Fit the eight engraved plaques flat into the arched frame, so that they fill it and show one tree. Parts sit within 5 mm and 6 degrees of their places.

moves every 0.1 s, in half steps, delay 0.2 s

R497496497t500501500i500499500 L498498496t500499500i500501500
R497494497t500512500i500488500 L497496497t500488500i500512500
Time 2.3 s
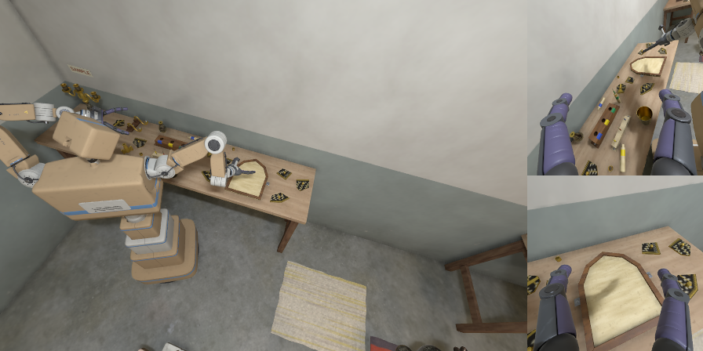C556 R495784459551551569579505439126t500426646i500574647e461699426 L337718471585540534524528407126t500575646i500426647e229676420

R498490496 L497492497
R498490496t500511500i500489500 L497490497t500489500i500511500
Rt500507499i500490499 Lt500493499i500510499
Rt500506500i500489500 L498496496t500494500i500511500
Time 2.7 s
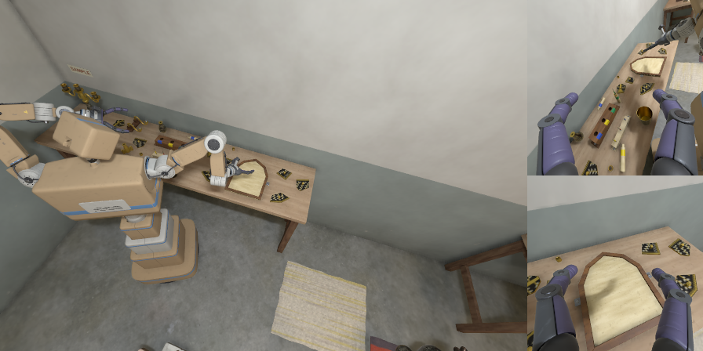C556 R495783458551551569579505439110t500436646i500563647e460699426 L337717471585540534524528407110t500564646i500437647e229675420

Rt500505500i500489500 Lt500495500i500511500
Rt500506500i500488500 Lt500494500i500512500
Rt500507500i500489500 Lt500493500i500512500
Rt500508500i500489500 Lt500492500i500512500
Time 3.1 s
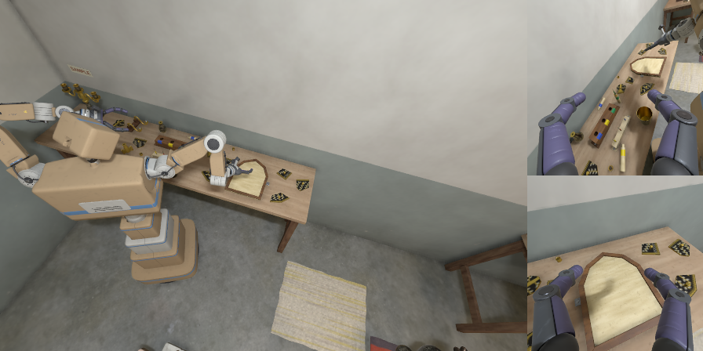C556 R495783458551551569579505439091t500444646i500551647e460698426 L337717471585540534524528407092t500557646i500448647e229675420

R495494496t500508500i500488500 L497496495t500492500i500512500
Rt500508500i500488500 L495496493t500492500i500512500
Rt500508500i500488500 Lt500492500i500512500
R498496496t500508500i500488500 Lt500492500i500512500
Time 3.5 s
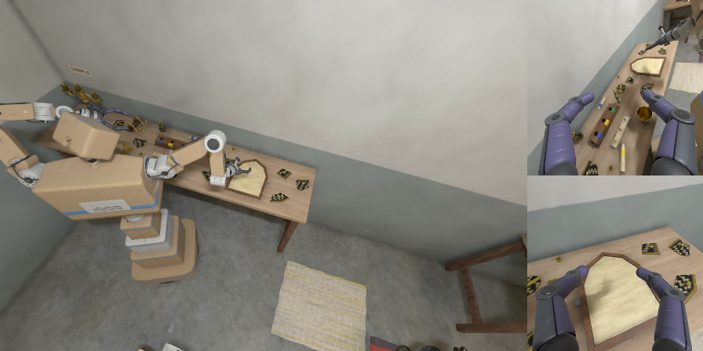C556 R495783458551551569579505439069t500453646i500538647e460698426 L337717471585540534524528407069t500547646i500462647e229675420

Rt500510500i500488500 Lt500490500i500511500
Rt500512500i500494500 Lt500488500i500505500
R497492497t500512500i500495500 L498492496t500488500i500505500e494504513
R498480496t500512500e500482497 L498480496t500488500e482510532
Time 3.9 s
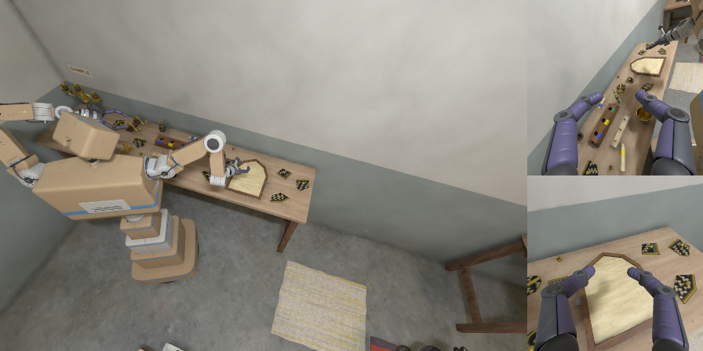C556 R495783458551551569579505439044t500463646i500524647e460698426 L337717471585540534524528407045t500537646i500475647e229675420

R498462496t500502499i500494498e500466497 L497464497t500498499i500505499e476506542
R497448497t500504498i500490497e497452500 L497450497t500496498i500510497e480498543
R497438497t500502499i500498499e493444505 L497438497t500498499i500503499e485492540
R500442497t500507499i500496499e495446503 L497442497t500494499i500505498e492488535
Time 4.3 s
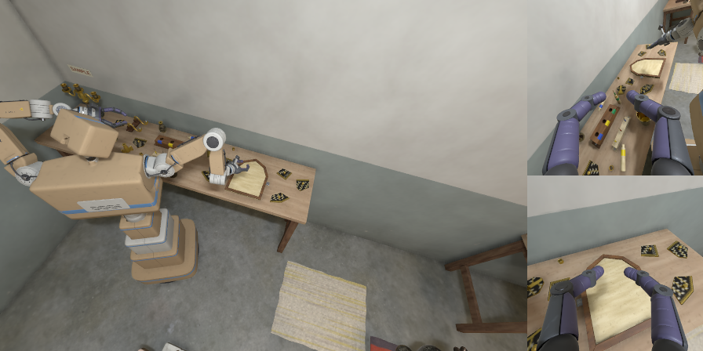C556 R495778458551551569579505439029t500474646i500520646e460694426 L337712471585540534524528407030t500526646i500480646e225677424

R500452497t500508499i500494498e499456502 L497452497t500492499i500507498e494484529
R500456497t500498501i500503501e503460500 L498456496t500502501i500497501e498482527
R498454496t500498501i500506502e502458501 L498454496t500502501i500493502e499484530
R497458497e503460500 L498460496t500502502e500488531
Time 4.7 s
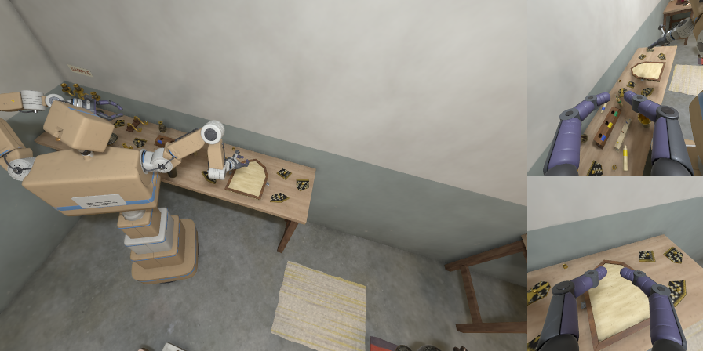C556 R495767458551551569579505439016t500481644i500513644e459683426 L337701471585540534524528407016t500519644i500487644e223674431

R497468497e508470496 L498470496e502496535
L497486497e503508528
Ri500501500 Le503510515
hold
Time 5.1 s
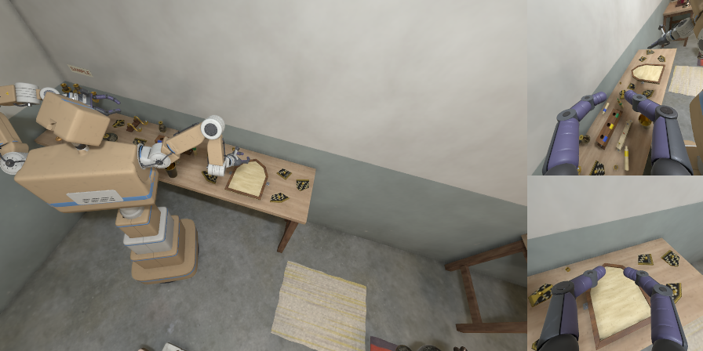C556 R495760458551551569579505439026t500478646i500520647e460676426 L337694471585540534524528407026t500522646i500479646e222672437

L498496496
hold
hold
L501498496497500497500
L502498494492500494500
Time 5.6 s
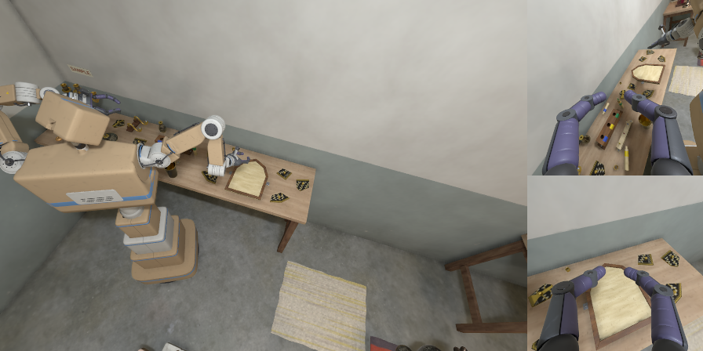C556 R495760458551551569579505439027t500478646i500521647e460675426 L337694471585540534524528407026t500521646i500479646e222673439

L506500492483498489500
L512502489474496484500
L516502487465496479500e505532525
L518502484458496476500e504546532
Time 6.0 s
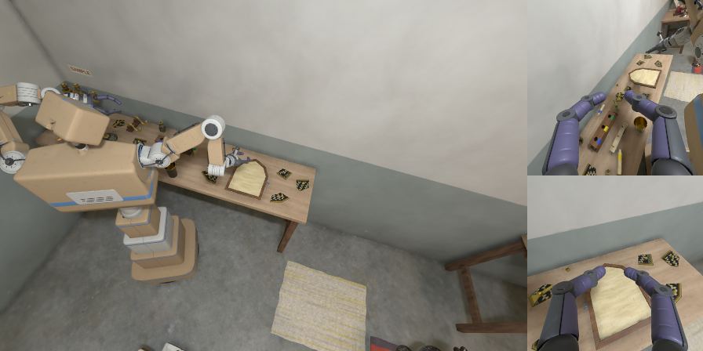C556 R495760458551551569579505439027t500478646i500521647e460675426 L338694470587538532527519405026t500521646i500479646e222674440

L518502484449496471500e503556534
L520498483440494466500e503562534
L520494483431494461500e506570534
L520490483419494456500e508584535
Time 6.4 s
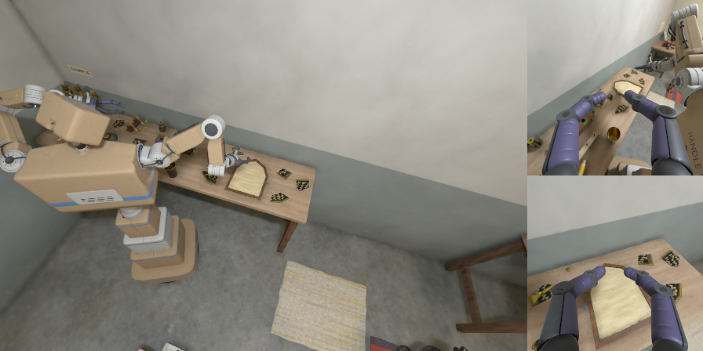C556 R495760458551551569579505439027t500478646i500521647e460675426 L342695468592531524530482406026t500521646i500479646e223683446

L516486484411496454500e510594532
L510482490403496451500e510604526
L501478498397498449500e512608517
L494476508388500447500e515618510
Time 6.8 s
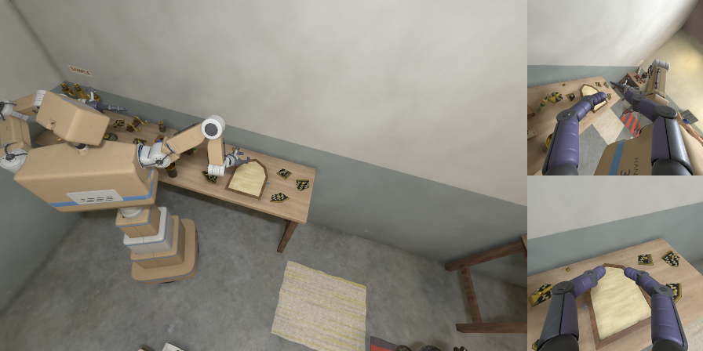C556 R495760458551551569579505439027t500478646i500521647e460675426 L347693465598513514519426435026t500521646i500479646e224698452

L483476517385502444500e518622500
L473478530376506439500e520628488
L460484542373508437500e523628475
L448492553372510432500e526630462
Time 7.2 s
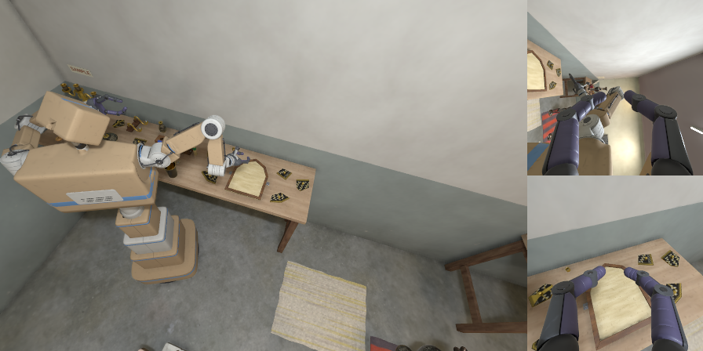C556 R495760458551551569579505439027t500478646i500521647e460675426 L345688468598486515484402510026t500521646i500479646e227721454

L434506564369512426500e529630446
L422522573372514422500e529624433
L411542579374514417500e532618420
L401562579377514411500e537610408
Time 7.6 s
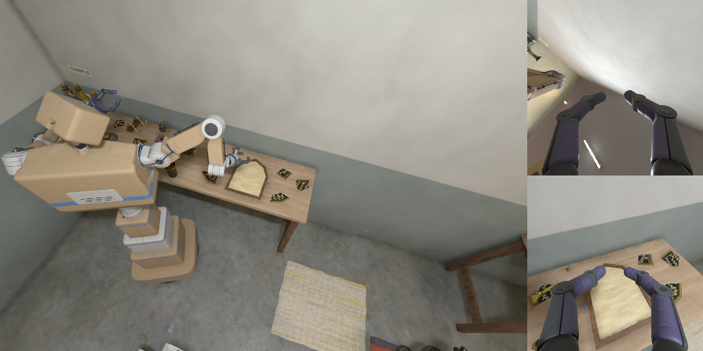C556 R495760458551551569579505439027t500478646i500521647e460675426 L334687481586461533453463580026t500521646i500479646e231747447

L395582574382512407500e538596401
L387604570386508403500e539586390
L385622558396502400500e540572385
L383638541404498400500e541560381
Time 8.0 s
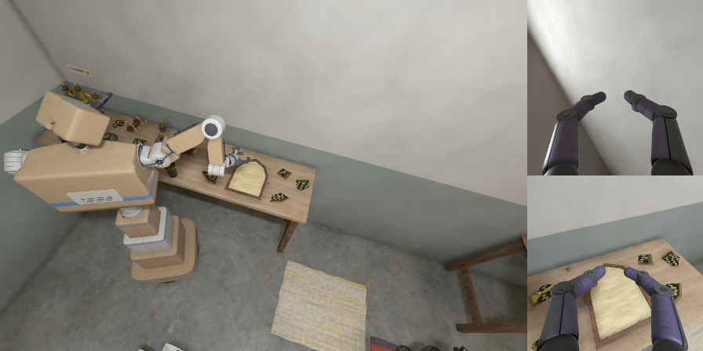C556 R495760458551551569579505439027t500478646i500521647e460675426 L313701498563456564471563572026t500521646i500479646e237769429

L383652525408492398500e541548378
L388654506418486401500e540532383
L391658487426480405500e539520384
L398656470433474411500
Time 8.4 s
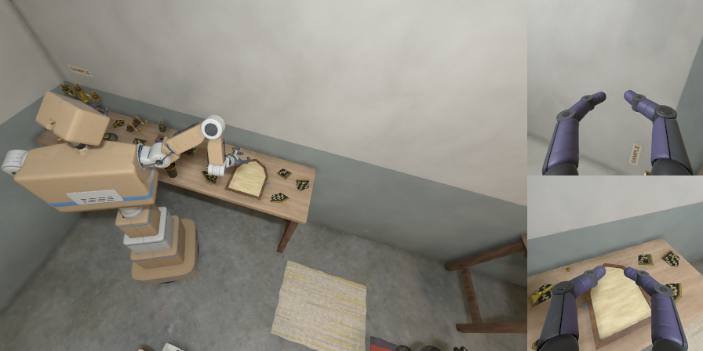C556 R495760458551551569579505439027t500478646i500521647e460675426 L289731507535475590531594514026t500521646i500479646e244782405

L406646453441470417500
L412640443449466424500
L421628435455466432500
L431612433462466440500
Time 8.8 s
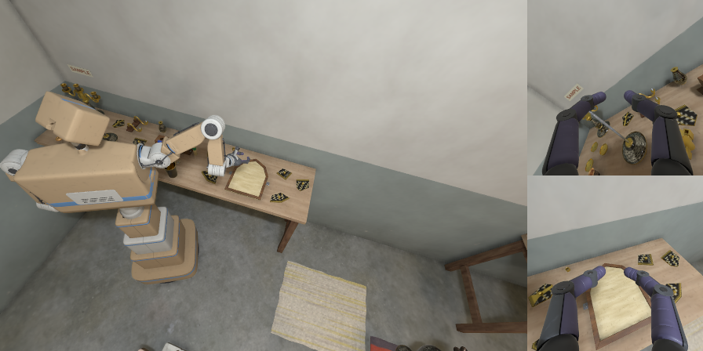C556 R495760458551551569579505439027t500478646i500521647e460675426 L267763500511505599581558488026t500521646i500479646e249784382

L439598429468466448500e532482433
L448582434473468457500e532482443
L459566440478472467500e524482455
L466550451483478473500e517484464
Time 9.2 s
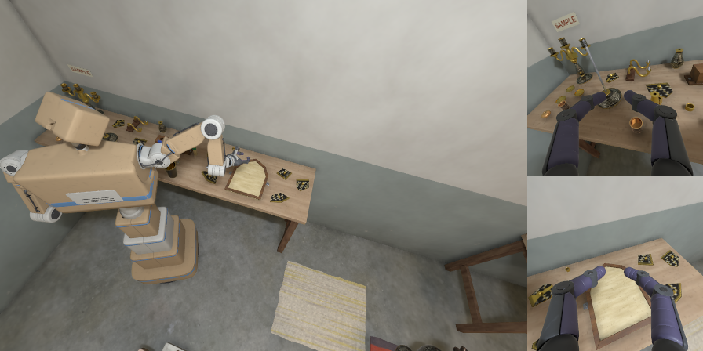C556 R495760458551551569579505439027t500478646i500521647e460675426 L253787486495529596598518500026t500521646i500479646e254780365

L474536460488482480500e515488473
L483522473492488488500e510492485
L490510487495494493500e506496492
L495502496e504500498
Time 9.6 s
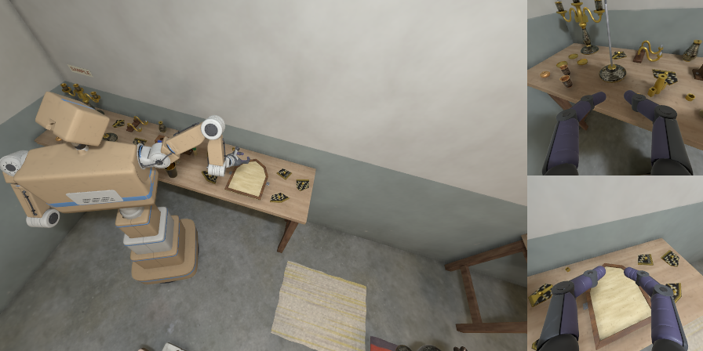C556 R495760458551551569579505439027t500478646i500521647e460675426 L247797477487541590599501514026t500521646i500479646e257777357

hold
hold
hold
hold
hold
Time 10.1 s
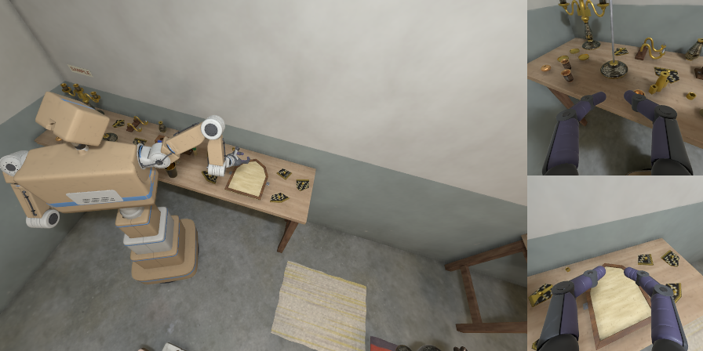C556 R495760458551551569579505439027t500478646i500521647e460675426 L247798476486542590599500515026t500521646i500479646e257777356

L499498502
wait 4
R498496496
R499496492499502502500
R501494486497504503500
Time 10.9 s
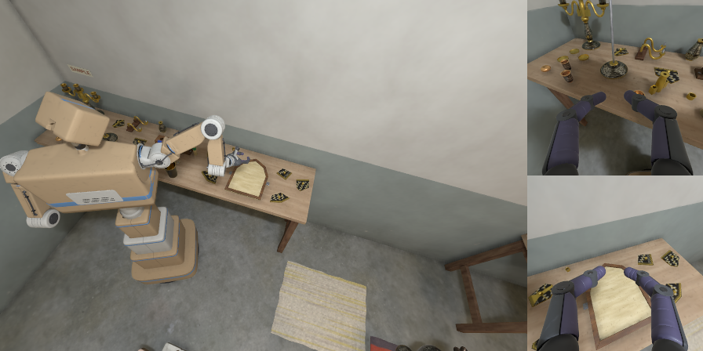C556 R495760458551551569579505439027t500478646i500521647e460675426 L247798476486542590599500515026t500521646i500479646e258777356

R504494480495506506500e490492518
R506492474492506506500e488490524
R507490470491508508500e484488528 L497500500
R508488465491512508500e483488530
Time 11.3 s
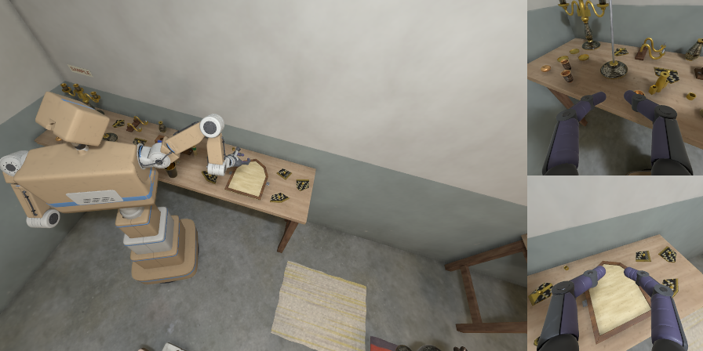C556 R496760455551555566577506436027t500478646i500521647e459674427 L247798476486542590599500515026t500521646i500479646e258777356

R509486461490514510500e478488536
R510482456487516510500e474490544
R510478454487518510500e472492552
R509472455485522508500e468494554
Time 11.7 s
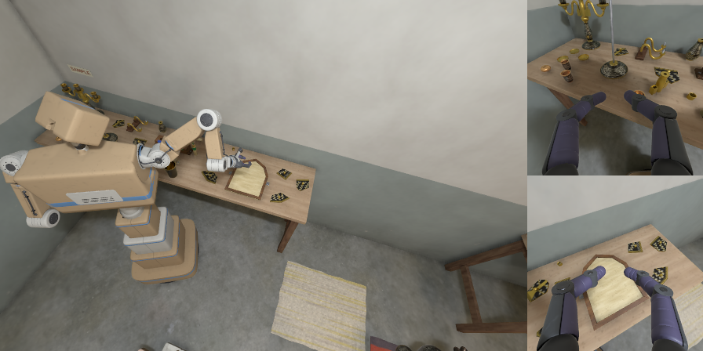C556 R498758447552563558571505430027t500478646i500521647e456672433 L247798476486542590599500515026t500521646i500479646e258777356

R509468455484524510500e462498562
R507464457482526509500e458504566
R507458457482530506500e456514572
R505454463483534504500e452524577
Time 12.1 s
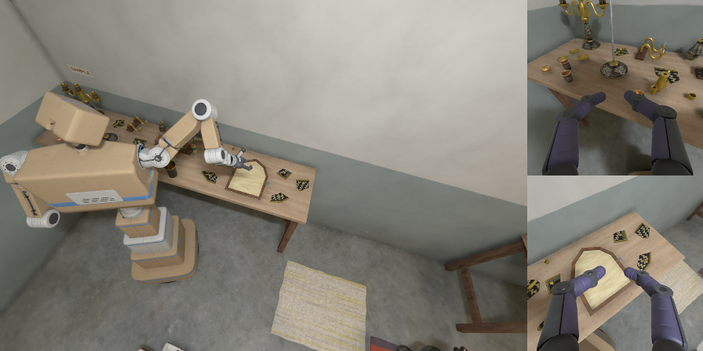C556 R501753438555572542559502419027t500478646i500521647e449670444 L247798476486542590599500515026t500521646i500479646e258777356

R502450466482536503500e448534582
R500446472482540500500e442546582
R497442479481542495500e441562581
R490444490482542490500e437574575
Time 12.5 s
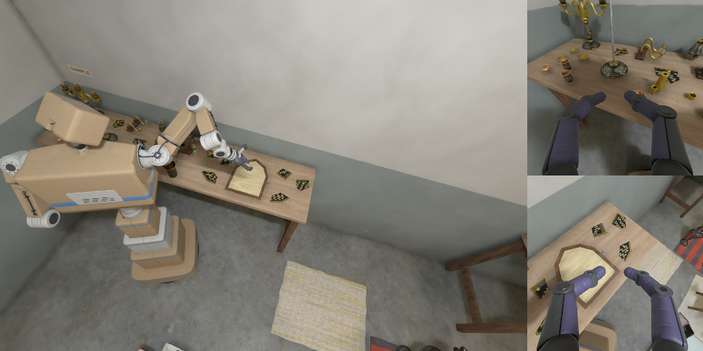C556 R502744430560578518538492408027t500478646i500521647e439675459 L247798476486542590599500515026t500521646i500479646e258777356

R487444497483542486500e436588571
R483446504485542480500e436600561
R481452513488542474500e435614550
R476458519489540470500e431622539
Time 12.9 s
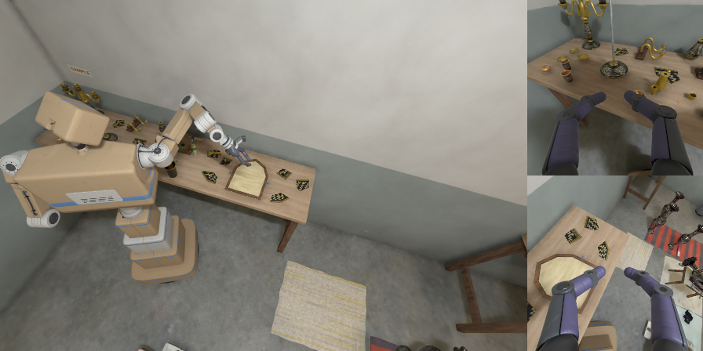C556 R500733428567573489508478403027t500478646i500521647e426689475 L247798477486542590599500515026t500521646i500479646e258777356

R471466525490538465500e435632522
R469472531491534461500e435642506
R473472535486532454500e441648487
R488458542476532444500
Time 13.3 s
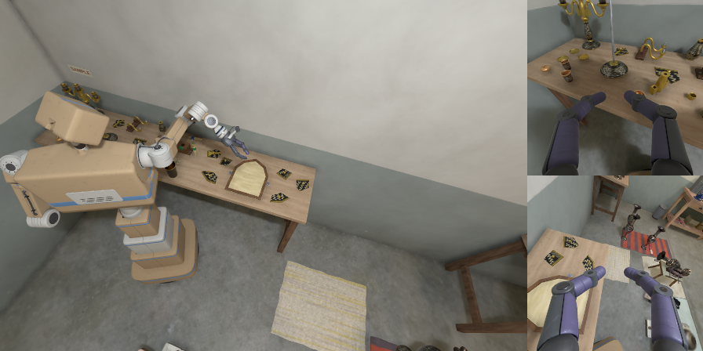C556 R496724432575555464476472407027t500478646i500521647e413713483 L247798476486542590599500515026t500521646i500479646e258777356

R505442563465526429500
R514438602458512416500
R510462641460492410500
R497506669466468409500
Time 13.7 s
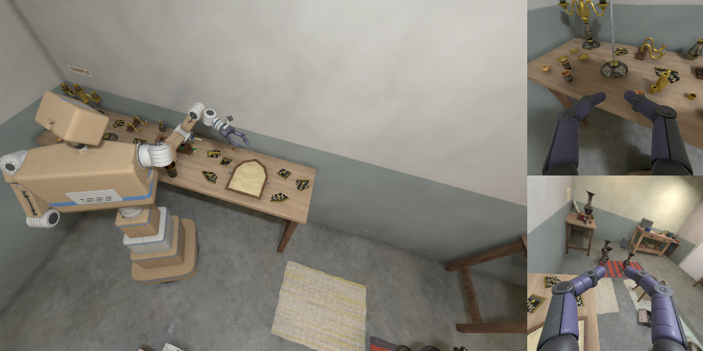C556 R495714443581511442446472420027t500478646i500521647e403742478 L246798476486542590599500515026t500521646i500479646e258777356

R482560682469444415500
R466614682472422427500e501600389
R453658661479402447500e509586383
R440676632484388466500e515572375
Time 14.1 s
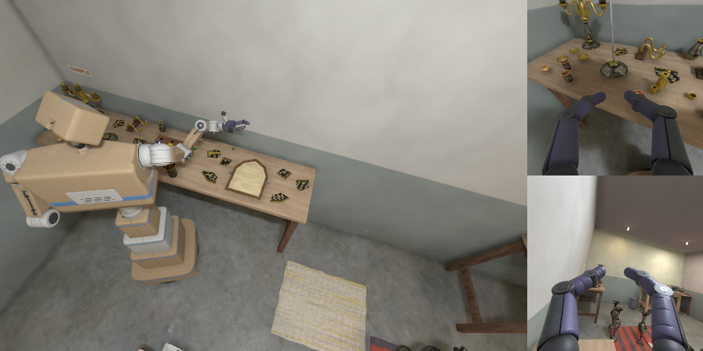C556 R493718479580448469456485412027t500478646i500521647e401765461 L247798477486542590599500515026t500521646i500479646e258776356

R430648606488380483500e528554375
R418594593488378493500e541538381
R400544586484382497500e551522392
R373520574478392498500e554510404
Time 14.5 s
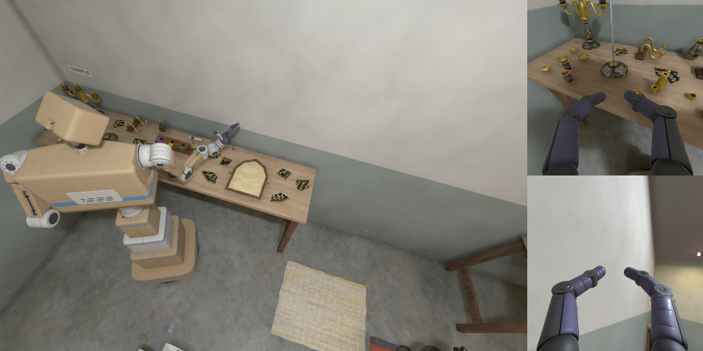C556 R480750508564431535528479406027t500478646i500521647e404780437 L247798476486542590599500515026t500521646i500479646e258777356

R339524566469392500500e556502411
R293542555456390505500
R261558541445398509500
R265560523444416511500e536488457
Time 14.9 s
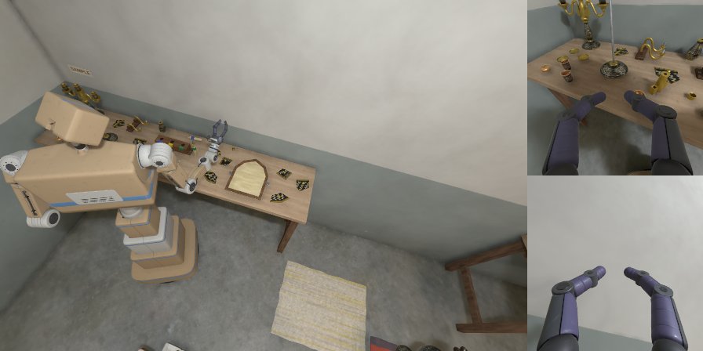C556 R451757524520442579584469457027t500478646i500521647e413783417 L247798476486542590599500515026t500521646i500479646e258777356

R295548509449438512500e528490479
R322540495453454510500e522492489
R343536482458464507500e515496494 L500498497
R362532469461468507500e514496496
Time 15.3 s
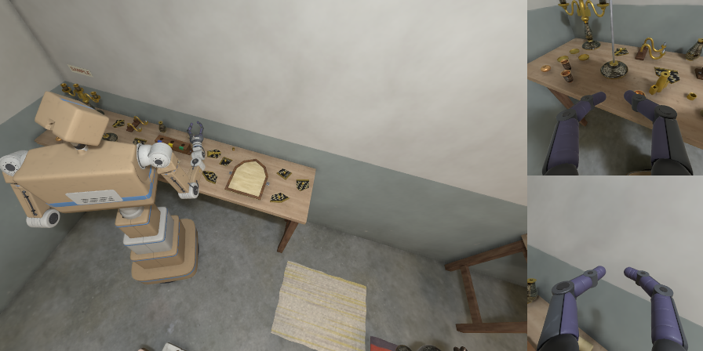C556 R404771529476476594595475518027t500478646i500521647e419782407 L246798476486542590599500515026t500521646i500479646e258777356

R380528460465472505500e513496497
R396524456469476503500e513496497
R412522453472480503500e510496498
R425520453476484501500e508496496
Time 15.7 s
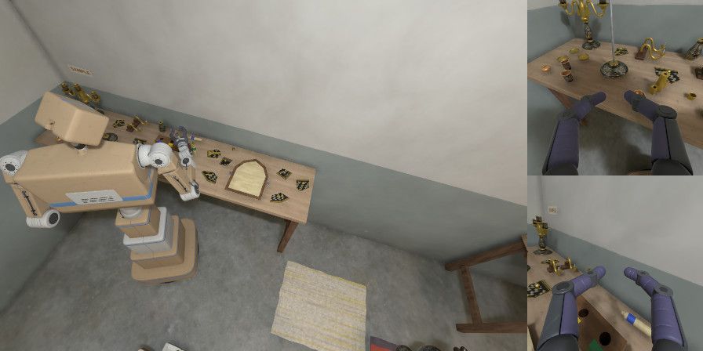C556 R376780523457499590590488542027t500478646i500521647e420781405 L247798476486542590599500515026t500521646i500479646e258777356

R441516459479486501500e507498498
R454510465484490500500e506498499
R468508473487492500500
R478504482
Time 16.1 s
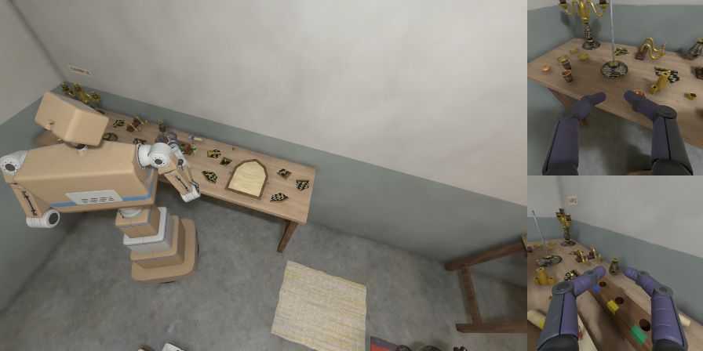C556 R362785514448513584585497553027t500478646i500521647e422781404 L246798476486542590599500515026t500521646i500479646e258777356

R489500491497496500500
hold
hold
R501496498500500500500
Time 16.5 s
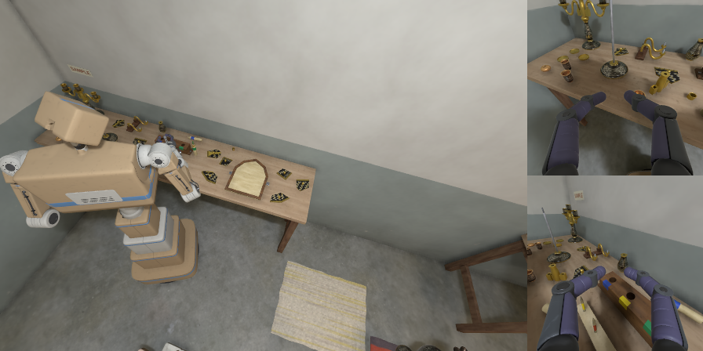C556 R357786511445517582583500556027t500478646i500521647e422781404 L246798476486542590599500515026t500521646i500479646e258777356

hold
B501503500
B505513500
B511527501
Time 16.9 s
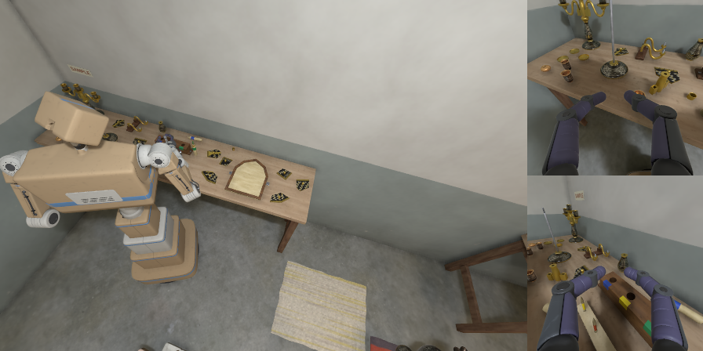C556 R358786511445517582583500556027t500478646i500521647e422781404 L246798476486542590599500515026t500521646i500479646e258777356

R490498500 B517540501
B521549501
B523555501
B524556502
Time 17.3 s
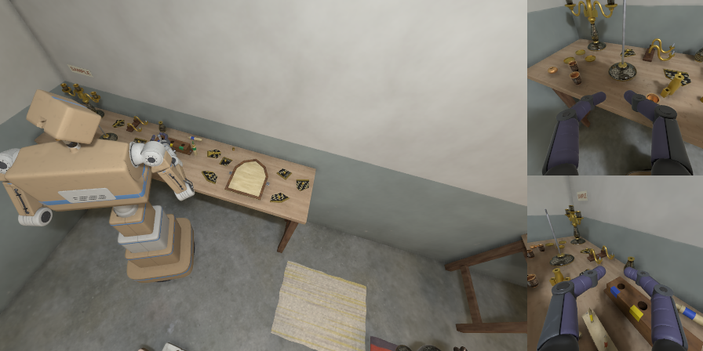C556 R345786513445517582583500556027t500478646i500521647e412781406 L234798479486542590599500515026t500521646i500479646e247777358

B522553502
B518544501
B513531500
B507517500
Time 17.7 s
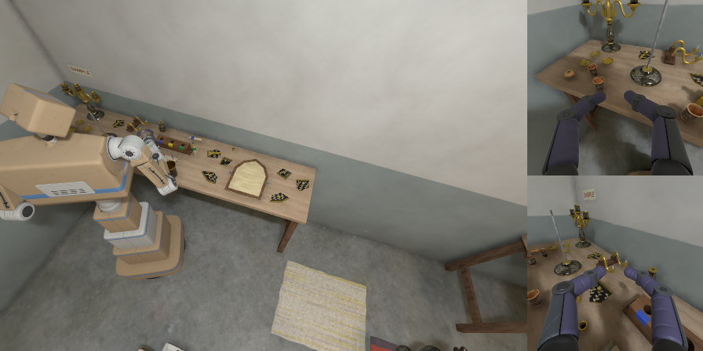C556 R320786520445518581583500556027t500478646i500521647e389780413 L209798485486542589599500516026t500521646i500479646e224777364

hold
hold
hold
hold
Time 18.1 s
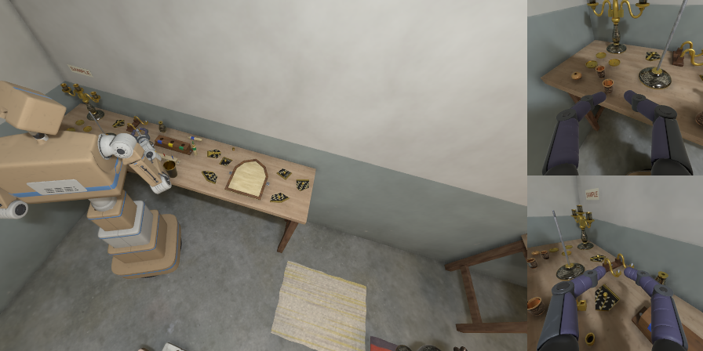C556 R314786521445517582583500556027t500478646i500521647e380780414 L203798486486542590599500516026t500521646i500479646e216777366

R494500501
R493508502497496497500 L498498499
R492518506492492494500
R486530514488486490500
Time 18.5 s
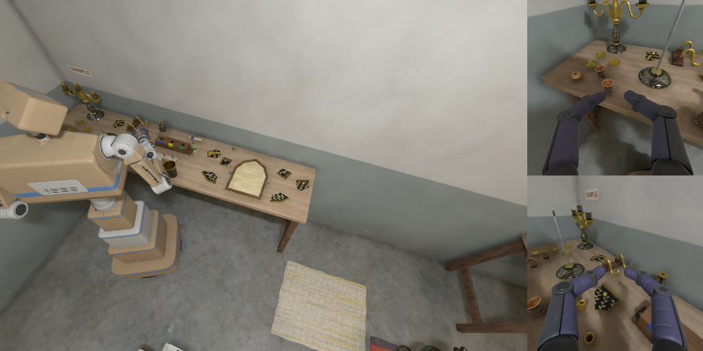C556 R314786521445517581583500556027t500478646i500521647e379781415 L203798486486542589599500516026t500521646i500479646e215777366

R479542519485480487500
R475550521480478483500
R472554524480476481500
R471556525480474481500
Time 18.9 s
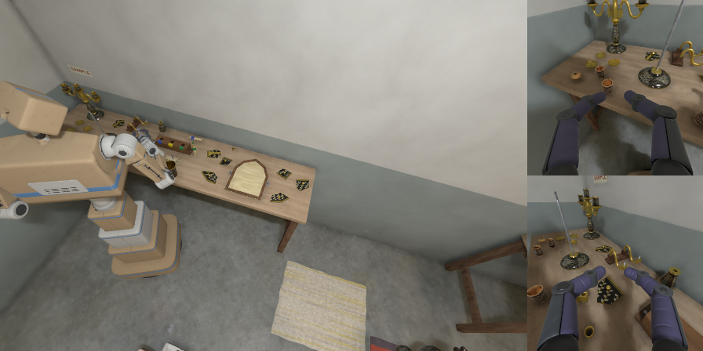C556 R310794524438529573576500565027t500478646i500521647e382780423 L204798486486542590599500516026t500521646i500479646e216777366

R471558525479474478500
R471556525481474476500 L500498497
R470556524482474478500
R470556524484476476500
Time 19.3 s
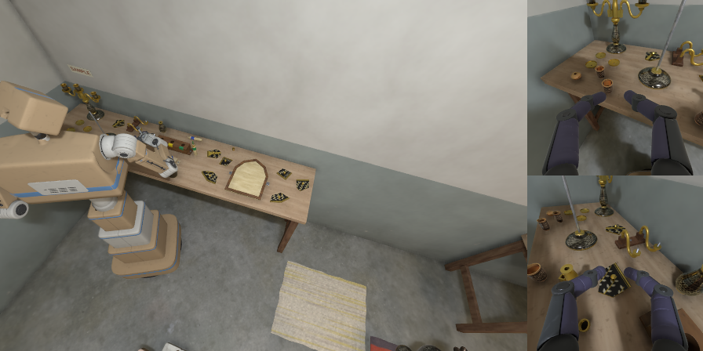C556 R304807529432547556563500577027t500478646i500521647e382777441 L204798486486542589599500516026t500521646i500479646e216777366

R471554523485476474500
R475546521488478477500
R480536515490482484500
R485522508495488488500
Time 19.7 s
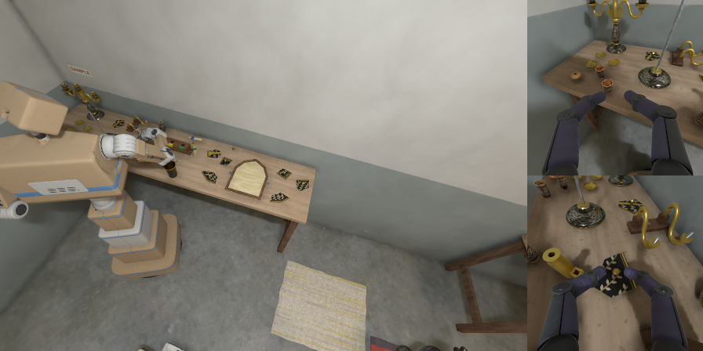C556 R298819534433564538549500587027t500478646i500521647e375772459 L204798486486542589599500516026t500521646i500479646e216777366

R493512505496494492500
R497504500
hold
hold
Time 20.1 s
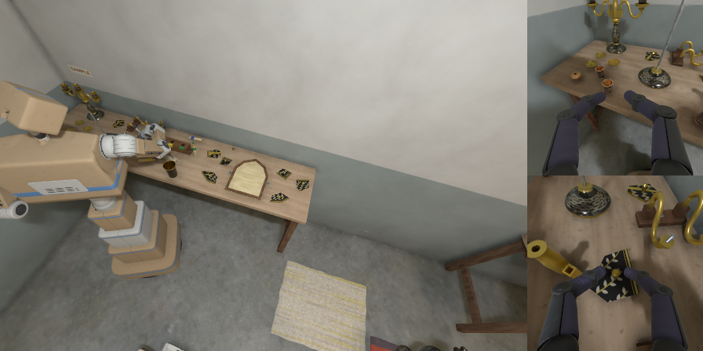C556 R296824537435570530542500591027t500478646i500521647e368767468 L203798486486542589599500516026t500521646i500479646e216777365

hold
hold
hold
R501498498
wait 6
R500506500
R500516503
R499518502
R497516500501498498500
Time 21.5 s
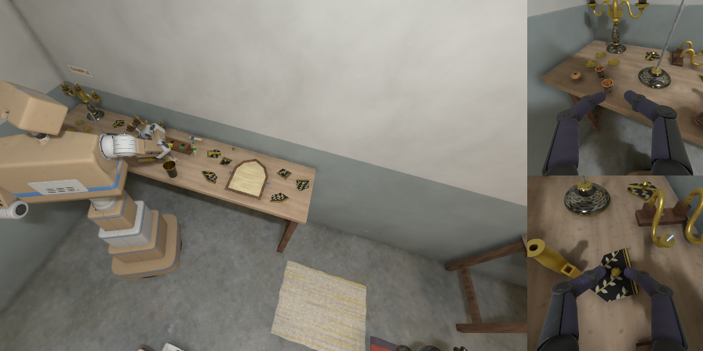C556 R296825537435570530542500591027t500478646i500521647e368767468 L203798486486542590599500516026t500521646i500479646e216777365

R496514499
R494512501
R497508500
hold
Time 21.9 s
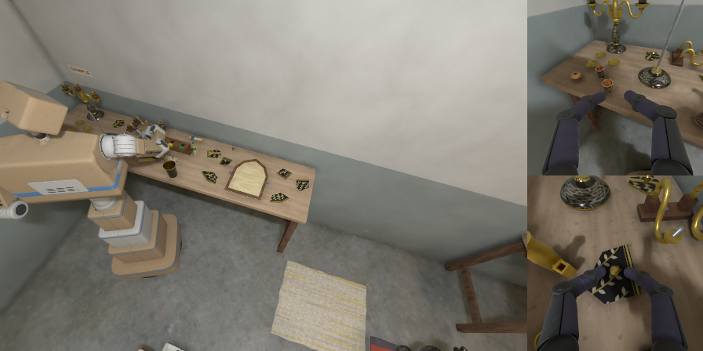C556 R296829537435570530541499591027t500478646i500521647e366767469 L203798486486542589599500516026t500521646i500479646e216777365

R500500497
Rt500504500i500495500
hold
Rt500504500i500495500
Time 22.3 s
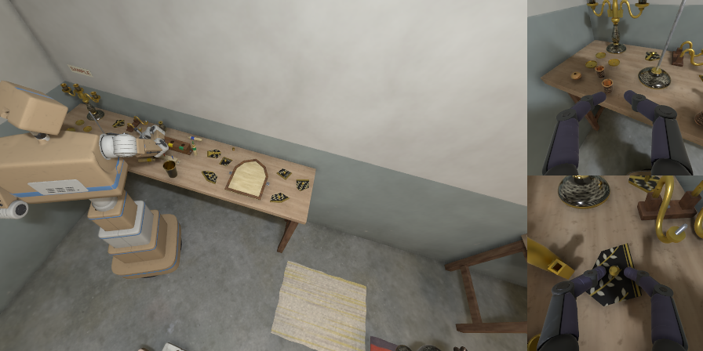C556 R295831538435570530541499591027t500478646i500521647e365767470 L203798486486542589599500516026t500521646i500479646e216777365

Rt500504500i500495500
Rt500504500i500495500
Rt500504500i500495500
Rt500504500i500495500
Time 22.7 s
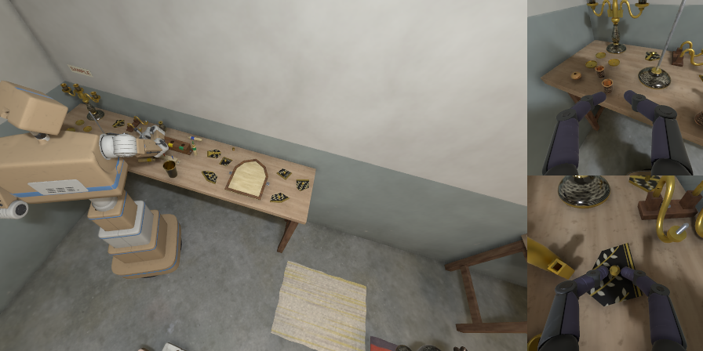C556 R295831538436570530541499591017t500482646i500516647e365767470 L203798486486542589599500516026t500521646i500479646e216777365

Rt500501500i500498499
Rt500503498i500494497
Rt500506497i500489495
Rt500507497
R500494497i500489496
R500490497
R501482498t500507498
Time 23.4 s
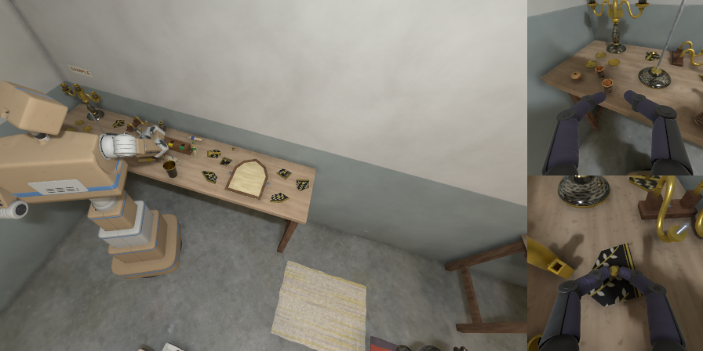C556 R295831538436570530541499591009t500486645i500512646e365767470 L203798486486542589599500516026t500521646i500479646e216777365

R503474497500502500500
R512462492500504500500t500508497i500489495
R523448485500506500500i500488495
R533432478500508500500
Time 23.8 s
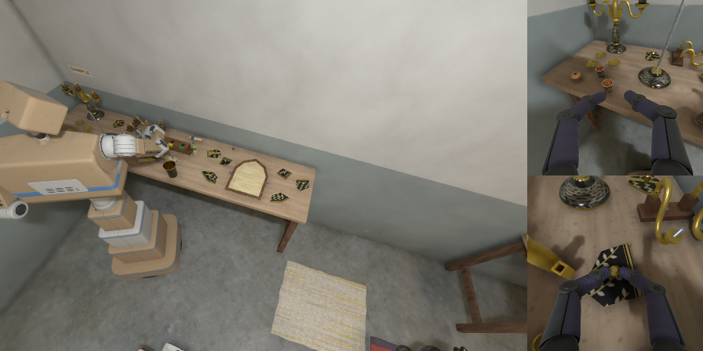C556 R295829537436571530542499591009t500486646i500511646e366767469 L203798486486542589599500516026t500521646i500479646e216777365

R542424475500510500500
R551416470499512502500e559496479
R559412466499514502500e563490480
R565416463500516500500e563486477
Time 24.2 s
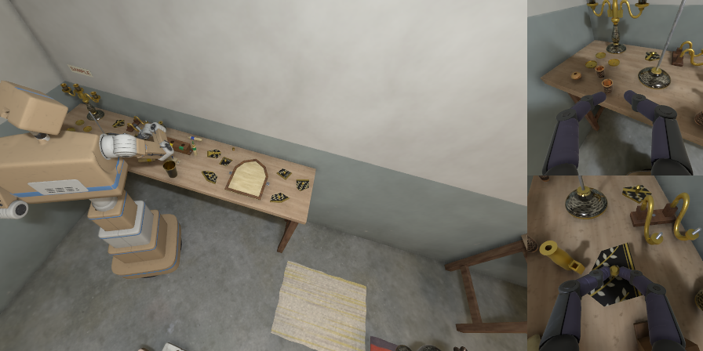C556 R301817534438571534547499588009t500486645i500511646e374769464 L204798486486542590599500516026t500521646i500479646e216776365

R569422461500516500500
R574430458499516502500
R580436454499518502500e581466468
R583450450500520500500e593454457
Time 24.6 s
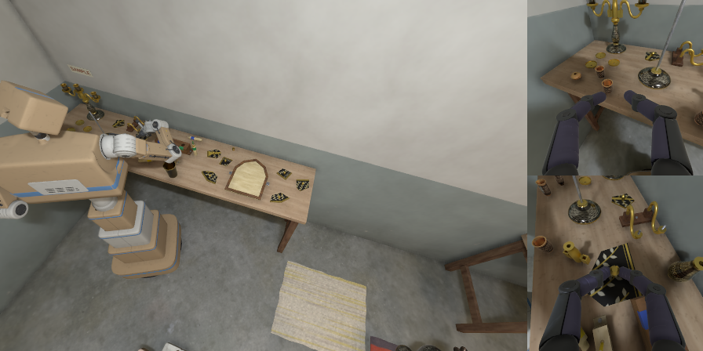C556 R315800527442571541557499582009t500486645i500511646e387766459 L204798486486542590599500516026t500521646i500479646e216776365

R587460448500520500500e591450443
R592474446499520502500
R592482446499520502500
R596490444500522500500
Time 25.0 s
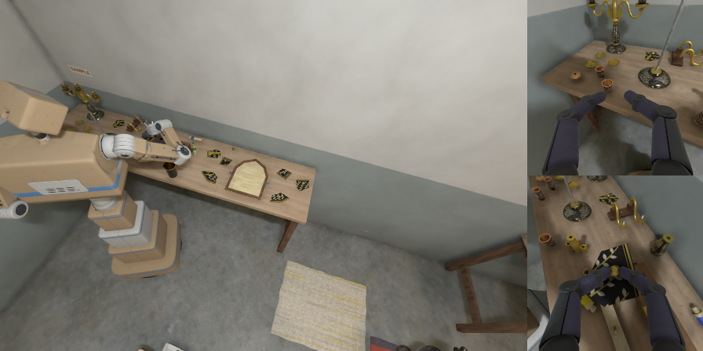C556 R332790517448570549568499574009t500486645i500511646e405758450 L204798486486542590599500516026t500521646i500479646e216776366

R592496446500522500500e542470387
R592502446500522500500
R590506448500524500500
R581510453500526500500
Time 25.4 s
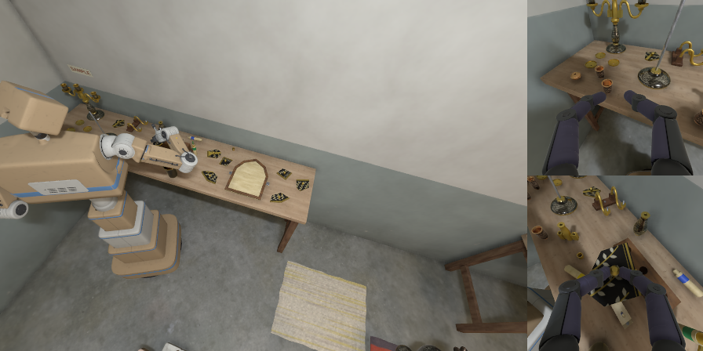C556 R352788507455570555578500563009t500486645i500511646e418749429 L204798486486542590599500516026t500521646i500479646e215776366

R567514460500526500500
R543516473500520497500
R521516487500514497500
R507510495
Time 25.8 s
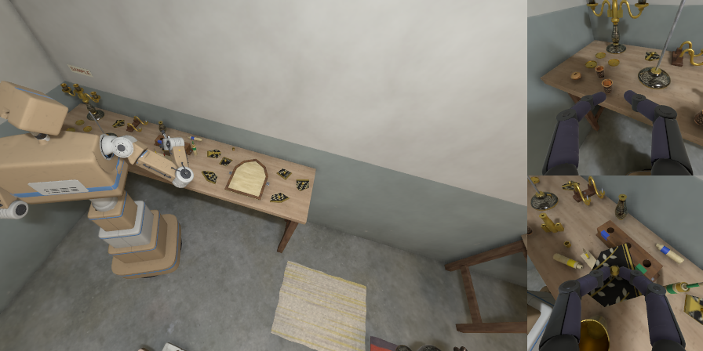C556 R369790497465570562587500549009t500486645i500511646e415751406 L204798486486542590599500516026t500521646i500479646e215777366

R501502498500504500500
R498498499
hold
hold
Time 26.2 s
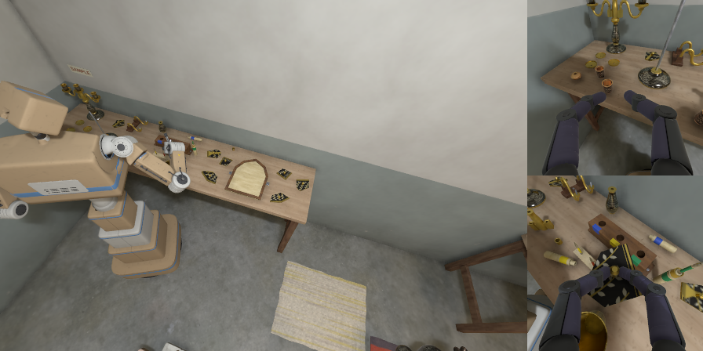C556 R372792496470570564590499543009t500486645i500511646e412753402 L204798486486542590599500516026t500521646i500479646e216777366

R497496497 B499496498
B497488493
B494479488
B491471483
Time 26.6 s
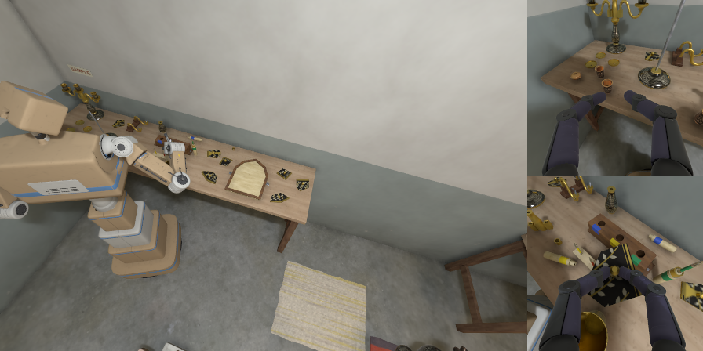C556 R372792496470570564590499543009t500486645i500511646e413753401 L204798486486542590599500516026t500521646i500479646e216777366

B489464480
B487458476
B485453473
B484450471
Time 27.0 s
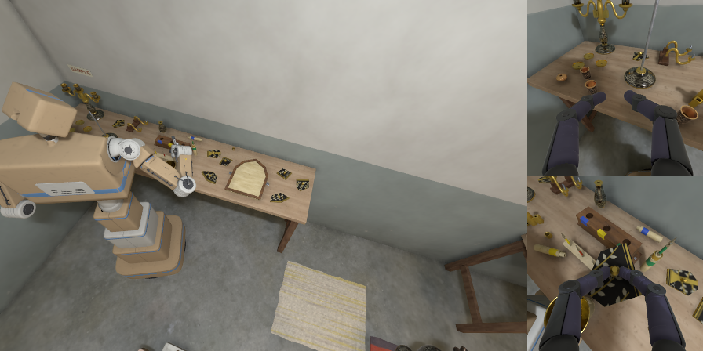C556 R387793490473570566592499539009t500486645i500511646e424753394 L219798488490542590599500511026t500521646i500479646e226776367

B484449471
B484449471
B484450472
B485454473
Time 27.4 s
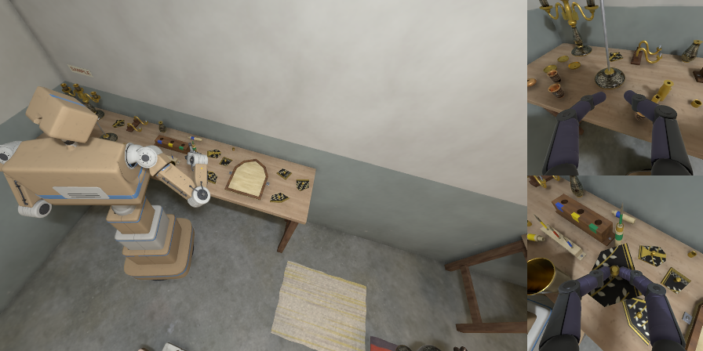C556 R415793479478570568595500531009t500486645i500511646e443753380 L247798490497542591600500503026t500521646i500479646e244777369

B486457475
B489463479
B491470483
B493478488
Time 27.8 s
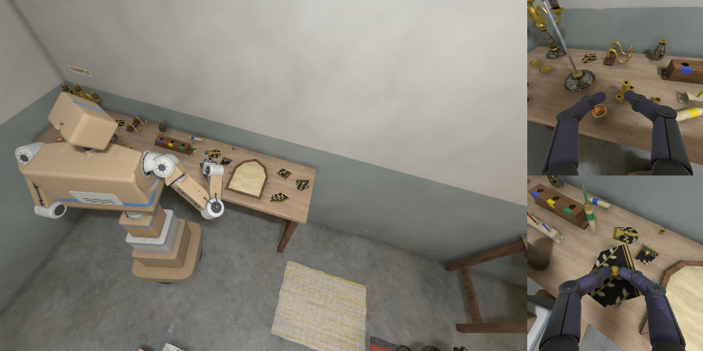C556 R440793465483570569597500524009t500486645i500511646e461753365 L274798489504542591600500495026t500521646i500479646e261777370

B496487493
hold
hold
hold
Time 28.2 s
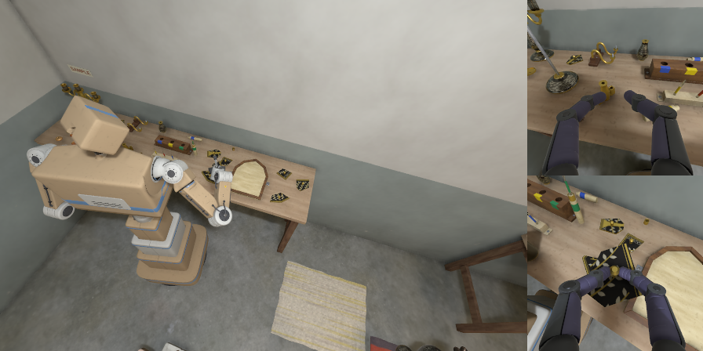C556 R453793457486570570598500520009t500486645i500511646e469753357 L287798488508542590600500492026t500521646i500479646e269776369

hold
hold
hold
hold
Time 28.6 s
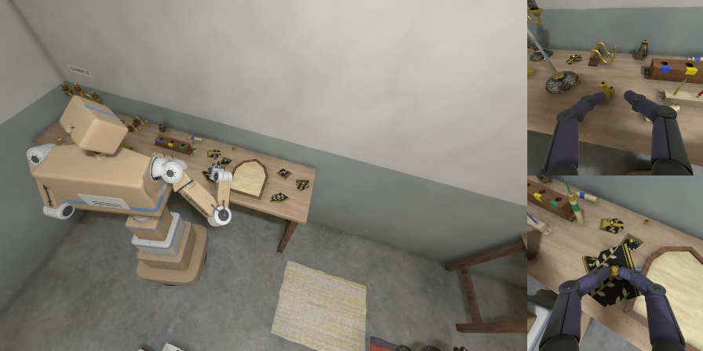C556 R452793458486570570598499520009t500486645i500511646e469753357 L287798489508542590600500492026t500521646i500479646e270776369

hold
R511502499500504500500
R530512501500510500500
R551522501500516500500
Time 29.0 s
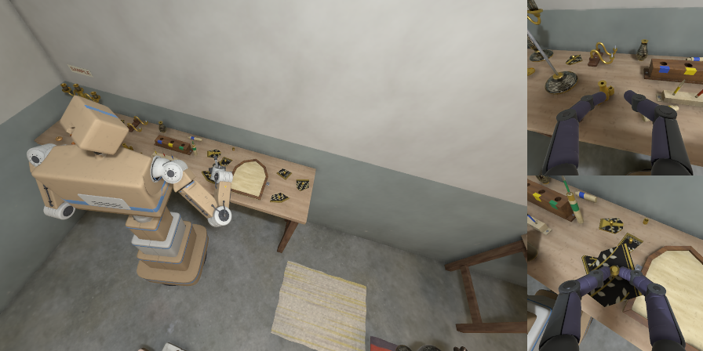C556 R453793458486570570598500520009t500486645i500511646e469753357 L287798488508542590600500492026t500521646i500479646e270777369

R564528501501522498500
R576534503501526498500 L498498499
R584538505501528498500
R587540505501528498500
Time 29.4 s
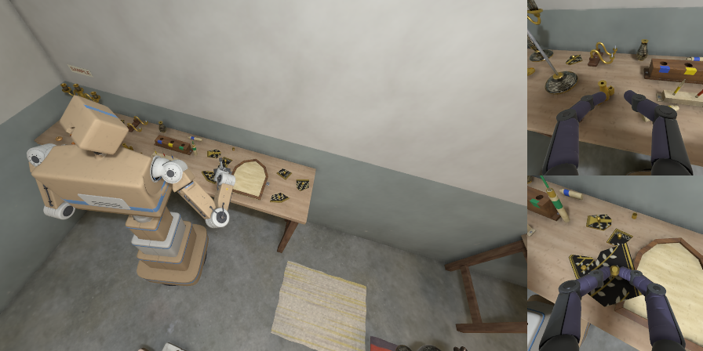C556 R462797458493570571599500510009t500486645i500511646e466756355 L287798488508542590600500492026t500521646i500479646e270777369

R588540503501528498500
R588540503500530500500
R587538505498530499500
R587538505500530497500
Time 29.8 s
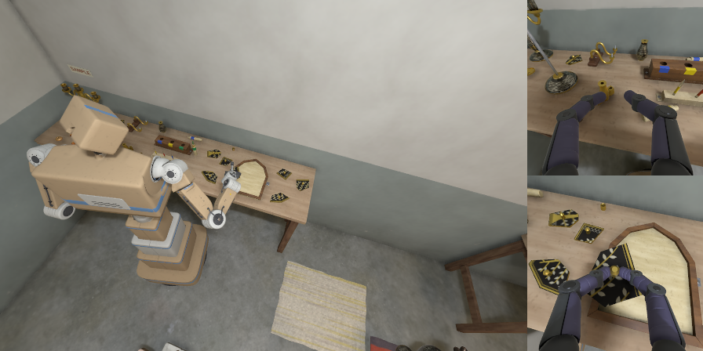C556 R481806459507570571600499490009t500486645i500511646e461761357 L287798488508542590600500492026t500521646i500479646e270777369

R587538505500528497500
R589540506501530498500
R586536506501528498500e508512538
R573530503501524498500
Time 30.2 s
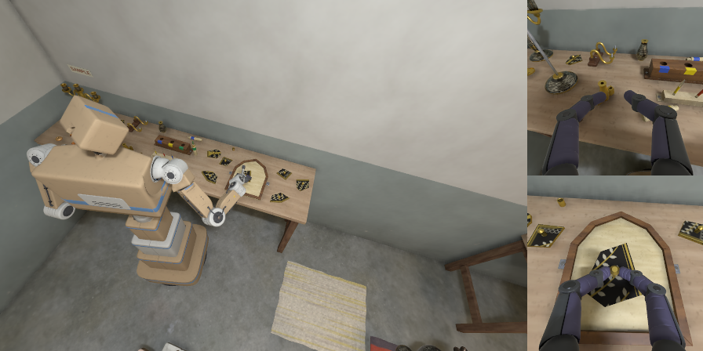C556 R500815460522570568596499471009t500486645i500511646e461765362 L287798488508542590600500492026t500521646i500479646e270776369

R560522503500520497500
R540514502500514497500
R523506501498510499500
hold
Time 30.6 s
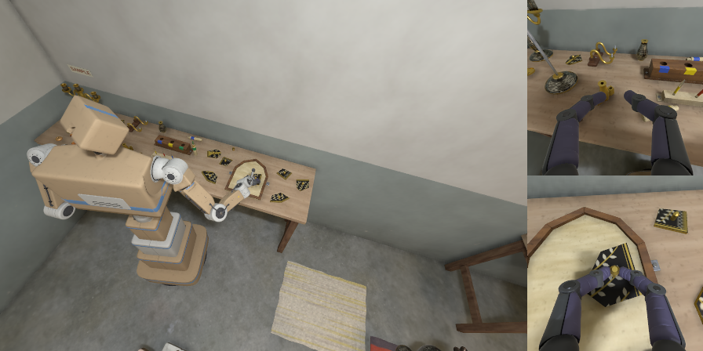C556 R516823461533569564589499455009t500486645i500511646e462767370 L287798488508542590600500492026t500521646i500479646e270777369

hold
hold
R498494499
hold
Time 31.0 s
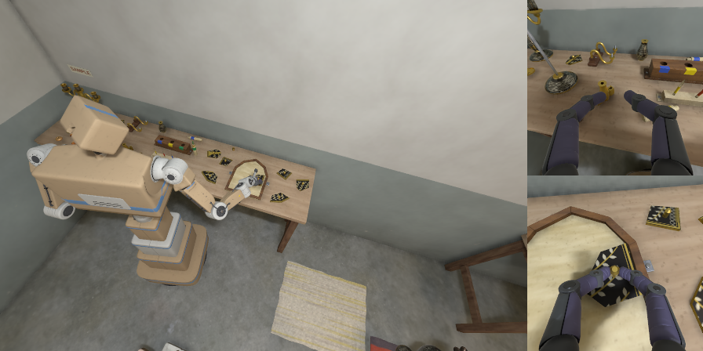C556 R520825461536570562587498451009t500486645i500511646e462768372 L287798489508542590600500492026t500521646i500479646e270777369

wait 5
R497494500
hold
hold
hold
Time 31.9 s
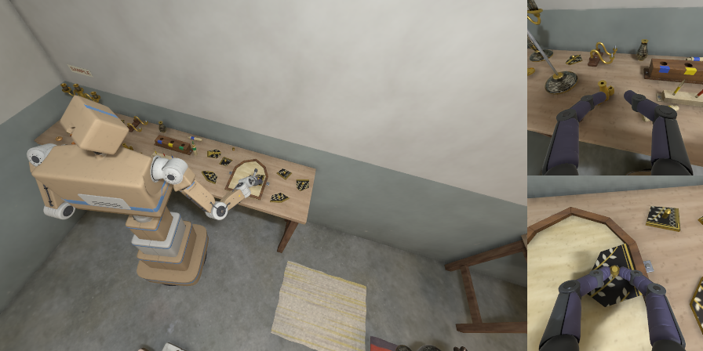C556 R520824461536570562587498451009t500486645i500511646e462768372 L287798488508542590600500492026t500521646i500479646e270777369

hold
hold
hold
R499498494503500500500
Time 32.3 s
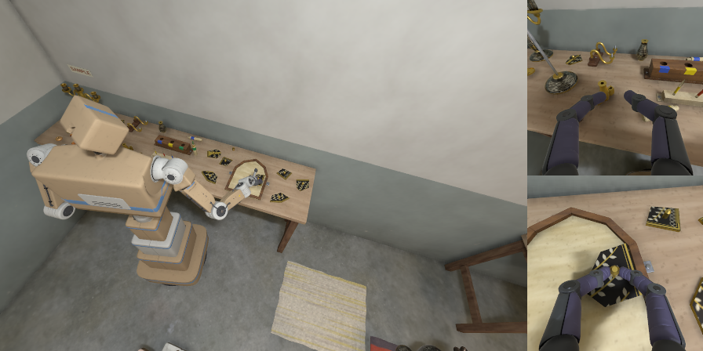C556 R520824461536570562587498451009t500486645i500511646e462768372 L287798489508542590600500492026t500521646i500479646e270777369

R502500491503502500500
R502502491
R499502494
R497506497
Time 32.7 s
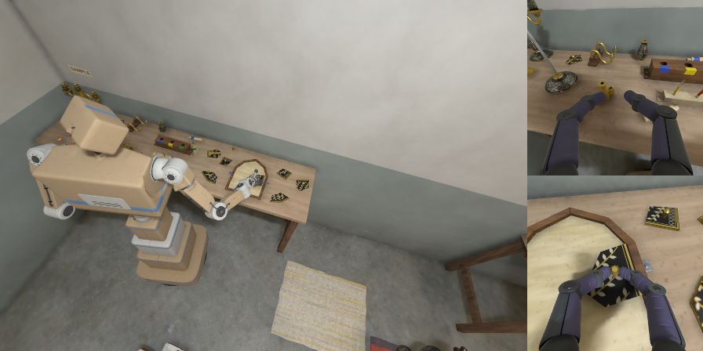C556 R520825461537569562587499450009t500486645i500511646e462768371 L287798489508542590600500492026t500521646i500479646e270777369

R496508499
R497508500
R498504499501500498500
hold
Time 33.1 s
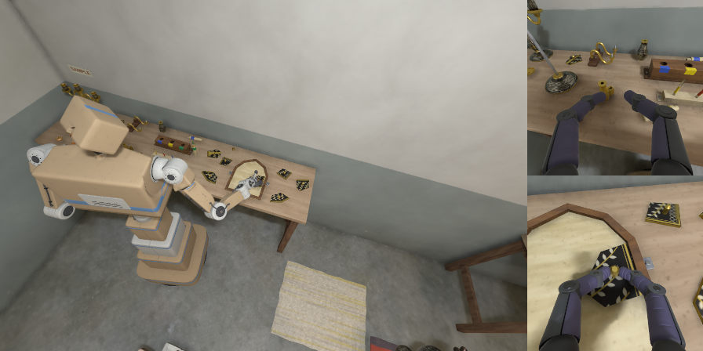C556 R520827460537569562587499450009t500486645i500511646e461768372 L287798489508542590600500492026t500521646i500479646e270777369

R500498497
hold
R501496498
hold
R500496497
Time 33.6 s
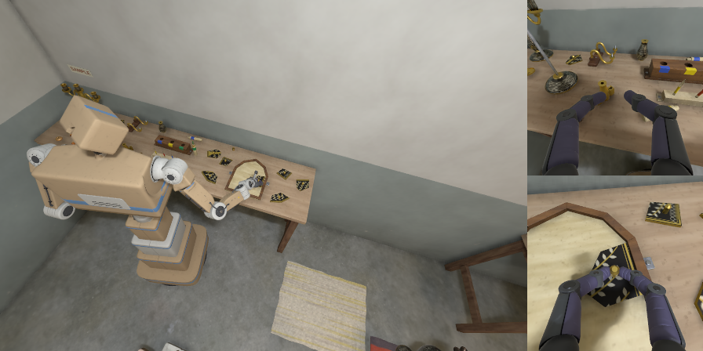C556 R520828460537569562587498450009t500486645i500511646e461769372 L287798488508542590600500492026t500521646i500479646e270777369

hold
hold
Rt500506498i500492497
R497494497t500502499i500497499
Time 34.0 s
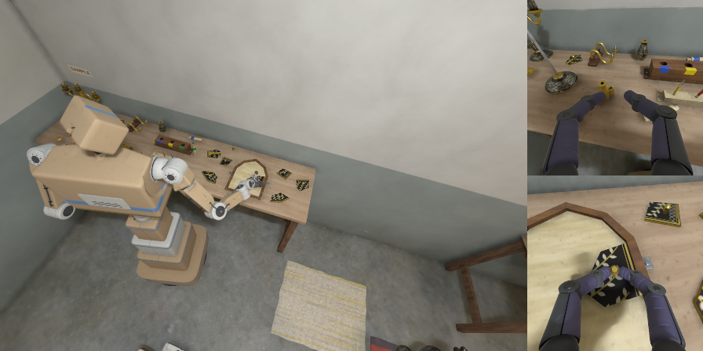C556 R521828460537569562587498450009t500486645i500511646e461769372 L287798488508542590600500492026t500521646i500479646e270777369

R497492497t500499500i500501500
R498490499t500497500i500503500
R498482499t500495500i500505500
R494476498501498498500t500492500i500509500
R477470499500492500500
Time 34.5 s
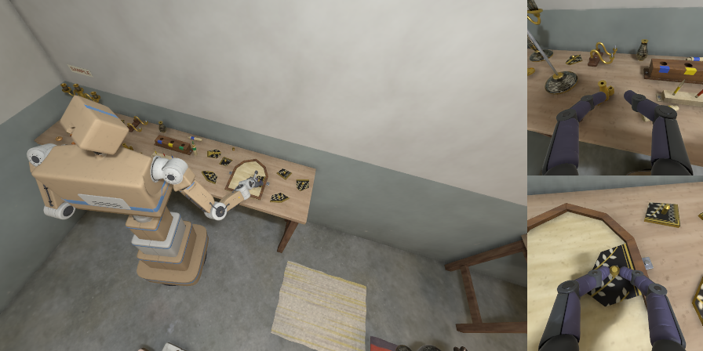C556 R521827460537569562587498450014t500483646i500514647e461769372 L287798488508542590600500492026t500521646i500479646e270777369

R457464501499482502500t500498500i500505500
R438456503499474502500e511478471
R423452501499468502500
R412452503499464502500
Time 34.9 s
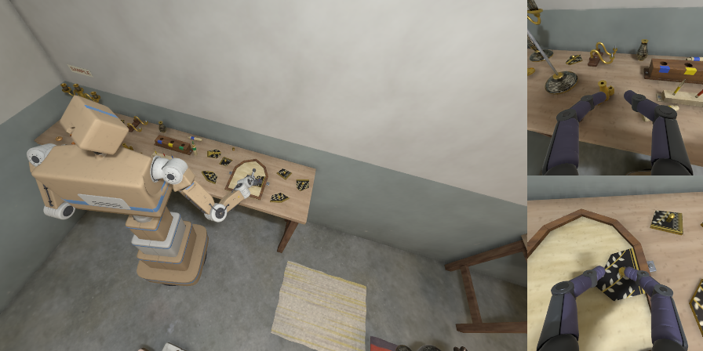C556 R515821460532569565590498457028t500477646i500521647e462767369 L287798488508542590600500492026t500521646i500479646e270777369

R405456505499460502500
R401464504497458500500
R402472505496460502500
R402482505496458502500
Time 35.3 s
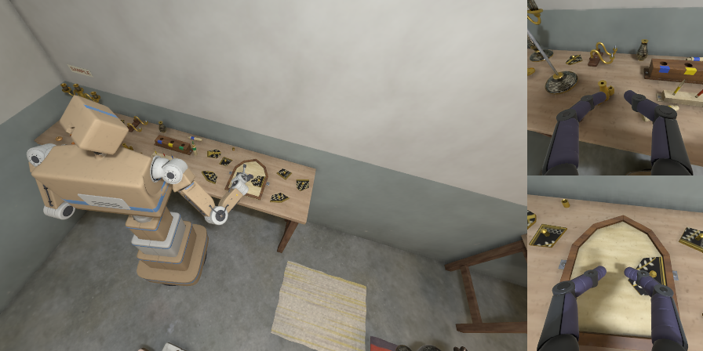C556 R496812461514570570598498482027t500479646i500521647e464763363 L287798488508542590600500492026t500521646i500479646e270776369

R401490506497458503500
R400500505499458502500
R401508506497458500500
R400518505497458500500
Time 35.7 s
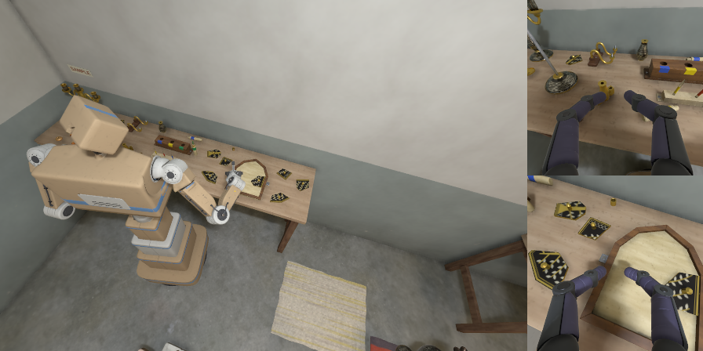C556 R476809463494572569600499510027t500479646i500521647e466760362 L287798488508542590600500492026t500521646i500479646e270776369

R400526508497458500500
R400536508497460500500
R407540506497462500500
R417540504497466500500
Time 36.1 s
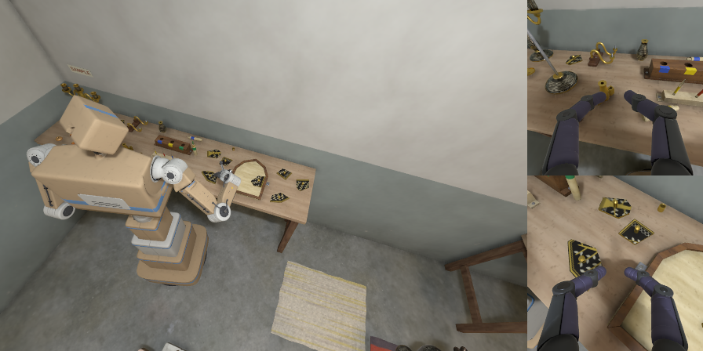C556 R456814464475573563592499538027t500479646i500521647e467761365 L287798488508542590600500492026t500521646i500479646e270776369

R435534503498472499500
R456526503498482499500
R473514501500490500500
R487506500
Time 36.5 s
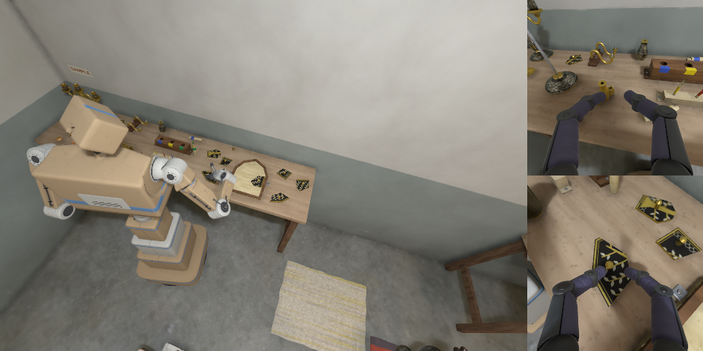C556 R440823465462574555582499558027t500479646i500521647e466765372 L287798489508542590600500492026t500521646i500479646e270776369

R493500499500498500500
hold
hold
hold
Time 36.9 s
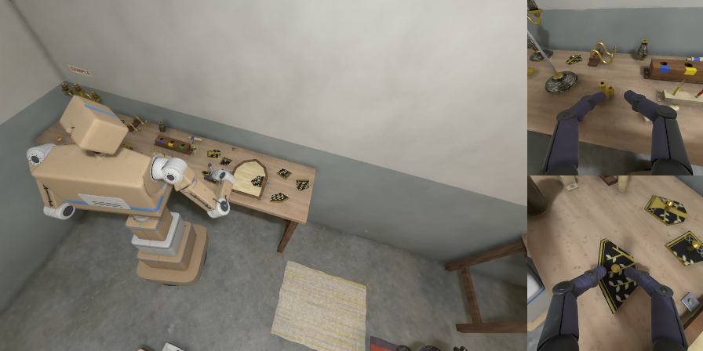C556 R437824465460574553580500560027t500479646i500521647e465766374 L287798488508542590600500492026t500521646i500479646e270776369

hold
R500498497
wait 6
R495508506
R491518511
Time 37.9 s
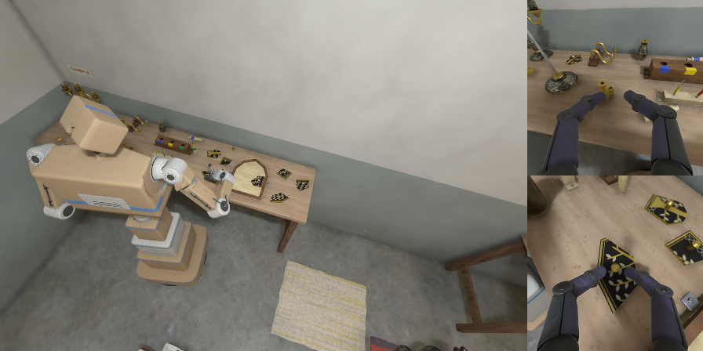C556 R438825465460574553580500560027t500479646i500521647e465766374 L287798489508542590600500492026t500521646i500479646e270776369

R491524511
R492520509
R495514503
R497508500500500500500
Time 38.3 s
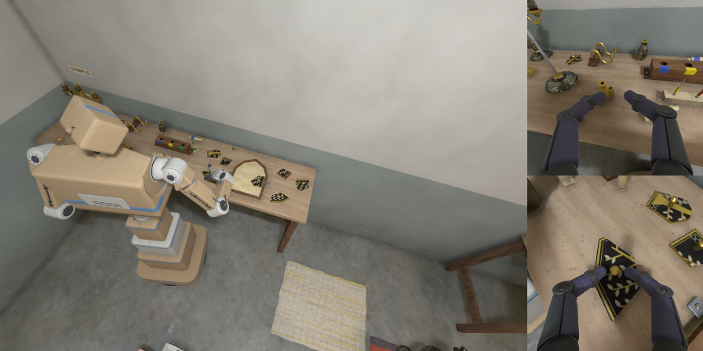C556 R436829467460574553580500560027t500479646i500521647e463768376 L287798489508542590600500492026t500521646i500479646e270776369

hold
hold
hold
Rt500504500i500495500
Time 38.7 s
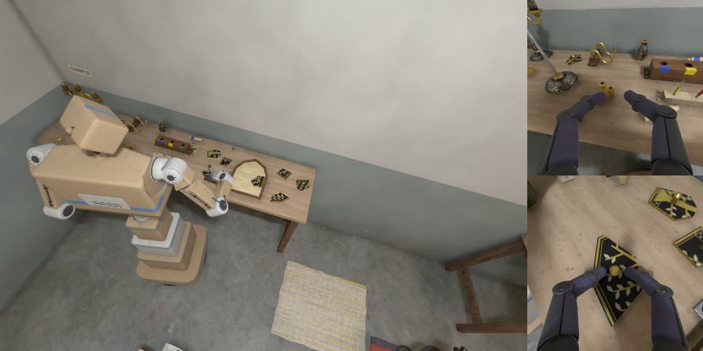C556 R436831467460574553580500560027t500479646i500521647e462769377 L287798489508542590600500492026t500521646i500479646e270776369

hold
Rt500504500i500495500
Rt500504500i500495500
Rt500504500i500495500
Rt500504500i500495500
Rt500504500i500494500
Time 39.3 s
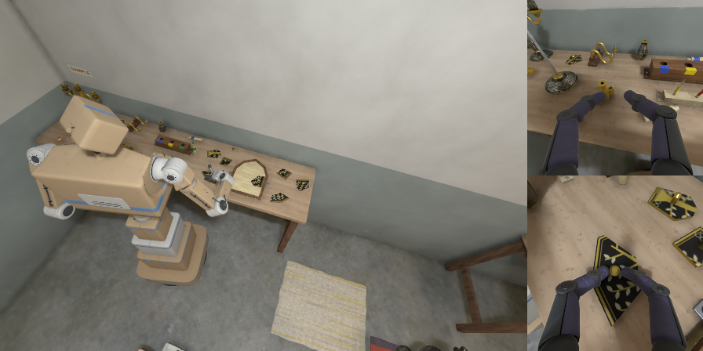C556 R436831467460574553580500560017t500483646i500516647e462769377 L287798489508542590600500492026t500521646i500479646e270776369

Rt500501500i500498499
Rt500503498i500494497
Rt500507497i500489495
Ri500488495
R498494499t500508497
R498488499i500488495
R498480499
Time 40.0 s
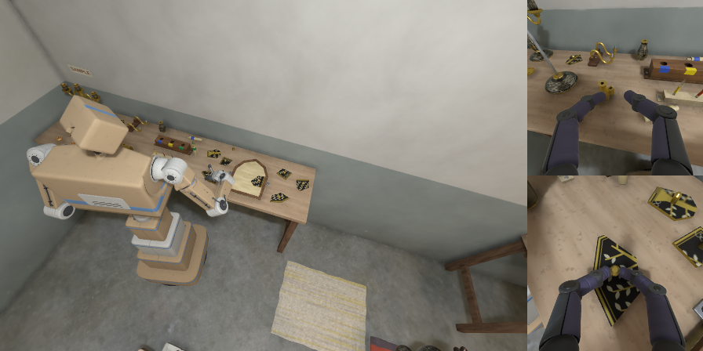C556 R436831467460575553580500560009t500486646i500512646e462769377 L287798489508542590600500492026t500521646i500479646e270776369

R498474499
R498470499t500508497
R497476497
R497482497
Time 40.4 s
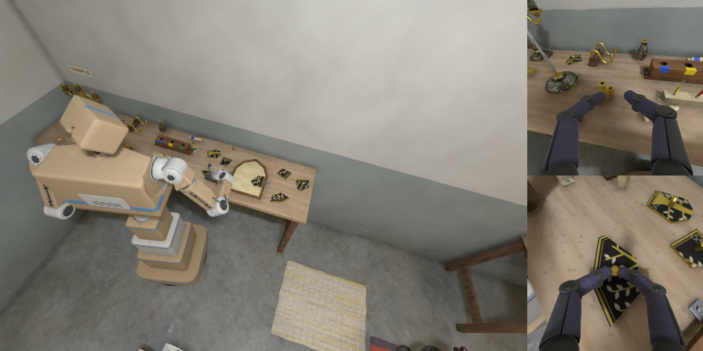C556 R436828467460575553580500560009t500486646i500512646e463768377 L287798489508542590600500492026t500521646i500479646e270776369

hold
hold
hold
R506492502500506500500
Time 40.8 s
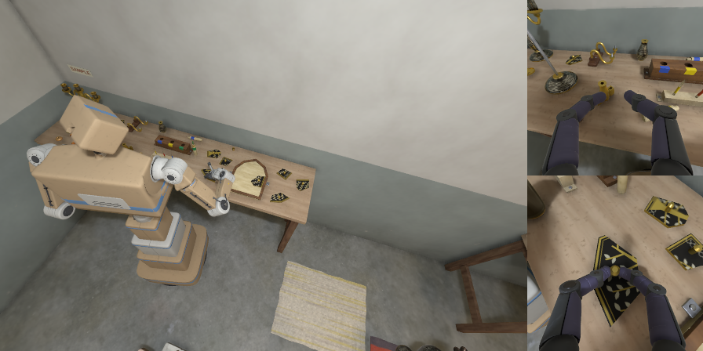C556 R436825467460575553580500560009t500487646i500512646e464767377 L287798489508542590600500492026t500521646i500479646e270776369

R515488504500512500500
R522484508500520500500
R528482510500528500500
R534478512500534500500
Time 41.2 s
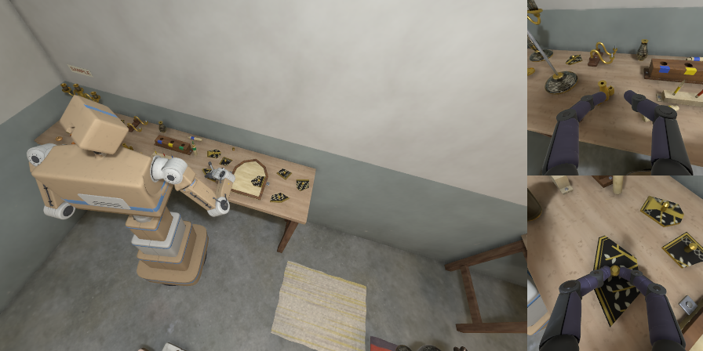C556 R438824468462575555582500557009t500487646i500512646e464767376 L287798489508542590600500492026t500521646i500479646e270776369

R537478512500538500500
R540480515501538498500
R541482516501538498500
R538482516500538500500
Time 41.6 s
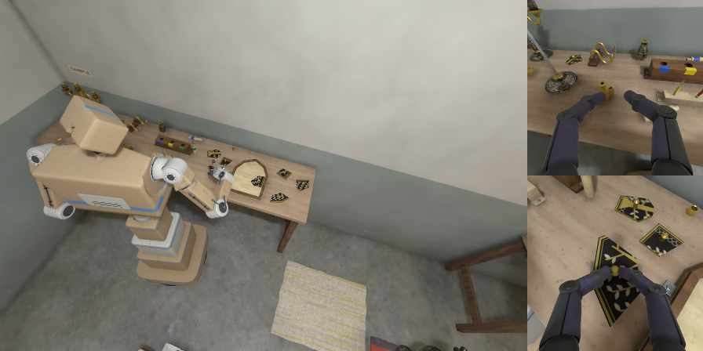C556 R445821471475575561593500537009t500487646i500512646e462768374 L287798489508542590600500492026t500521646i500479646e270776369

R538484516502540501500
R540486518501540498500e483514504
R538488516501538498500
R538488516500538500500
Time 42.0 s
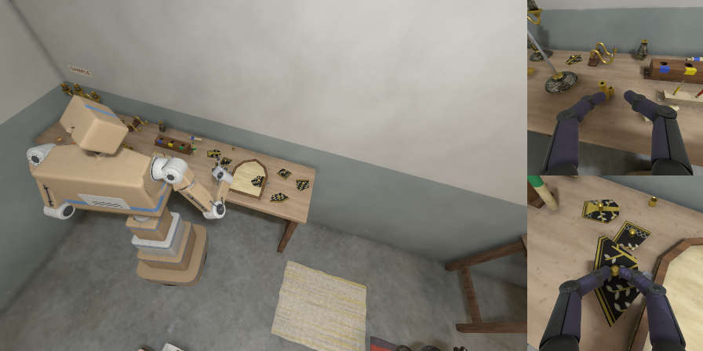C556 R455818475493575566599501510009t500487646i500512646e459771373 L287798489508542590600500492026t500521646i500479646e270776369

R538490516500538500500
R538492516501538498500
R537494518501538498500
R540496518501538498500
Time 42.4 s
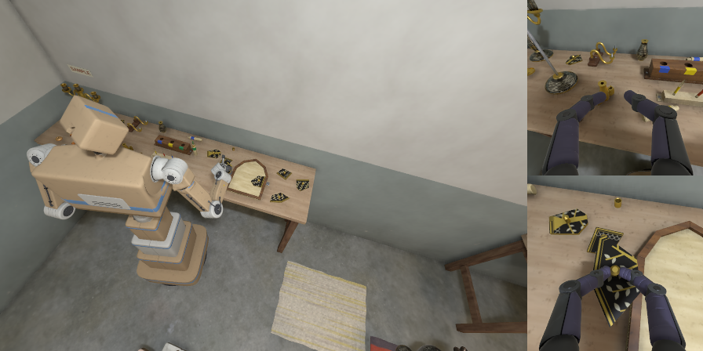C556 R464817479511575566599500483009t500487646i500512646e455774376 L287798489508542590600500492026t500521646i500479646e270777369

R538496516500538500500
R540498518500540500500
R537500518500538500500
R540500518500538497500
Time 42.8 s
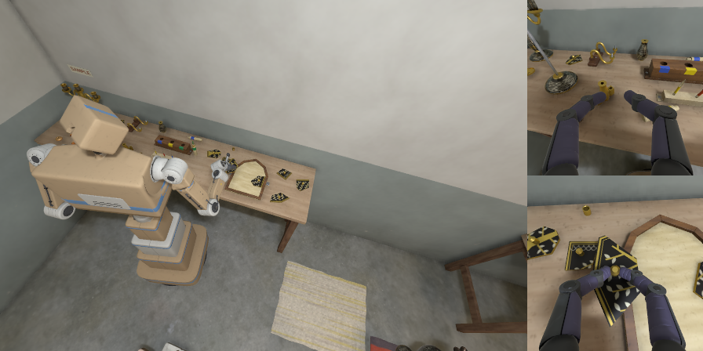C556 R473817482528574561590500457009t500487646i500512646e450777381 L287798489508542590600500492026t500521646i500479646e270777369

R540502518500538497500
R543504517501540498500
R542506519501540498500
R540506518500538500500
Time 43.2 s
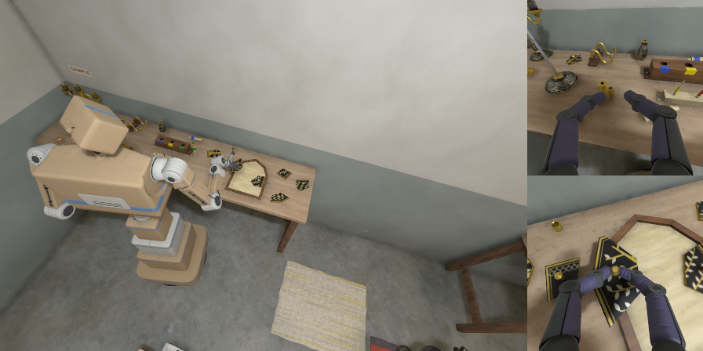C556 R482819486544575550576500435009t500487646i500512646e454776389 L287798489508542590600500492026t500521646i500479646e270777369

R542506519500538500500
R540510518500538500500
R540510518501538498500
R533508517501532498500
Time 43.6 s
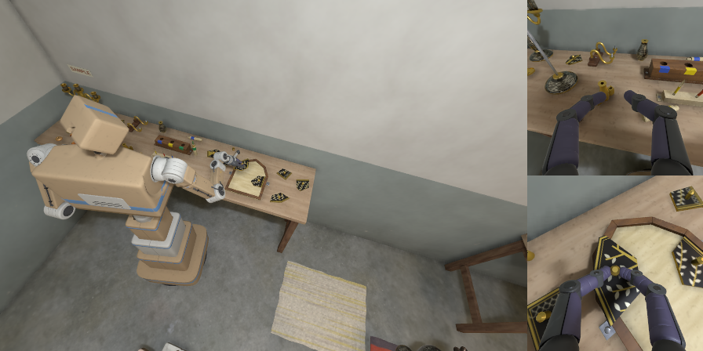C556 R491821490555575536555500416009t500487646i500512646e456774402 L287798489508542590600500492026t500521646i500479646e270777369

R525504513500526500500e495482553
R515502507500518500500
R509500502500510500500
R503498500500504500500
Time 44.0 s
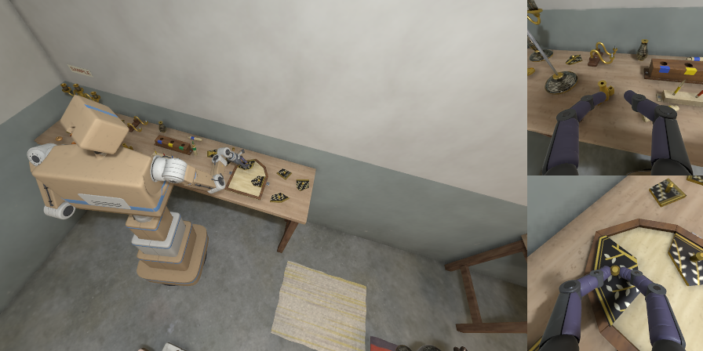C556 R499824493563575523534500406009t500487646i500512646e455771414 L287798489508542590600500492026t500521646i500479646e270776369

hold
hold
hold
hold
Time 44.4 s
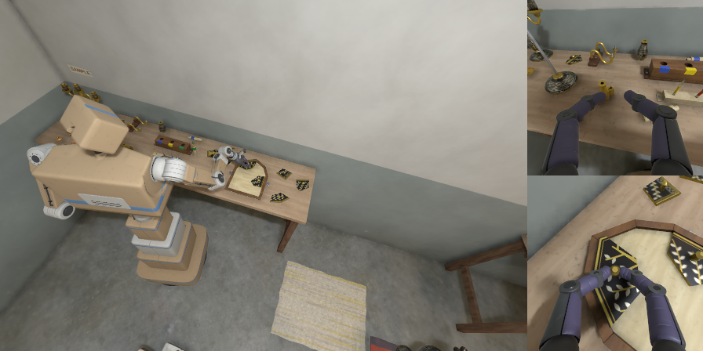C556 R501825494564575519529500404009t500487646i500512646e455769417 L287798489508542590600500492026t500521646i500479646e270776369

hold
hold
hold
R495496493500500497500
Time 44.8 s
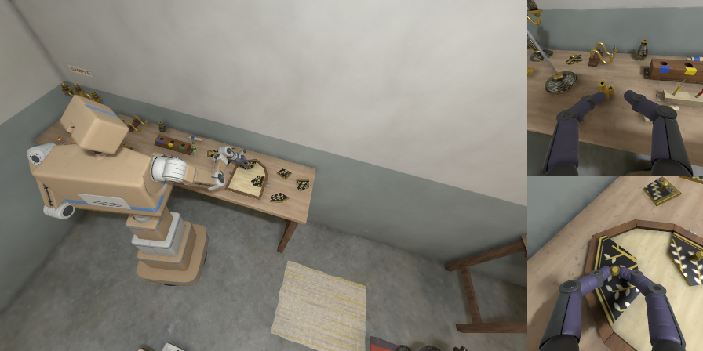C556 R500825494564575519529500404009t500487646i500512646e455769417 L287798489508542590600500492026t500521646i500479646e270776369

R495496491499500494500
R496498492
R498500496
R497504497
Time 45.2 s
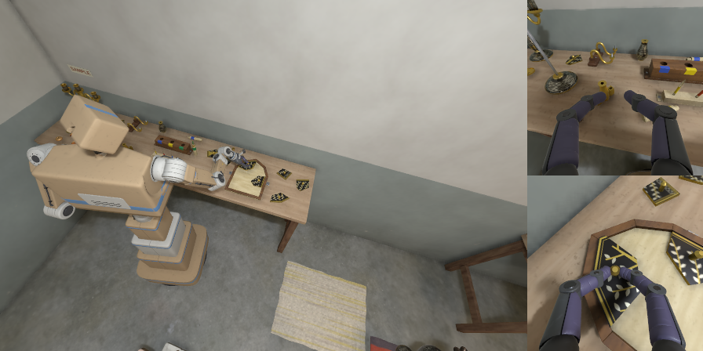C556 R500825493565573519529499404009t500487646i500512646e455769417 L287798489508542590600500492026t500521646i500479646e270776369

R497506497
R498506499
R498506499
hold
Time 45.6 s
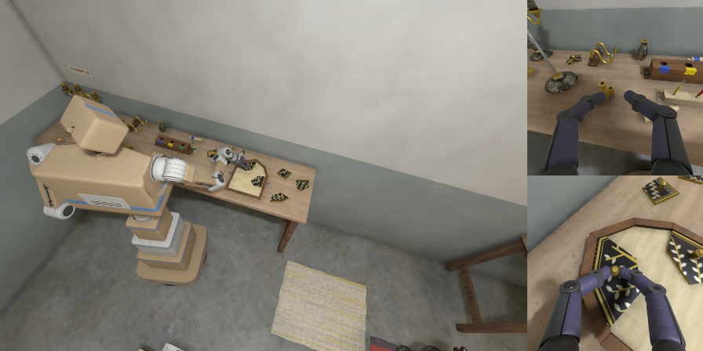C556 R500826493565573519529499404009t500487646i500512646e455770417 L287798489508542590600500492026t500521646i500479646e270776369

R496496499
R494494501
R496494502
hold
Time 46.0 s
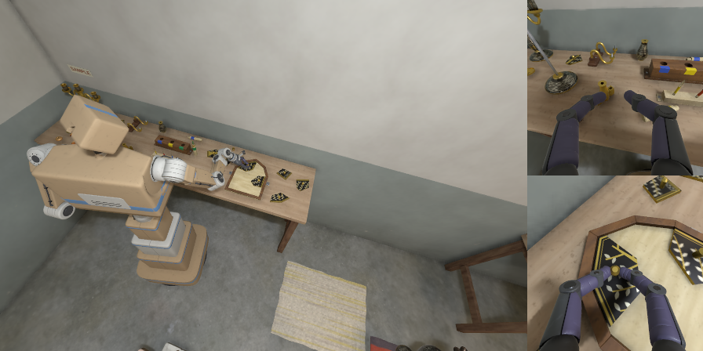C556 R500828493566573519529499404009t500487646i500512646e454770417 L287798489508542590600500492026t500521646i500479646e270776369

hold
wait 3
R497494497
hold
hold
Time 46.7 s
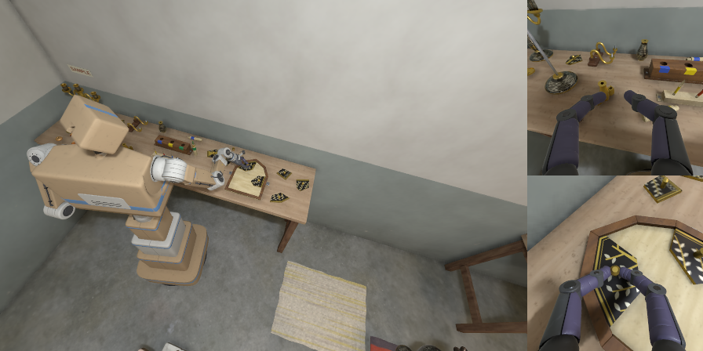C556 R500828493565573519529499404009t500487646i500512646e454770418 L287798489508542590600500492026t500521646i500479646e270776369

R497494497t500506498i500491497
R495494496t500502499i500497499
R495492496t500499500i500501500
R497488497t500497500i500503500
R498482499t500495500i500505500
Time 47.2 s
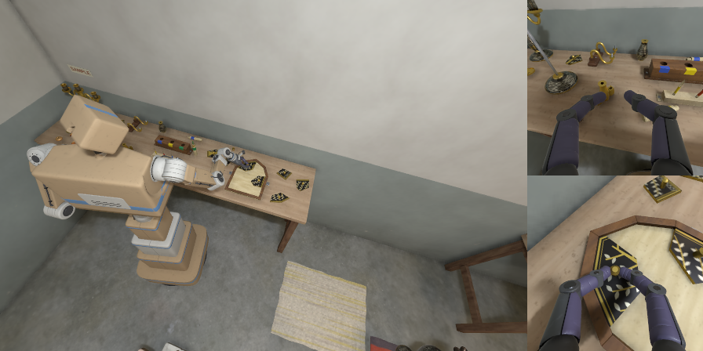C556 R500827493565573519529499404009t500486646i500512647e454770418 L287798489508542590600500492026t500521646i500479646e270776369

R493478499t500492500i500508500
R476476506498496499500t500495500i500507500
R456472513500490500500i500504500
R432470522501486498500
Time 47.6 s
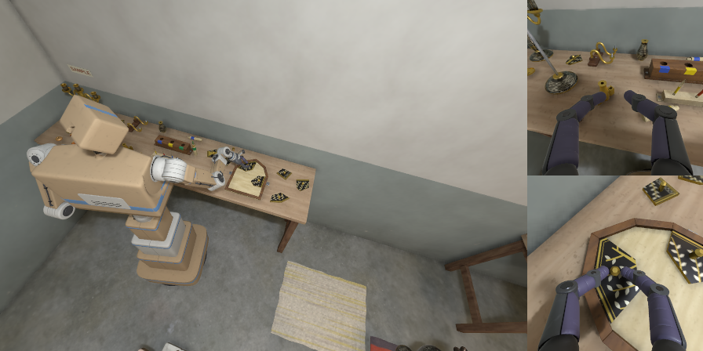C556 R499825493565573519529499404020t500481646i500517647e455770417 L287798489508542590600500492026t500521646i500479646e270776369

R416470526501482498500
R402472530500478500500
R397476534500478500500
R391484534500478500500
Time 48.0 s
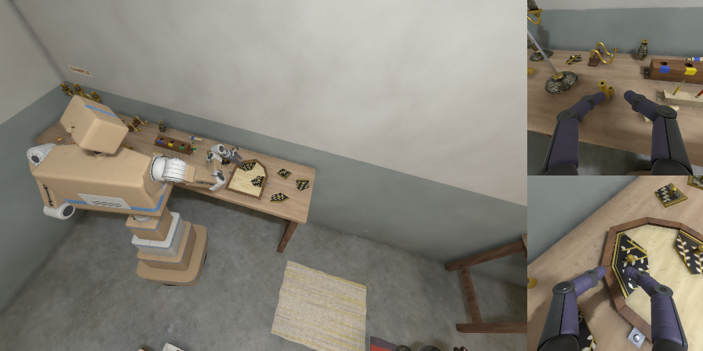C556 R487820498564572526538499408026t500478646i500521647e455769418 L287798489508542590600500492026t500521646i500479646e270776369

R393492536500478500500
R393500536500476500500e472498531
R390508536500476500500
R395516535502476501500
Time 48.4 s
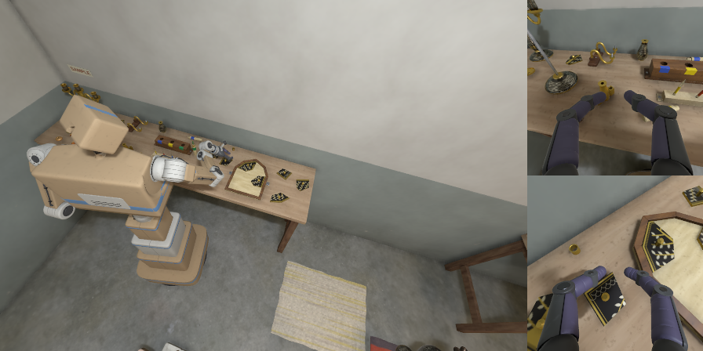C556 R466817506559572535552499415026t500478646i500521647e452768424 L287798489508542590600500492026t500521646i500479646e270776369

R398522532502476501500
R412524528502480501500
R431520521502484501500
R454514514499490502500
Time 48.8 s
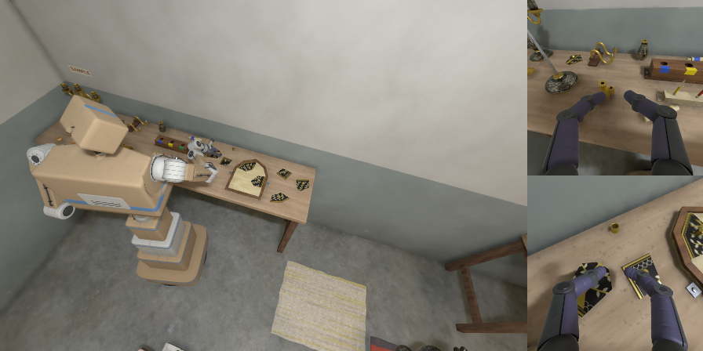C556 R444821514553572545566499425026t500478646i500521647e443768430 L287798489508542590600500492026t500521646i500479646e270776369

R474510507500494500500
R487504503
hold
hold
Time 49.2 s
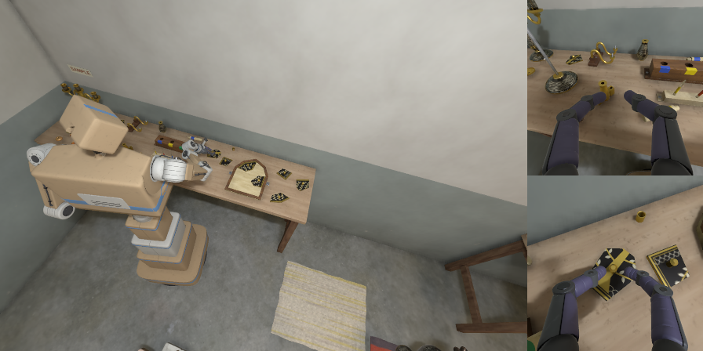C556 R433824518549572549572499430026t500478646i500521647e435769433 L287798489508542590600500492026t500521646i500479646e270776369

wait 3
R503498497
hold
R501498498
hold
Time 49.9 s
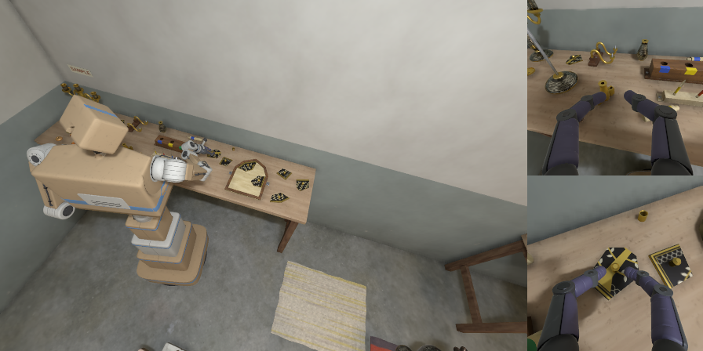C556 R432825518549572549572499430026t500478646i500521647e435769432 L287798489508542590600500492026t500521646i500479646e270776369

hold
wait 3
R506506502500500503500
R511516509
R511522509
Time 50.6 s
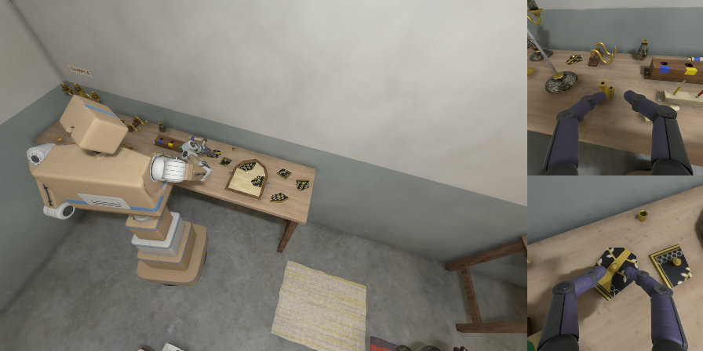C556 R433825518548572549572499431026t500478646i500521647e435769432 L287798489508542590600500492026t500521646i500479646e270776369

R508520506
R503514503
R503508500
hold
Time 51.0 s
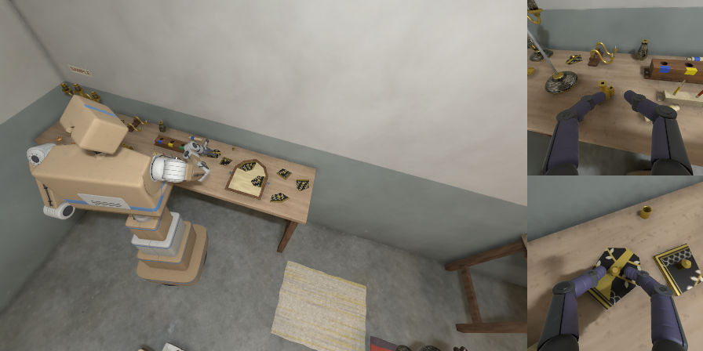C556 R435830520548573549572500430026t500478646i500521647e432770432 L287798489508542590600500492026t500521646i500479646e270776369

hold
hold
Rt500505500i500494500
hold
hold
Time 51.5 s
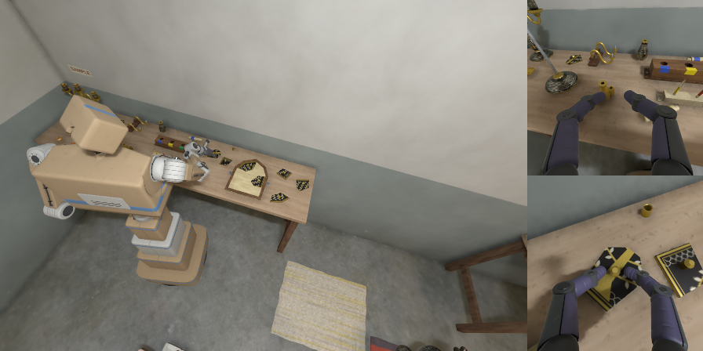C556 R435831520548573549572500430026t500478646i500521647e432770432 L287798489508542590600500492026t500521646i500479646e270776369

Rt500505500i500494500
Rt500505500i500494500
Ri500494500
Rt500501500i500497499
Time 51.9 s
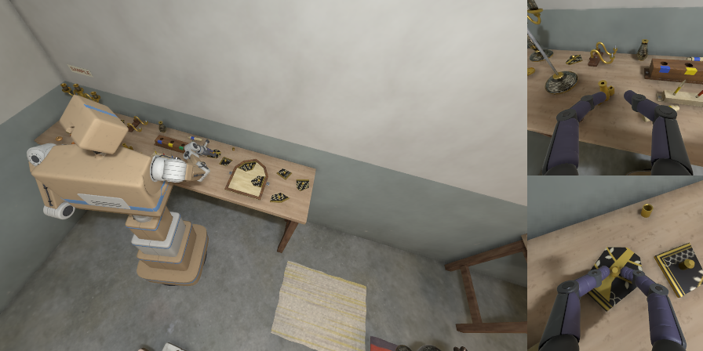C556 R435831520548573549572500430013t500485646i500514647e432770432 L287798489508542590600500492026t500521646i500479646e270776369

Rt500504498i500493496
Rt500507496i500488494
Rt500509496i500487494
hold
R498492499
R498488499
R500480497
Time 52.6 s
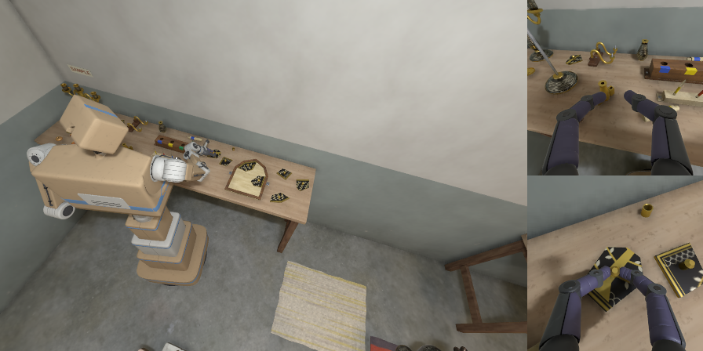C556 R435831520548573549572500430009t500486645i500512646e432770432 L287798489508542590600500492026t500521646i500479646e270776369

R500474497
R500470497
R498474499
R500484497
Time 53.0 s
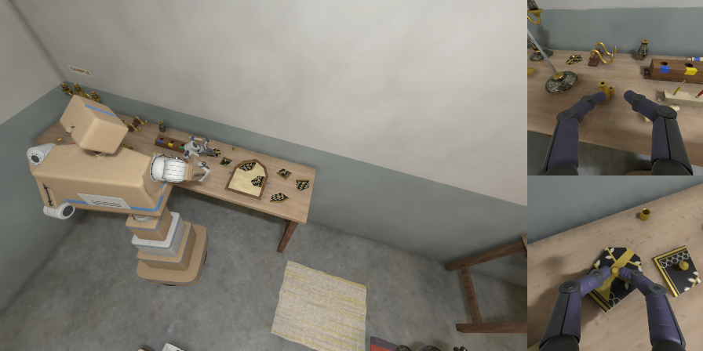C556 R435827520548573549572500431009t500487645i500512646e433770432 L287798489508542590600500492026t500521646i500479646e270776369

hold
hold
hold
R509490486500494500500
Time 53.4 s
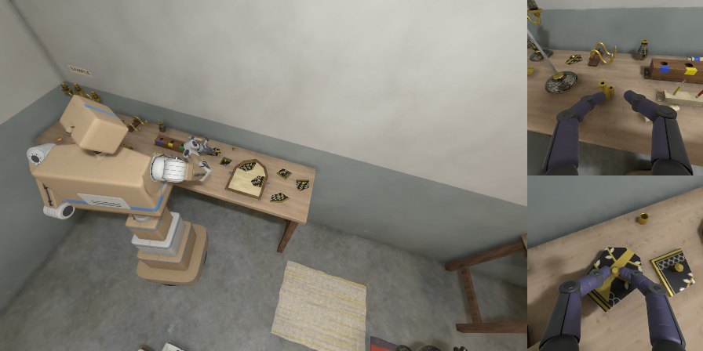C556 R435825520548573549572500430009t500487645i500512646e434770432 L287798489508542590600500492026t500521646i500479646e270776369

R523484472500486500500
R541480454500480500500
R554476441502474501500
R565474431502470501500e581514390
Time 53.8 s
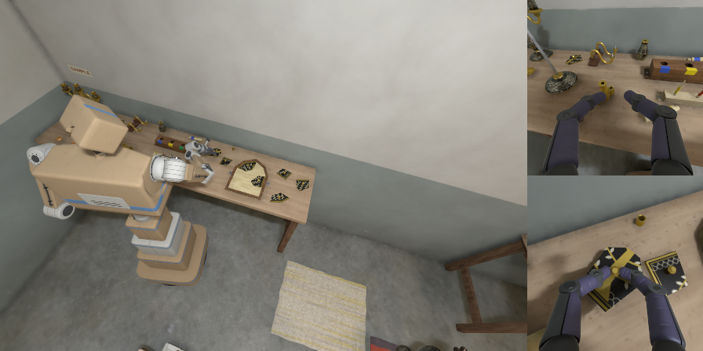C556 R438824517544573552576500435009t500487645i500512646e439770429 L287798489508542590600500492026t500521646i500479646e270776369

R570474425500466500500e566512373
R574476424501464498500e543510367
R575478422501462498500e528504372
R575482422501464498500e531486393
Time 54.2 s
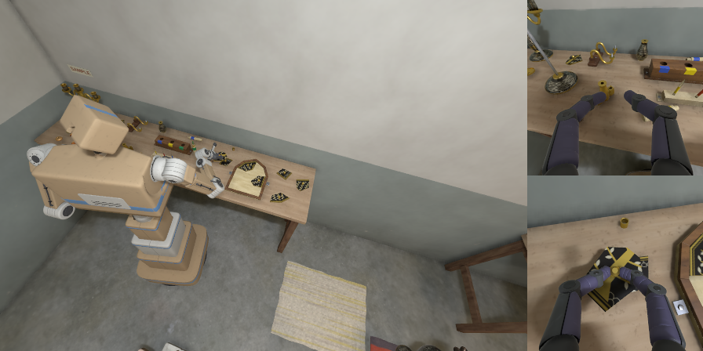C556 R450819503531573561589501454009t500487645i500512646e454773408 L287798489508542590600500491026t500521646i500479646e270776369

R575488422501466498500e547464412
R576494420500464500500
R574500421499464502500
R572504422499464502500
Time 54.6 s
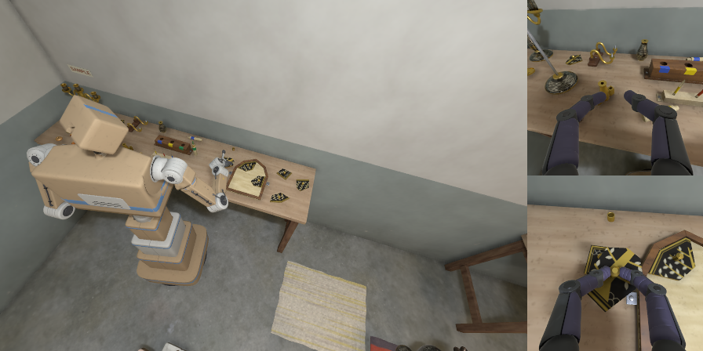C556 R465817487515572567598500478009t500487645i500512646e462771384 L287798489508542590600500491026t500521646i500479646e270776369

R573506425500464500500
R571508427500464500500
R570510425500464500500
R570514425500464500500
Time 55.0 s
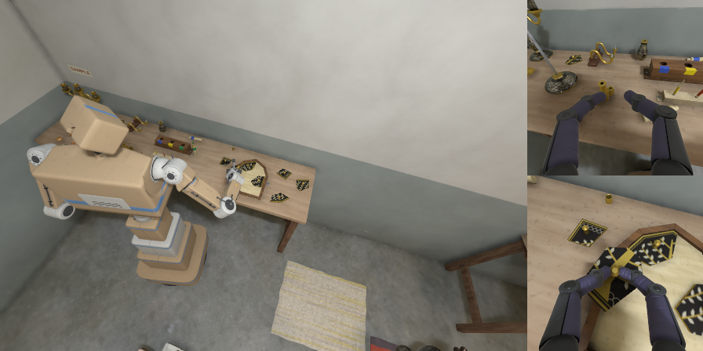C556 R480818471496573569600501505009t500487645i500512646e473757371 L287798489508542590600500491026t500521646i500479646e270776369

R567518428500466500500
R560516438501470498500
R546514450500476500500
R528508466500484500500
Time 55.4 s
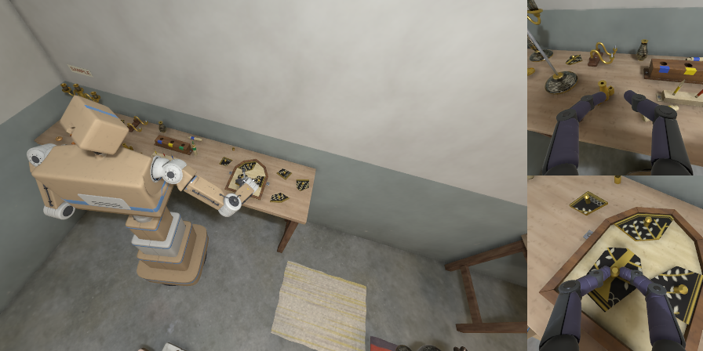C556 R494822456479573566596501529009t500487645i500512646e480746369 L287798488508542590600500492026t500521646i500479646e270776369

R517504480500490500500
R506500489
R501496496
R497494497498500499500
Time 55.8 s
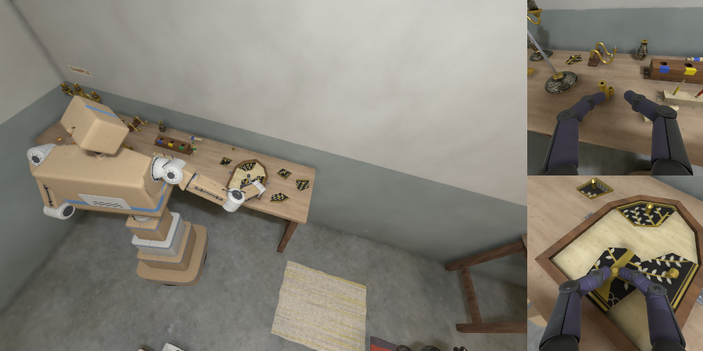C556 R500825450472572563592501539009t500487645i500512646e484742374 L287798489508542590600500492026t500521646i500479646e269776369

hold
hold
hold
hold
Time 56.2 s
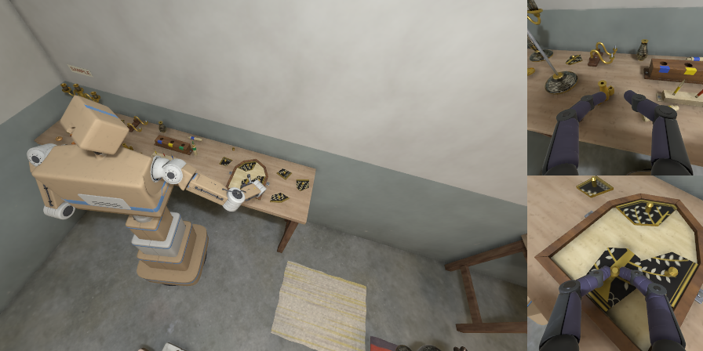C556 R500825450473573563592500540009t500487645i500512646e484742374 L287798488508542590600500492026t500521646i500479646e269776369

R496496499
R494496501
hold
hold
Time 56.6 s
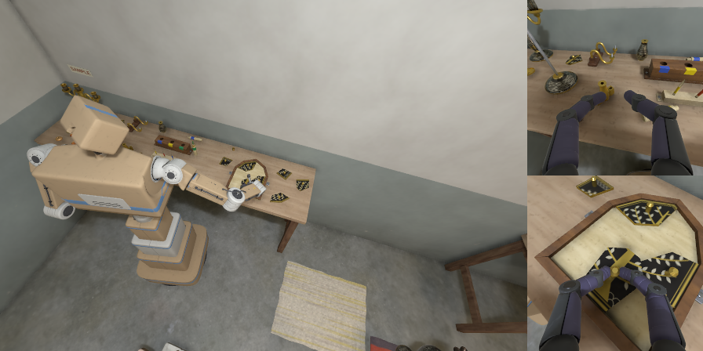C556 R500825450473573563592500540009t500487645i500512646e484742374 L287798488508542590600500492026t500521646i500479646e270776369

R497494497
hold
hold
hold
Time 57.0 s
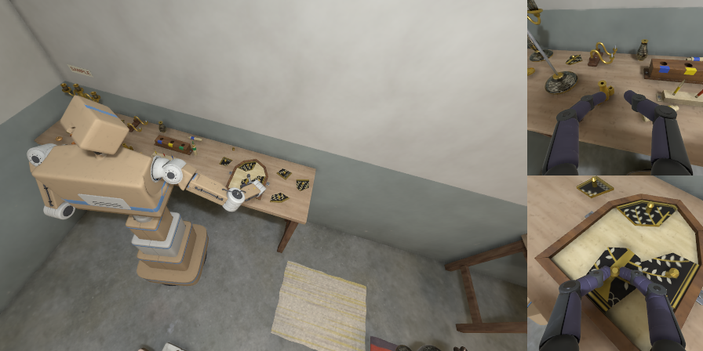C556 R500825450473573563592500540009t500487645i500512646e484742374 L287798489508542590600500492026t500521646i500479646e270776369

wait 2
R500496497503498500500
R499496494
R499496494501498498500
R498500496
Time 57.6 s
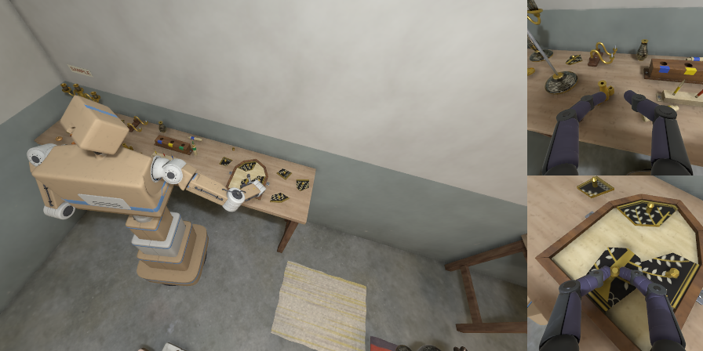C556 R500825450472573563592500540009t500487645i500512646e484742374 L287798488508542590600500492026t500521646i500479646e270776369

R498504499
R498508499
R498508499
R497506497
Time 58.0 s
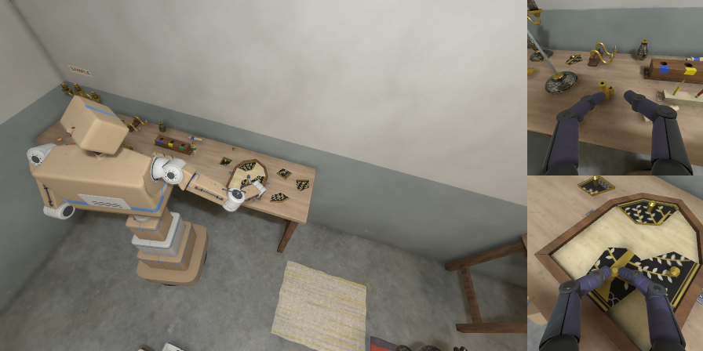C556 R500826449472572563591499541009t500487645i500512646e484742375 L287798488508542590600500492026t500521646i500479646e270776369

hold
hold
R497496495
R498496493
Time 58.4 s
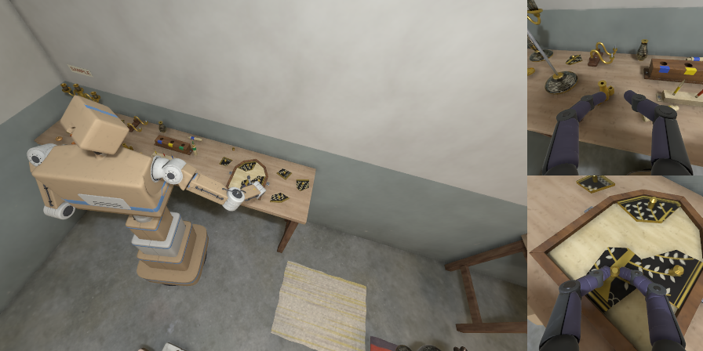C556 R500828449472572563591499541009t500487645i500512646e483743376 L287798489508542590600500492026t500521646i500479646e270776369

hold
hold
hold
Rt500504498i500494498
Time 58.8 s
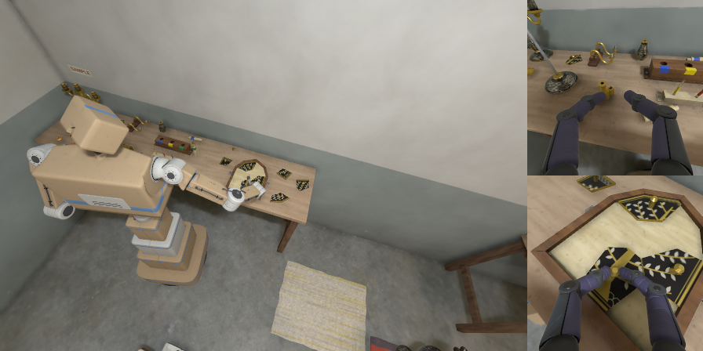C556 R500828449472572563591499541009t500486645i500512646e483743375 L287798488508542590600500492026t500521646i500479646e270776369

R498494499t500500501i500499500
R498492499t500498500i500502500
R498490499t500496500i500504500
R497484497t500493499i500508499
R496478499t500493500i500508500
R486474514500496500500t500496500i500506500
R473472535500494500500
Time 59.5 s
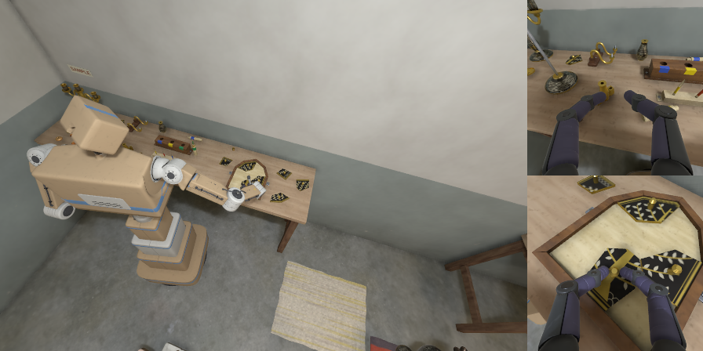C556 R500826449472572563591499541017t500482646i500516646e484742375 L287798488508542590600500492026t500521646i500479646e270776369

R459470552500490500500
R450470563500488500500e508494528
R444472573500486500500e510496542
R441476578500486500500e506504552
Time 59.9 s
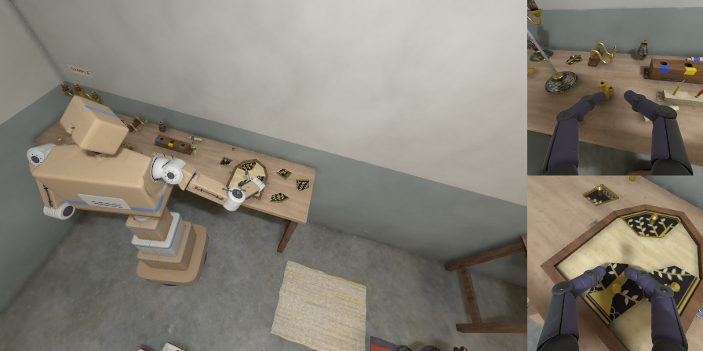C556 R496821455470572562590500544027t500478646i500521646e484741376 L287798488508542590600500492026t500521646i500479646e270776369

R439482580500486500500
R437488583500484500500
R437498583500484500500
R437504583500484500500
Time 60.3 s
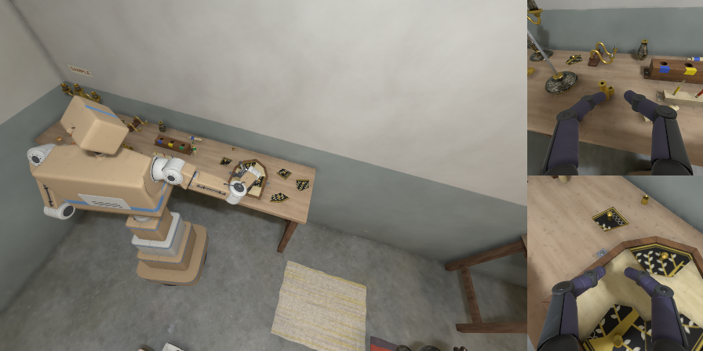C556 R484817471464573558585500553027t500478646i500522646e486742386 L287798489508542590600500492026t500521646i500479646e270777369

R437512583500484500500
R440518582500486500500
R448518569501488498500
R458516554501490498500
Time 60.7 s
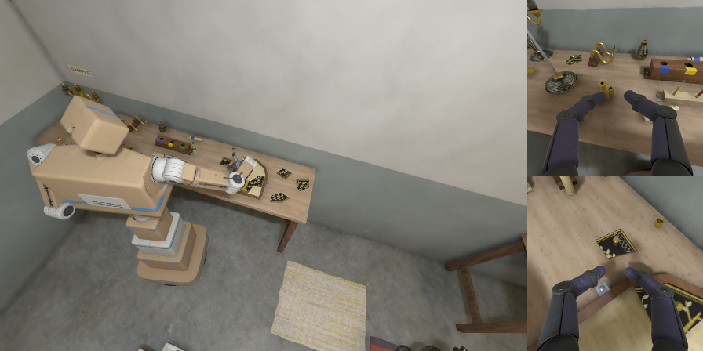C556 R471819488457573553578500562027t500478646i500522646e481748404 L287798489508542590600500492026t500521646i500479646e270777369

R472510534501494498500
R483504520500496500500
R492500506
R496498502
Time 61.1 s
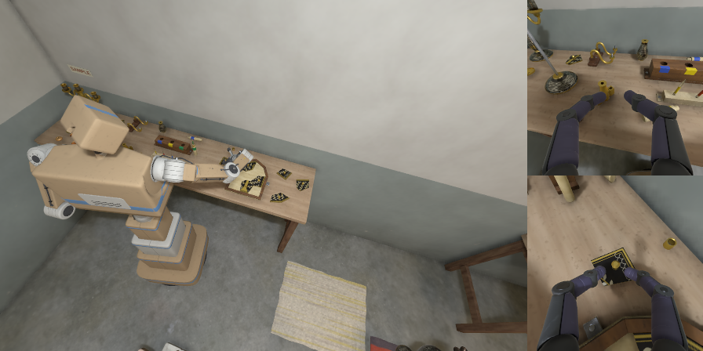C556 R463824500453573550573500568027t500478646i500522646e475750419 L287798489508542590600500492026t500521646i500479646e270777369

hold
hold
hold
hold
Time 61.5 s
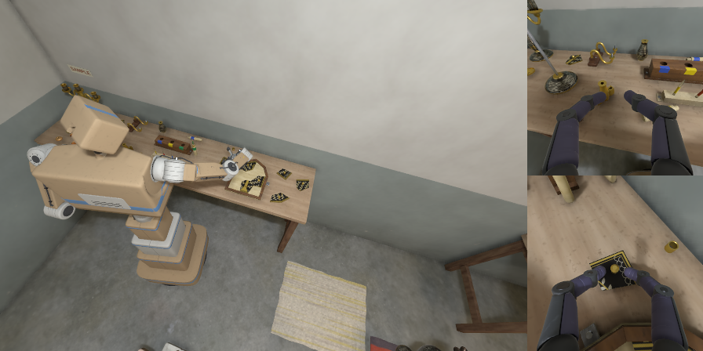C556 R462824501453573550573500568027t500478646i500522646e473750422 L287798489508542590600500492026t500521646i500479646e270777369

hold
hold
hold
R498498496
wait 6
R492506504
R486516507
R485522508
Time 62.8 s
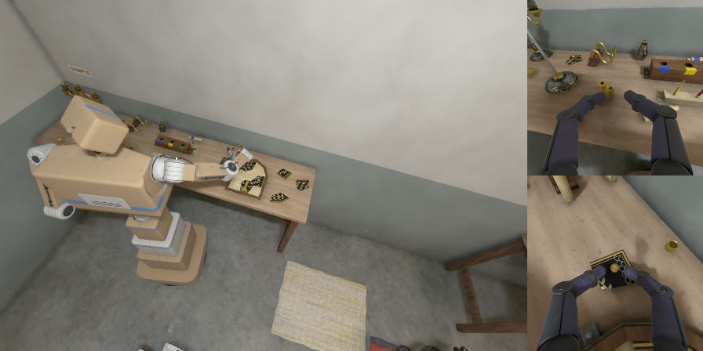C556 R462825501453573550573500568027t500478646i500522646e473750422 L287798489508542590600500492026t500521646i500479646e270777369

R489522507
R495514503
R497506497
R498500496
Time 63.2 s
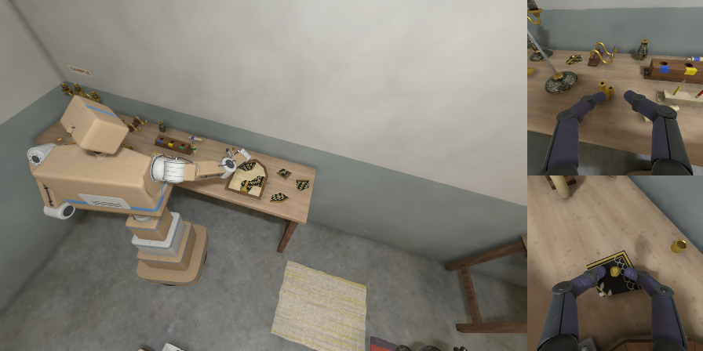C556 R460830503453573550573500569027t500478646i500522646e470750427 L287798489508542590600500492026t500521646i500479646e270777369

hold
Rt500504500i500496500
R496496499
Rt500504500i500496500
Rt500504500i500495500
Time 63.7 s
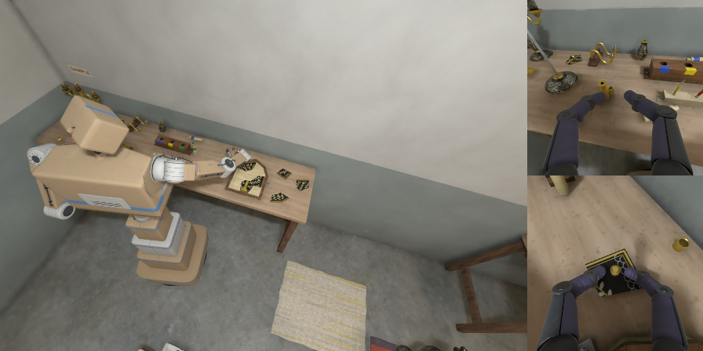C556 R460830503453573550573500568026t500478646i500521646e469751428 L287798489508542590600500492026t500521646i500479646e270777369

Rt500504500
Rt500504500i500496500
Rt500504500i500495500
Rt500504500
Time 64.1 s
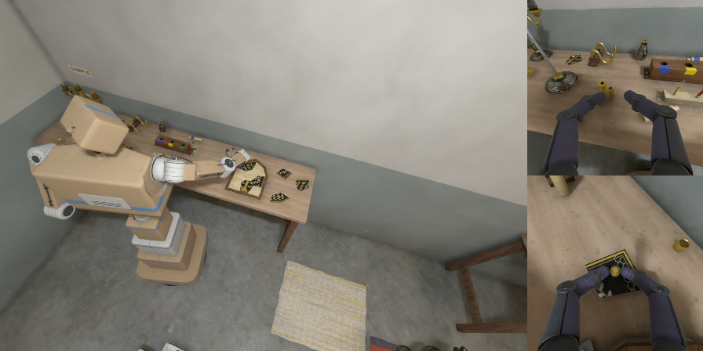C556 R460830503453573550573500568015t500484646i500516646e469751428 L287798489508542590600500492026t500521646i500479646e270777369

Rt500501499i500498499
Rt500504498i500493497
Rt500505497i500491496
R497494497501500498500t500507497i500490496
R497490497
R498484496t500506498
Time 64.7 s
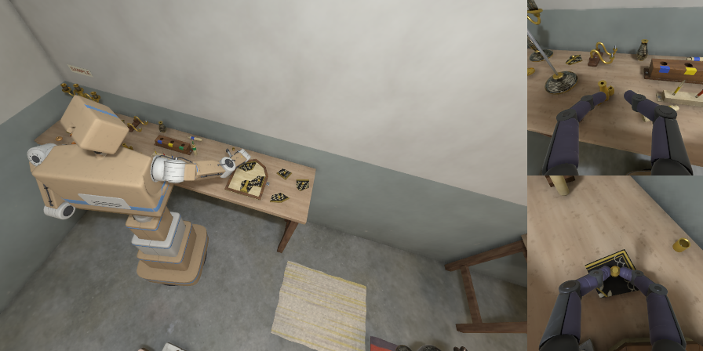C556 R460831503453573550573500568010t500486645i500513646e469751428 L287798489508542590600500492026t500521646i500479646e270777369

R497476497
R497472497t500506498i500490496
R498468499
R498478496t500507497i500489495
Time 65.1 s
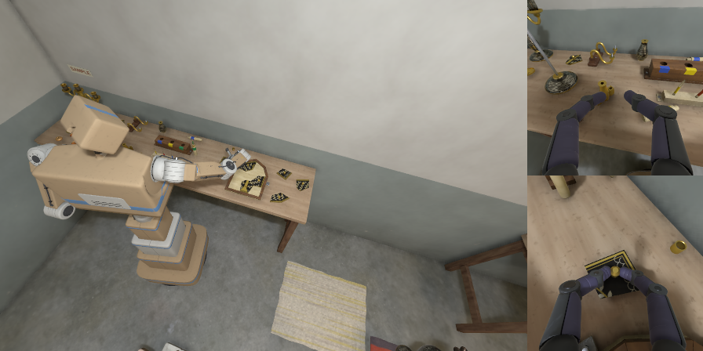C556 R460828503453573550573499568010t500487645i500513646e470751425 L287798489508542590600500492026t500521646i500479646e270777369

Rt500508497i500488495
hold
hold
R498494483500508500500
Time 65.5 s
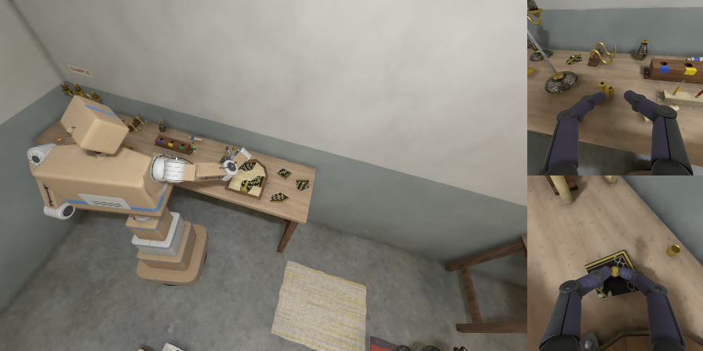C556 R460825503453573550573500568009t500487645i500513646e472751423 L287798489508542590600500492026t500521646i500479646e270777369

R498492465500514500500
R502488442500524500500
R505484431500530500500
R505484421500536500500
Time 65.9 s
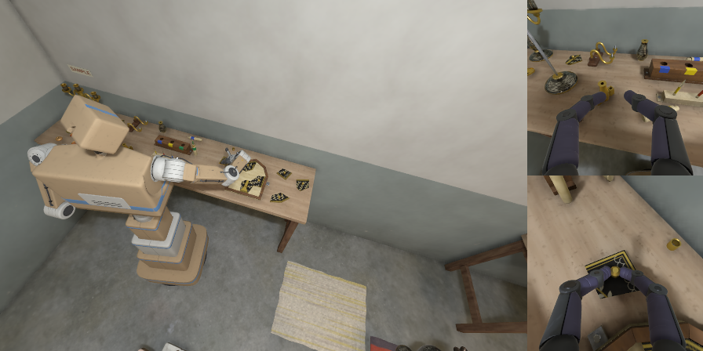C556 R460825499457573553577500563009t500487645i500513646e474753416 L287798489508542590600500492026t500521646i500479646e270777369

R505484419502538501500
R505484419502540501500
R507484423502540501500e502480395
R507486425502540501500e493482406
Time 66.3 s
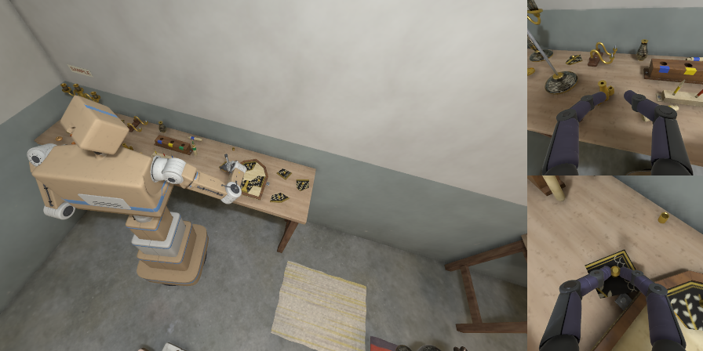C556 R463822483472573562591500541009t500487645i500513646e479754390 L287798488508542590600500492026t500521646i500479646e270777369

R509488430500540500500e483490413
R512490435500540500500e474498421
R515490437500542500500e468502426
R516490440500542500500e461504431
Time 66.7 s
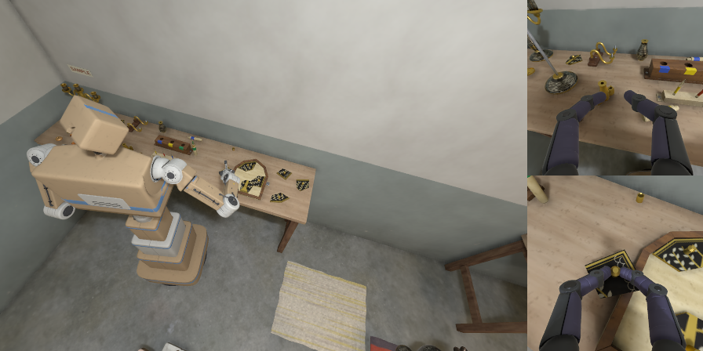C556 R465820469491573568599500514009t500487645i500513646e477751371 L287798489508542590600500492026t500521646i500479646e270776369

R516490443500542500500e456508437
R517492449501540498500e454512446
R518492453501540498500e450516454
R520492457500540500500
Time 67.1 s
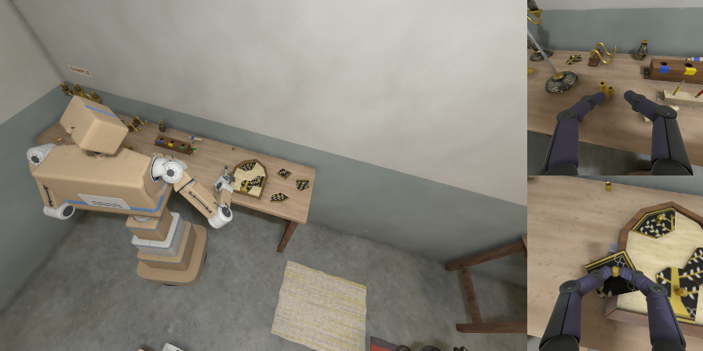C556 R470818457511573568599500484009t500487645i500513646e470752356 L287798488508542590600500492026t500521646i500479646e270776369

R520492460500540500500
R521494463500540500500
R524494465501542498500
R526494469500542497500
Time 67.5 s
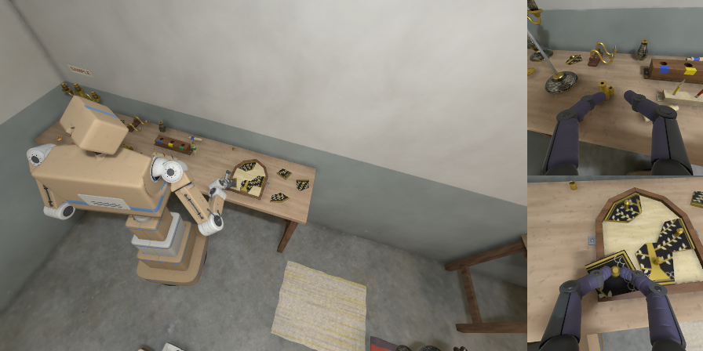C556 R475817448529573562590500457009t500487645i500513646e460755348 L287798488508542590600500492026t500521646i500479646e270777369

R526494472498540499500
R526494475500540500500e437544513
R528494476500542500500e434550526
R531496479500542500500e433556543
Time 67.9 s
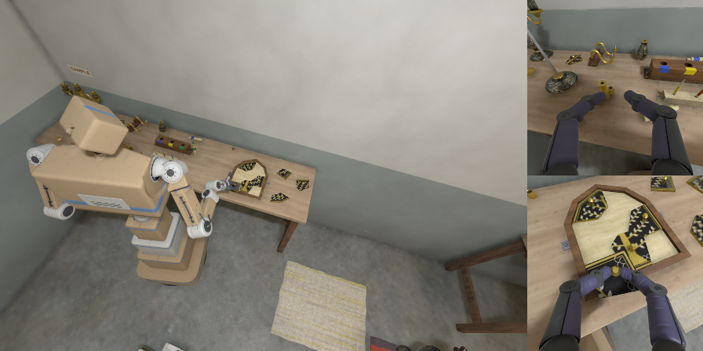C556 R481817441546573550574500433009t500487645i500513646e447762345 L287798488508542590600500492026t500521646i500479646e270777369

R531496481500540497500e442558561
R534498484500542497500e451558581
R533500486498542499500e464554597
R534500487498542499500e465550608
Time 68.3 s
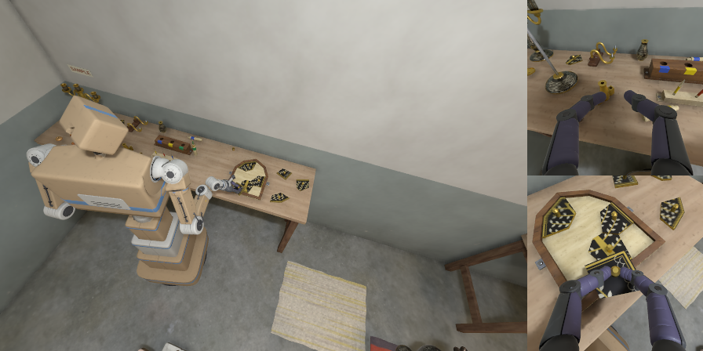C556 R487816436559573535551500414009t500487645i500513646e435772353 L287798488508542590600500492026t500521646i500479646e270777369

R534500487498542499500e454544618
R534500487498542499500e447534627
R533500491498542499500e452522627
R534500494497542497500e463508623
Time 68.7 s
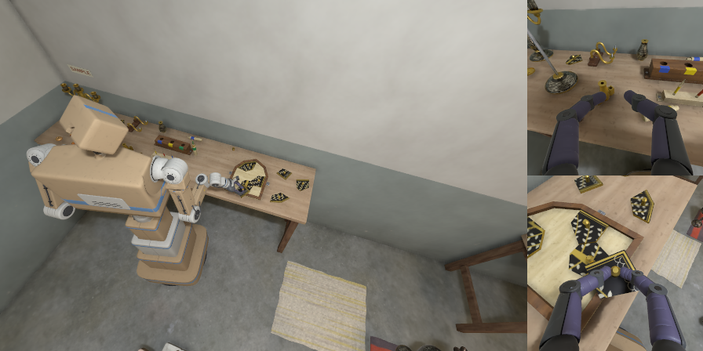C556 R494817433566573517525501403009t500487645i500513646e426782373 L287798488508542590600500492026t500521646i500479646e270776369

R534500494497542497500e474498619
R534500497498542499500e485488615
R534502500498544499500e499482608
R533500504498544499500e510472604
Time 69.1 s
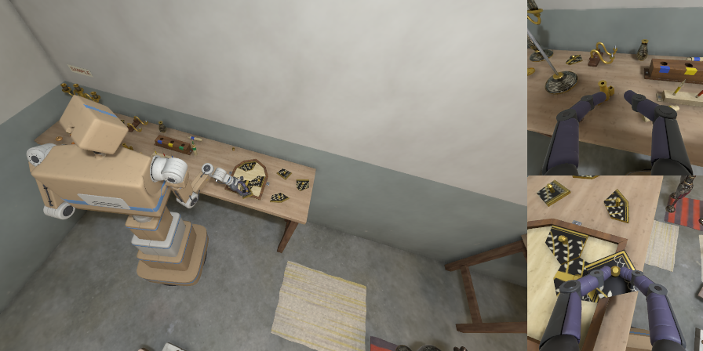C556 R501818431568573497496500400009t500487645i500513646e419784396 L287798489508542590600500492026t500521646i500479646e270776369

R535500505497542497500e517466602
R532502511500540497500e521458600
R533506517500542497500e532448599
R532508524500542497500e545436599
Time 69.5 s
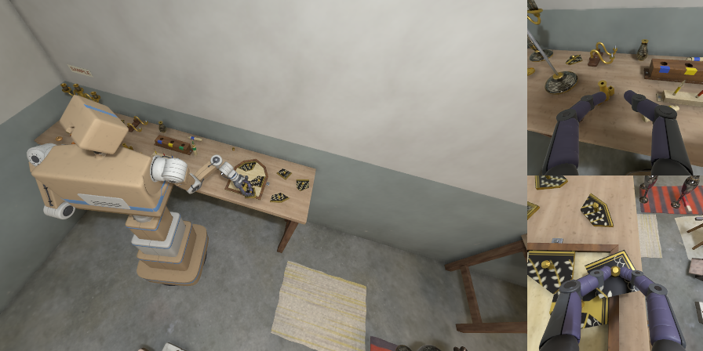C556 R507819432564573477467499406009t500487645i500513646e420780417 L287798489508542590600500492026t500521646i500479646e270776369

R528510529498542499500e558424593
R523510532500534500500e564424576
R516506531500526500500e566428555
R511504525501518498500e557444534
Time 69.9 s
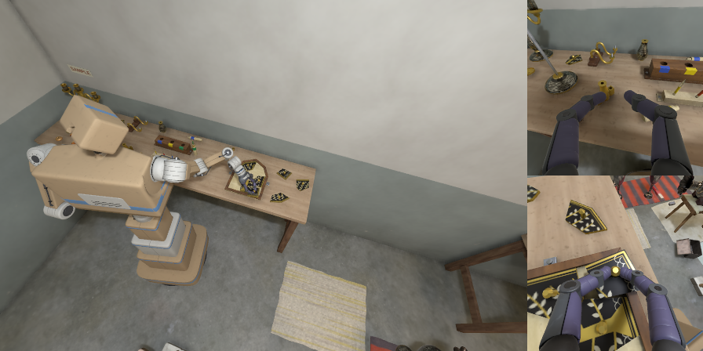C556 R513822437555572458441499419009t500487645i500513646e428767437 L287798489508542590600500492026t500521646i500479646e270776369

R504502517503512500500
R499500507
hold
hold
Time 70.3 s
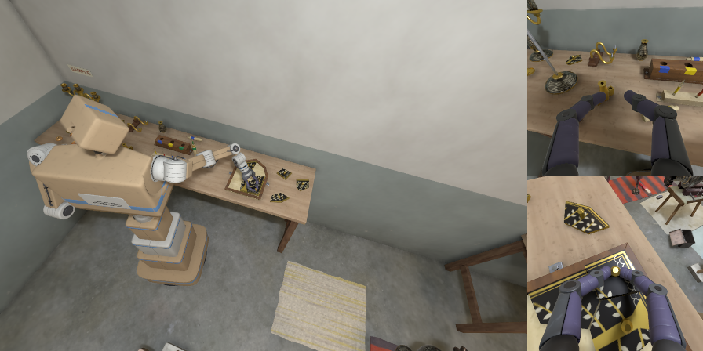C556 R515824442550572453432499427009t500487645i500513646e440756445 L287798489508542590600500492026t500521646i500479646e270776369

hold
hold
hold
hold
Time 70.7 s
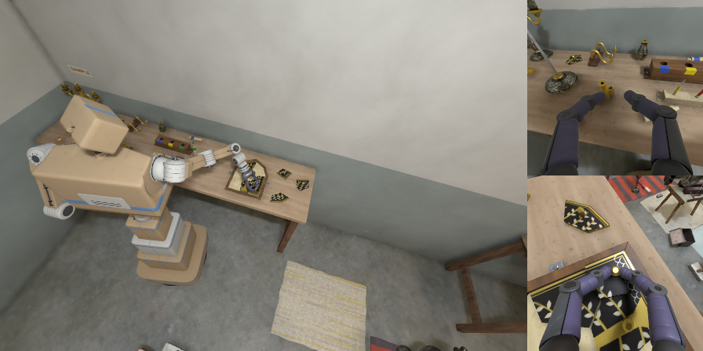C556 R515824442550573453432500427009t500487645i500513646e441755445 L287798489508542590600500492026t500521646i500479646e270776369

R497496497
R497498497498498499500
R496500499
R496502499
R497504497
R497508497
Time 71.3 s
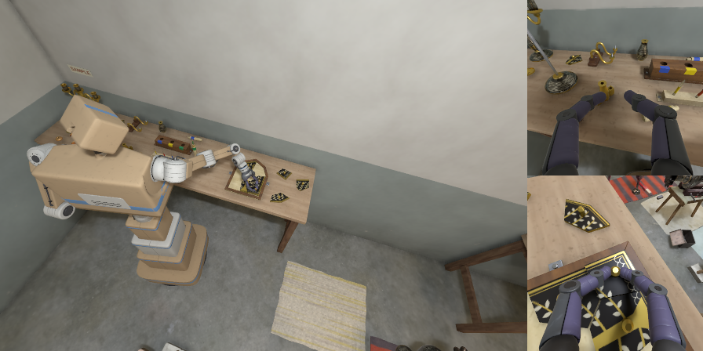C556 R515825442551572453432499426009t500487645i500513646e440755445 L287798489508542590600500492026t500521646i500479646e270776369

R497508497
R498504499
R498500499
hold
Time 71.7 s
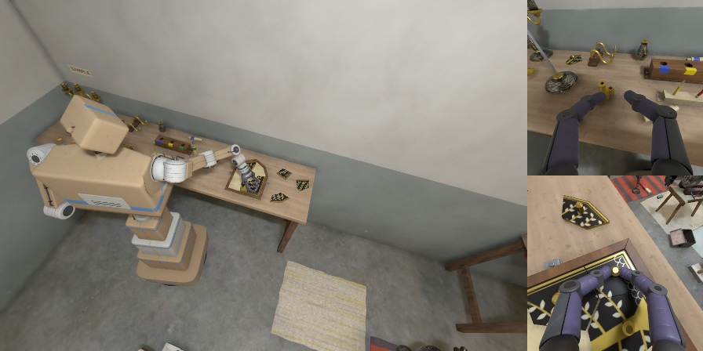C556 R515827442551572453432499427009t500487645i500513646e442755445 L287798489508542590600500492026t500521646i500479646e270776369

R497496497
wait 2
Rt500506498i500491497 L491492511
R497492497t500502499i500497499 L485484524497502500500
Rt500499500i500501500 L478476542
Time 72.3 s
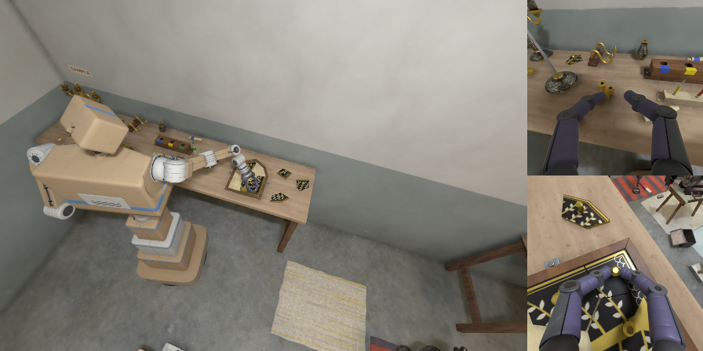C556 R515828442551572453432499426009t500487645i500513646e442755445 L287798489508542590600500492026t500521646i500479646e270776369

R497490500t500497500i500503500 L472470555494502501500
R498484499t500495500i500505500 L466464566493504499500
R500476497t500493500i500507500 L464460569493504499500
R512470489i500506500 L465464564494502501500
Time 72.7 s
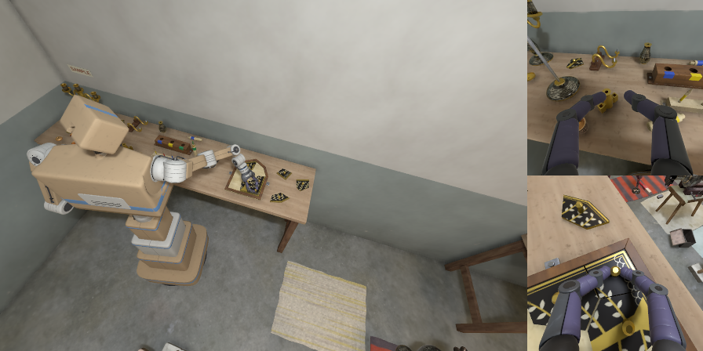C556 R515827442550572453432499427013t500485646i500515647e442755445 L284794497509544589600500490026t500521646i500479646e263779379

R528466479i500504500 L470468555494502501500
R547458469i500501500 L479476537
R555452462e524488499 L485480524497502500500
R562446460e527478502 L494490511
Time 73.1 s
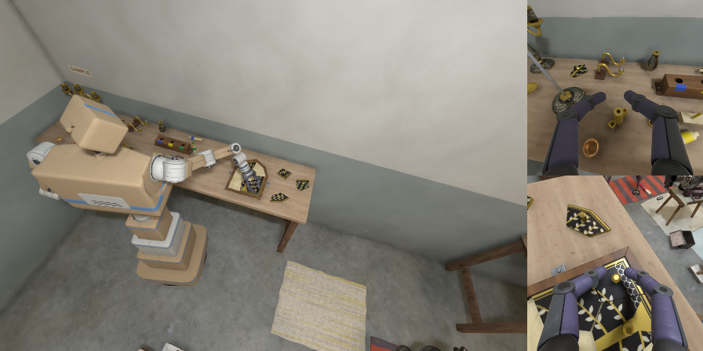C556 R517822440551572453432499427026t500479646i500521646e441755445 L277787510510548587599500488026t500521646i500479646e247777399

R563444459e537474502
R559446460498500499500
R549454466
R536466475
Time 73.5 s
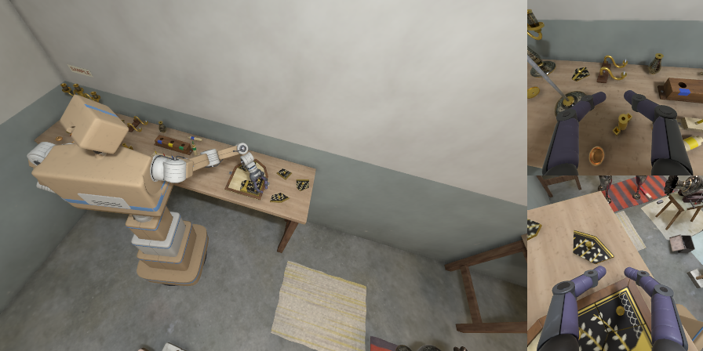C556 R530812433550572453432499426026t500478646i500521646e447752445 L275785514511549586599500488026t500521646i500479646e243775405

R522476482
R510486490
hold
R498496499
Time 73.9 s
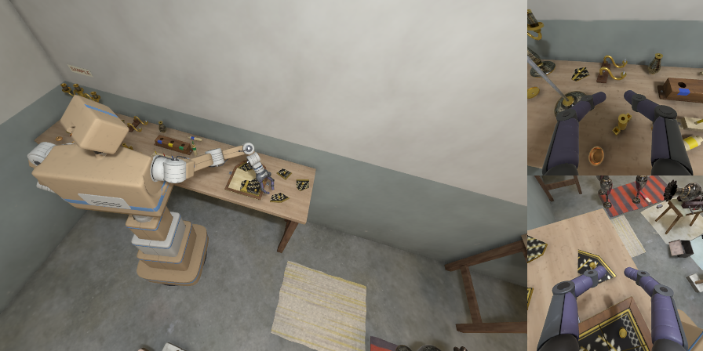C556 R538805428551572452432499426026t500478646i500521646e453749443 L275785514511549586599500488026t500521646i500479646e243775405

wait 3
L498498496
L499498494
hold
hold
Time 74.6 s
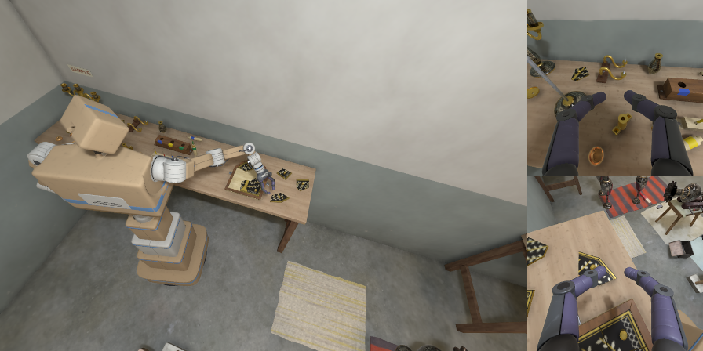C556 R539804427551572452432499426026t500478646i500521646e454749443 L275785514511549586599500488026t500521646i500479646e243775405

hold
B500503497
B500512489
B501525478
B501538466
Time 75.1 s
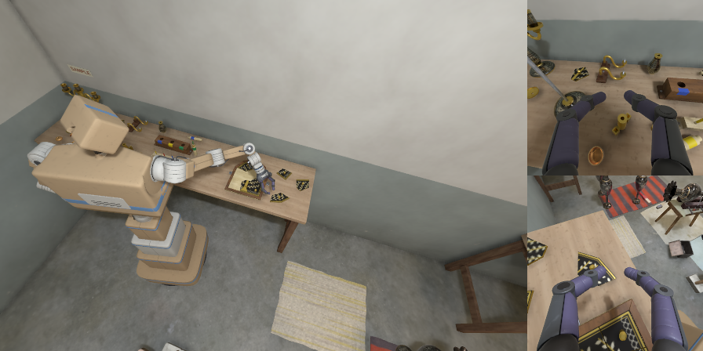C556 R539805426550572452432499427026t500478646i500521646e454749443 L276785514511549586599500487026t500521646i500479646e242775405

B502549456
B503558448
B504563444
B504565441
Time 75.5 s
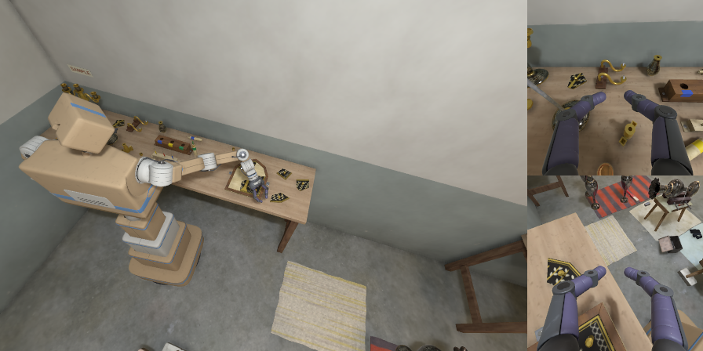C556 R524804409545572447425499434026t500478646i500521646e443749436 L272785523520549585597500477026t500521646i500479646e229775416

B503564442
B503562444
B503556450
B502545459
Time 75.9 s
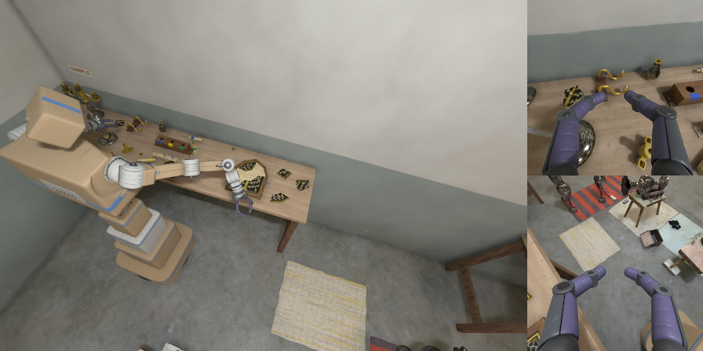C556 R498804384536572440415499448026t500478646i500521646e424748423 L269785539534549580592500461026t500521646i500479646e210775440

B501534469
R504502495 B500522480
hold
hold
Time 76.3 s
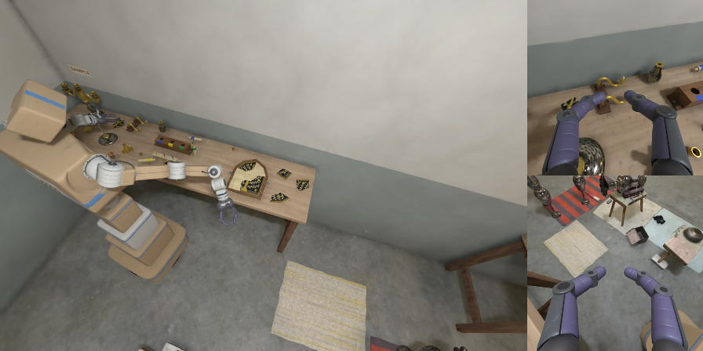C556 R479804370529571437409499457026t500478646i500521646e408749417 L268786550543549576587499451026t500521646i500479646e197775459

hold
hold
hold
hold
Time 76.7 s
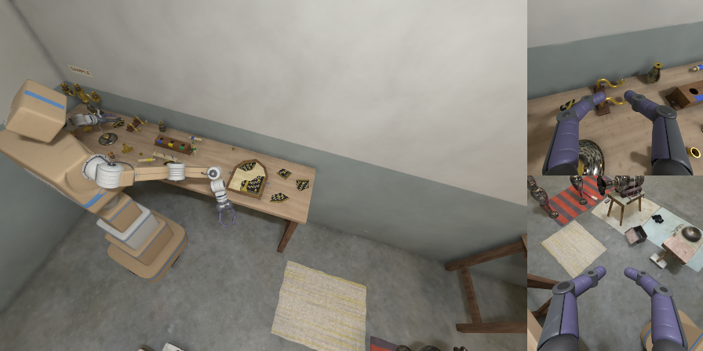C556 R479805369529572437409499458026t500478646i500521646e406749416 L269785549543549575587500450026t500521646i500479646e196775461

hold
hold
L494498516
L491498536497502500500
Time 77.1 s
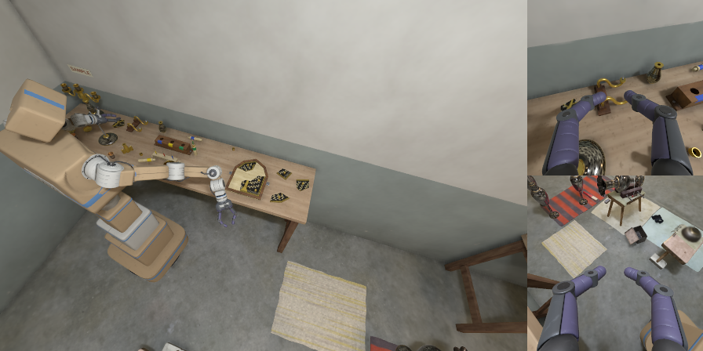C556 R478804369529572436409499458026t500478646i500521646e406749416 L268785550543549575587500450026t500521646i500479646e196775461

L482496563495504503500
L475498578493504505500
L462498590489504507500
L448496594486506507500
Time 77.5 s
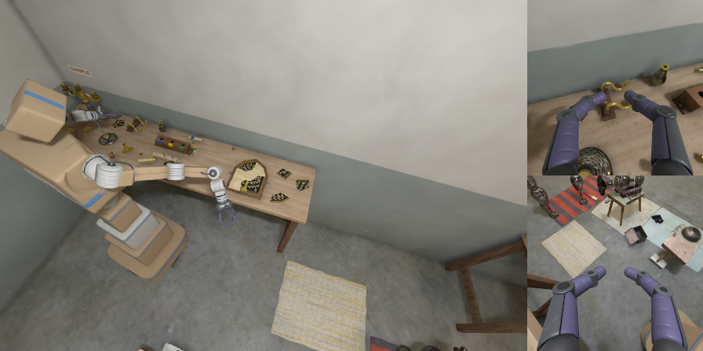C556 R478804369529572436409499458026t500478646i500521646e406749416 L266785559544552574586500449026t500521646i500479646e196772469

L433494587485508508500
L422498575485508508500
L417522556487508510500
L424554536487506510500
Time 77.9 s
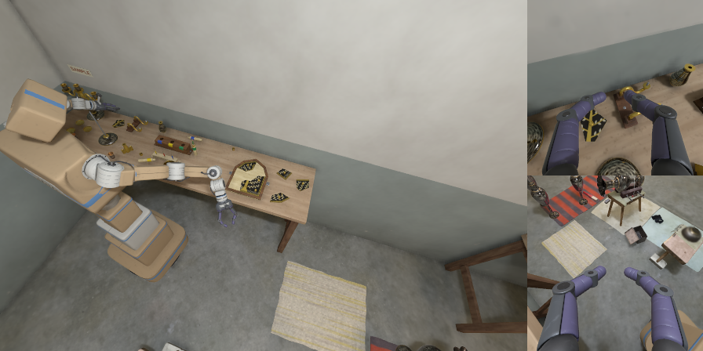C556 R478804369529572436409499458026t500478646i500521646e406749416 L255786578544560567584500445026t500521646i500479646e196763485

L442582517491504508500
L459596502493504505500
L474606491
L482606485
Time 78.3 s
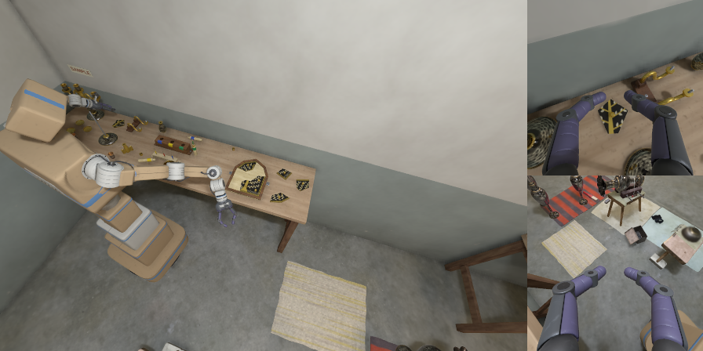C556 R478804369529572436409499458026t500478646i500521646e406749416 L242798585543568559581500441026t500521646i500479646e194756491

L488592483500500503500
L493574484
L496548489
L498528493500500500500
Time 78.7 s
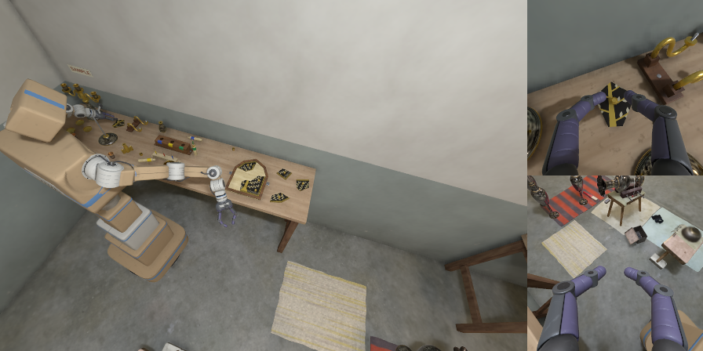C556 R478804369529572436409499458026t500478646i500521646e406749416 L238819582543569558580500440026t500521646i500479646e197761488

L498510496
hold
hold
hold
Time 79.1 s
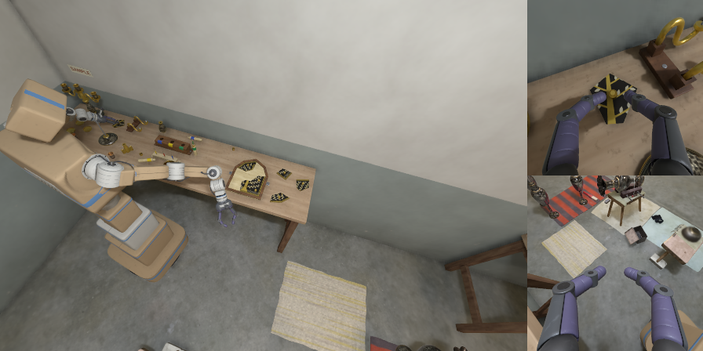C556 R478804369529572436409499458026t500478646i500521646e406749416 L238825582543569558580500440026t500521646i500479646e199762488

hold
hold
L500496497
hold
L500496497
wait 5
L501508506
L501518511
L503522513
L501522508
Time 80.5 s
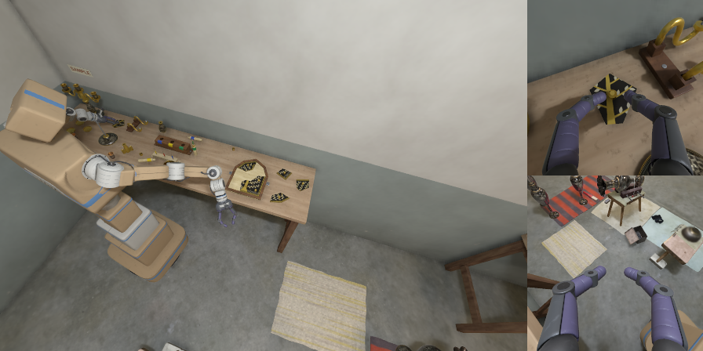C556 R478804369529572436409499458026t500478646i500521646e406749416 L238825582543569558580500440026t500521646i500479646e199762488

L497516503
L498506499
L500500497
hold
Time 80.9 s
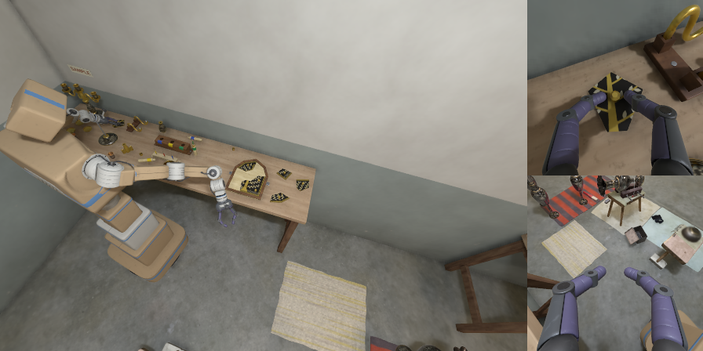C556 R478804369529572436409499458026t500478646i500521646e406749416 L238830584543569558580500440026t500521646i500479646e204761492

hold
Lt500494499i500504500
Lt500494500
Li500504500
Lt500495500i500504500
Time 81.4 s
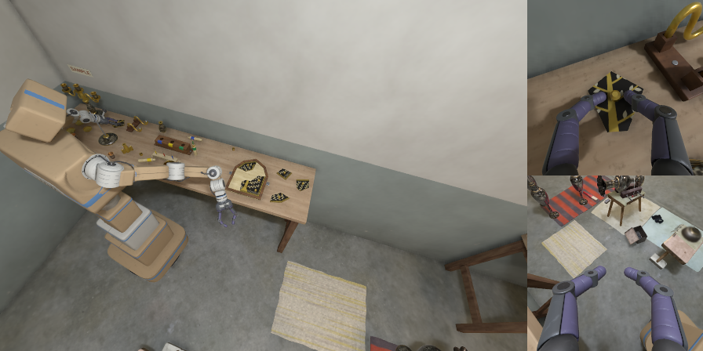C556 R478804369529572436409499458026t500478646i500521646e406749416 L239831584543569558580500440025t500521646i500479646e204761492

Lt500495500i500504500
Lt500494500i500504501
Lt500495500i500504500
Lt500499499i500502499
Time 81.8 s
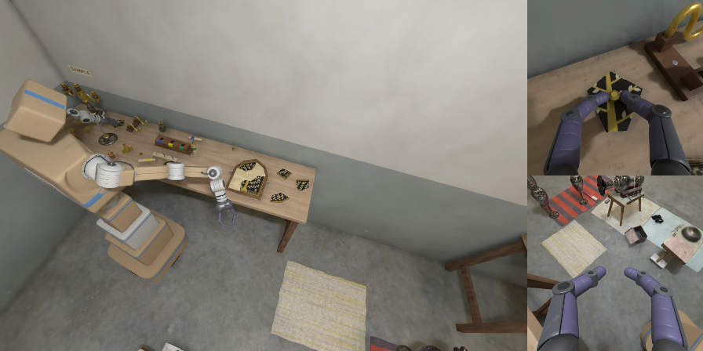C556 R478804369529572436409499458026t500478646i500521646e406749416 L239831584543569558580500440013t500514646i500484646e204761492

Lt500496498i500507497
Lt500493496i500512495
hold
L498496496t500496498i500507497
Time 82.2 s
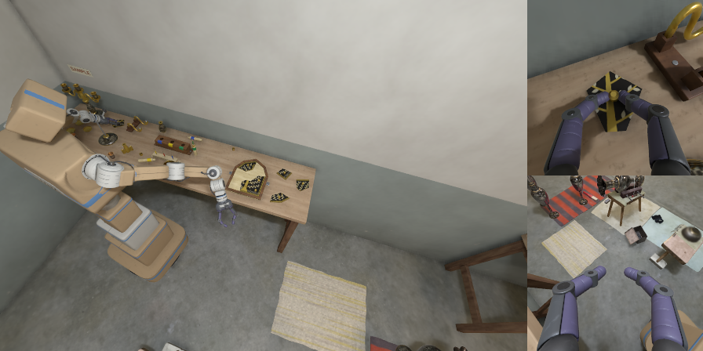C556 R478804369529572436409499458026t500478646i500521646e406749416 L238831584543569558580500440010t500512646i500485647e204761492

L498492496t500497499i500505498
L500484497
L498474499
L497458497t500495498i500507497
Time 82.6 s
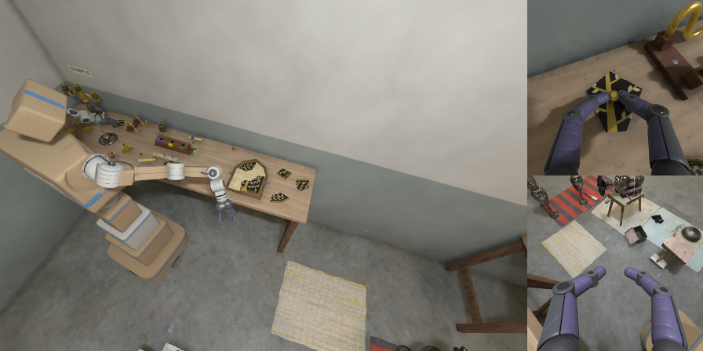C556 R478804369529572436409499458026t500478646i500521646e406749416 L238830584543569558580500440010t500512646i500485646e204762492

L495438493500498500500t500496498i500506498e469492490
L492418491t500495498i500507497e461488488
L492406488500496500500t500494498i500508497e462484492
L490394490t500493497i500510496e466478498
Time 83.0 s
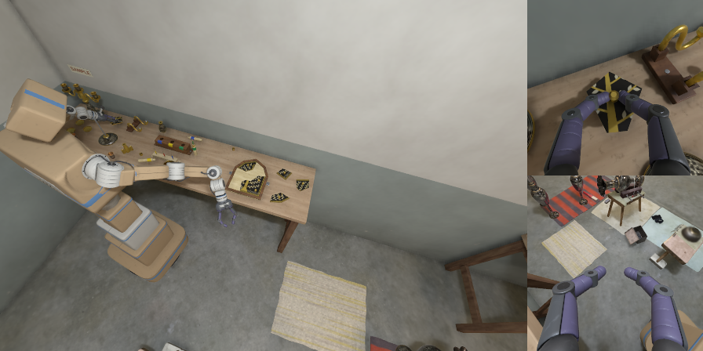C556 R478804369529572436409499458026t500478646i500521646e406749416 L238821584542570558581500441010t500512646i500486646e199761490

L492384491501496498500i500511496e471470504
L490382490501496498500t500492496i500512495e475468511
L490382490500496500500t500492497e480462517
L490396490498496499500e486462523
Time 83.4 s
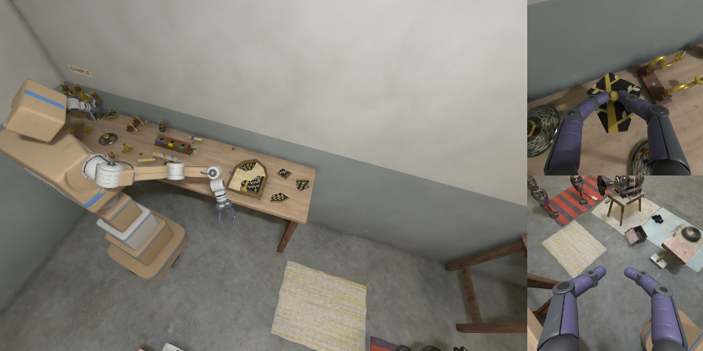C556 R478804369529572436409499458026t500478646i500521646e406749416 L236800582541569560582500443009t500511646i500486646e191757488

L494408492e491464524
L495434493498498499500e495474519
L497454495500498500500e499480514
L498474496
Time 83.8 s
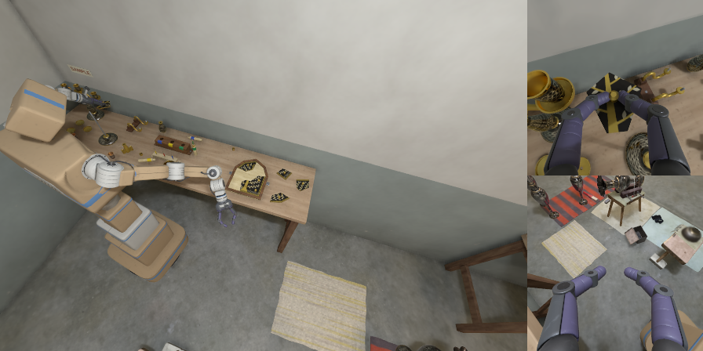C556 R478804369529572436409499458026t500478646i500521646e406749416 L234781580539569560584500445009t500511646i500486646e187750491

hold
hold
hold
hold
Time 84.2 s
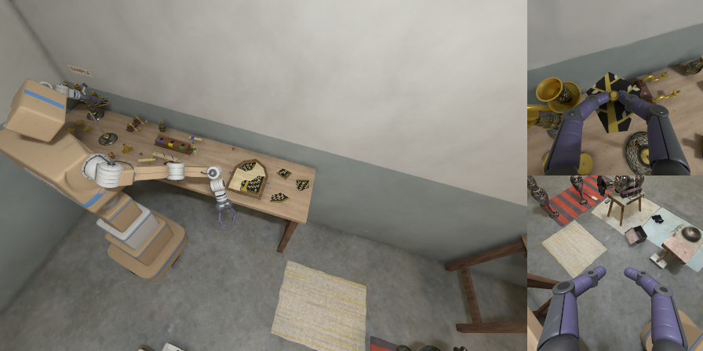C556 R478804369529572436409499458026t500478646i500521646e406749416 L234777580539570561584500446009t500511646i500486646e187747492

B500498500
B501494500
B502490500
B503486500
B503481500
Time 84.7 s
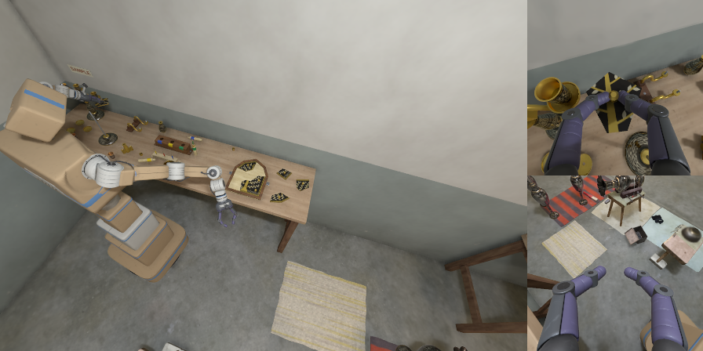C556 R479804369529572436409499458026t500478646i500521646e407749416 L235777580539570560584500446009t500511646i500486646e188747492

B503477500
B504472499
B505469499
B506464500
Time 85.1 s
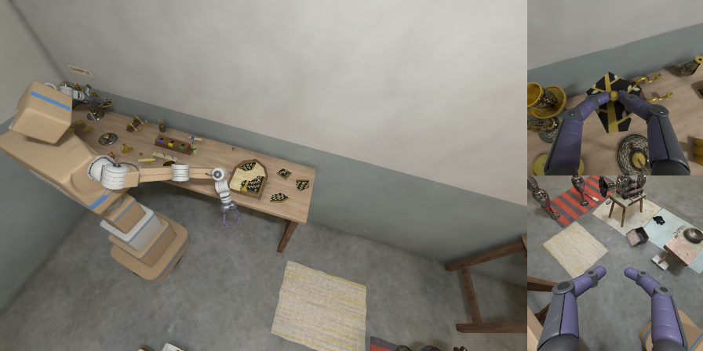C556 R486804367529572436409499458026t500478646i500521646e414749413 L242777578539570560584500446009t500511646i500486646e195747490

B507460500
B507458499
B508453499
B508450500
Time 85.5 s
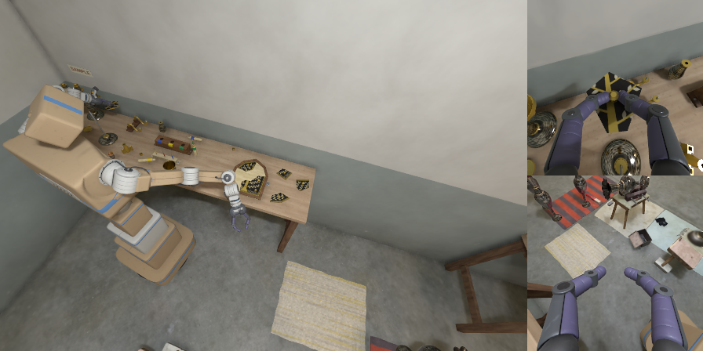C556 R499804362529572436409499458026t500478646i500521646e427749409 L256777573539570560584500446009t500511646i500486646e209747486

B509447500
B509443499
B510440499
B510437499
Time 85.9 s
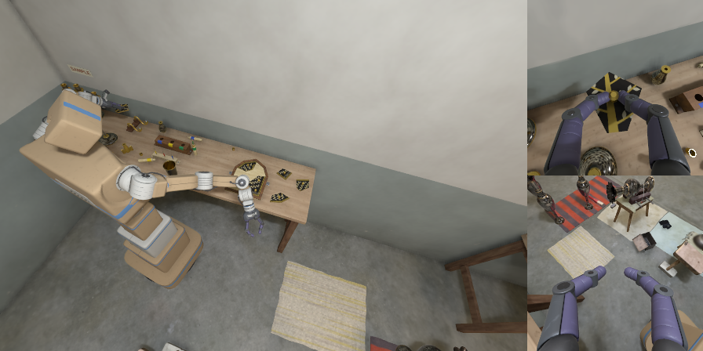C556 R519804355529572436409499458026t500478646i500521646e447749402 L276777567539570560584500446009t500511646i500486646e228747479

B511435499
B511432499
B511429500
B511428500
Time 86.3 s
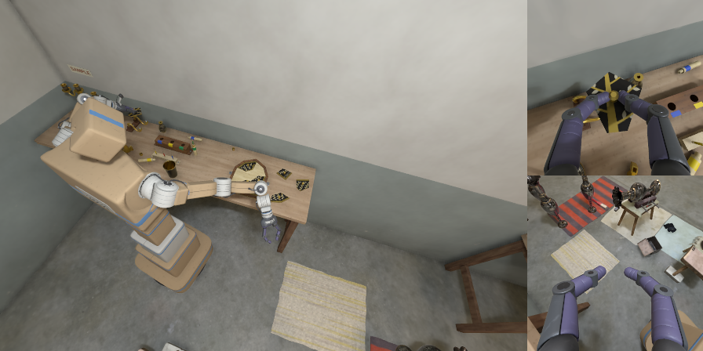C556 R543804347528572436409499459026t500478646i500521646e472749394 L301777559539570560584500445009t500511646i500486646e253747472

B512427499
B513424499
B512425499
B513421499
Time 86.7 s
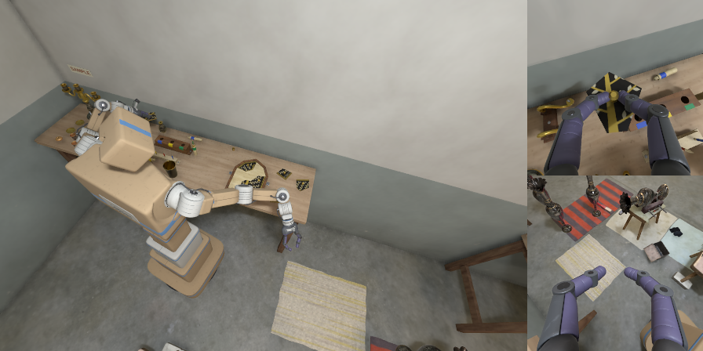C556 R572804337528572436409499459026t500478646i500521646e500749384 L329777550539569560584500445009t500511646i500486646e282747462

B513423499
B513421499
B512421499
B512422499
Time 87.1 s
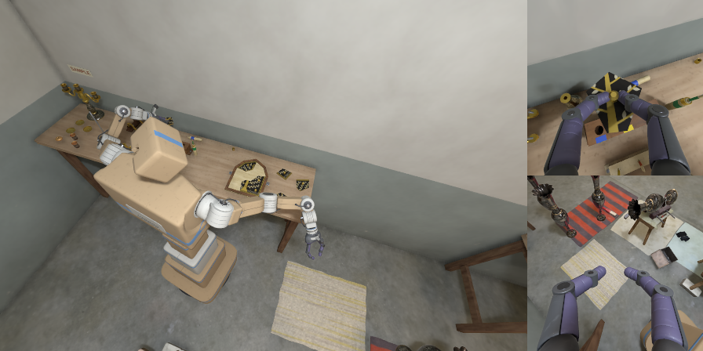C556 R602804326528572436409499459026t500478646i500521646e531749374 L361777540539570560584500445009t500511646i500486646e312747453

B513421499
B513422499
B513422499
B512424499
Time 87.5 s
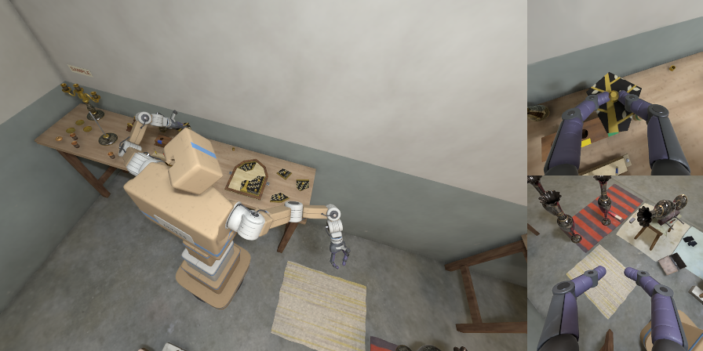C556 R633804315528572436409499459026t500478646i500521646e562749363 L392777529539569560583500445009t500511646i500486646e344747442

B512424500
B512425500
B512428499
B512430499
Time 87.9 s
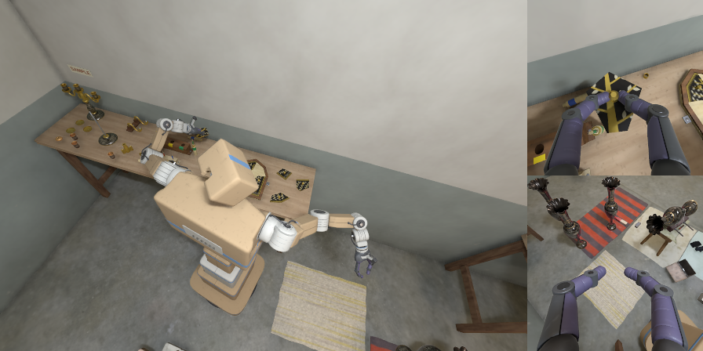C556 R664804304528572436409499459026t500478646i500521646e593749352 L423777519540570560583500445009t500511646i500486646e375747432

B511432499
B511433499
B510435499
B510437500
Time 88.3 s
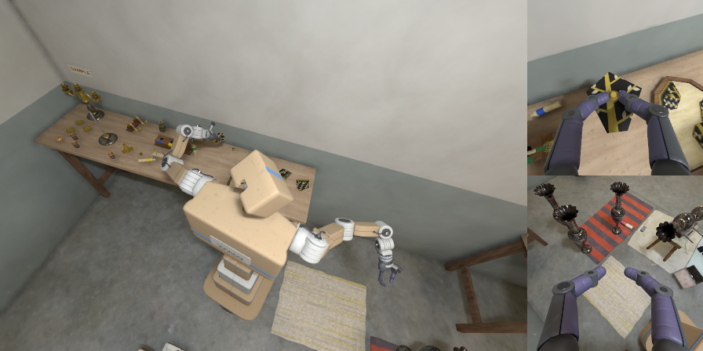C556 R692804295528572436409499460026t500478646i500521646e621749343 L452777510540570560583500445009t500511646i500486646e403747423

B510441500
B509444499
B508449499
B508451499
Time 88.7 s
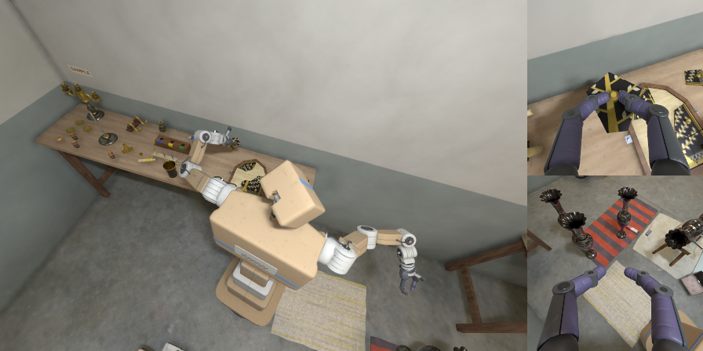C556 R717804286527572436408499460026t500478646i500521646e646749334 L477777501540570560583500445009t500511646i500486646e428747414

B508456500
B507459500
B506461500
B505466499
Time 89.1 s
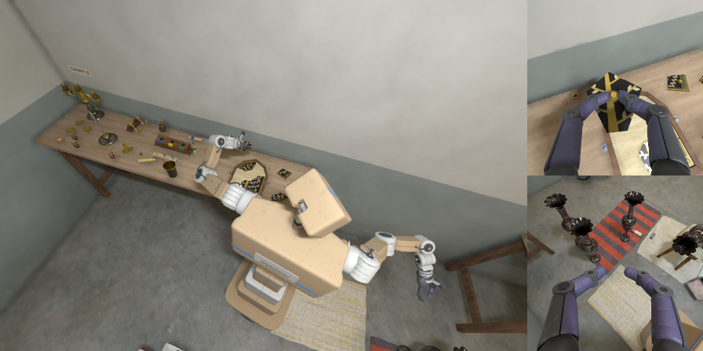C556 R737805279527572436408499460026t500478646i500521646e665749327 L497776495540570560583500444009t500511646i500486646e448747408

B505470499
B504474500
B504478500
B503482500
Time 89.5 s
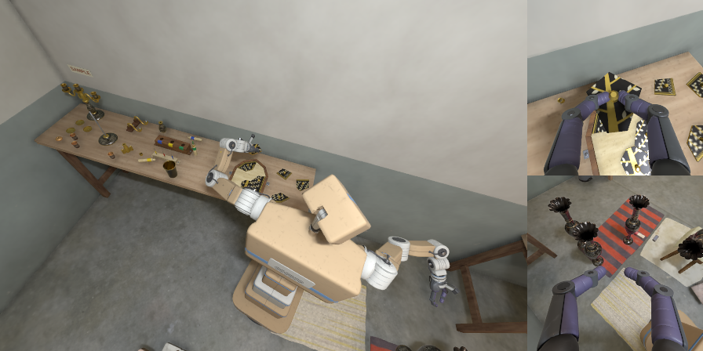C556 R750804273527572436408499460026t500478646i500521646e679749322 L511777490540570560583500444009t500511646i500486646e462747403

B502487500
B501492500
B501496500
hold
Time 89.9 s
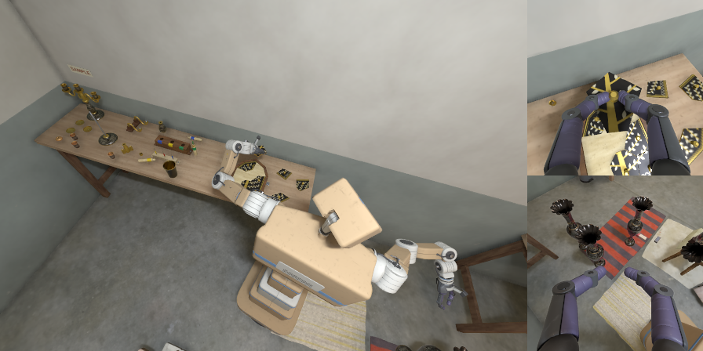C556 R758805271527572436408499460026t500478646i500521646e686749320 L519777487540570560583500444009t500511646i500486646e469747401

hold
hold
hold
L496510492500498500500
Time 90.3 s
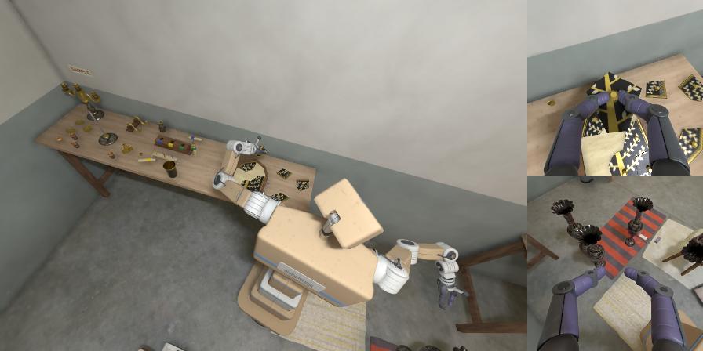C556 R759804271527572436408499460026t500478646i500521646e687749319 L519777487540570560583500444009t500511646i500486646e470747401

L493528486500496500500
L487548481500494500500
L482562478500492500500
L479576472500490500500
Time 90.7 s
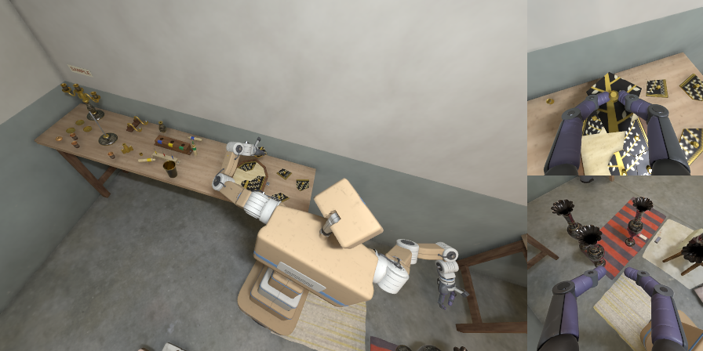C556 R759804271527572436408499460026t500478646i500521646e687749319 L519780486539570560584500445009t500511646i500486646e470749399

L479584469503490500500
L477590468503488500500
L477588468500488500500
L479588469500488500500
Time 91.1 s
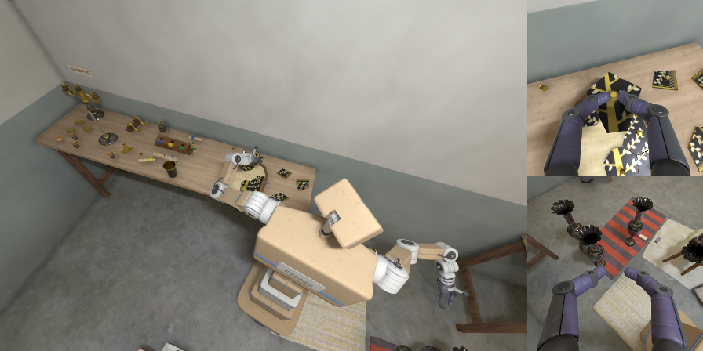C556 R759804271527572436408499460026t500478646i500521646e687749319 L515795482536570562587500450009t500511646i500486646e468757389

L480584471502490501500
L480576473502490501500
L484556479500492500500
L490538484500494500500
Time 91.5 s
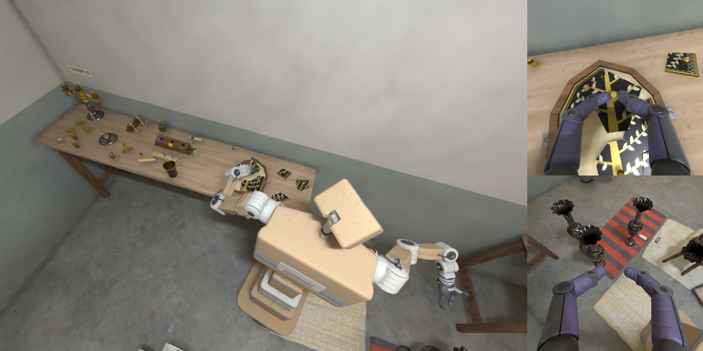C556 R759804271527572436408499460026t500478646i500521646e687749319 L510814476531569565591500457009t500511646i500486646e469765378

L495522491
L497508495
hold
hold
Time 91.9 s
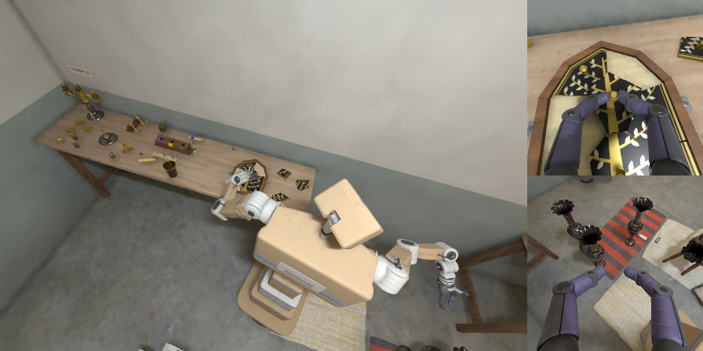C556 R759804271527572436408499460026t500478646i500521646e687749319 L508824473528569566592500461009t500511646i500486646e471769373

hold
L500496497
hold
hold
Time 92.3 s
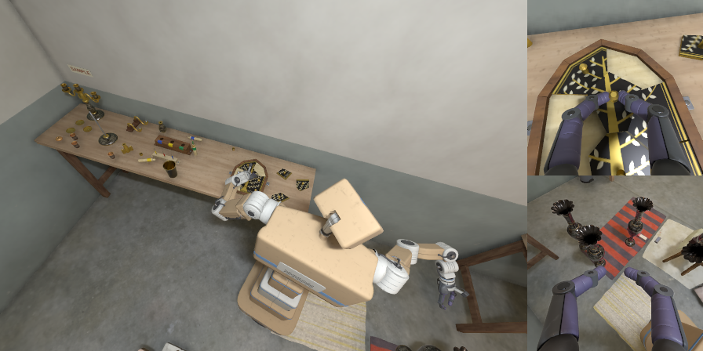C556 R759804271527572436408499460026t500478646i500521646e687749319 L508824473528569566592500461009t500511646i500486646e471769373

L498498499
L496498499501500498500
L496500499
L498502499
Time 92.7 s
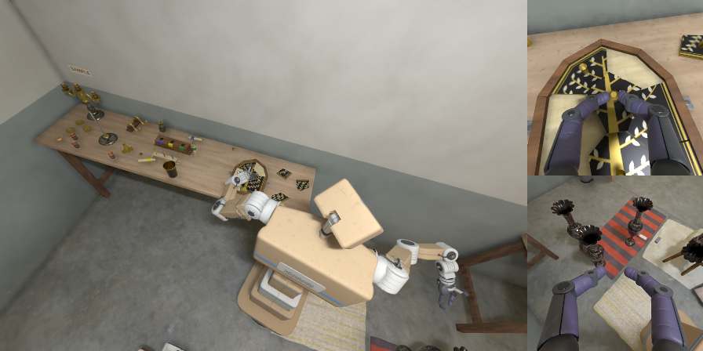C556 R759804271527572436408499460026t500478646i500521646e687749319 L508824473528569566592500461009t500511646i500486646e471769373

L498506499
L498508499
L500508497
L500506497
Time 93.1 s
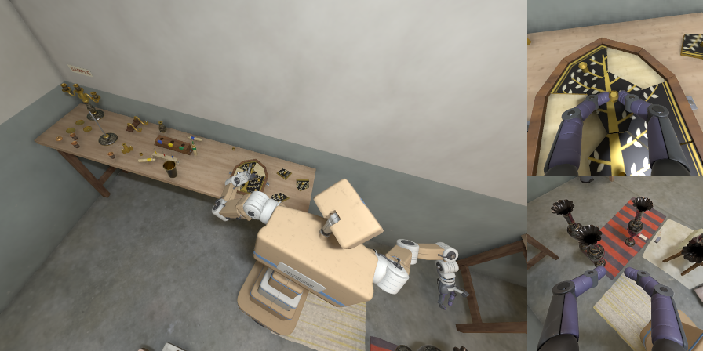C556 R759804271527572436408499460026t500478646i500521646e687749319 L507826473528569567592500461009t500511646i500486646e471769373

L500502497
hold
L498496496
hold
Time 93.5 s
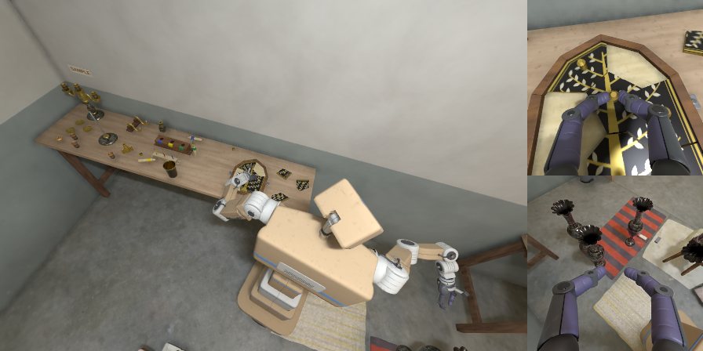C556 R759804271527572436408499460026t500478646i500521646e687749319 L508828473528569567592500461009t500511646i500486646e472770373

L498496496
hold
hold
Lt500496498i500506498
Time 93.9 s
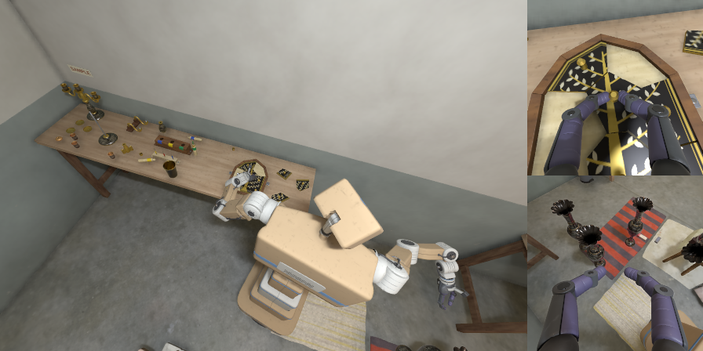C556 R759804271527572436408499460026t500478646i500521646e687749319 L507828473528569567592500461009t500511646i500486646e472770372

Lt500501500i500501500
L500494497t500502500i500498500e495494503
L500490497t500504500i500496500
L500484497t500509500i500493500
L501480498t500510500i500492500
L518476500500494500500t500506500i500495500
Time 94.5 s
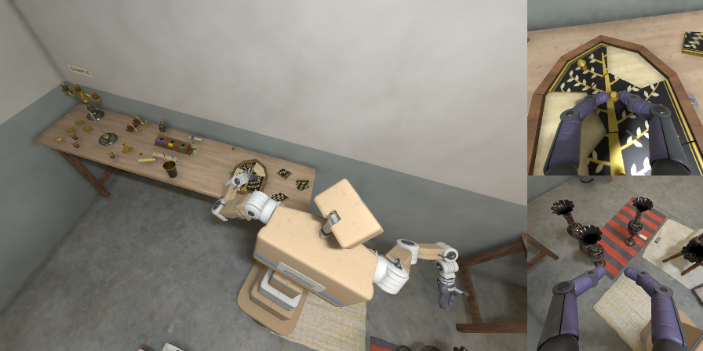C556 R759804271527572436408499460026t500478646i500521646e687748319 L508827473528569567592500461015t500514646i500483646e471769373

L540474502500490500500i500499500
L563472505500484500500i500502500
L577472507500480500500
L589474506500478500500
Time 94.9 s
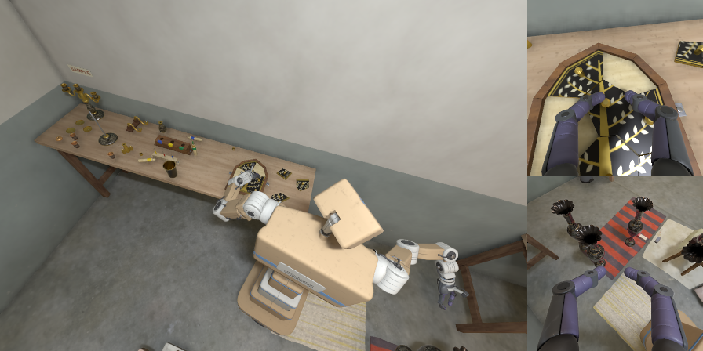C556 R759804271527572436408499460026t500478646i500521646e688748319 L513822474525569568594500466028t500522646i500477646e472770373

L594476505500476500500e569524526
L600482508500476500500e572514539
L600492508498476499500e573504550
L597502508498474499500
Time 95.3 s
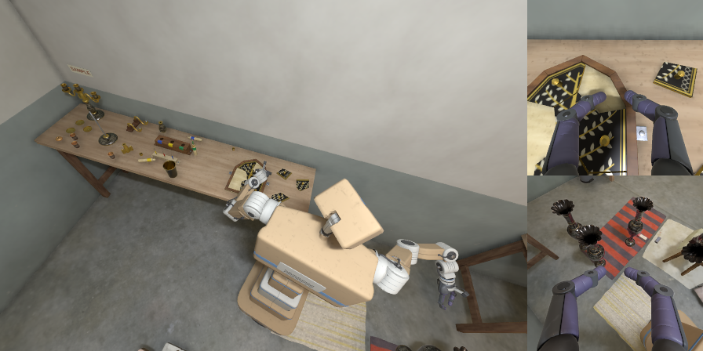C556 R759804271527572436408499460026t500478646i500521646e687749319 L531818475514569571598500481027t500522646i500479646e485775376

L595508508500474500500
L597514508500474500500
L592520508500476500500
L579520505500480500500
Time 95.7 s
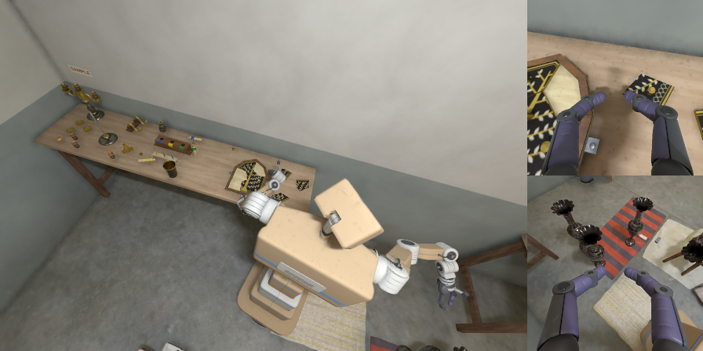C556 R759804271527572436408499460026t500478646i500521646e687749319 L552819477501570571600499499026t500522646i500479646e501775386

L561518504500484500500
L538512501500490500500
L521506499500494500500
L507502498
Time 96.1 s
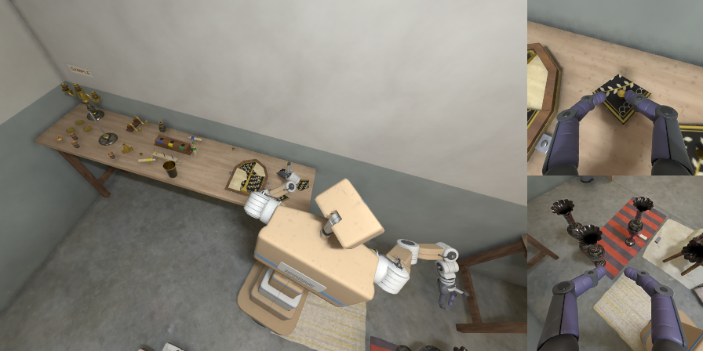C556 R759805271527572436408499460026t500478646i500521646e687749319 L567823479491570571599500513026t500522646i500479646e522771393

hold
L496498499
hold
hold
hold
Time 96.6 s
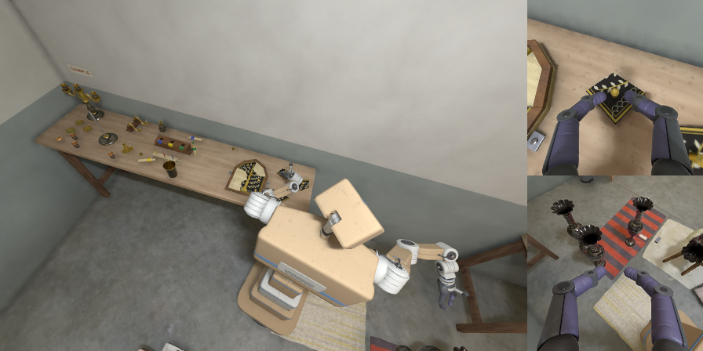C556 R759804271527572436408499460026t500478646i500521646e687749320 L569824479490570570599500514026t500522646i500479646e527770393

L496498499
L494500501
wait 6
L496508505e506492508
L495518512
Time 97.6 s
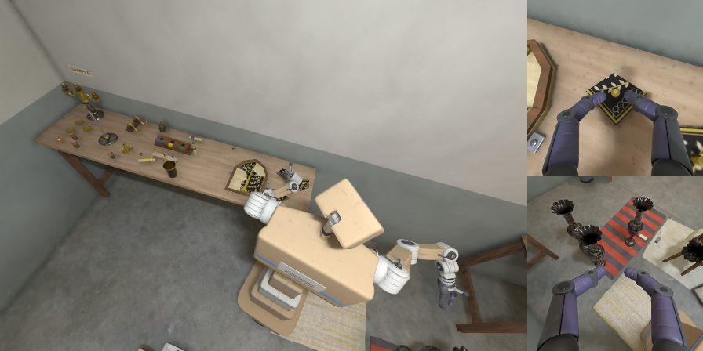C556 R759804271527572436408499460026t500478646i500521646e687749320 L569825479490570570599500514026t500522646i500479646e527770393

L494522513
L496520507500500500500
L497514503
L497506500
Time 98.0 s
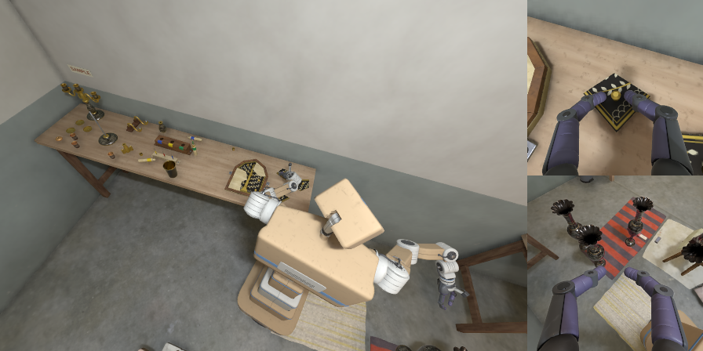C556 R759804271527572436408499460026t500478646i500521646e687749319 L568829482490570570599500514026t500522646i500479646e529768394

L497500497
hold
Lt500495500i500505500
hold
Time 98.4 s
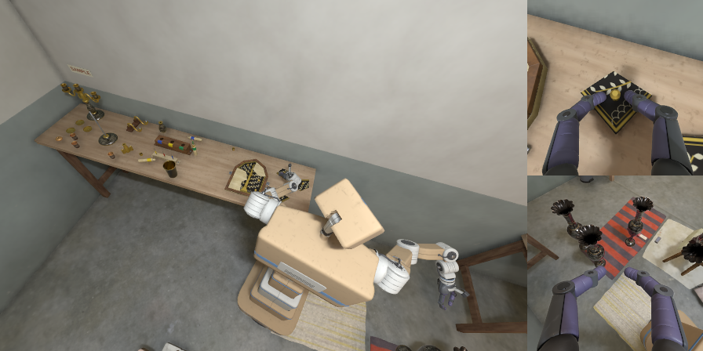C556 R759804271527572436408499460026t500478646i500521646e687749319 L569831482490570570599500514026t500522646i500479646e531768394

Lt500495500
Lt500495500i500505500
Lt500495500i500505500
Lt500495500i500505500
Lt500495500i500505500
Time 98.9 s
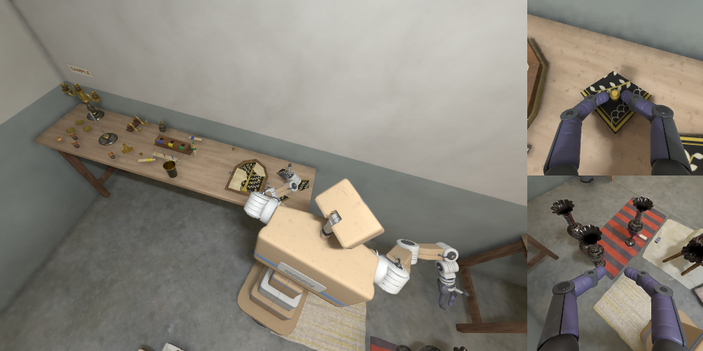C556 R759804271527572436408499460026t500478646i500521646e687749319 L569831482490570570599500514016t500516646i500484646e531768394

Lt500498499i500504499
Lt500495497i500509496
Lt500492496i500513494
Lt500494497i500509496
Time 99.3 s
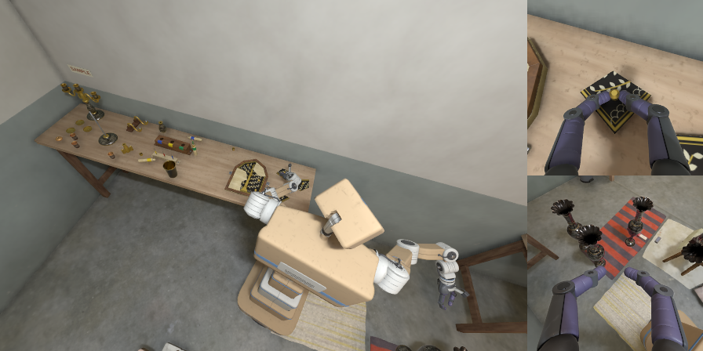C556 R759804271527572436408499460026t500478646i500521646e687749320 L569831482490570570599500514010t500513646i500486647e531768394

Lt500497499i500504498
L497492497
L497484497i500505498
L496476499
L496470499t500496498i500507497
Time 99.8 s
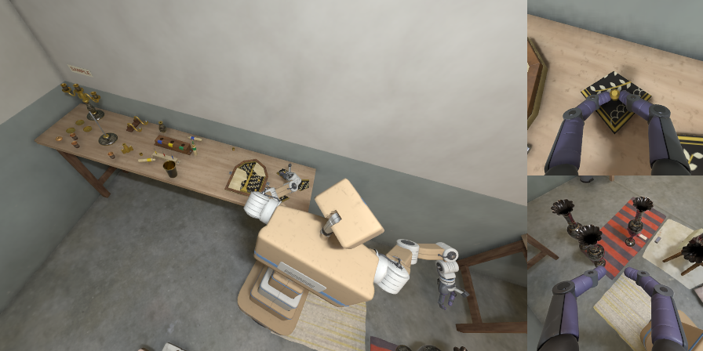C556 R759804271527572436408499460026t500478646i500521646e687749320 L569830482490570570599500514010t500513646i500487646e531768394

L497470497i500505498
Li500506497
L497490497t500495498i500508497
Lt500494498i500509497
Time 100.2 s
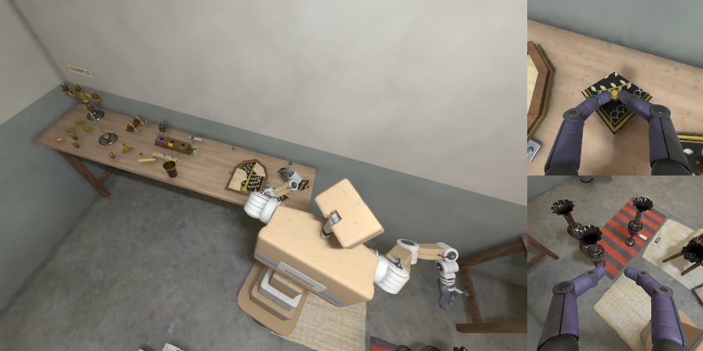C556 R759804271527572436408499460026t500478646i500521646e687749319 L569825482490570570599500514009t500513646i500487646e528768394

Lt500493497i500510496
L494496498t500492497i500512495
L481490495500506500500
L463484488500512500500
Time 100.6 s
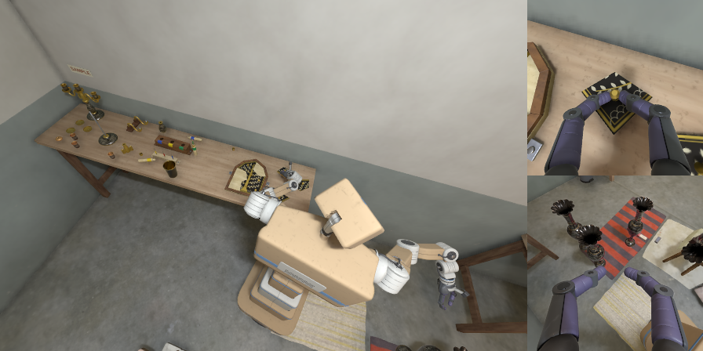C556 R759804271527572436408499460026t500478646i500521646e687749319 L569825482490570570599500514009t500513646i500487646e528768394

L438480480500518500500
L421478473500524500500
L405476468500530500500e372526454
L397474467503534500500e376518439
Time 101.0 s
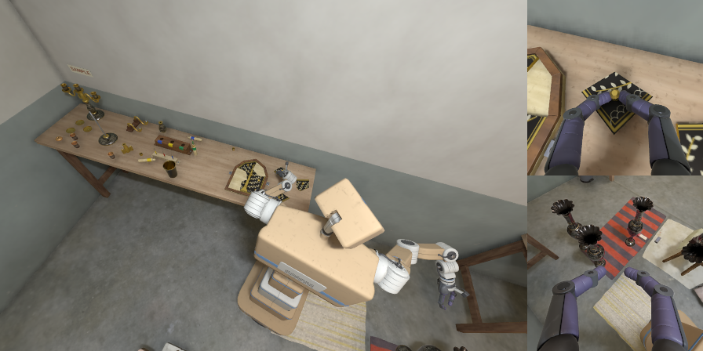C556 R759804271527572436408499460026t500478646i500521646e687749320 L560823479496571571600500505008t500512646i500488646e517772392

L392476465503536500500e388510428
L389480465503534500500e403500430
L389486465502534501500e409486443
L389490465500534500500e409472456
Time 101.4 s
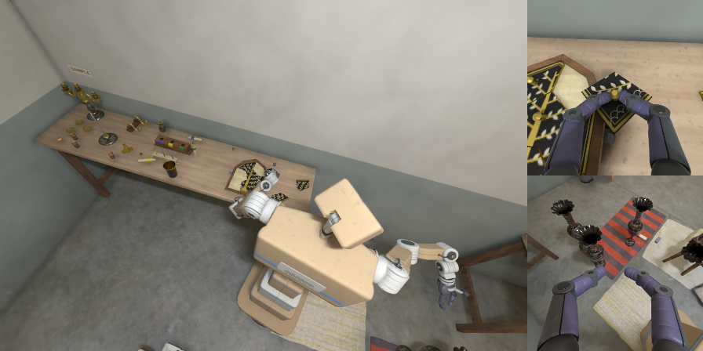C556 R759804271527572436408499460026t500478646i500521646e687749319 L540818472513570570598500481008t500512646i500488646e492776380

L390494463500534500500e407458467
L391496462498532499500e410446474
L390498463498532499500e417440478
L392500465500532500500e427438481
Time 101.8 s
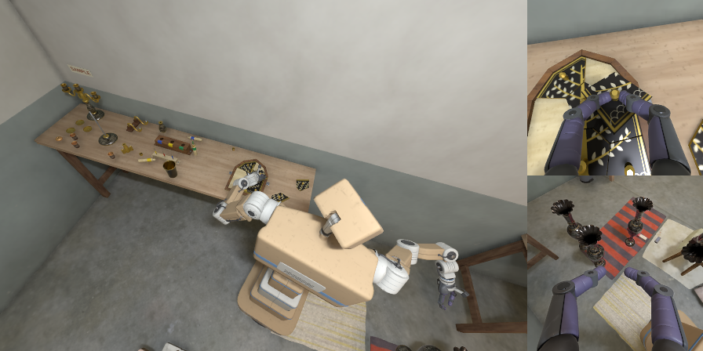C556 R759804271527572436408499460026t500478646i500521646e688749319 L519817465529569566591502458008t500512646i500488646e472771369

L394504464500534500500
L396506466500534500500
L402510468501536498500
L409516472501536498500
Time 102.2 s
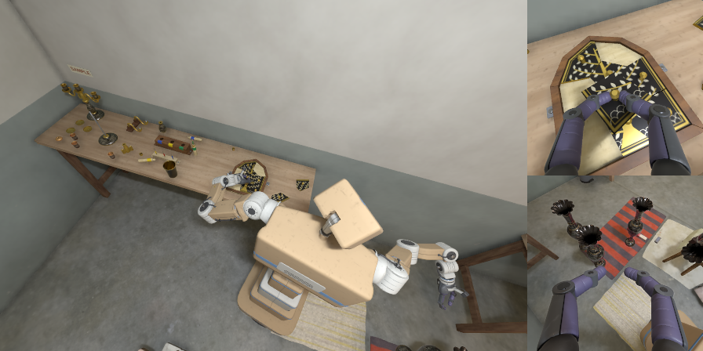C556 R758804271527572436408499460026t500478646i500521646e688748319 L497817458544569557579501438008t500512646i500488646e456759364

L434520479500532500500
L457520486500526500500
L478516492500516500500
L491510495500510500500
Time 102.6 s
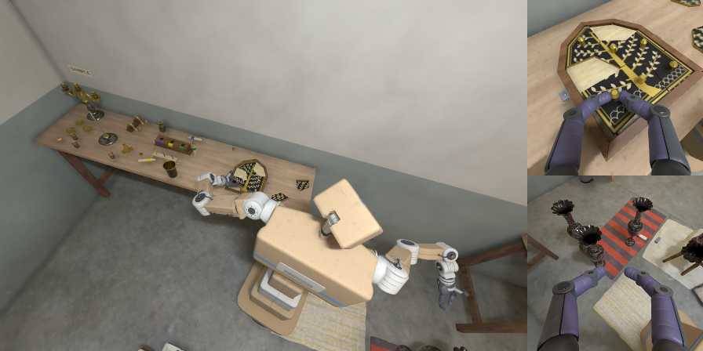C556 R758804271527572436408499460026t500478646i500521646e688748319 L481822453557568546561501421008t500512646i500488646e451748370

L498504496
hold
hold
hold
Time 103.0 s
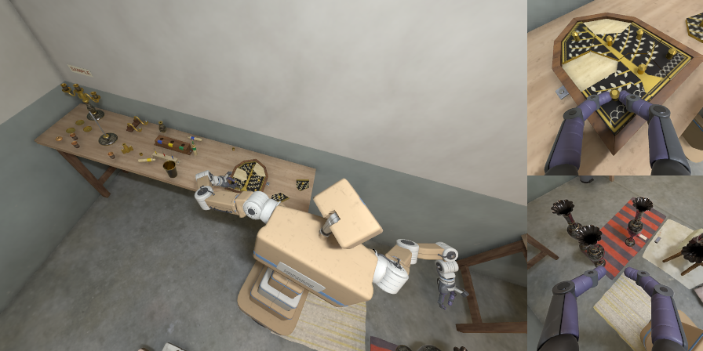C556 R758804271527572436408499460026t500478646i500521646e688748319 L479824452560568542556501417008t500512646i500488646e452746377

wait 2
L504494495
hold
L503494497
hold
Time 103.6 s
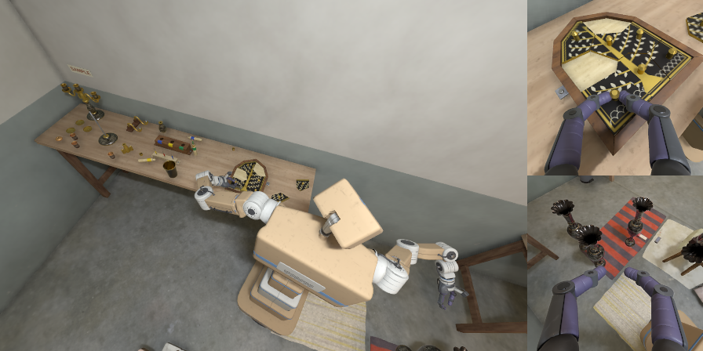C556 R758804271527572436408499460026t500478646i500521646e688749319 L479824452560568542556501417008t500512646i500488646e452747376

hold
hold
hold
hold
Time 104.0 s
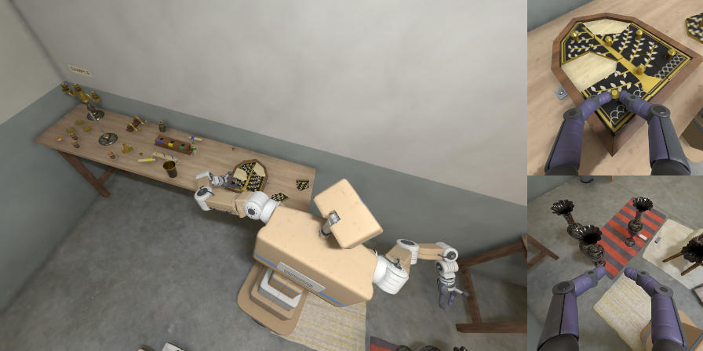C556 R758804271527572436408499460026t500478646i500521646e688748319 L480824452560568542556501417008t500512646i500488646e452747376

L497498497
L496502499501502498500
L496502499
L498504499501500498500
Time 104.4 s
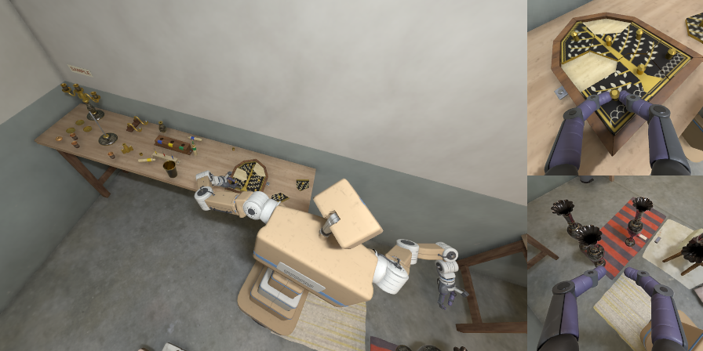C556 R758804271527572436408499460026t500478646i500521646e688748319 L479824452560568542556501417008t500512646i500488646e452747376

L500506497
L500508497
L500506497
L500506497
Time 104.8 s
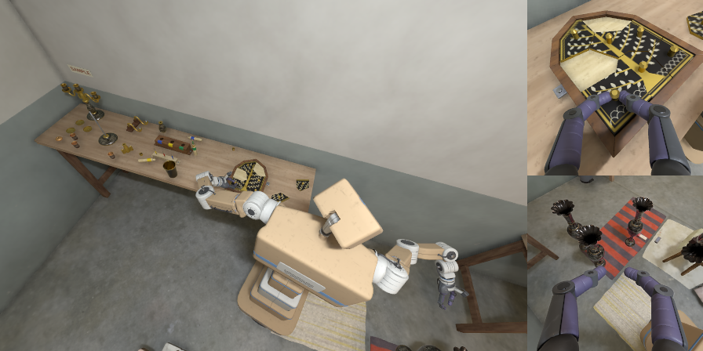C556 R758804271527572436408499460026t500478646i500521646e688748319 L479826452561567542556501417008t500512646i500488646e453747378

L500502497
L498498496
L498496493
L498496493
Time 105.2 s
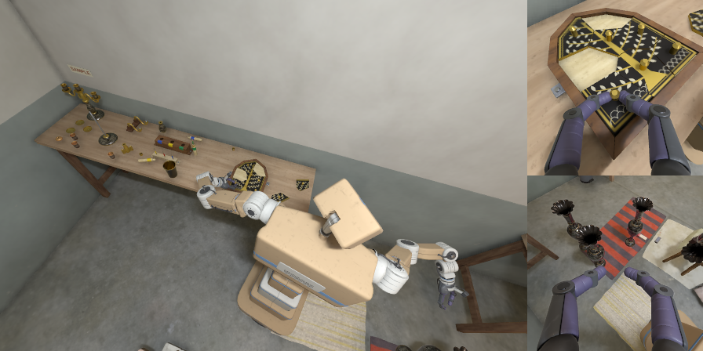C556 R758804271527572436408499460026t500478646i500521646e688748319 L479828452561567542556501417008t500512646i500488646e454748379

hold
L500496497
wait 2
Lt500496498i500506498
L500494497t500499500i500501500
Lt500502500i500498500
L500490497t500504500i500496500
L500484497t500508500i500492500
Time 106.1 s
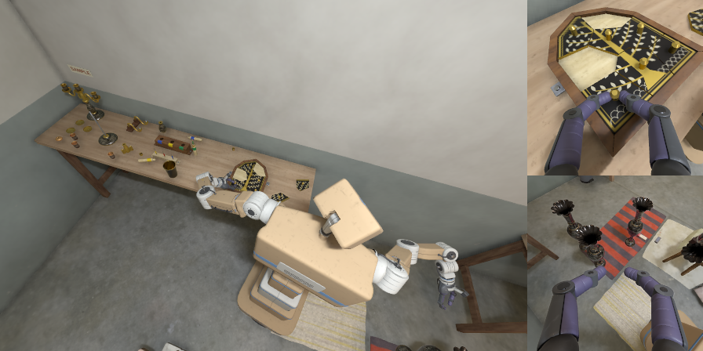C556 R758804271527572436408499460026t500478646i500521646e688748319 L479828452561567542556501417009t500513646i500487646e454748379

L503476497t500508500i500492500
L512468495500508500500t500505500i500495500
L526460490499516502500
L550462487499522502500
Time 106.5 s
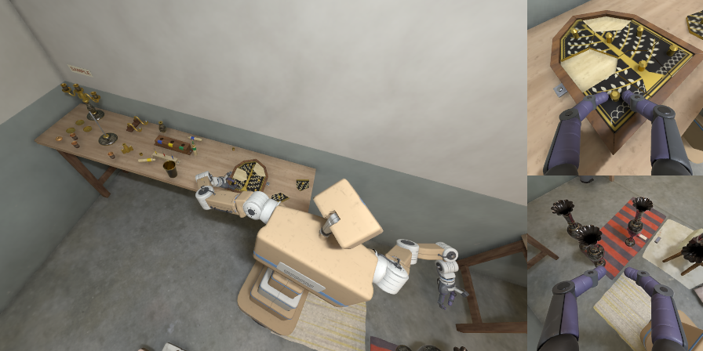C556 R758804271527572436408499460026t500478646i500521646e688748319 L479825452561567542556501417023t500520646i500481646e452747377

L573468478499526502500
L591476474499528502500
L600484471499528502500
L605492470499528502500
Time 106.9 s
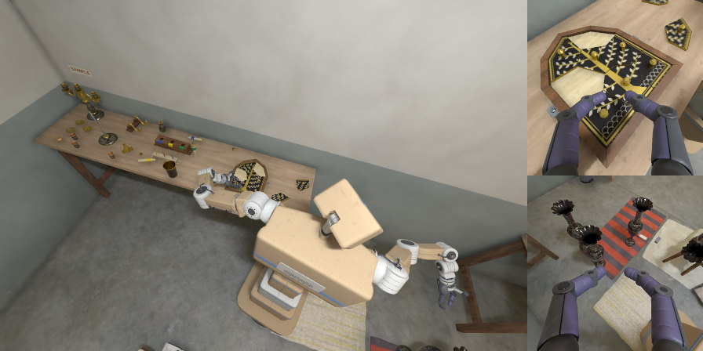C556 R758804271527572436408499460026t500478646i500521646e688748319 L489818449565568533544501410027t500522646i500479646e451744377

L604496472499526502500
L605498470499526502500e523514529
L605500470499526502500
L602506471499526502500
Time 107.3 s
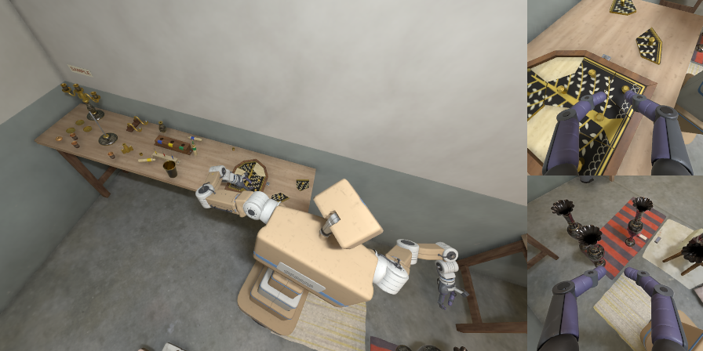C556 R759804271527572436408499460026t500478646i500521646e688748319 L510817443569570519526501403027t500522646i500479646e453747380

L602510471499526502500
L601516472499526502500
L597518474500526503500
L584520476500522503500
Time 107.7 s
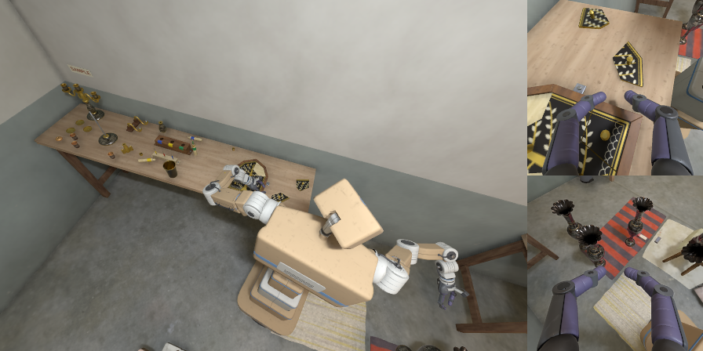C556 R759804271527572436408499460026t500478646i500521646e687749319 L531819437570571506508500400027t500522646i500479646e461752386

L565518481500518503500
L543512486499512502500
L525506492500508500500
L509502495
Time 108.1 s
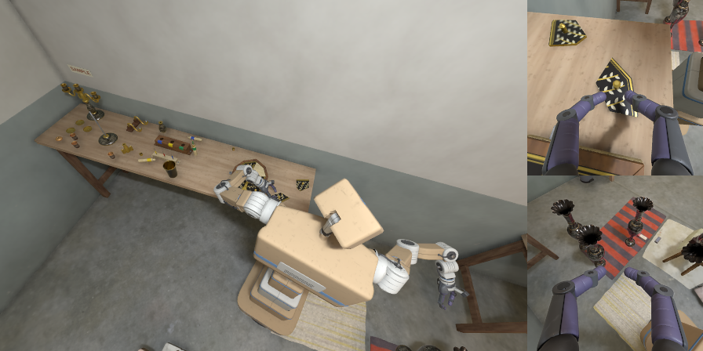C556 R759804271527572436408499460026t500478646i500521646e687749319 L549823433568573494492500400027t500522646i500479646e472758393

hold
hold
hold
hold
L497500497
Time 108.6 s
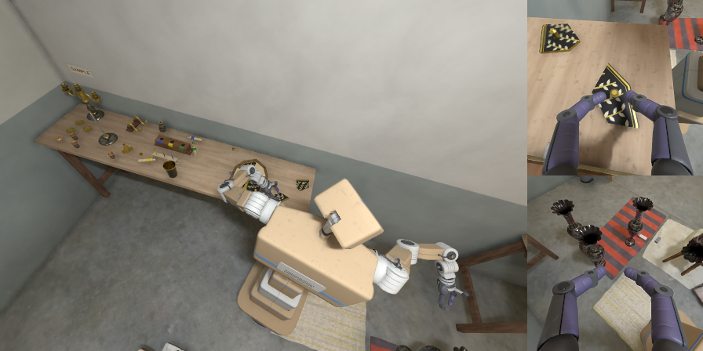C556 R759804271527572436408499460026t500478646i500521646e687749319 L553825432568573492488500401027t500522646i500479646e476759395

L496500499
hold
hold
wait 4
L505508497
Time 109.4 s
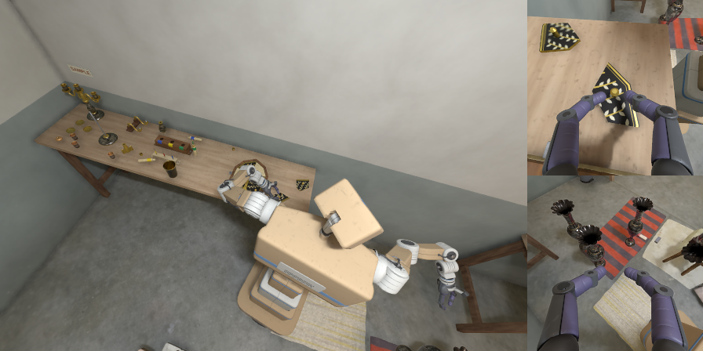C556 R759804271527572436408499460026t500478646i500521646e687749319 L552825432568573492488500401027t500522646i500479646e476759395

L513516497
L515522497
L510520498
L504514498
L501506498
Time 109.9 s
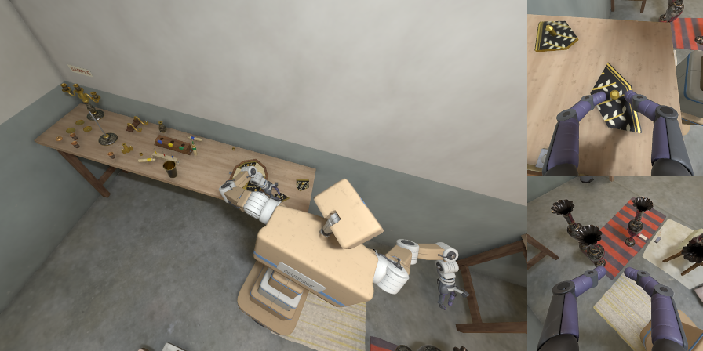C556 R759804271527572436408499460026t500478646i500521646e687749319 L554828432568573492488500401027t500522646i500479646e478760395

L498500499
hold
Lt500495500i500504500
hold
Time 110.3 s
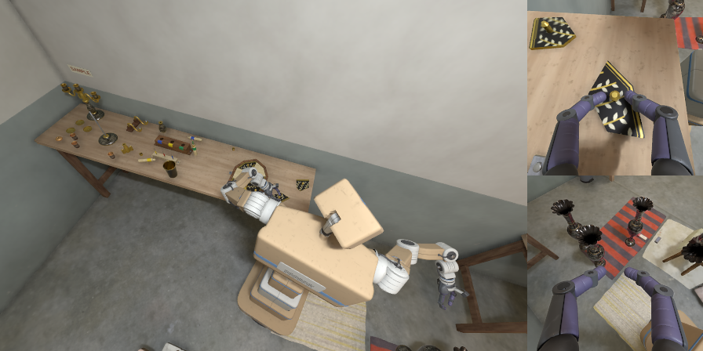C556 R759804271527572436408499460026t500478646i500521646e687749319 L555830432568573492488500401027t500522646i500479646e479761395

Li500504500
Lt500495500i500504500
Lt500496500i500504500
Lt500496500i500504500
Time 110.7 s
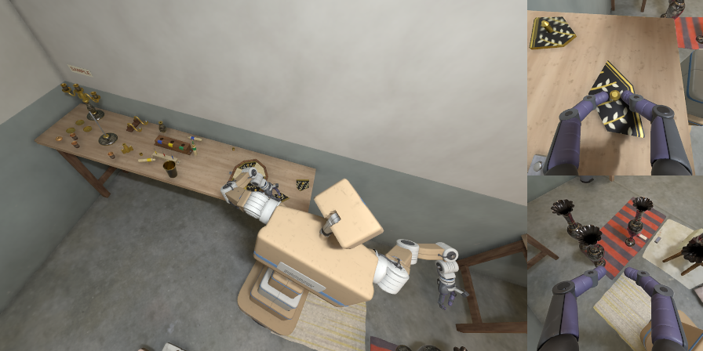C556 R759804271527572436408499460026t500478646i500521646e687749319 L555830432568573492488500401018t500517646i500483646e479761395

Lt500495500i500504500
Lt500501500i500505500
Lt500498499i500504499
Lt500495497i500509496
Lt500490496i500512494
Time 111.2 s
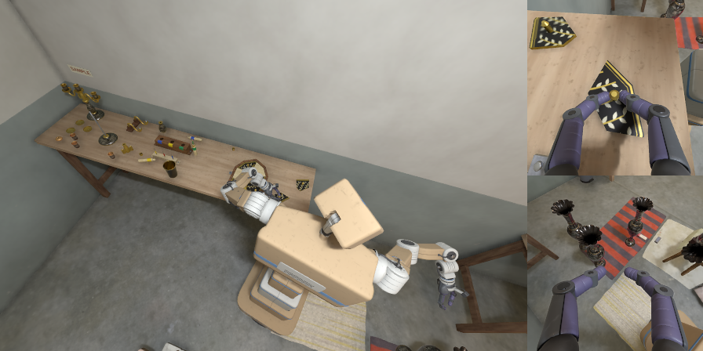C556 R759804271527572436408499460026t500478646i500521646e687749319 L555830432568573492488500401011t500514646i500486647e479761395

Li500511495
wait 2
L498492499i500511496
L498484499
L498476499
L498472499
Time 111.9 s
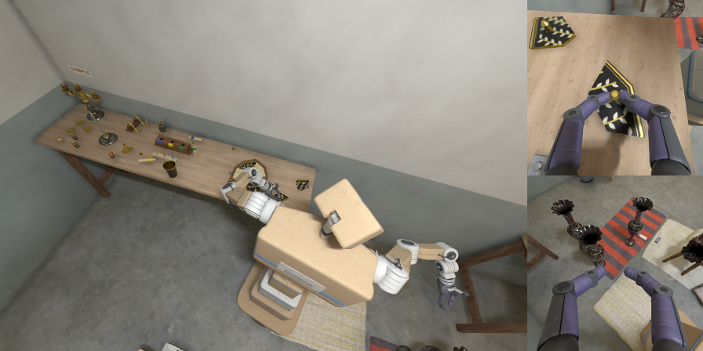C556 R759804271527572436408499460026t500478646i500521646e687749319 L555830432568573492488500401009t500512646i500487646e479761395

L498470499
L500480497
hold
L497496497
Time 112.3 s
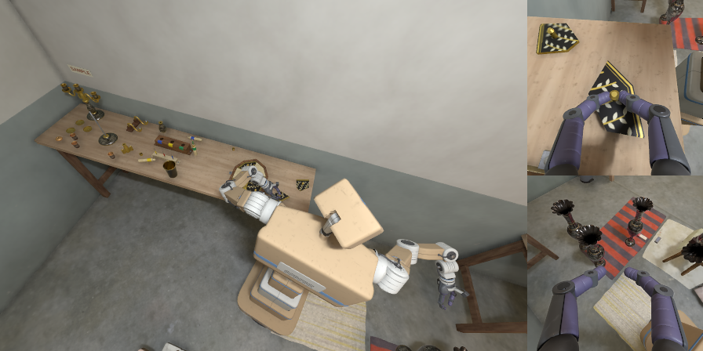C556 R759804271527572436408499460026t500478646i500521646e687749319 L555826432568573492488500401009t500512645i500487646e477760395

Li500512495
hold
L495492503500494500500
L490488512500486500500
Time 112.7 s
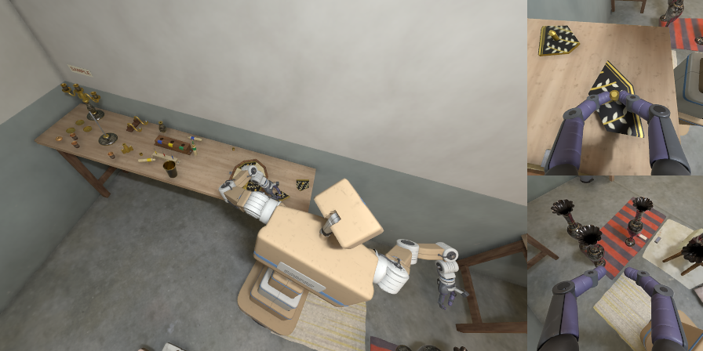C556 R759804271527572436408499460026t500478646i500521646e687749319 L555825432568573492488500401009t500512645i500487646e477760395

L483484520500478500500
L480482525500472500500
L477480528500468500500
L475478534501462498500
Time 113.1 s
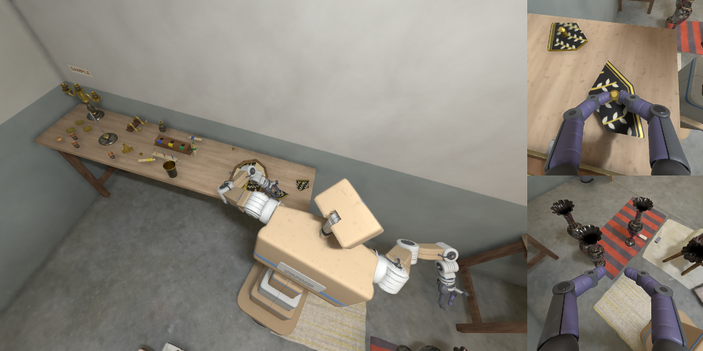C556 R759804271527572436408499460026t500478646i500521646e687749319 L553823434568573498497500400009t500512645i500487646e475760393

L475480536501460498500
L473482535500462500500
L475484536500462500500
L475486536500462500500
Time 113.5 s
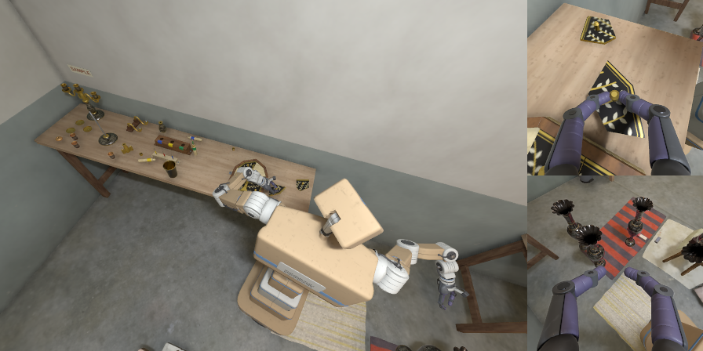C556 R759804271527572436408499460026t500478646i500521646e687749319 L549820442567573515522500402009t500512645i500487646e470760388

L475488534501462498500
L475490534501460498500
L476492535502460501500
L476492535502460501500
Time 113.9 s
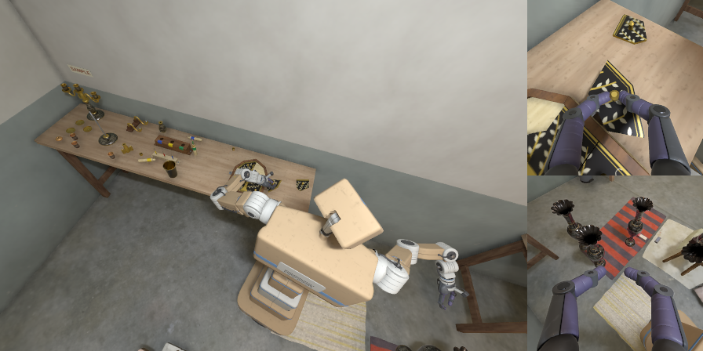C556 R759804271527572436408499460026t500478646i500521646e687749319 L544818450561573532547500412009t500512645i500487646e468761384

L475494536500462500500
L475496536500462500500
L478498536502462501500
L476500535502462501500
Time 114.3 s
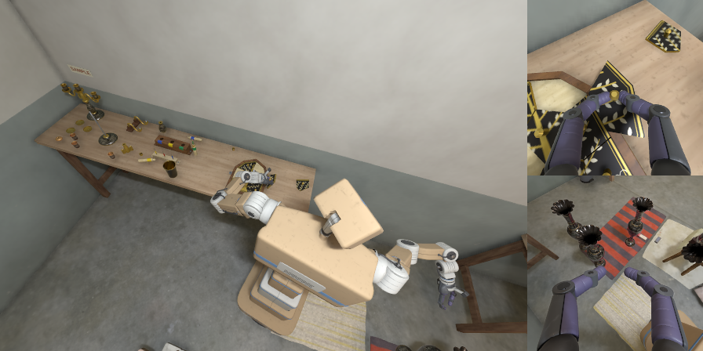C556 R759804271527572436408499460026t500478646i500521646e687749319 L538817458549573548570500428009t500512645i500487646e469764381

L476502535500460500500
L478502536501460498500
L477504538502460501500
L476506535502462501500
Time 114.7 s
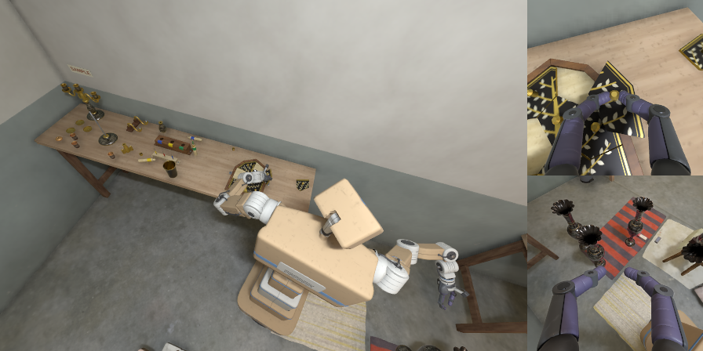C556 R759804271527572436408499460026t500478646i500521646e687749319 L533818466534573559587500450009t500512645i500487646e473767380

L478508536502462501500
L478510536502462501500e533506520
L477510538502462501500e535502527
L477512538500462500500e537502531
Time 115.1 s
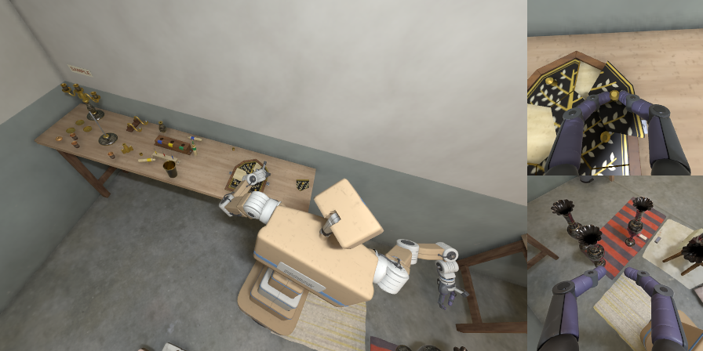C556 R759804271527572436408499460026t500478646i500521646e687749319 L528820475517573566597500476009t500512645i500487646e480771381

L480510530500468500500
L484508526502474501500
L490504515502482501500
L492502509502488501500
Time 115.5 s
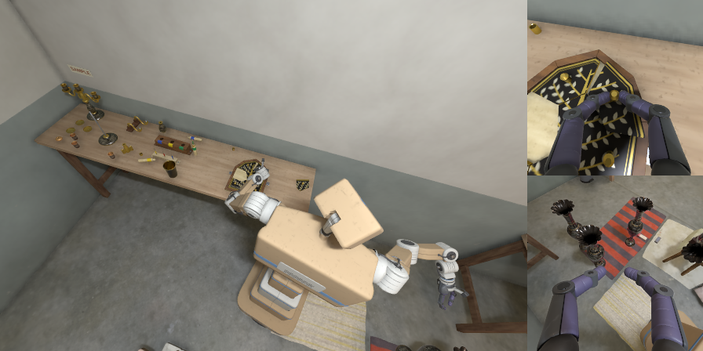C556 R759804271527572436408499460026t500478646i500521646e687749319 L524823483499573568600500501009t500512645i500487646e487772386

hold
hold
hold
hold
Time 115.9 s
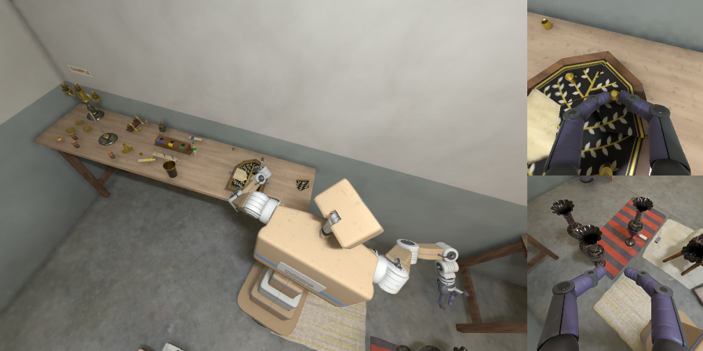C556 R759804271527572436408499460026t500478646i500521646e687749319 L522825485492573568599501511009t500512645i500487646e490771388

hold
Lt500493497i500513494
hold
hold
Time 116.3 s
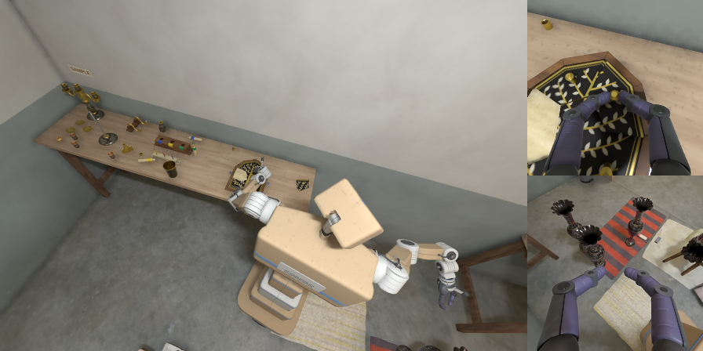C556 R759804271527572436408499460026t500478646i500521646e687749319 L522824485492573568599501511009t500512645i500487646e490771388

hold
L498496499503502500500
L498500499
L498502499
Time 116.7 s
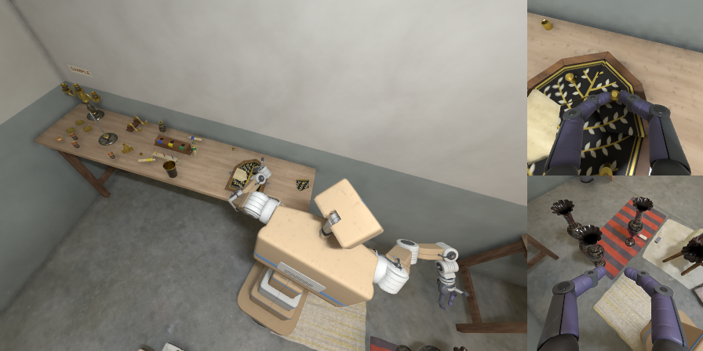C556 R759804271527572436408499460026t500478646i500521646e687749319 L522824485492573568599501511008t500512646i500487646e490771388

L498506499
L498508499
L498508496
L498510496
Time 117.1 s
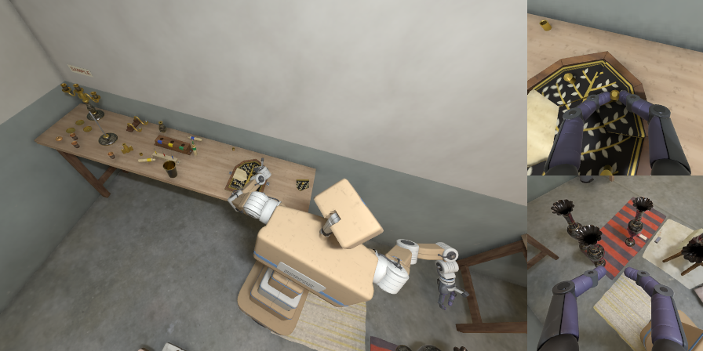C556 R759804271527572436408499460026t500478646i500521646e687749319 L522826485493572569600501510008t500512646i500488646e490771388

hold
hold
hold
hold
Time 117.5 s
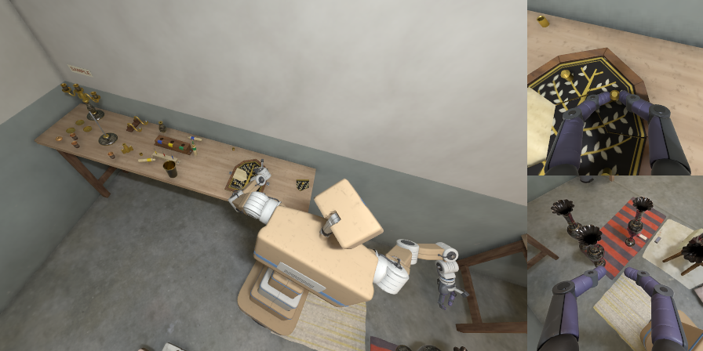C556 R759804271527572436408499460026t500478646i500521646e687749319 L522828485493572569600501510008t500512645i500487646e490772388

L498494496
hold
L500496497
hold
hold
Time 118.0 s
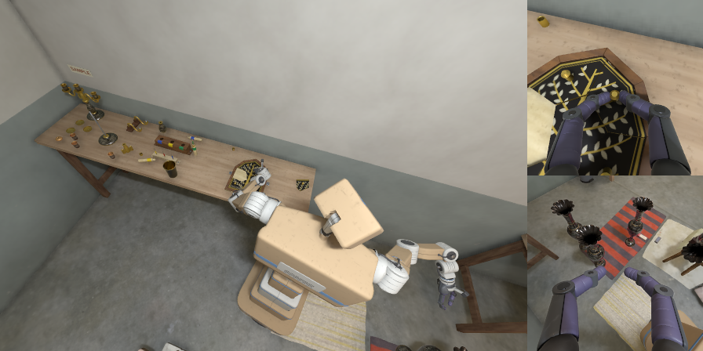C556 R759804271527572436408499460026t500478646i500521646e687749319 L522827485493572569600501510008t500512645i500487646e490772388

L498496499500502500500
L498496499501504498500
L497496497
L497496497
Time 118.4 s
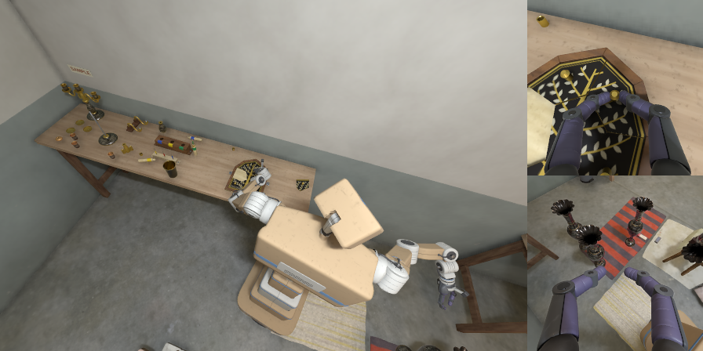C556 R759804271527572436408499460026t500478646i500521646e687749319 L522828485493572569600501509008t500512645i500487646e490772388

hold
hold
Lt500496499i500506498
L498494496t500501500i500501500
L498492496t500502500i500498500
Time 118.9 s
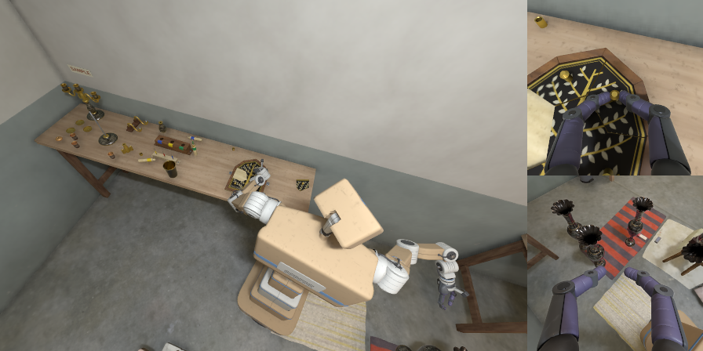C556 R759804271527572436408499460026t500478646i500521646e687749319 L522828485494572569600500508008t500512645i500487646e490772388

L497490497t500504500i500496500
L498484499t500507500i500493500
L500478497t500507500i500493500
L511468493500508500500t500505500i500495500
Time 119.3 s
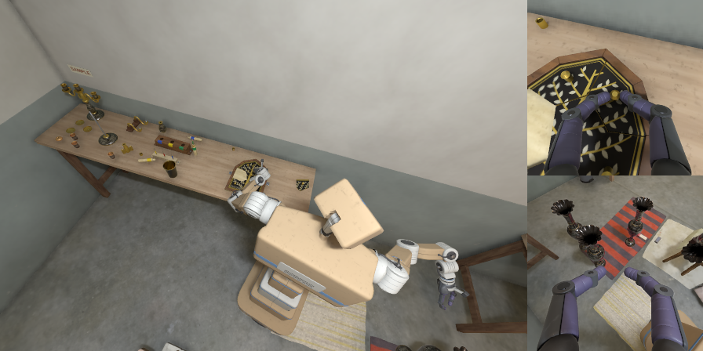C556 R759804271527572436408499460026t500478646i500521646e687749319 L522827485494572570600500508014t500515646i500485646e489772387

L529460487501514498500i500498500
L553462479501518498500e500498500
L575470472501520498500e510500503
L591480466500522500500e521504507
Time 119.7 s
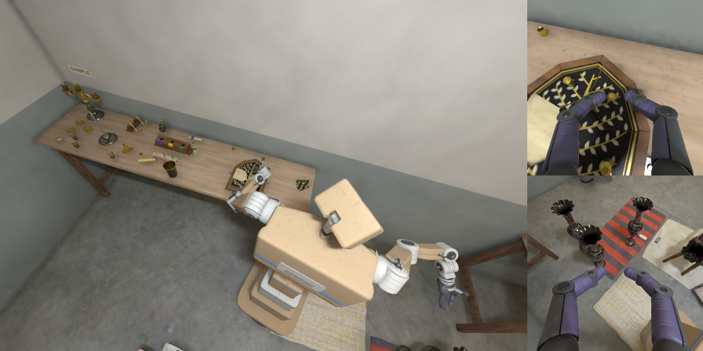C556 R759804271527572436408499460026t500478646i500521646e687749319 L525821484498571570600500503027t500522646i500479646e488772387

L602488462500522500500e529506506
L606492460503522500500e534506510
L603496461503520500500e538504511
L603500461501520498500e542504512
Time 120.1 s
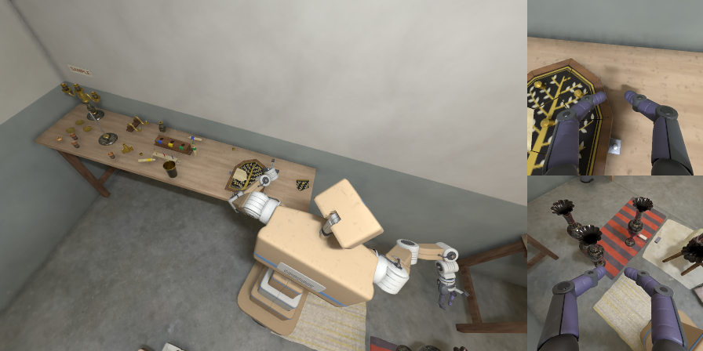C556 R759804271527572436408499460026t500478646i500521646e687749319 L543817477508571570599500488027t500522646i500479646e491772387

L604502462501520498500
L603508461501520498500
L603512461501520498500
L600518461501520498500e559502507
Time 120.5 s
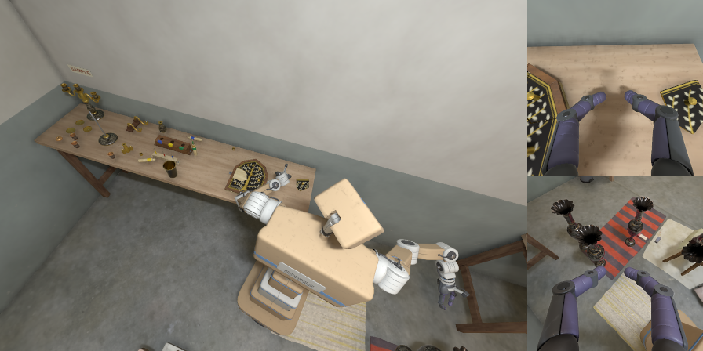C556 R759804271527572436408499460026t500478646i500521646e687749319 L565817470518570569597500474027t500522646i500479646e499773389

L602520462501522498500e560498506
L584520468501520498500e554498503
L566518474501516498500
L542514480501510498500
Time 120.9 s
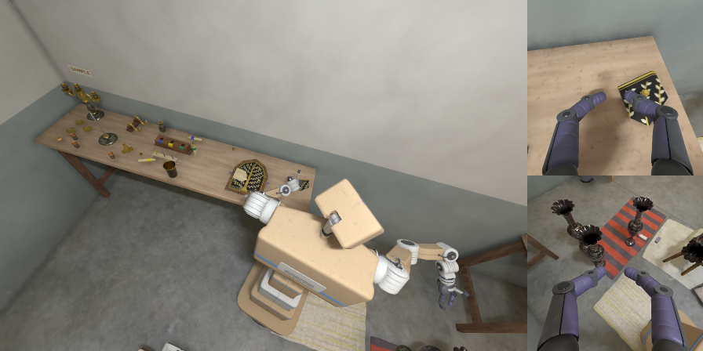C556 R759804271527572436408499460026t500478646i500521646e687749319 L587821462528569567592500461027t500522646i500479646e511774391

L525506489501506498500
L508502494
hold
hold
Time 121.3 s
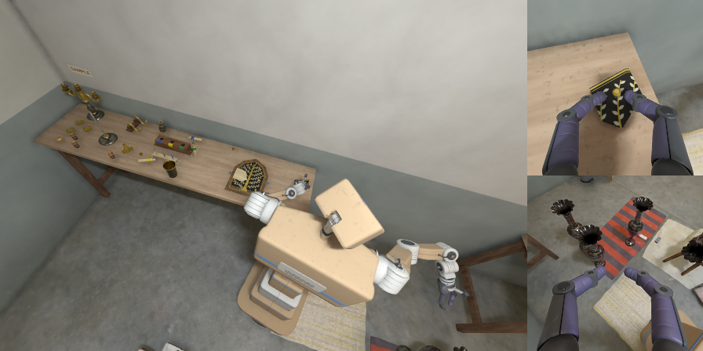C556 R759804271527572436408499460026t500478646i500521646e687749320 L598824458534568565589500454027t500522646i500479646e518774390

hold
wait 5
L501508508
L503520515497500500500
L504526517
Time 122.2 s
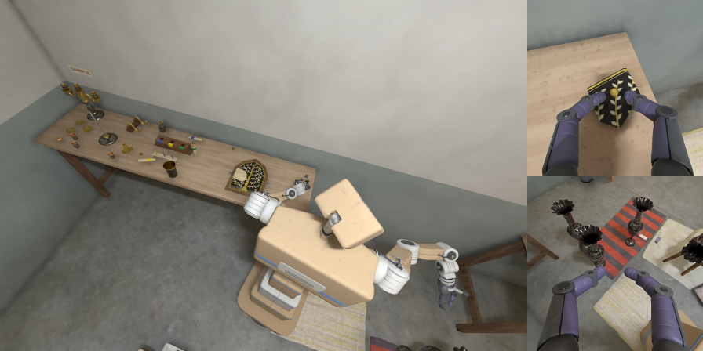C556 R759804271527572436408499460026t500478646i500521646e687749320 L599824458534568565588500453027t500522646i500479646e518774390

L502522510
L501514506
L497508500
hold
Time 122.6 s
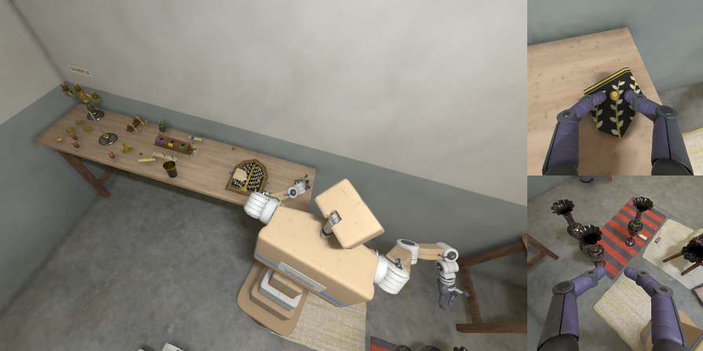C556 R759804271527572436408499460026t500478646i500521646e687749320 L600829461534569564588500453027t500522646i500479646e522773390

hold
Lt500495500i500504500
hold
Lt500495500i500504500
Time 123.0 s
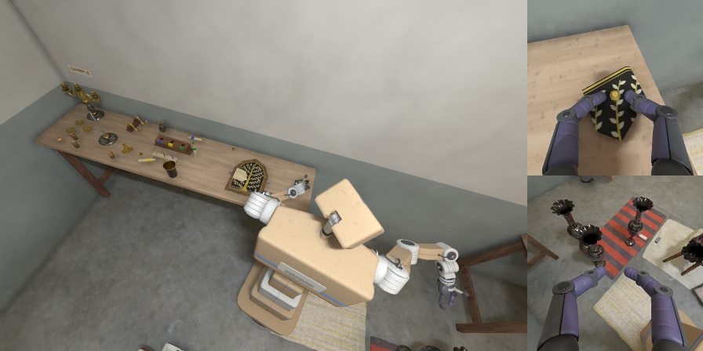C556 R759804271527572436408499460026t500478646i500521646e687749320 L600831461534569564588500453027t500522646i500479646e523773390

Lt500495500i500504500
Lt500495500i500504500
Lt500495500i500504500
Lt500495500i500505500
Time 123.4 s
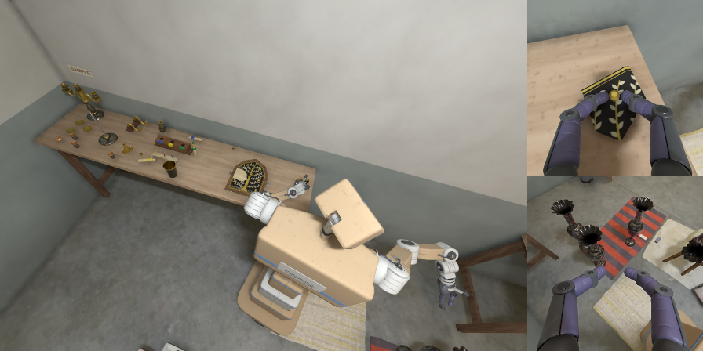C556 R759804271527572436408499460026t500478646i500521646e687749320 L600831461534569564588500453016t500516646i500484646e523773390

Lt500495500i500499500
Lt500498499i500502499
Lt500496498i500508497
Lt500494497i500514495
Lt500492496i500515494
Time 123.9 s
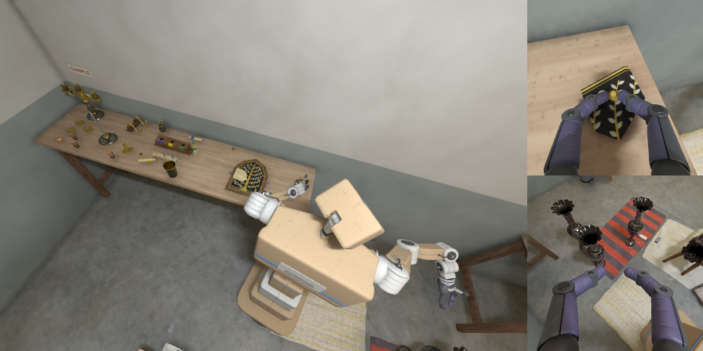C556 R759804271527572436408499460026t500478646i500521646e687749320 L600831461534569564588500453011t500512646i500485647e523773390

hold
L498496499i500513495
L498492499t500495498i500509497
L498484499t500497499i500506498
L497476500t500496499
L497472500t500495498i500508497
L497470497t500494498i500509497
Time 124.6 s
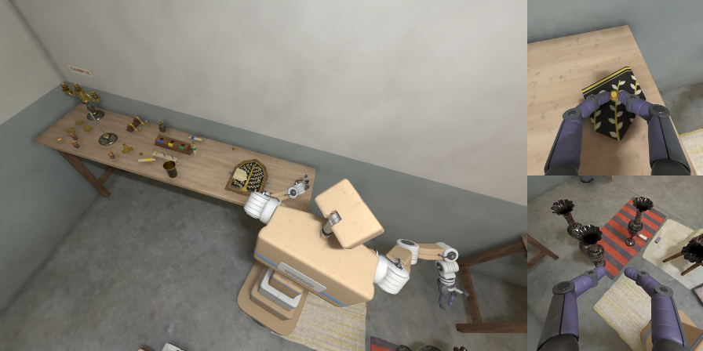C556 R759804271527572436408499460026t500478646i500521646e687749320 L600830461534569564588500453009t500512646i500486646e522773390

L497478497t500493497i500511496
Lt500492497i500512495
L497494500t500491497i500513495
hold
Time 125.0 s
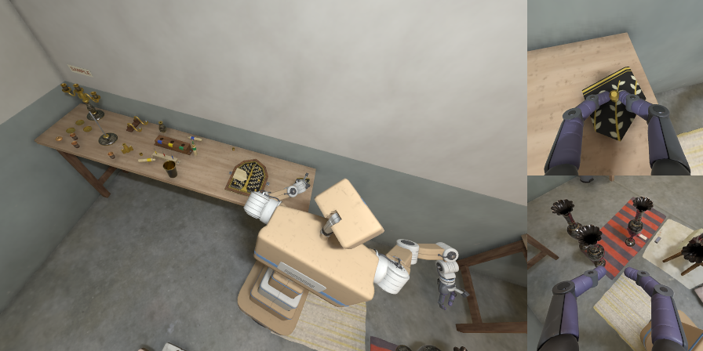C556 R759804271527572436408499460026t500478646i500521646e687749320 L600825461534569564588500453009t500512646i500486646e521773391

hold
Lt500492496
L488492498501496498500e496496507
L472488500500492500500
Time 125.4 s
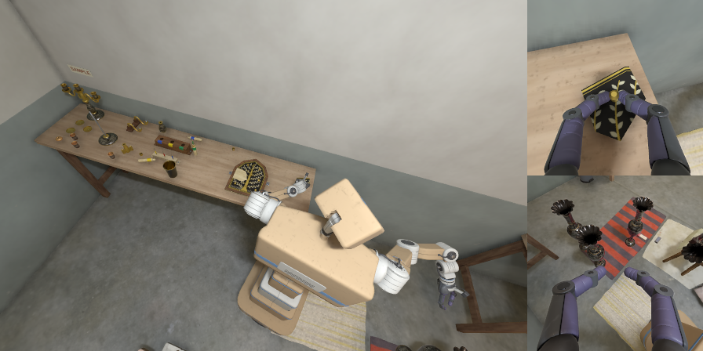C556 R759804271527572436408499460026t500478646i500521646e687749320 L600825461534569564588500453009t500511646i500486647e521773391

L448482503500484500500
L425478506500476500500
L408476507500472500500
L397476508500468500500
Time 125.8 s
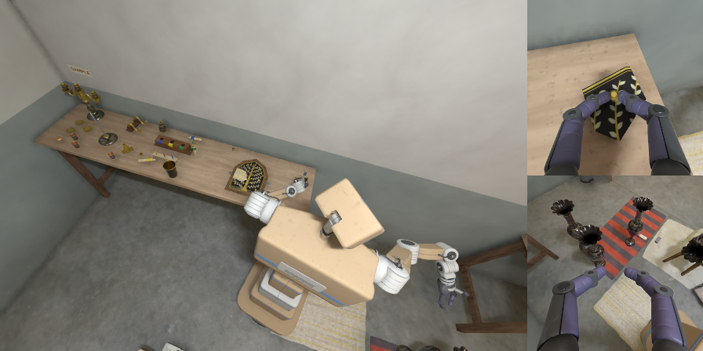C556 R759804271527572436408499460026t500478646i500521646e687749320 L595824462530569566591500458009t500512646i500487647e517773391

L386478509502464501500e444494505
L386482509502464501500e444490508
L385484511500466500500e447488508
L382486511500466500500
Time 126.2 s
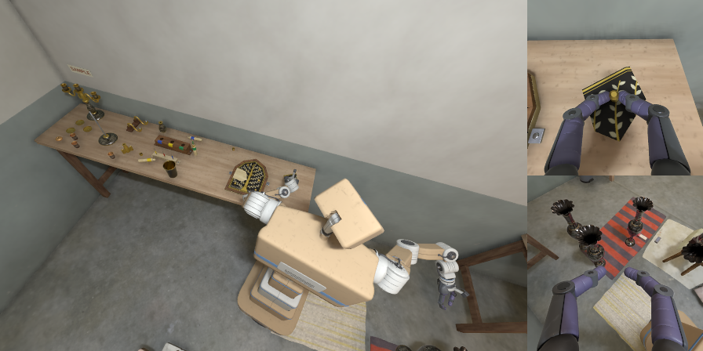C556 R759804271527572436408499460026t500478646i500521646e687749319 L574819463515569571598500479009t500512646i500487647e506773390

L382490511502466501500
L385492511502466501500
L383494512500466500500
L386494512500466500500e461488494
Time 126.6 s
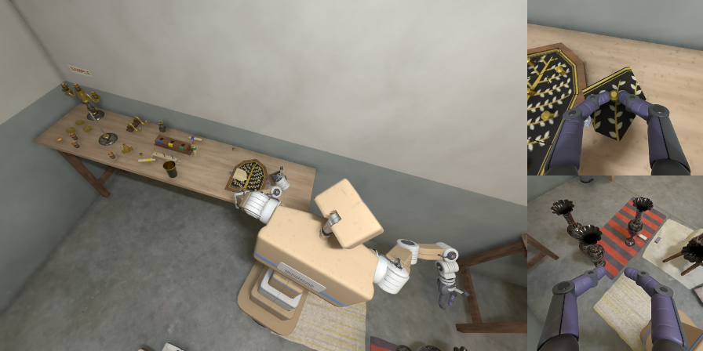C556 R759804271527572436408499460026t500478646i500521646e687749319 L550817466498569572600499503009t500512646i500487647e494771391

L385496511502466501500e464488493
L386498512502466501500e469492490
L382502511500464500500e476498485
L386504512500464500500e485500487
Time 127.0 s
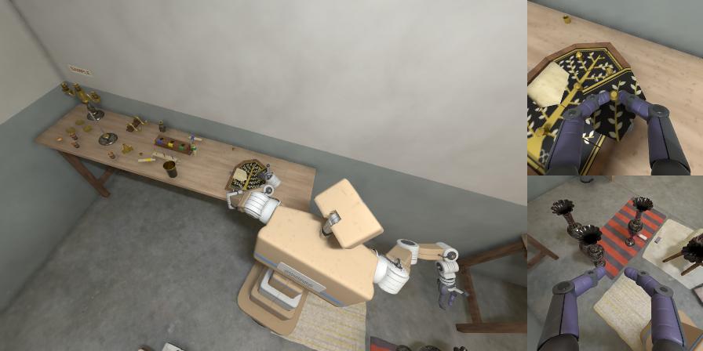C556 R759804271527572436408499460026t500478646i500521646e687748319 L527816469482569570597499526008t500512646i500487647e485769389

L389508512502462501500
L396514510502460501500
L416518508502462501500
L441522506499470502500
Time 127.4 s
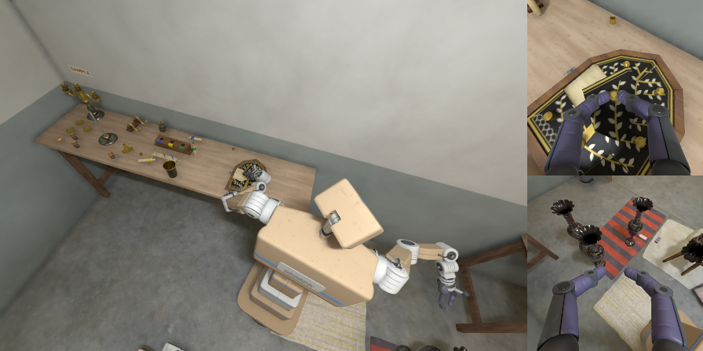C556 R759804271527572436408499460026t500478646i500521646e687749319 L502818471464569563587499550008t500512646i500487647e480769385

L469518503500478500500
L487514500500486500500
L497506497502492501500
L500500497
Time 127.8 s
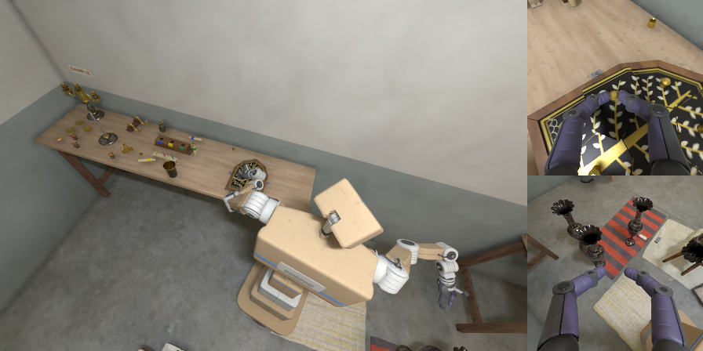C556 R759804271527572436408499460026t500478646i500521646e687749319 L489823473451569553573500568008t500512646i500487647e484770386

L498496499
hold
hold
hold
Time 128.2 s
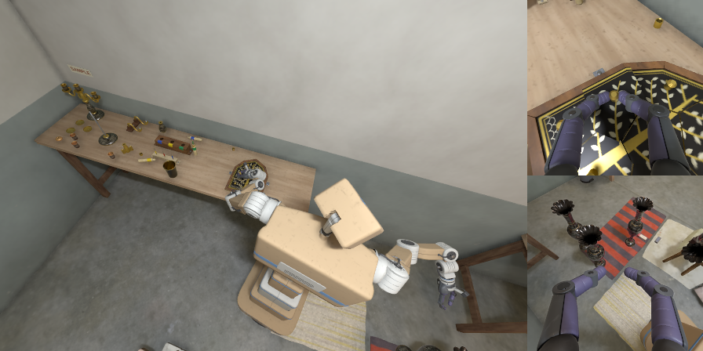C556 R759804271527572436408499460026t500478646i500521646e687749319 L488824473449568552571500571008t500512646i500487647e485770387

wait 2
L501498498498496499500
L503500500497494500500
L503500500
L501502498
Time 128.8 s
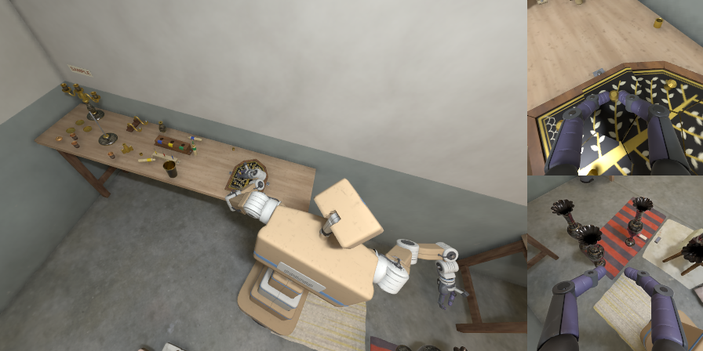C556 R759804271527572436408499460026t500478646i500521646e687749319 L488825473449569551570500571008t500512646i500487647e486770388

L500506497
L498510496
L500508497
L500506497i500514494
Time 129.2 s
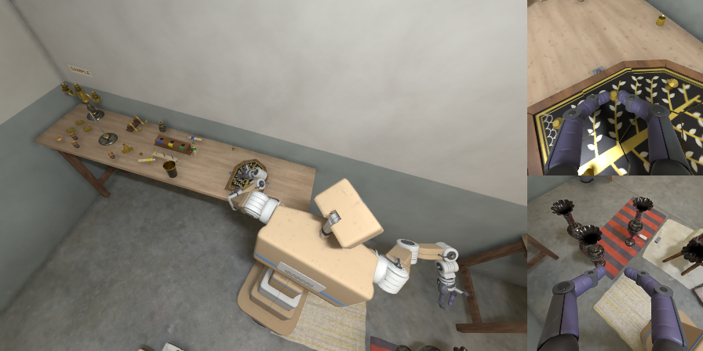C556 R759804271527572436408499460026t500478646i500521646e687749319 L489826473447569550569501572008t500512646i500487647e488770389

hold
L498498499
hold
hold
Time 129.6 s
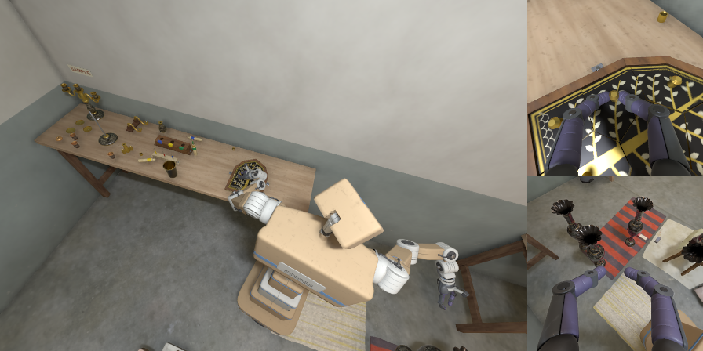C556 R759804271527572436408499460026t500478646i500521646e687749319 L489828473447569550569501572008t500512646i500487646e489771388

Lt500496499i500507498
L500496497t500499500i500501500
L500494497t500502500i500498500
L500492497t500504500i500496500
L500486497t500509499i500492499
L497478497t500509499i500492499
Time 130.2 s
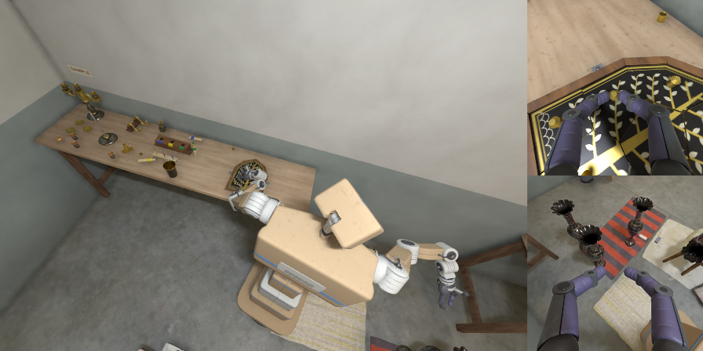C556 R759804271527572436408499460026t500478646i500521646e687749319 L489827473447569550569501572012t500513646i500485647e489771388

L497464497498500499500t500506500i500496500
L497452500t500506500i500495500
L497438500t500516501i500485501
L498428499500498500500t500517500i500483500
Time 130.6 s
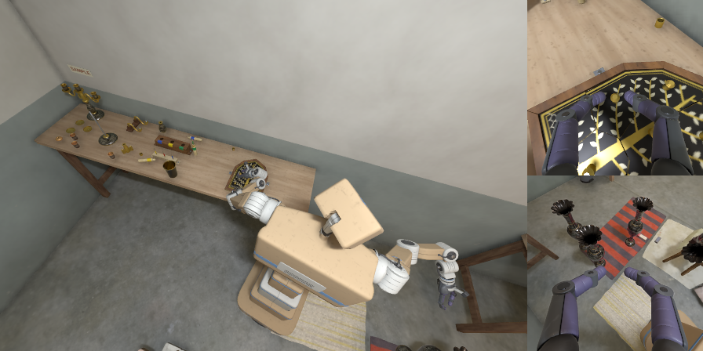C556 R759804271527572436408499460026t500478646i500521646e687749319 L489822473448570549569501572028t500522646i500478646e487770389

L497426497
L497432500t500506500
L497450500
L498464499
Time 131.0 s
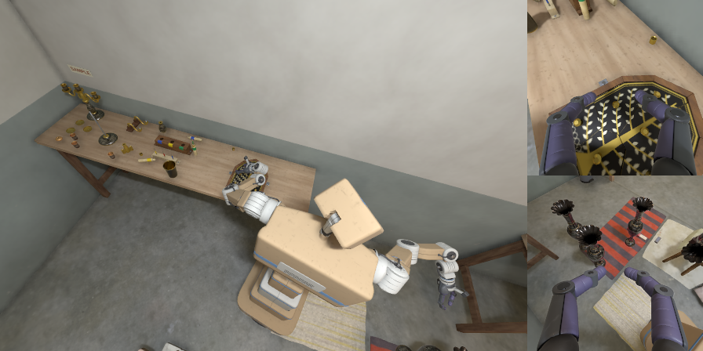C556 R759804271527572436408499460026t500478646i500521646e687749319 L489808473448570549569500573060t500539646i500462647e481764393

L500480497
hold
hold
hold
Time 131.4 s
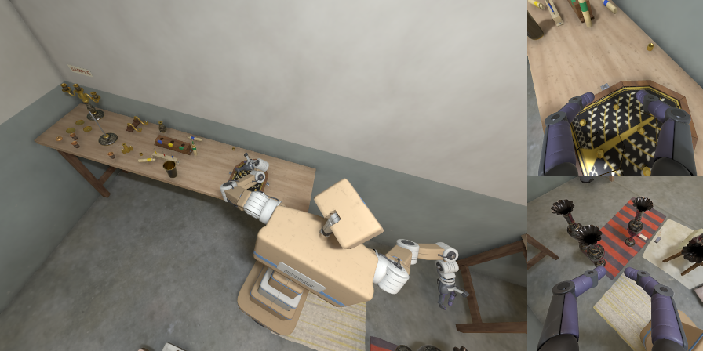C556 R759804271527572436408499460026t500478646i500521646e687749319 L489802473447570549569501573063t500540646i500461646e478760395

hold
hold
hold
hold
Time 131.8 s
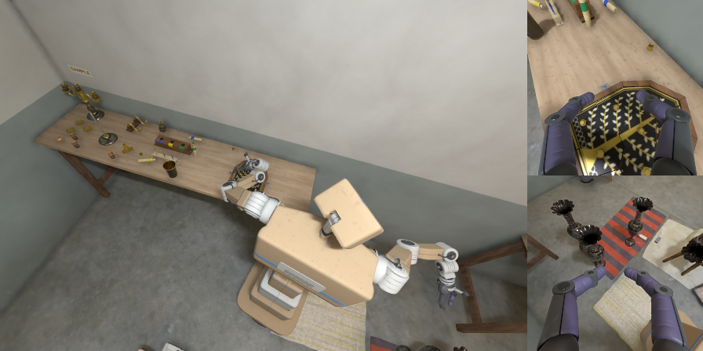C556 R759804271527572436408499460026t500478646i500521646e687749319 L489802473447570549568501573063t500540646i500461646e478760396

hold
L497498497
hold
hold
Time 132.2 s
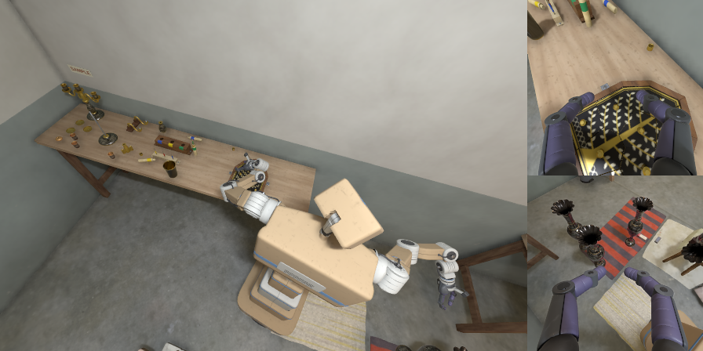C556 R759804271527572436408499460026t500478646i500521646e687749319 L489802473447570549568501573063t500540646i500461646e478760396

done
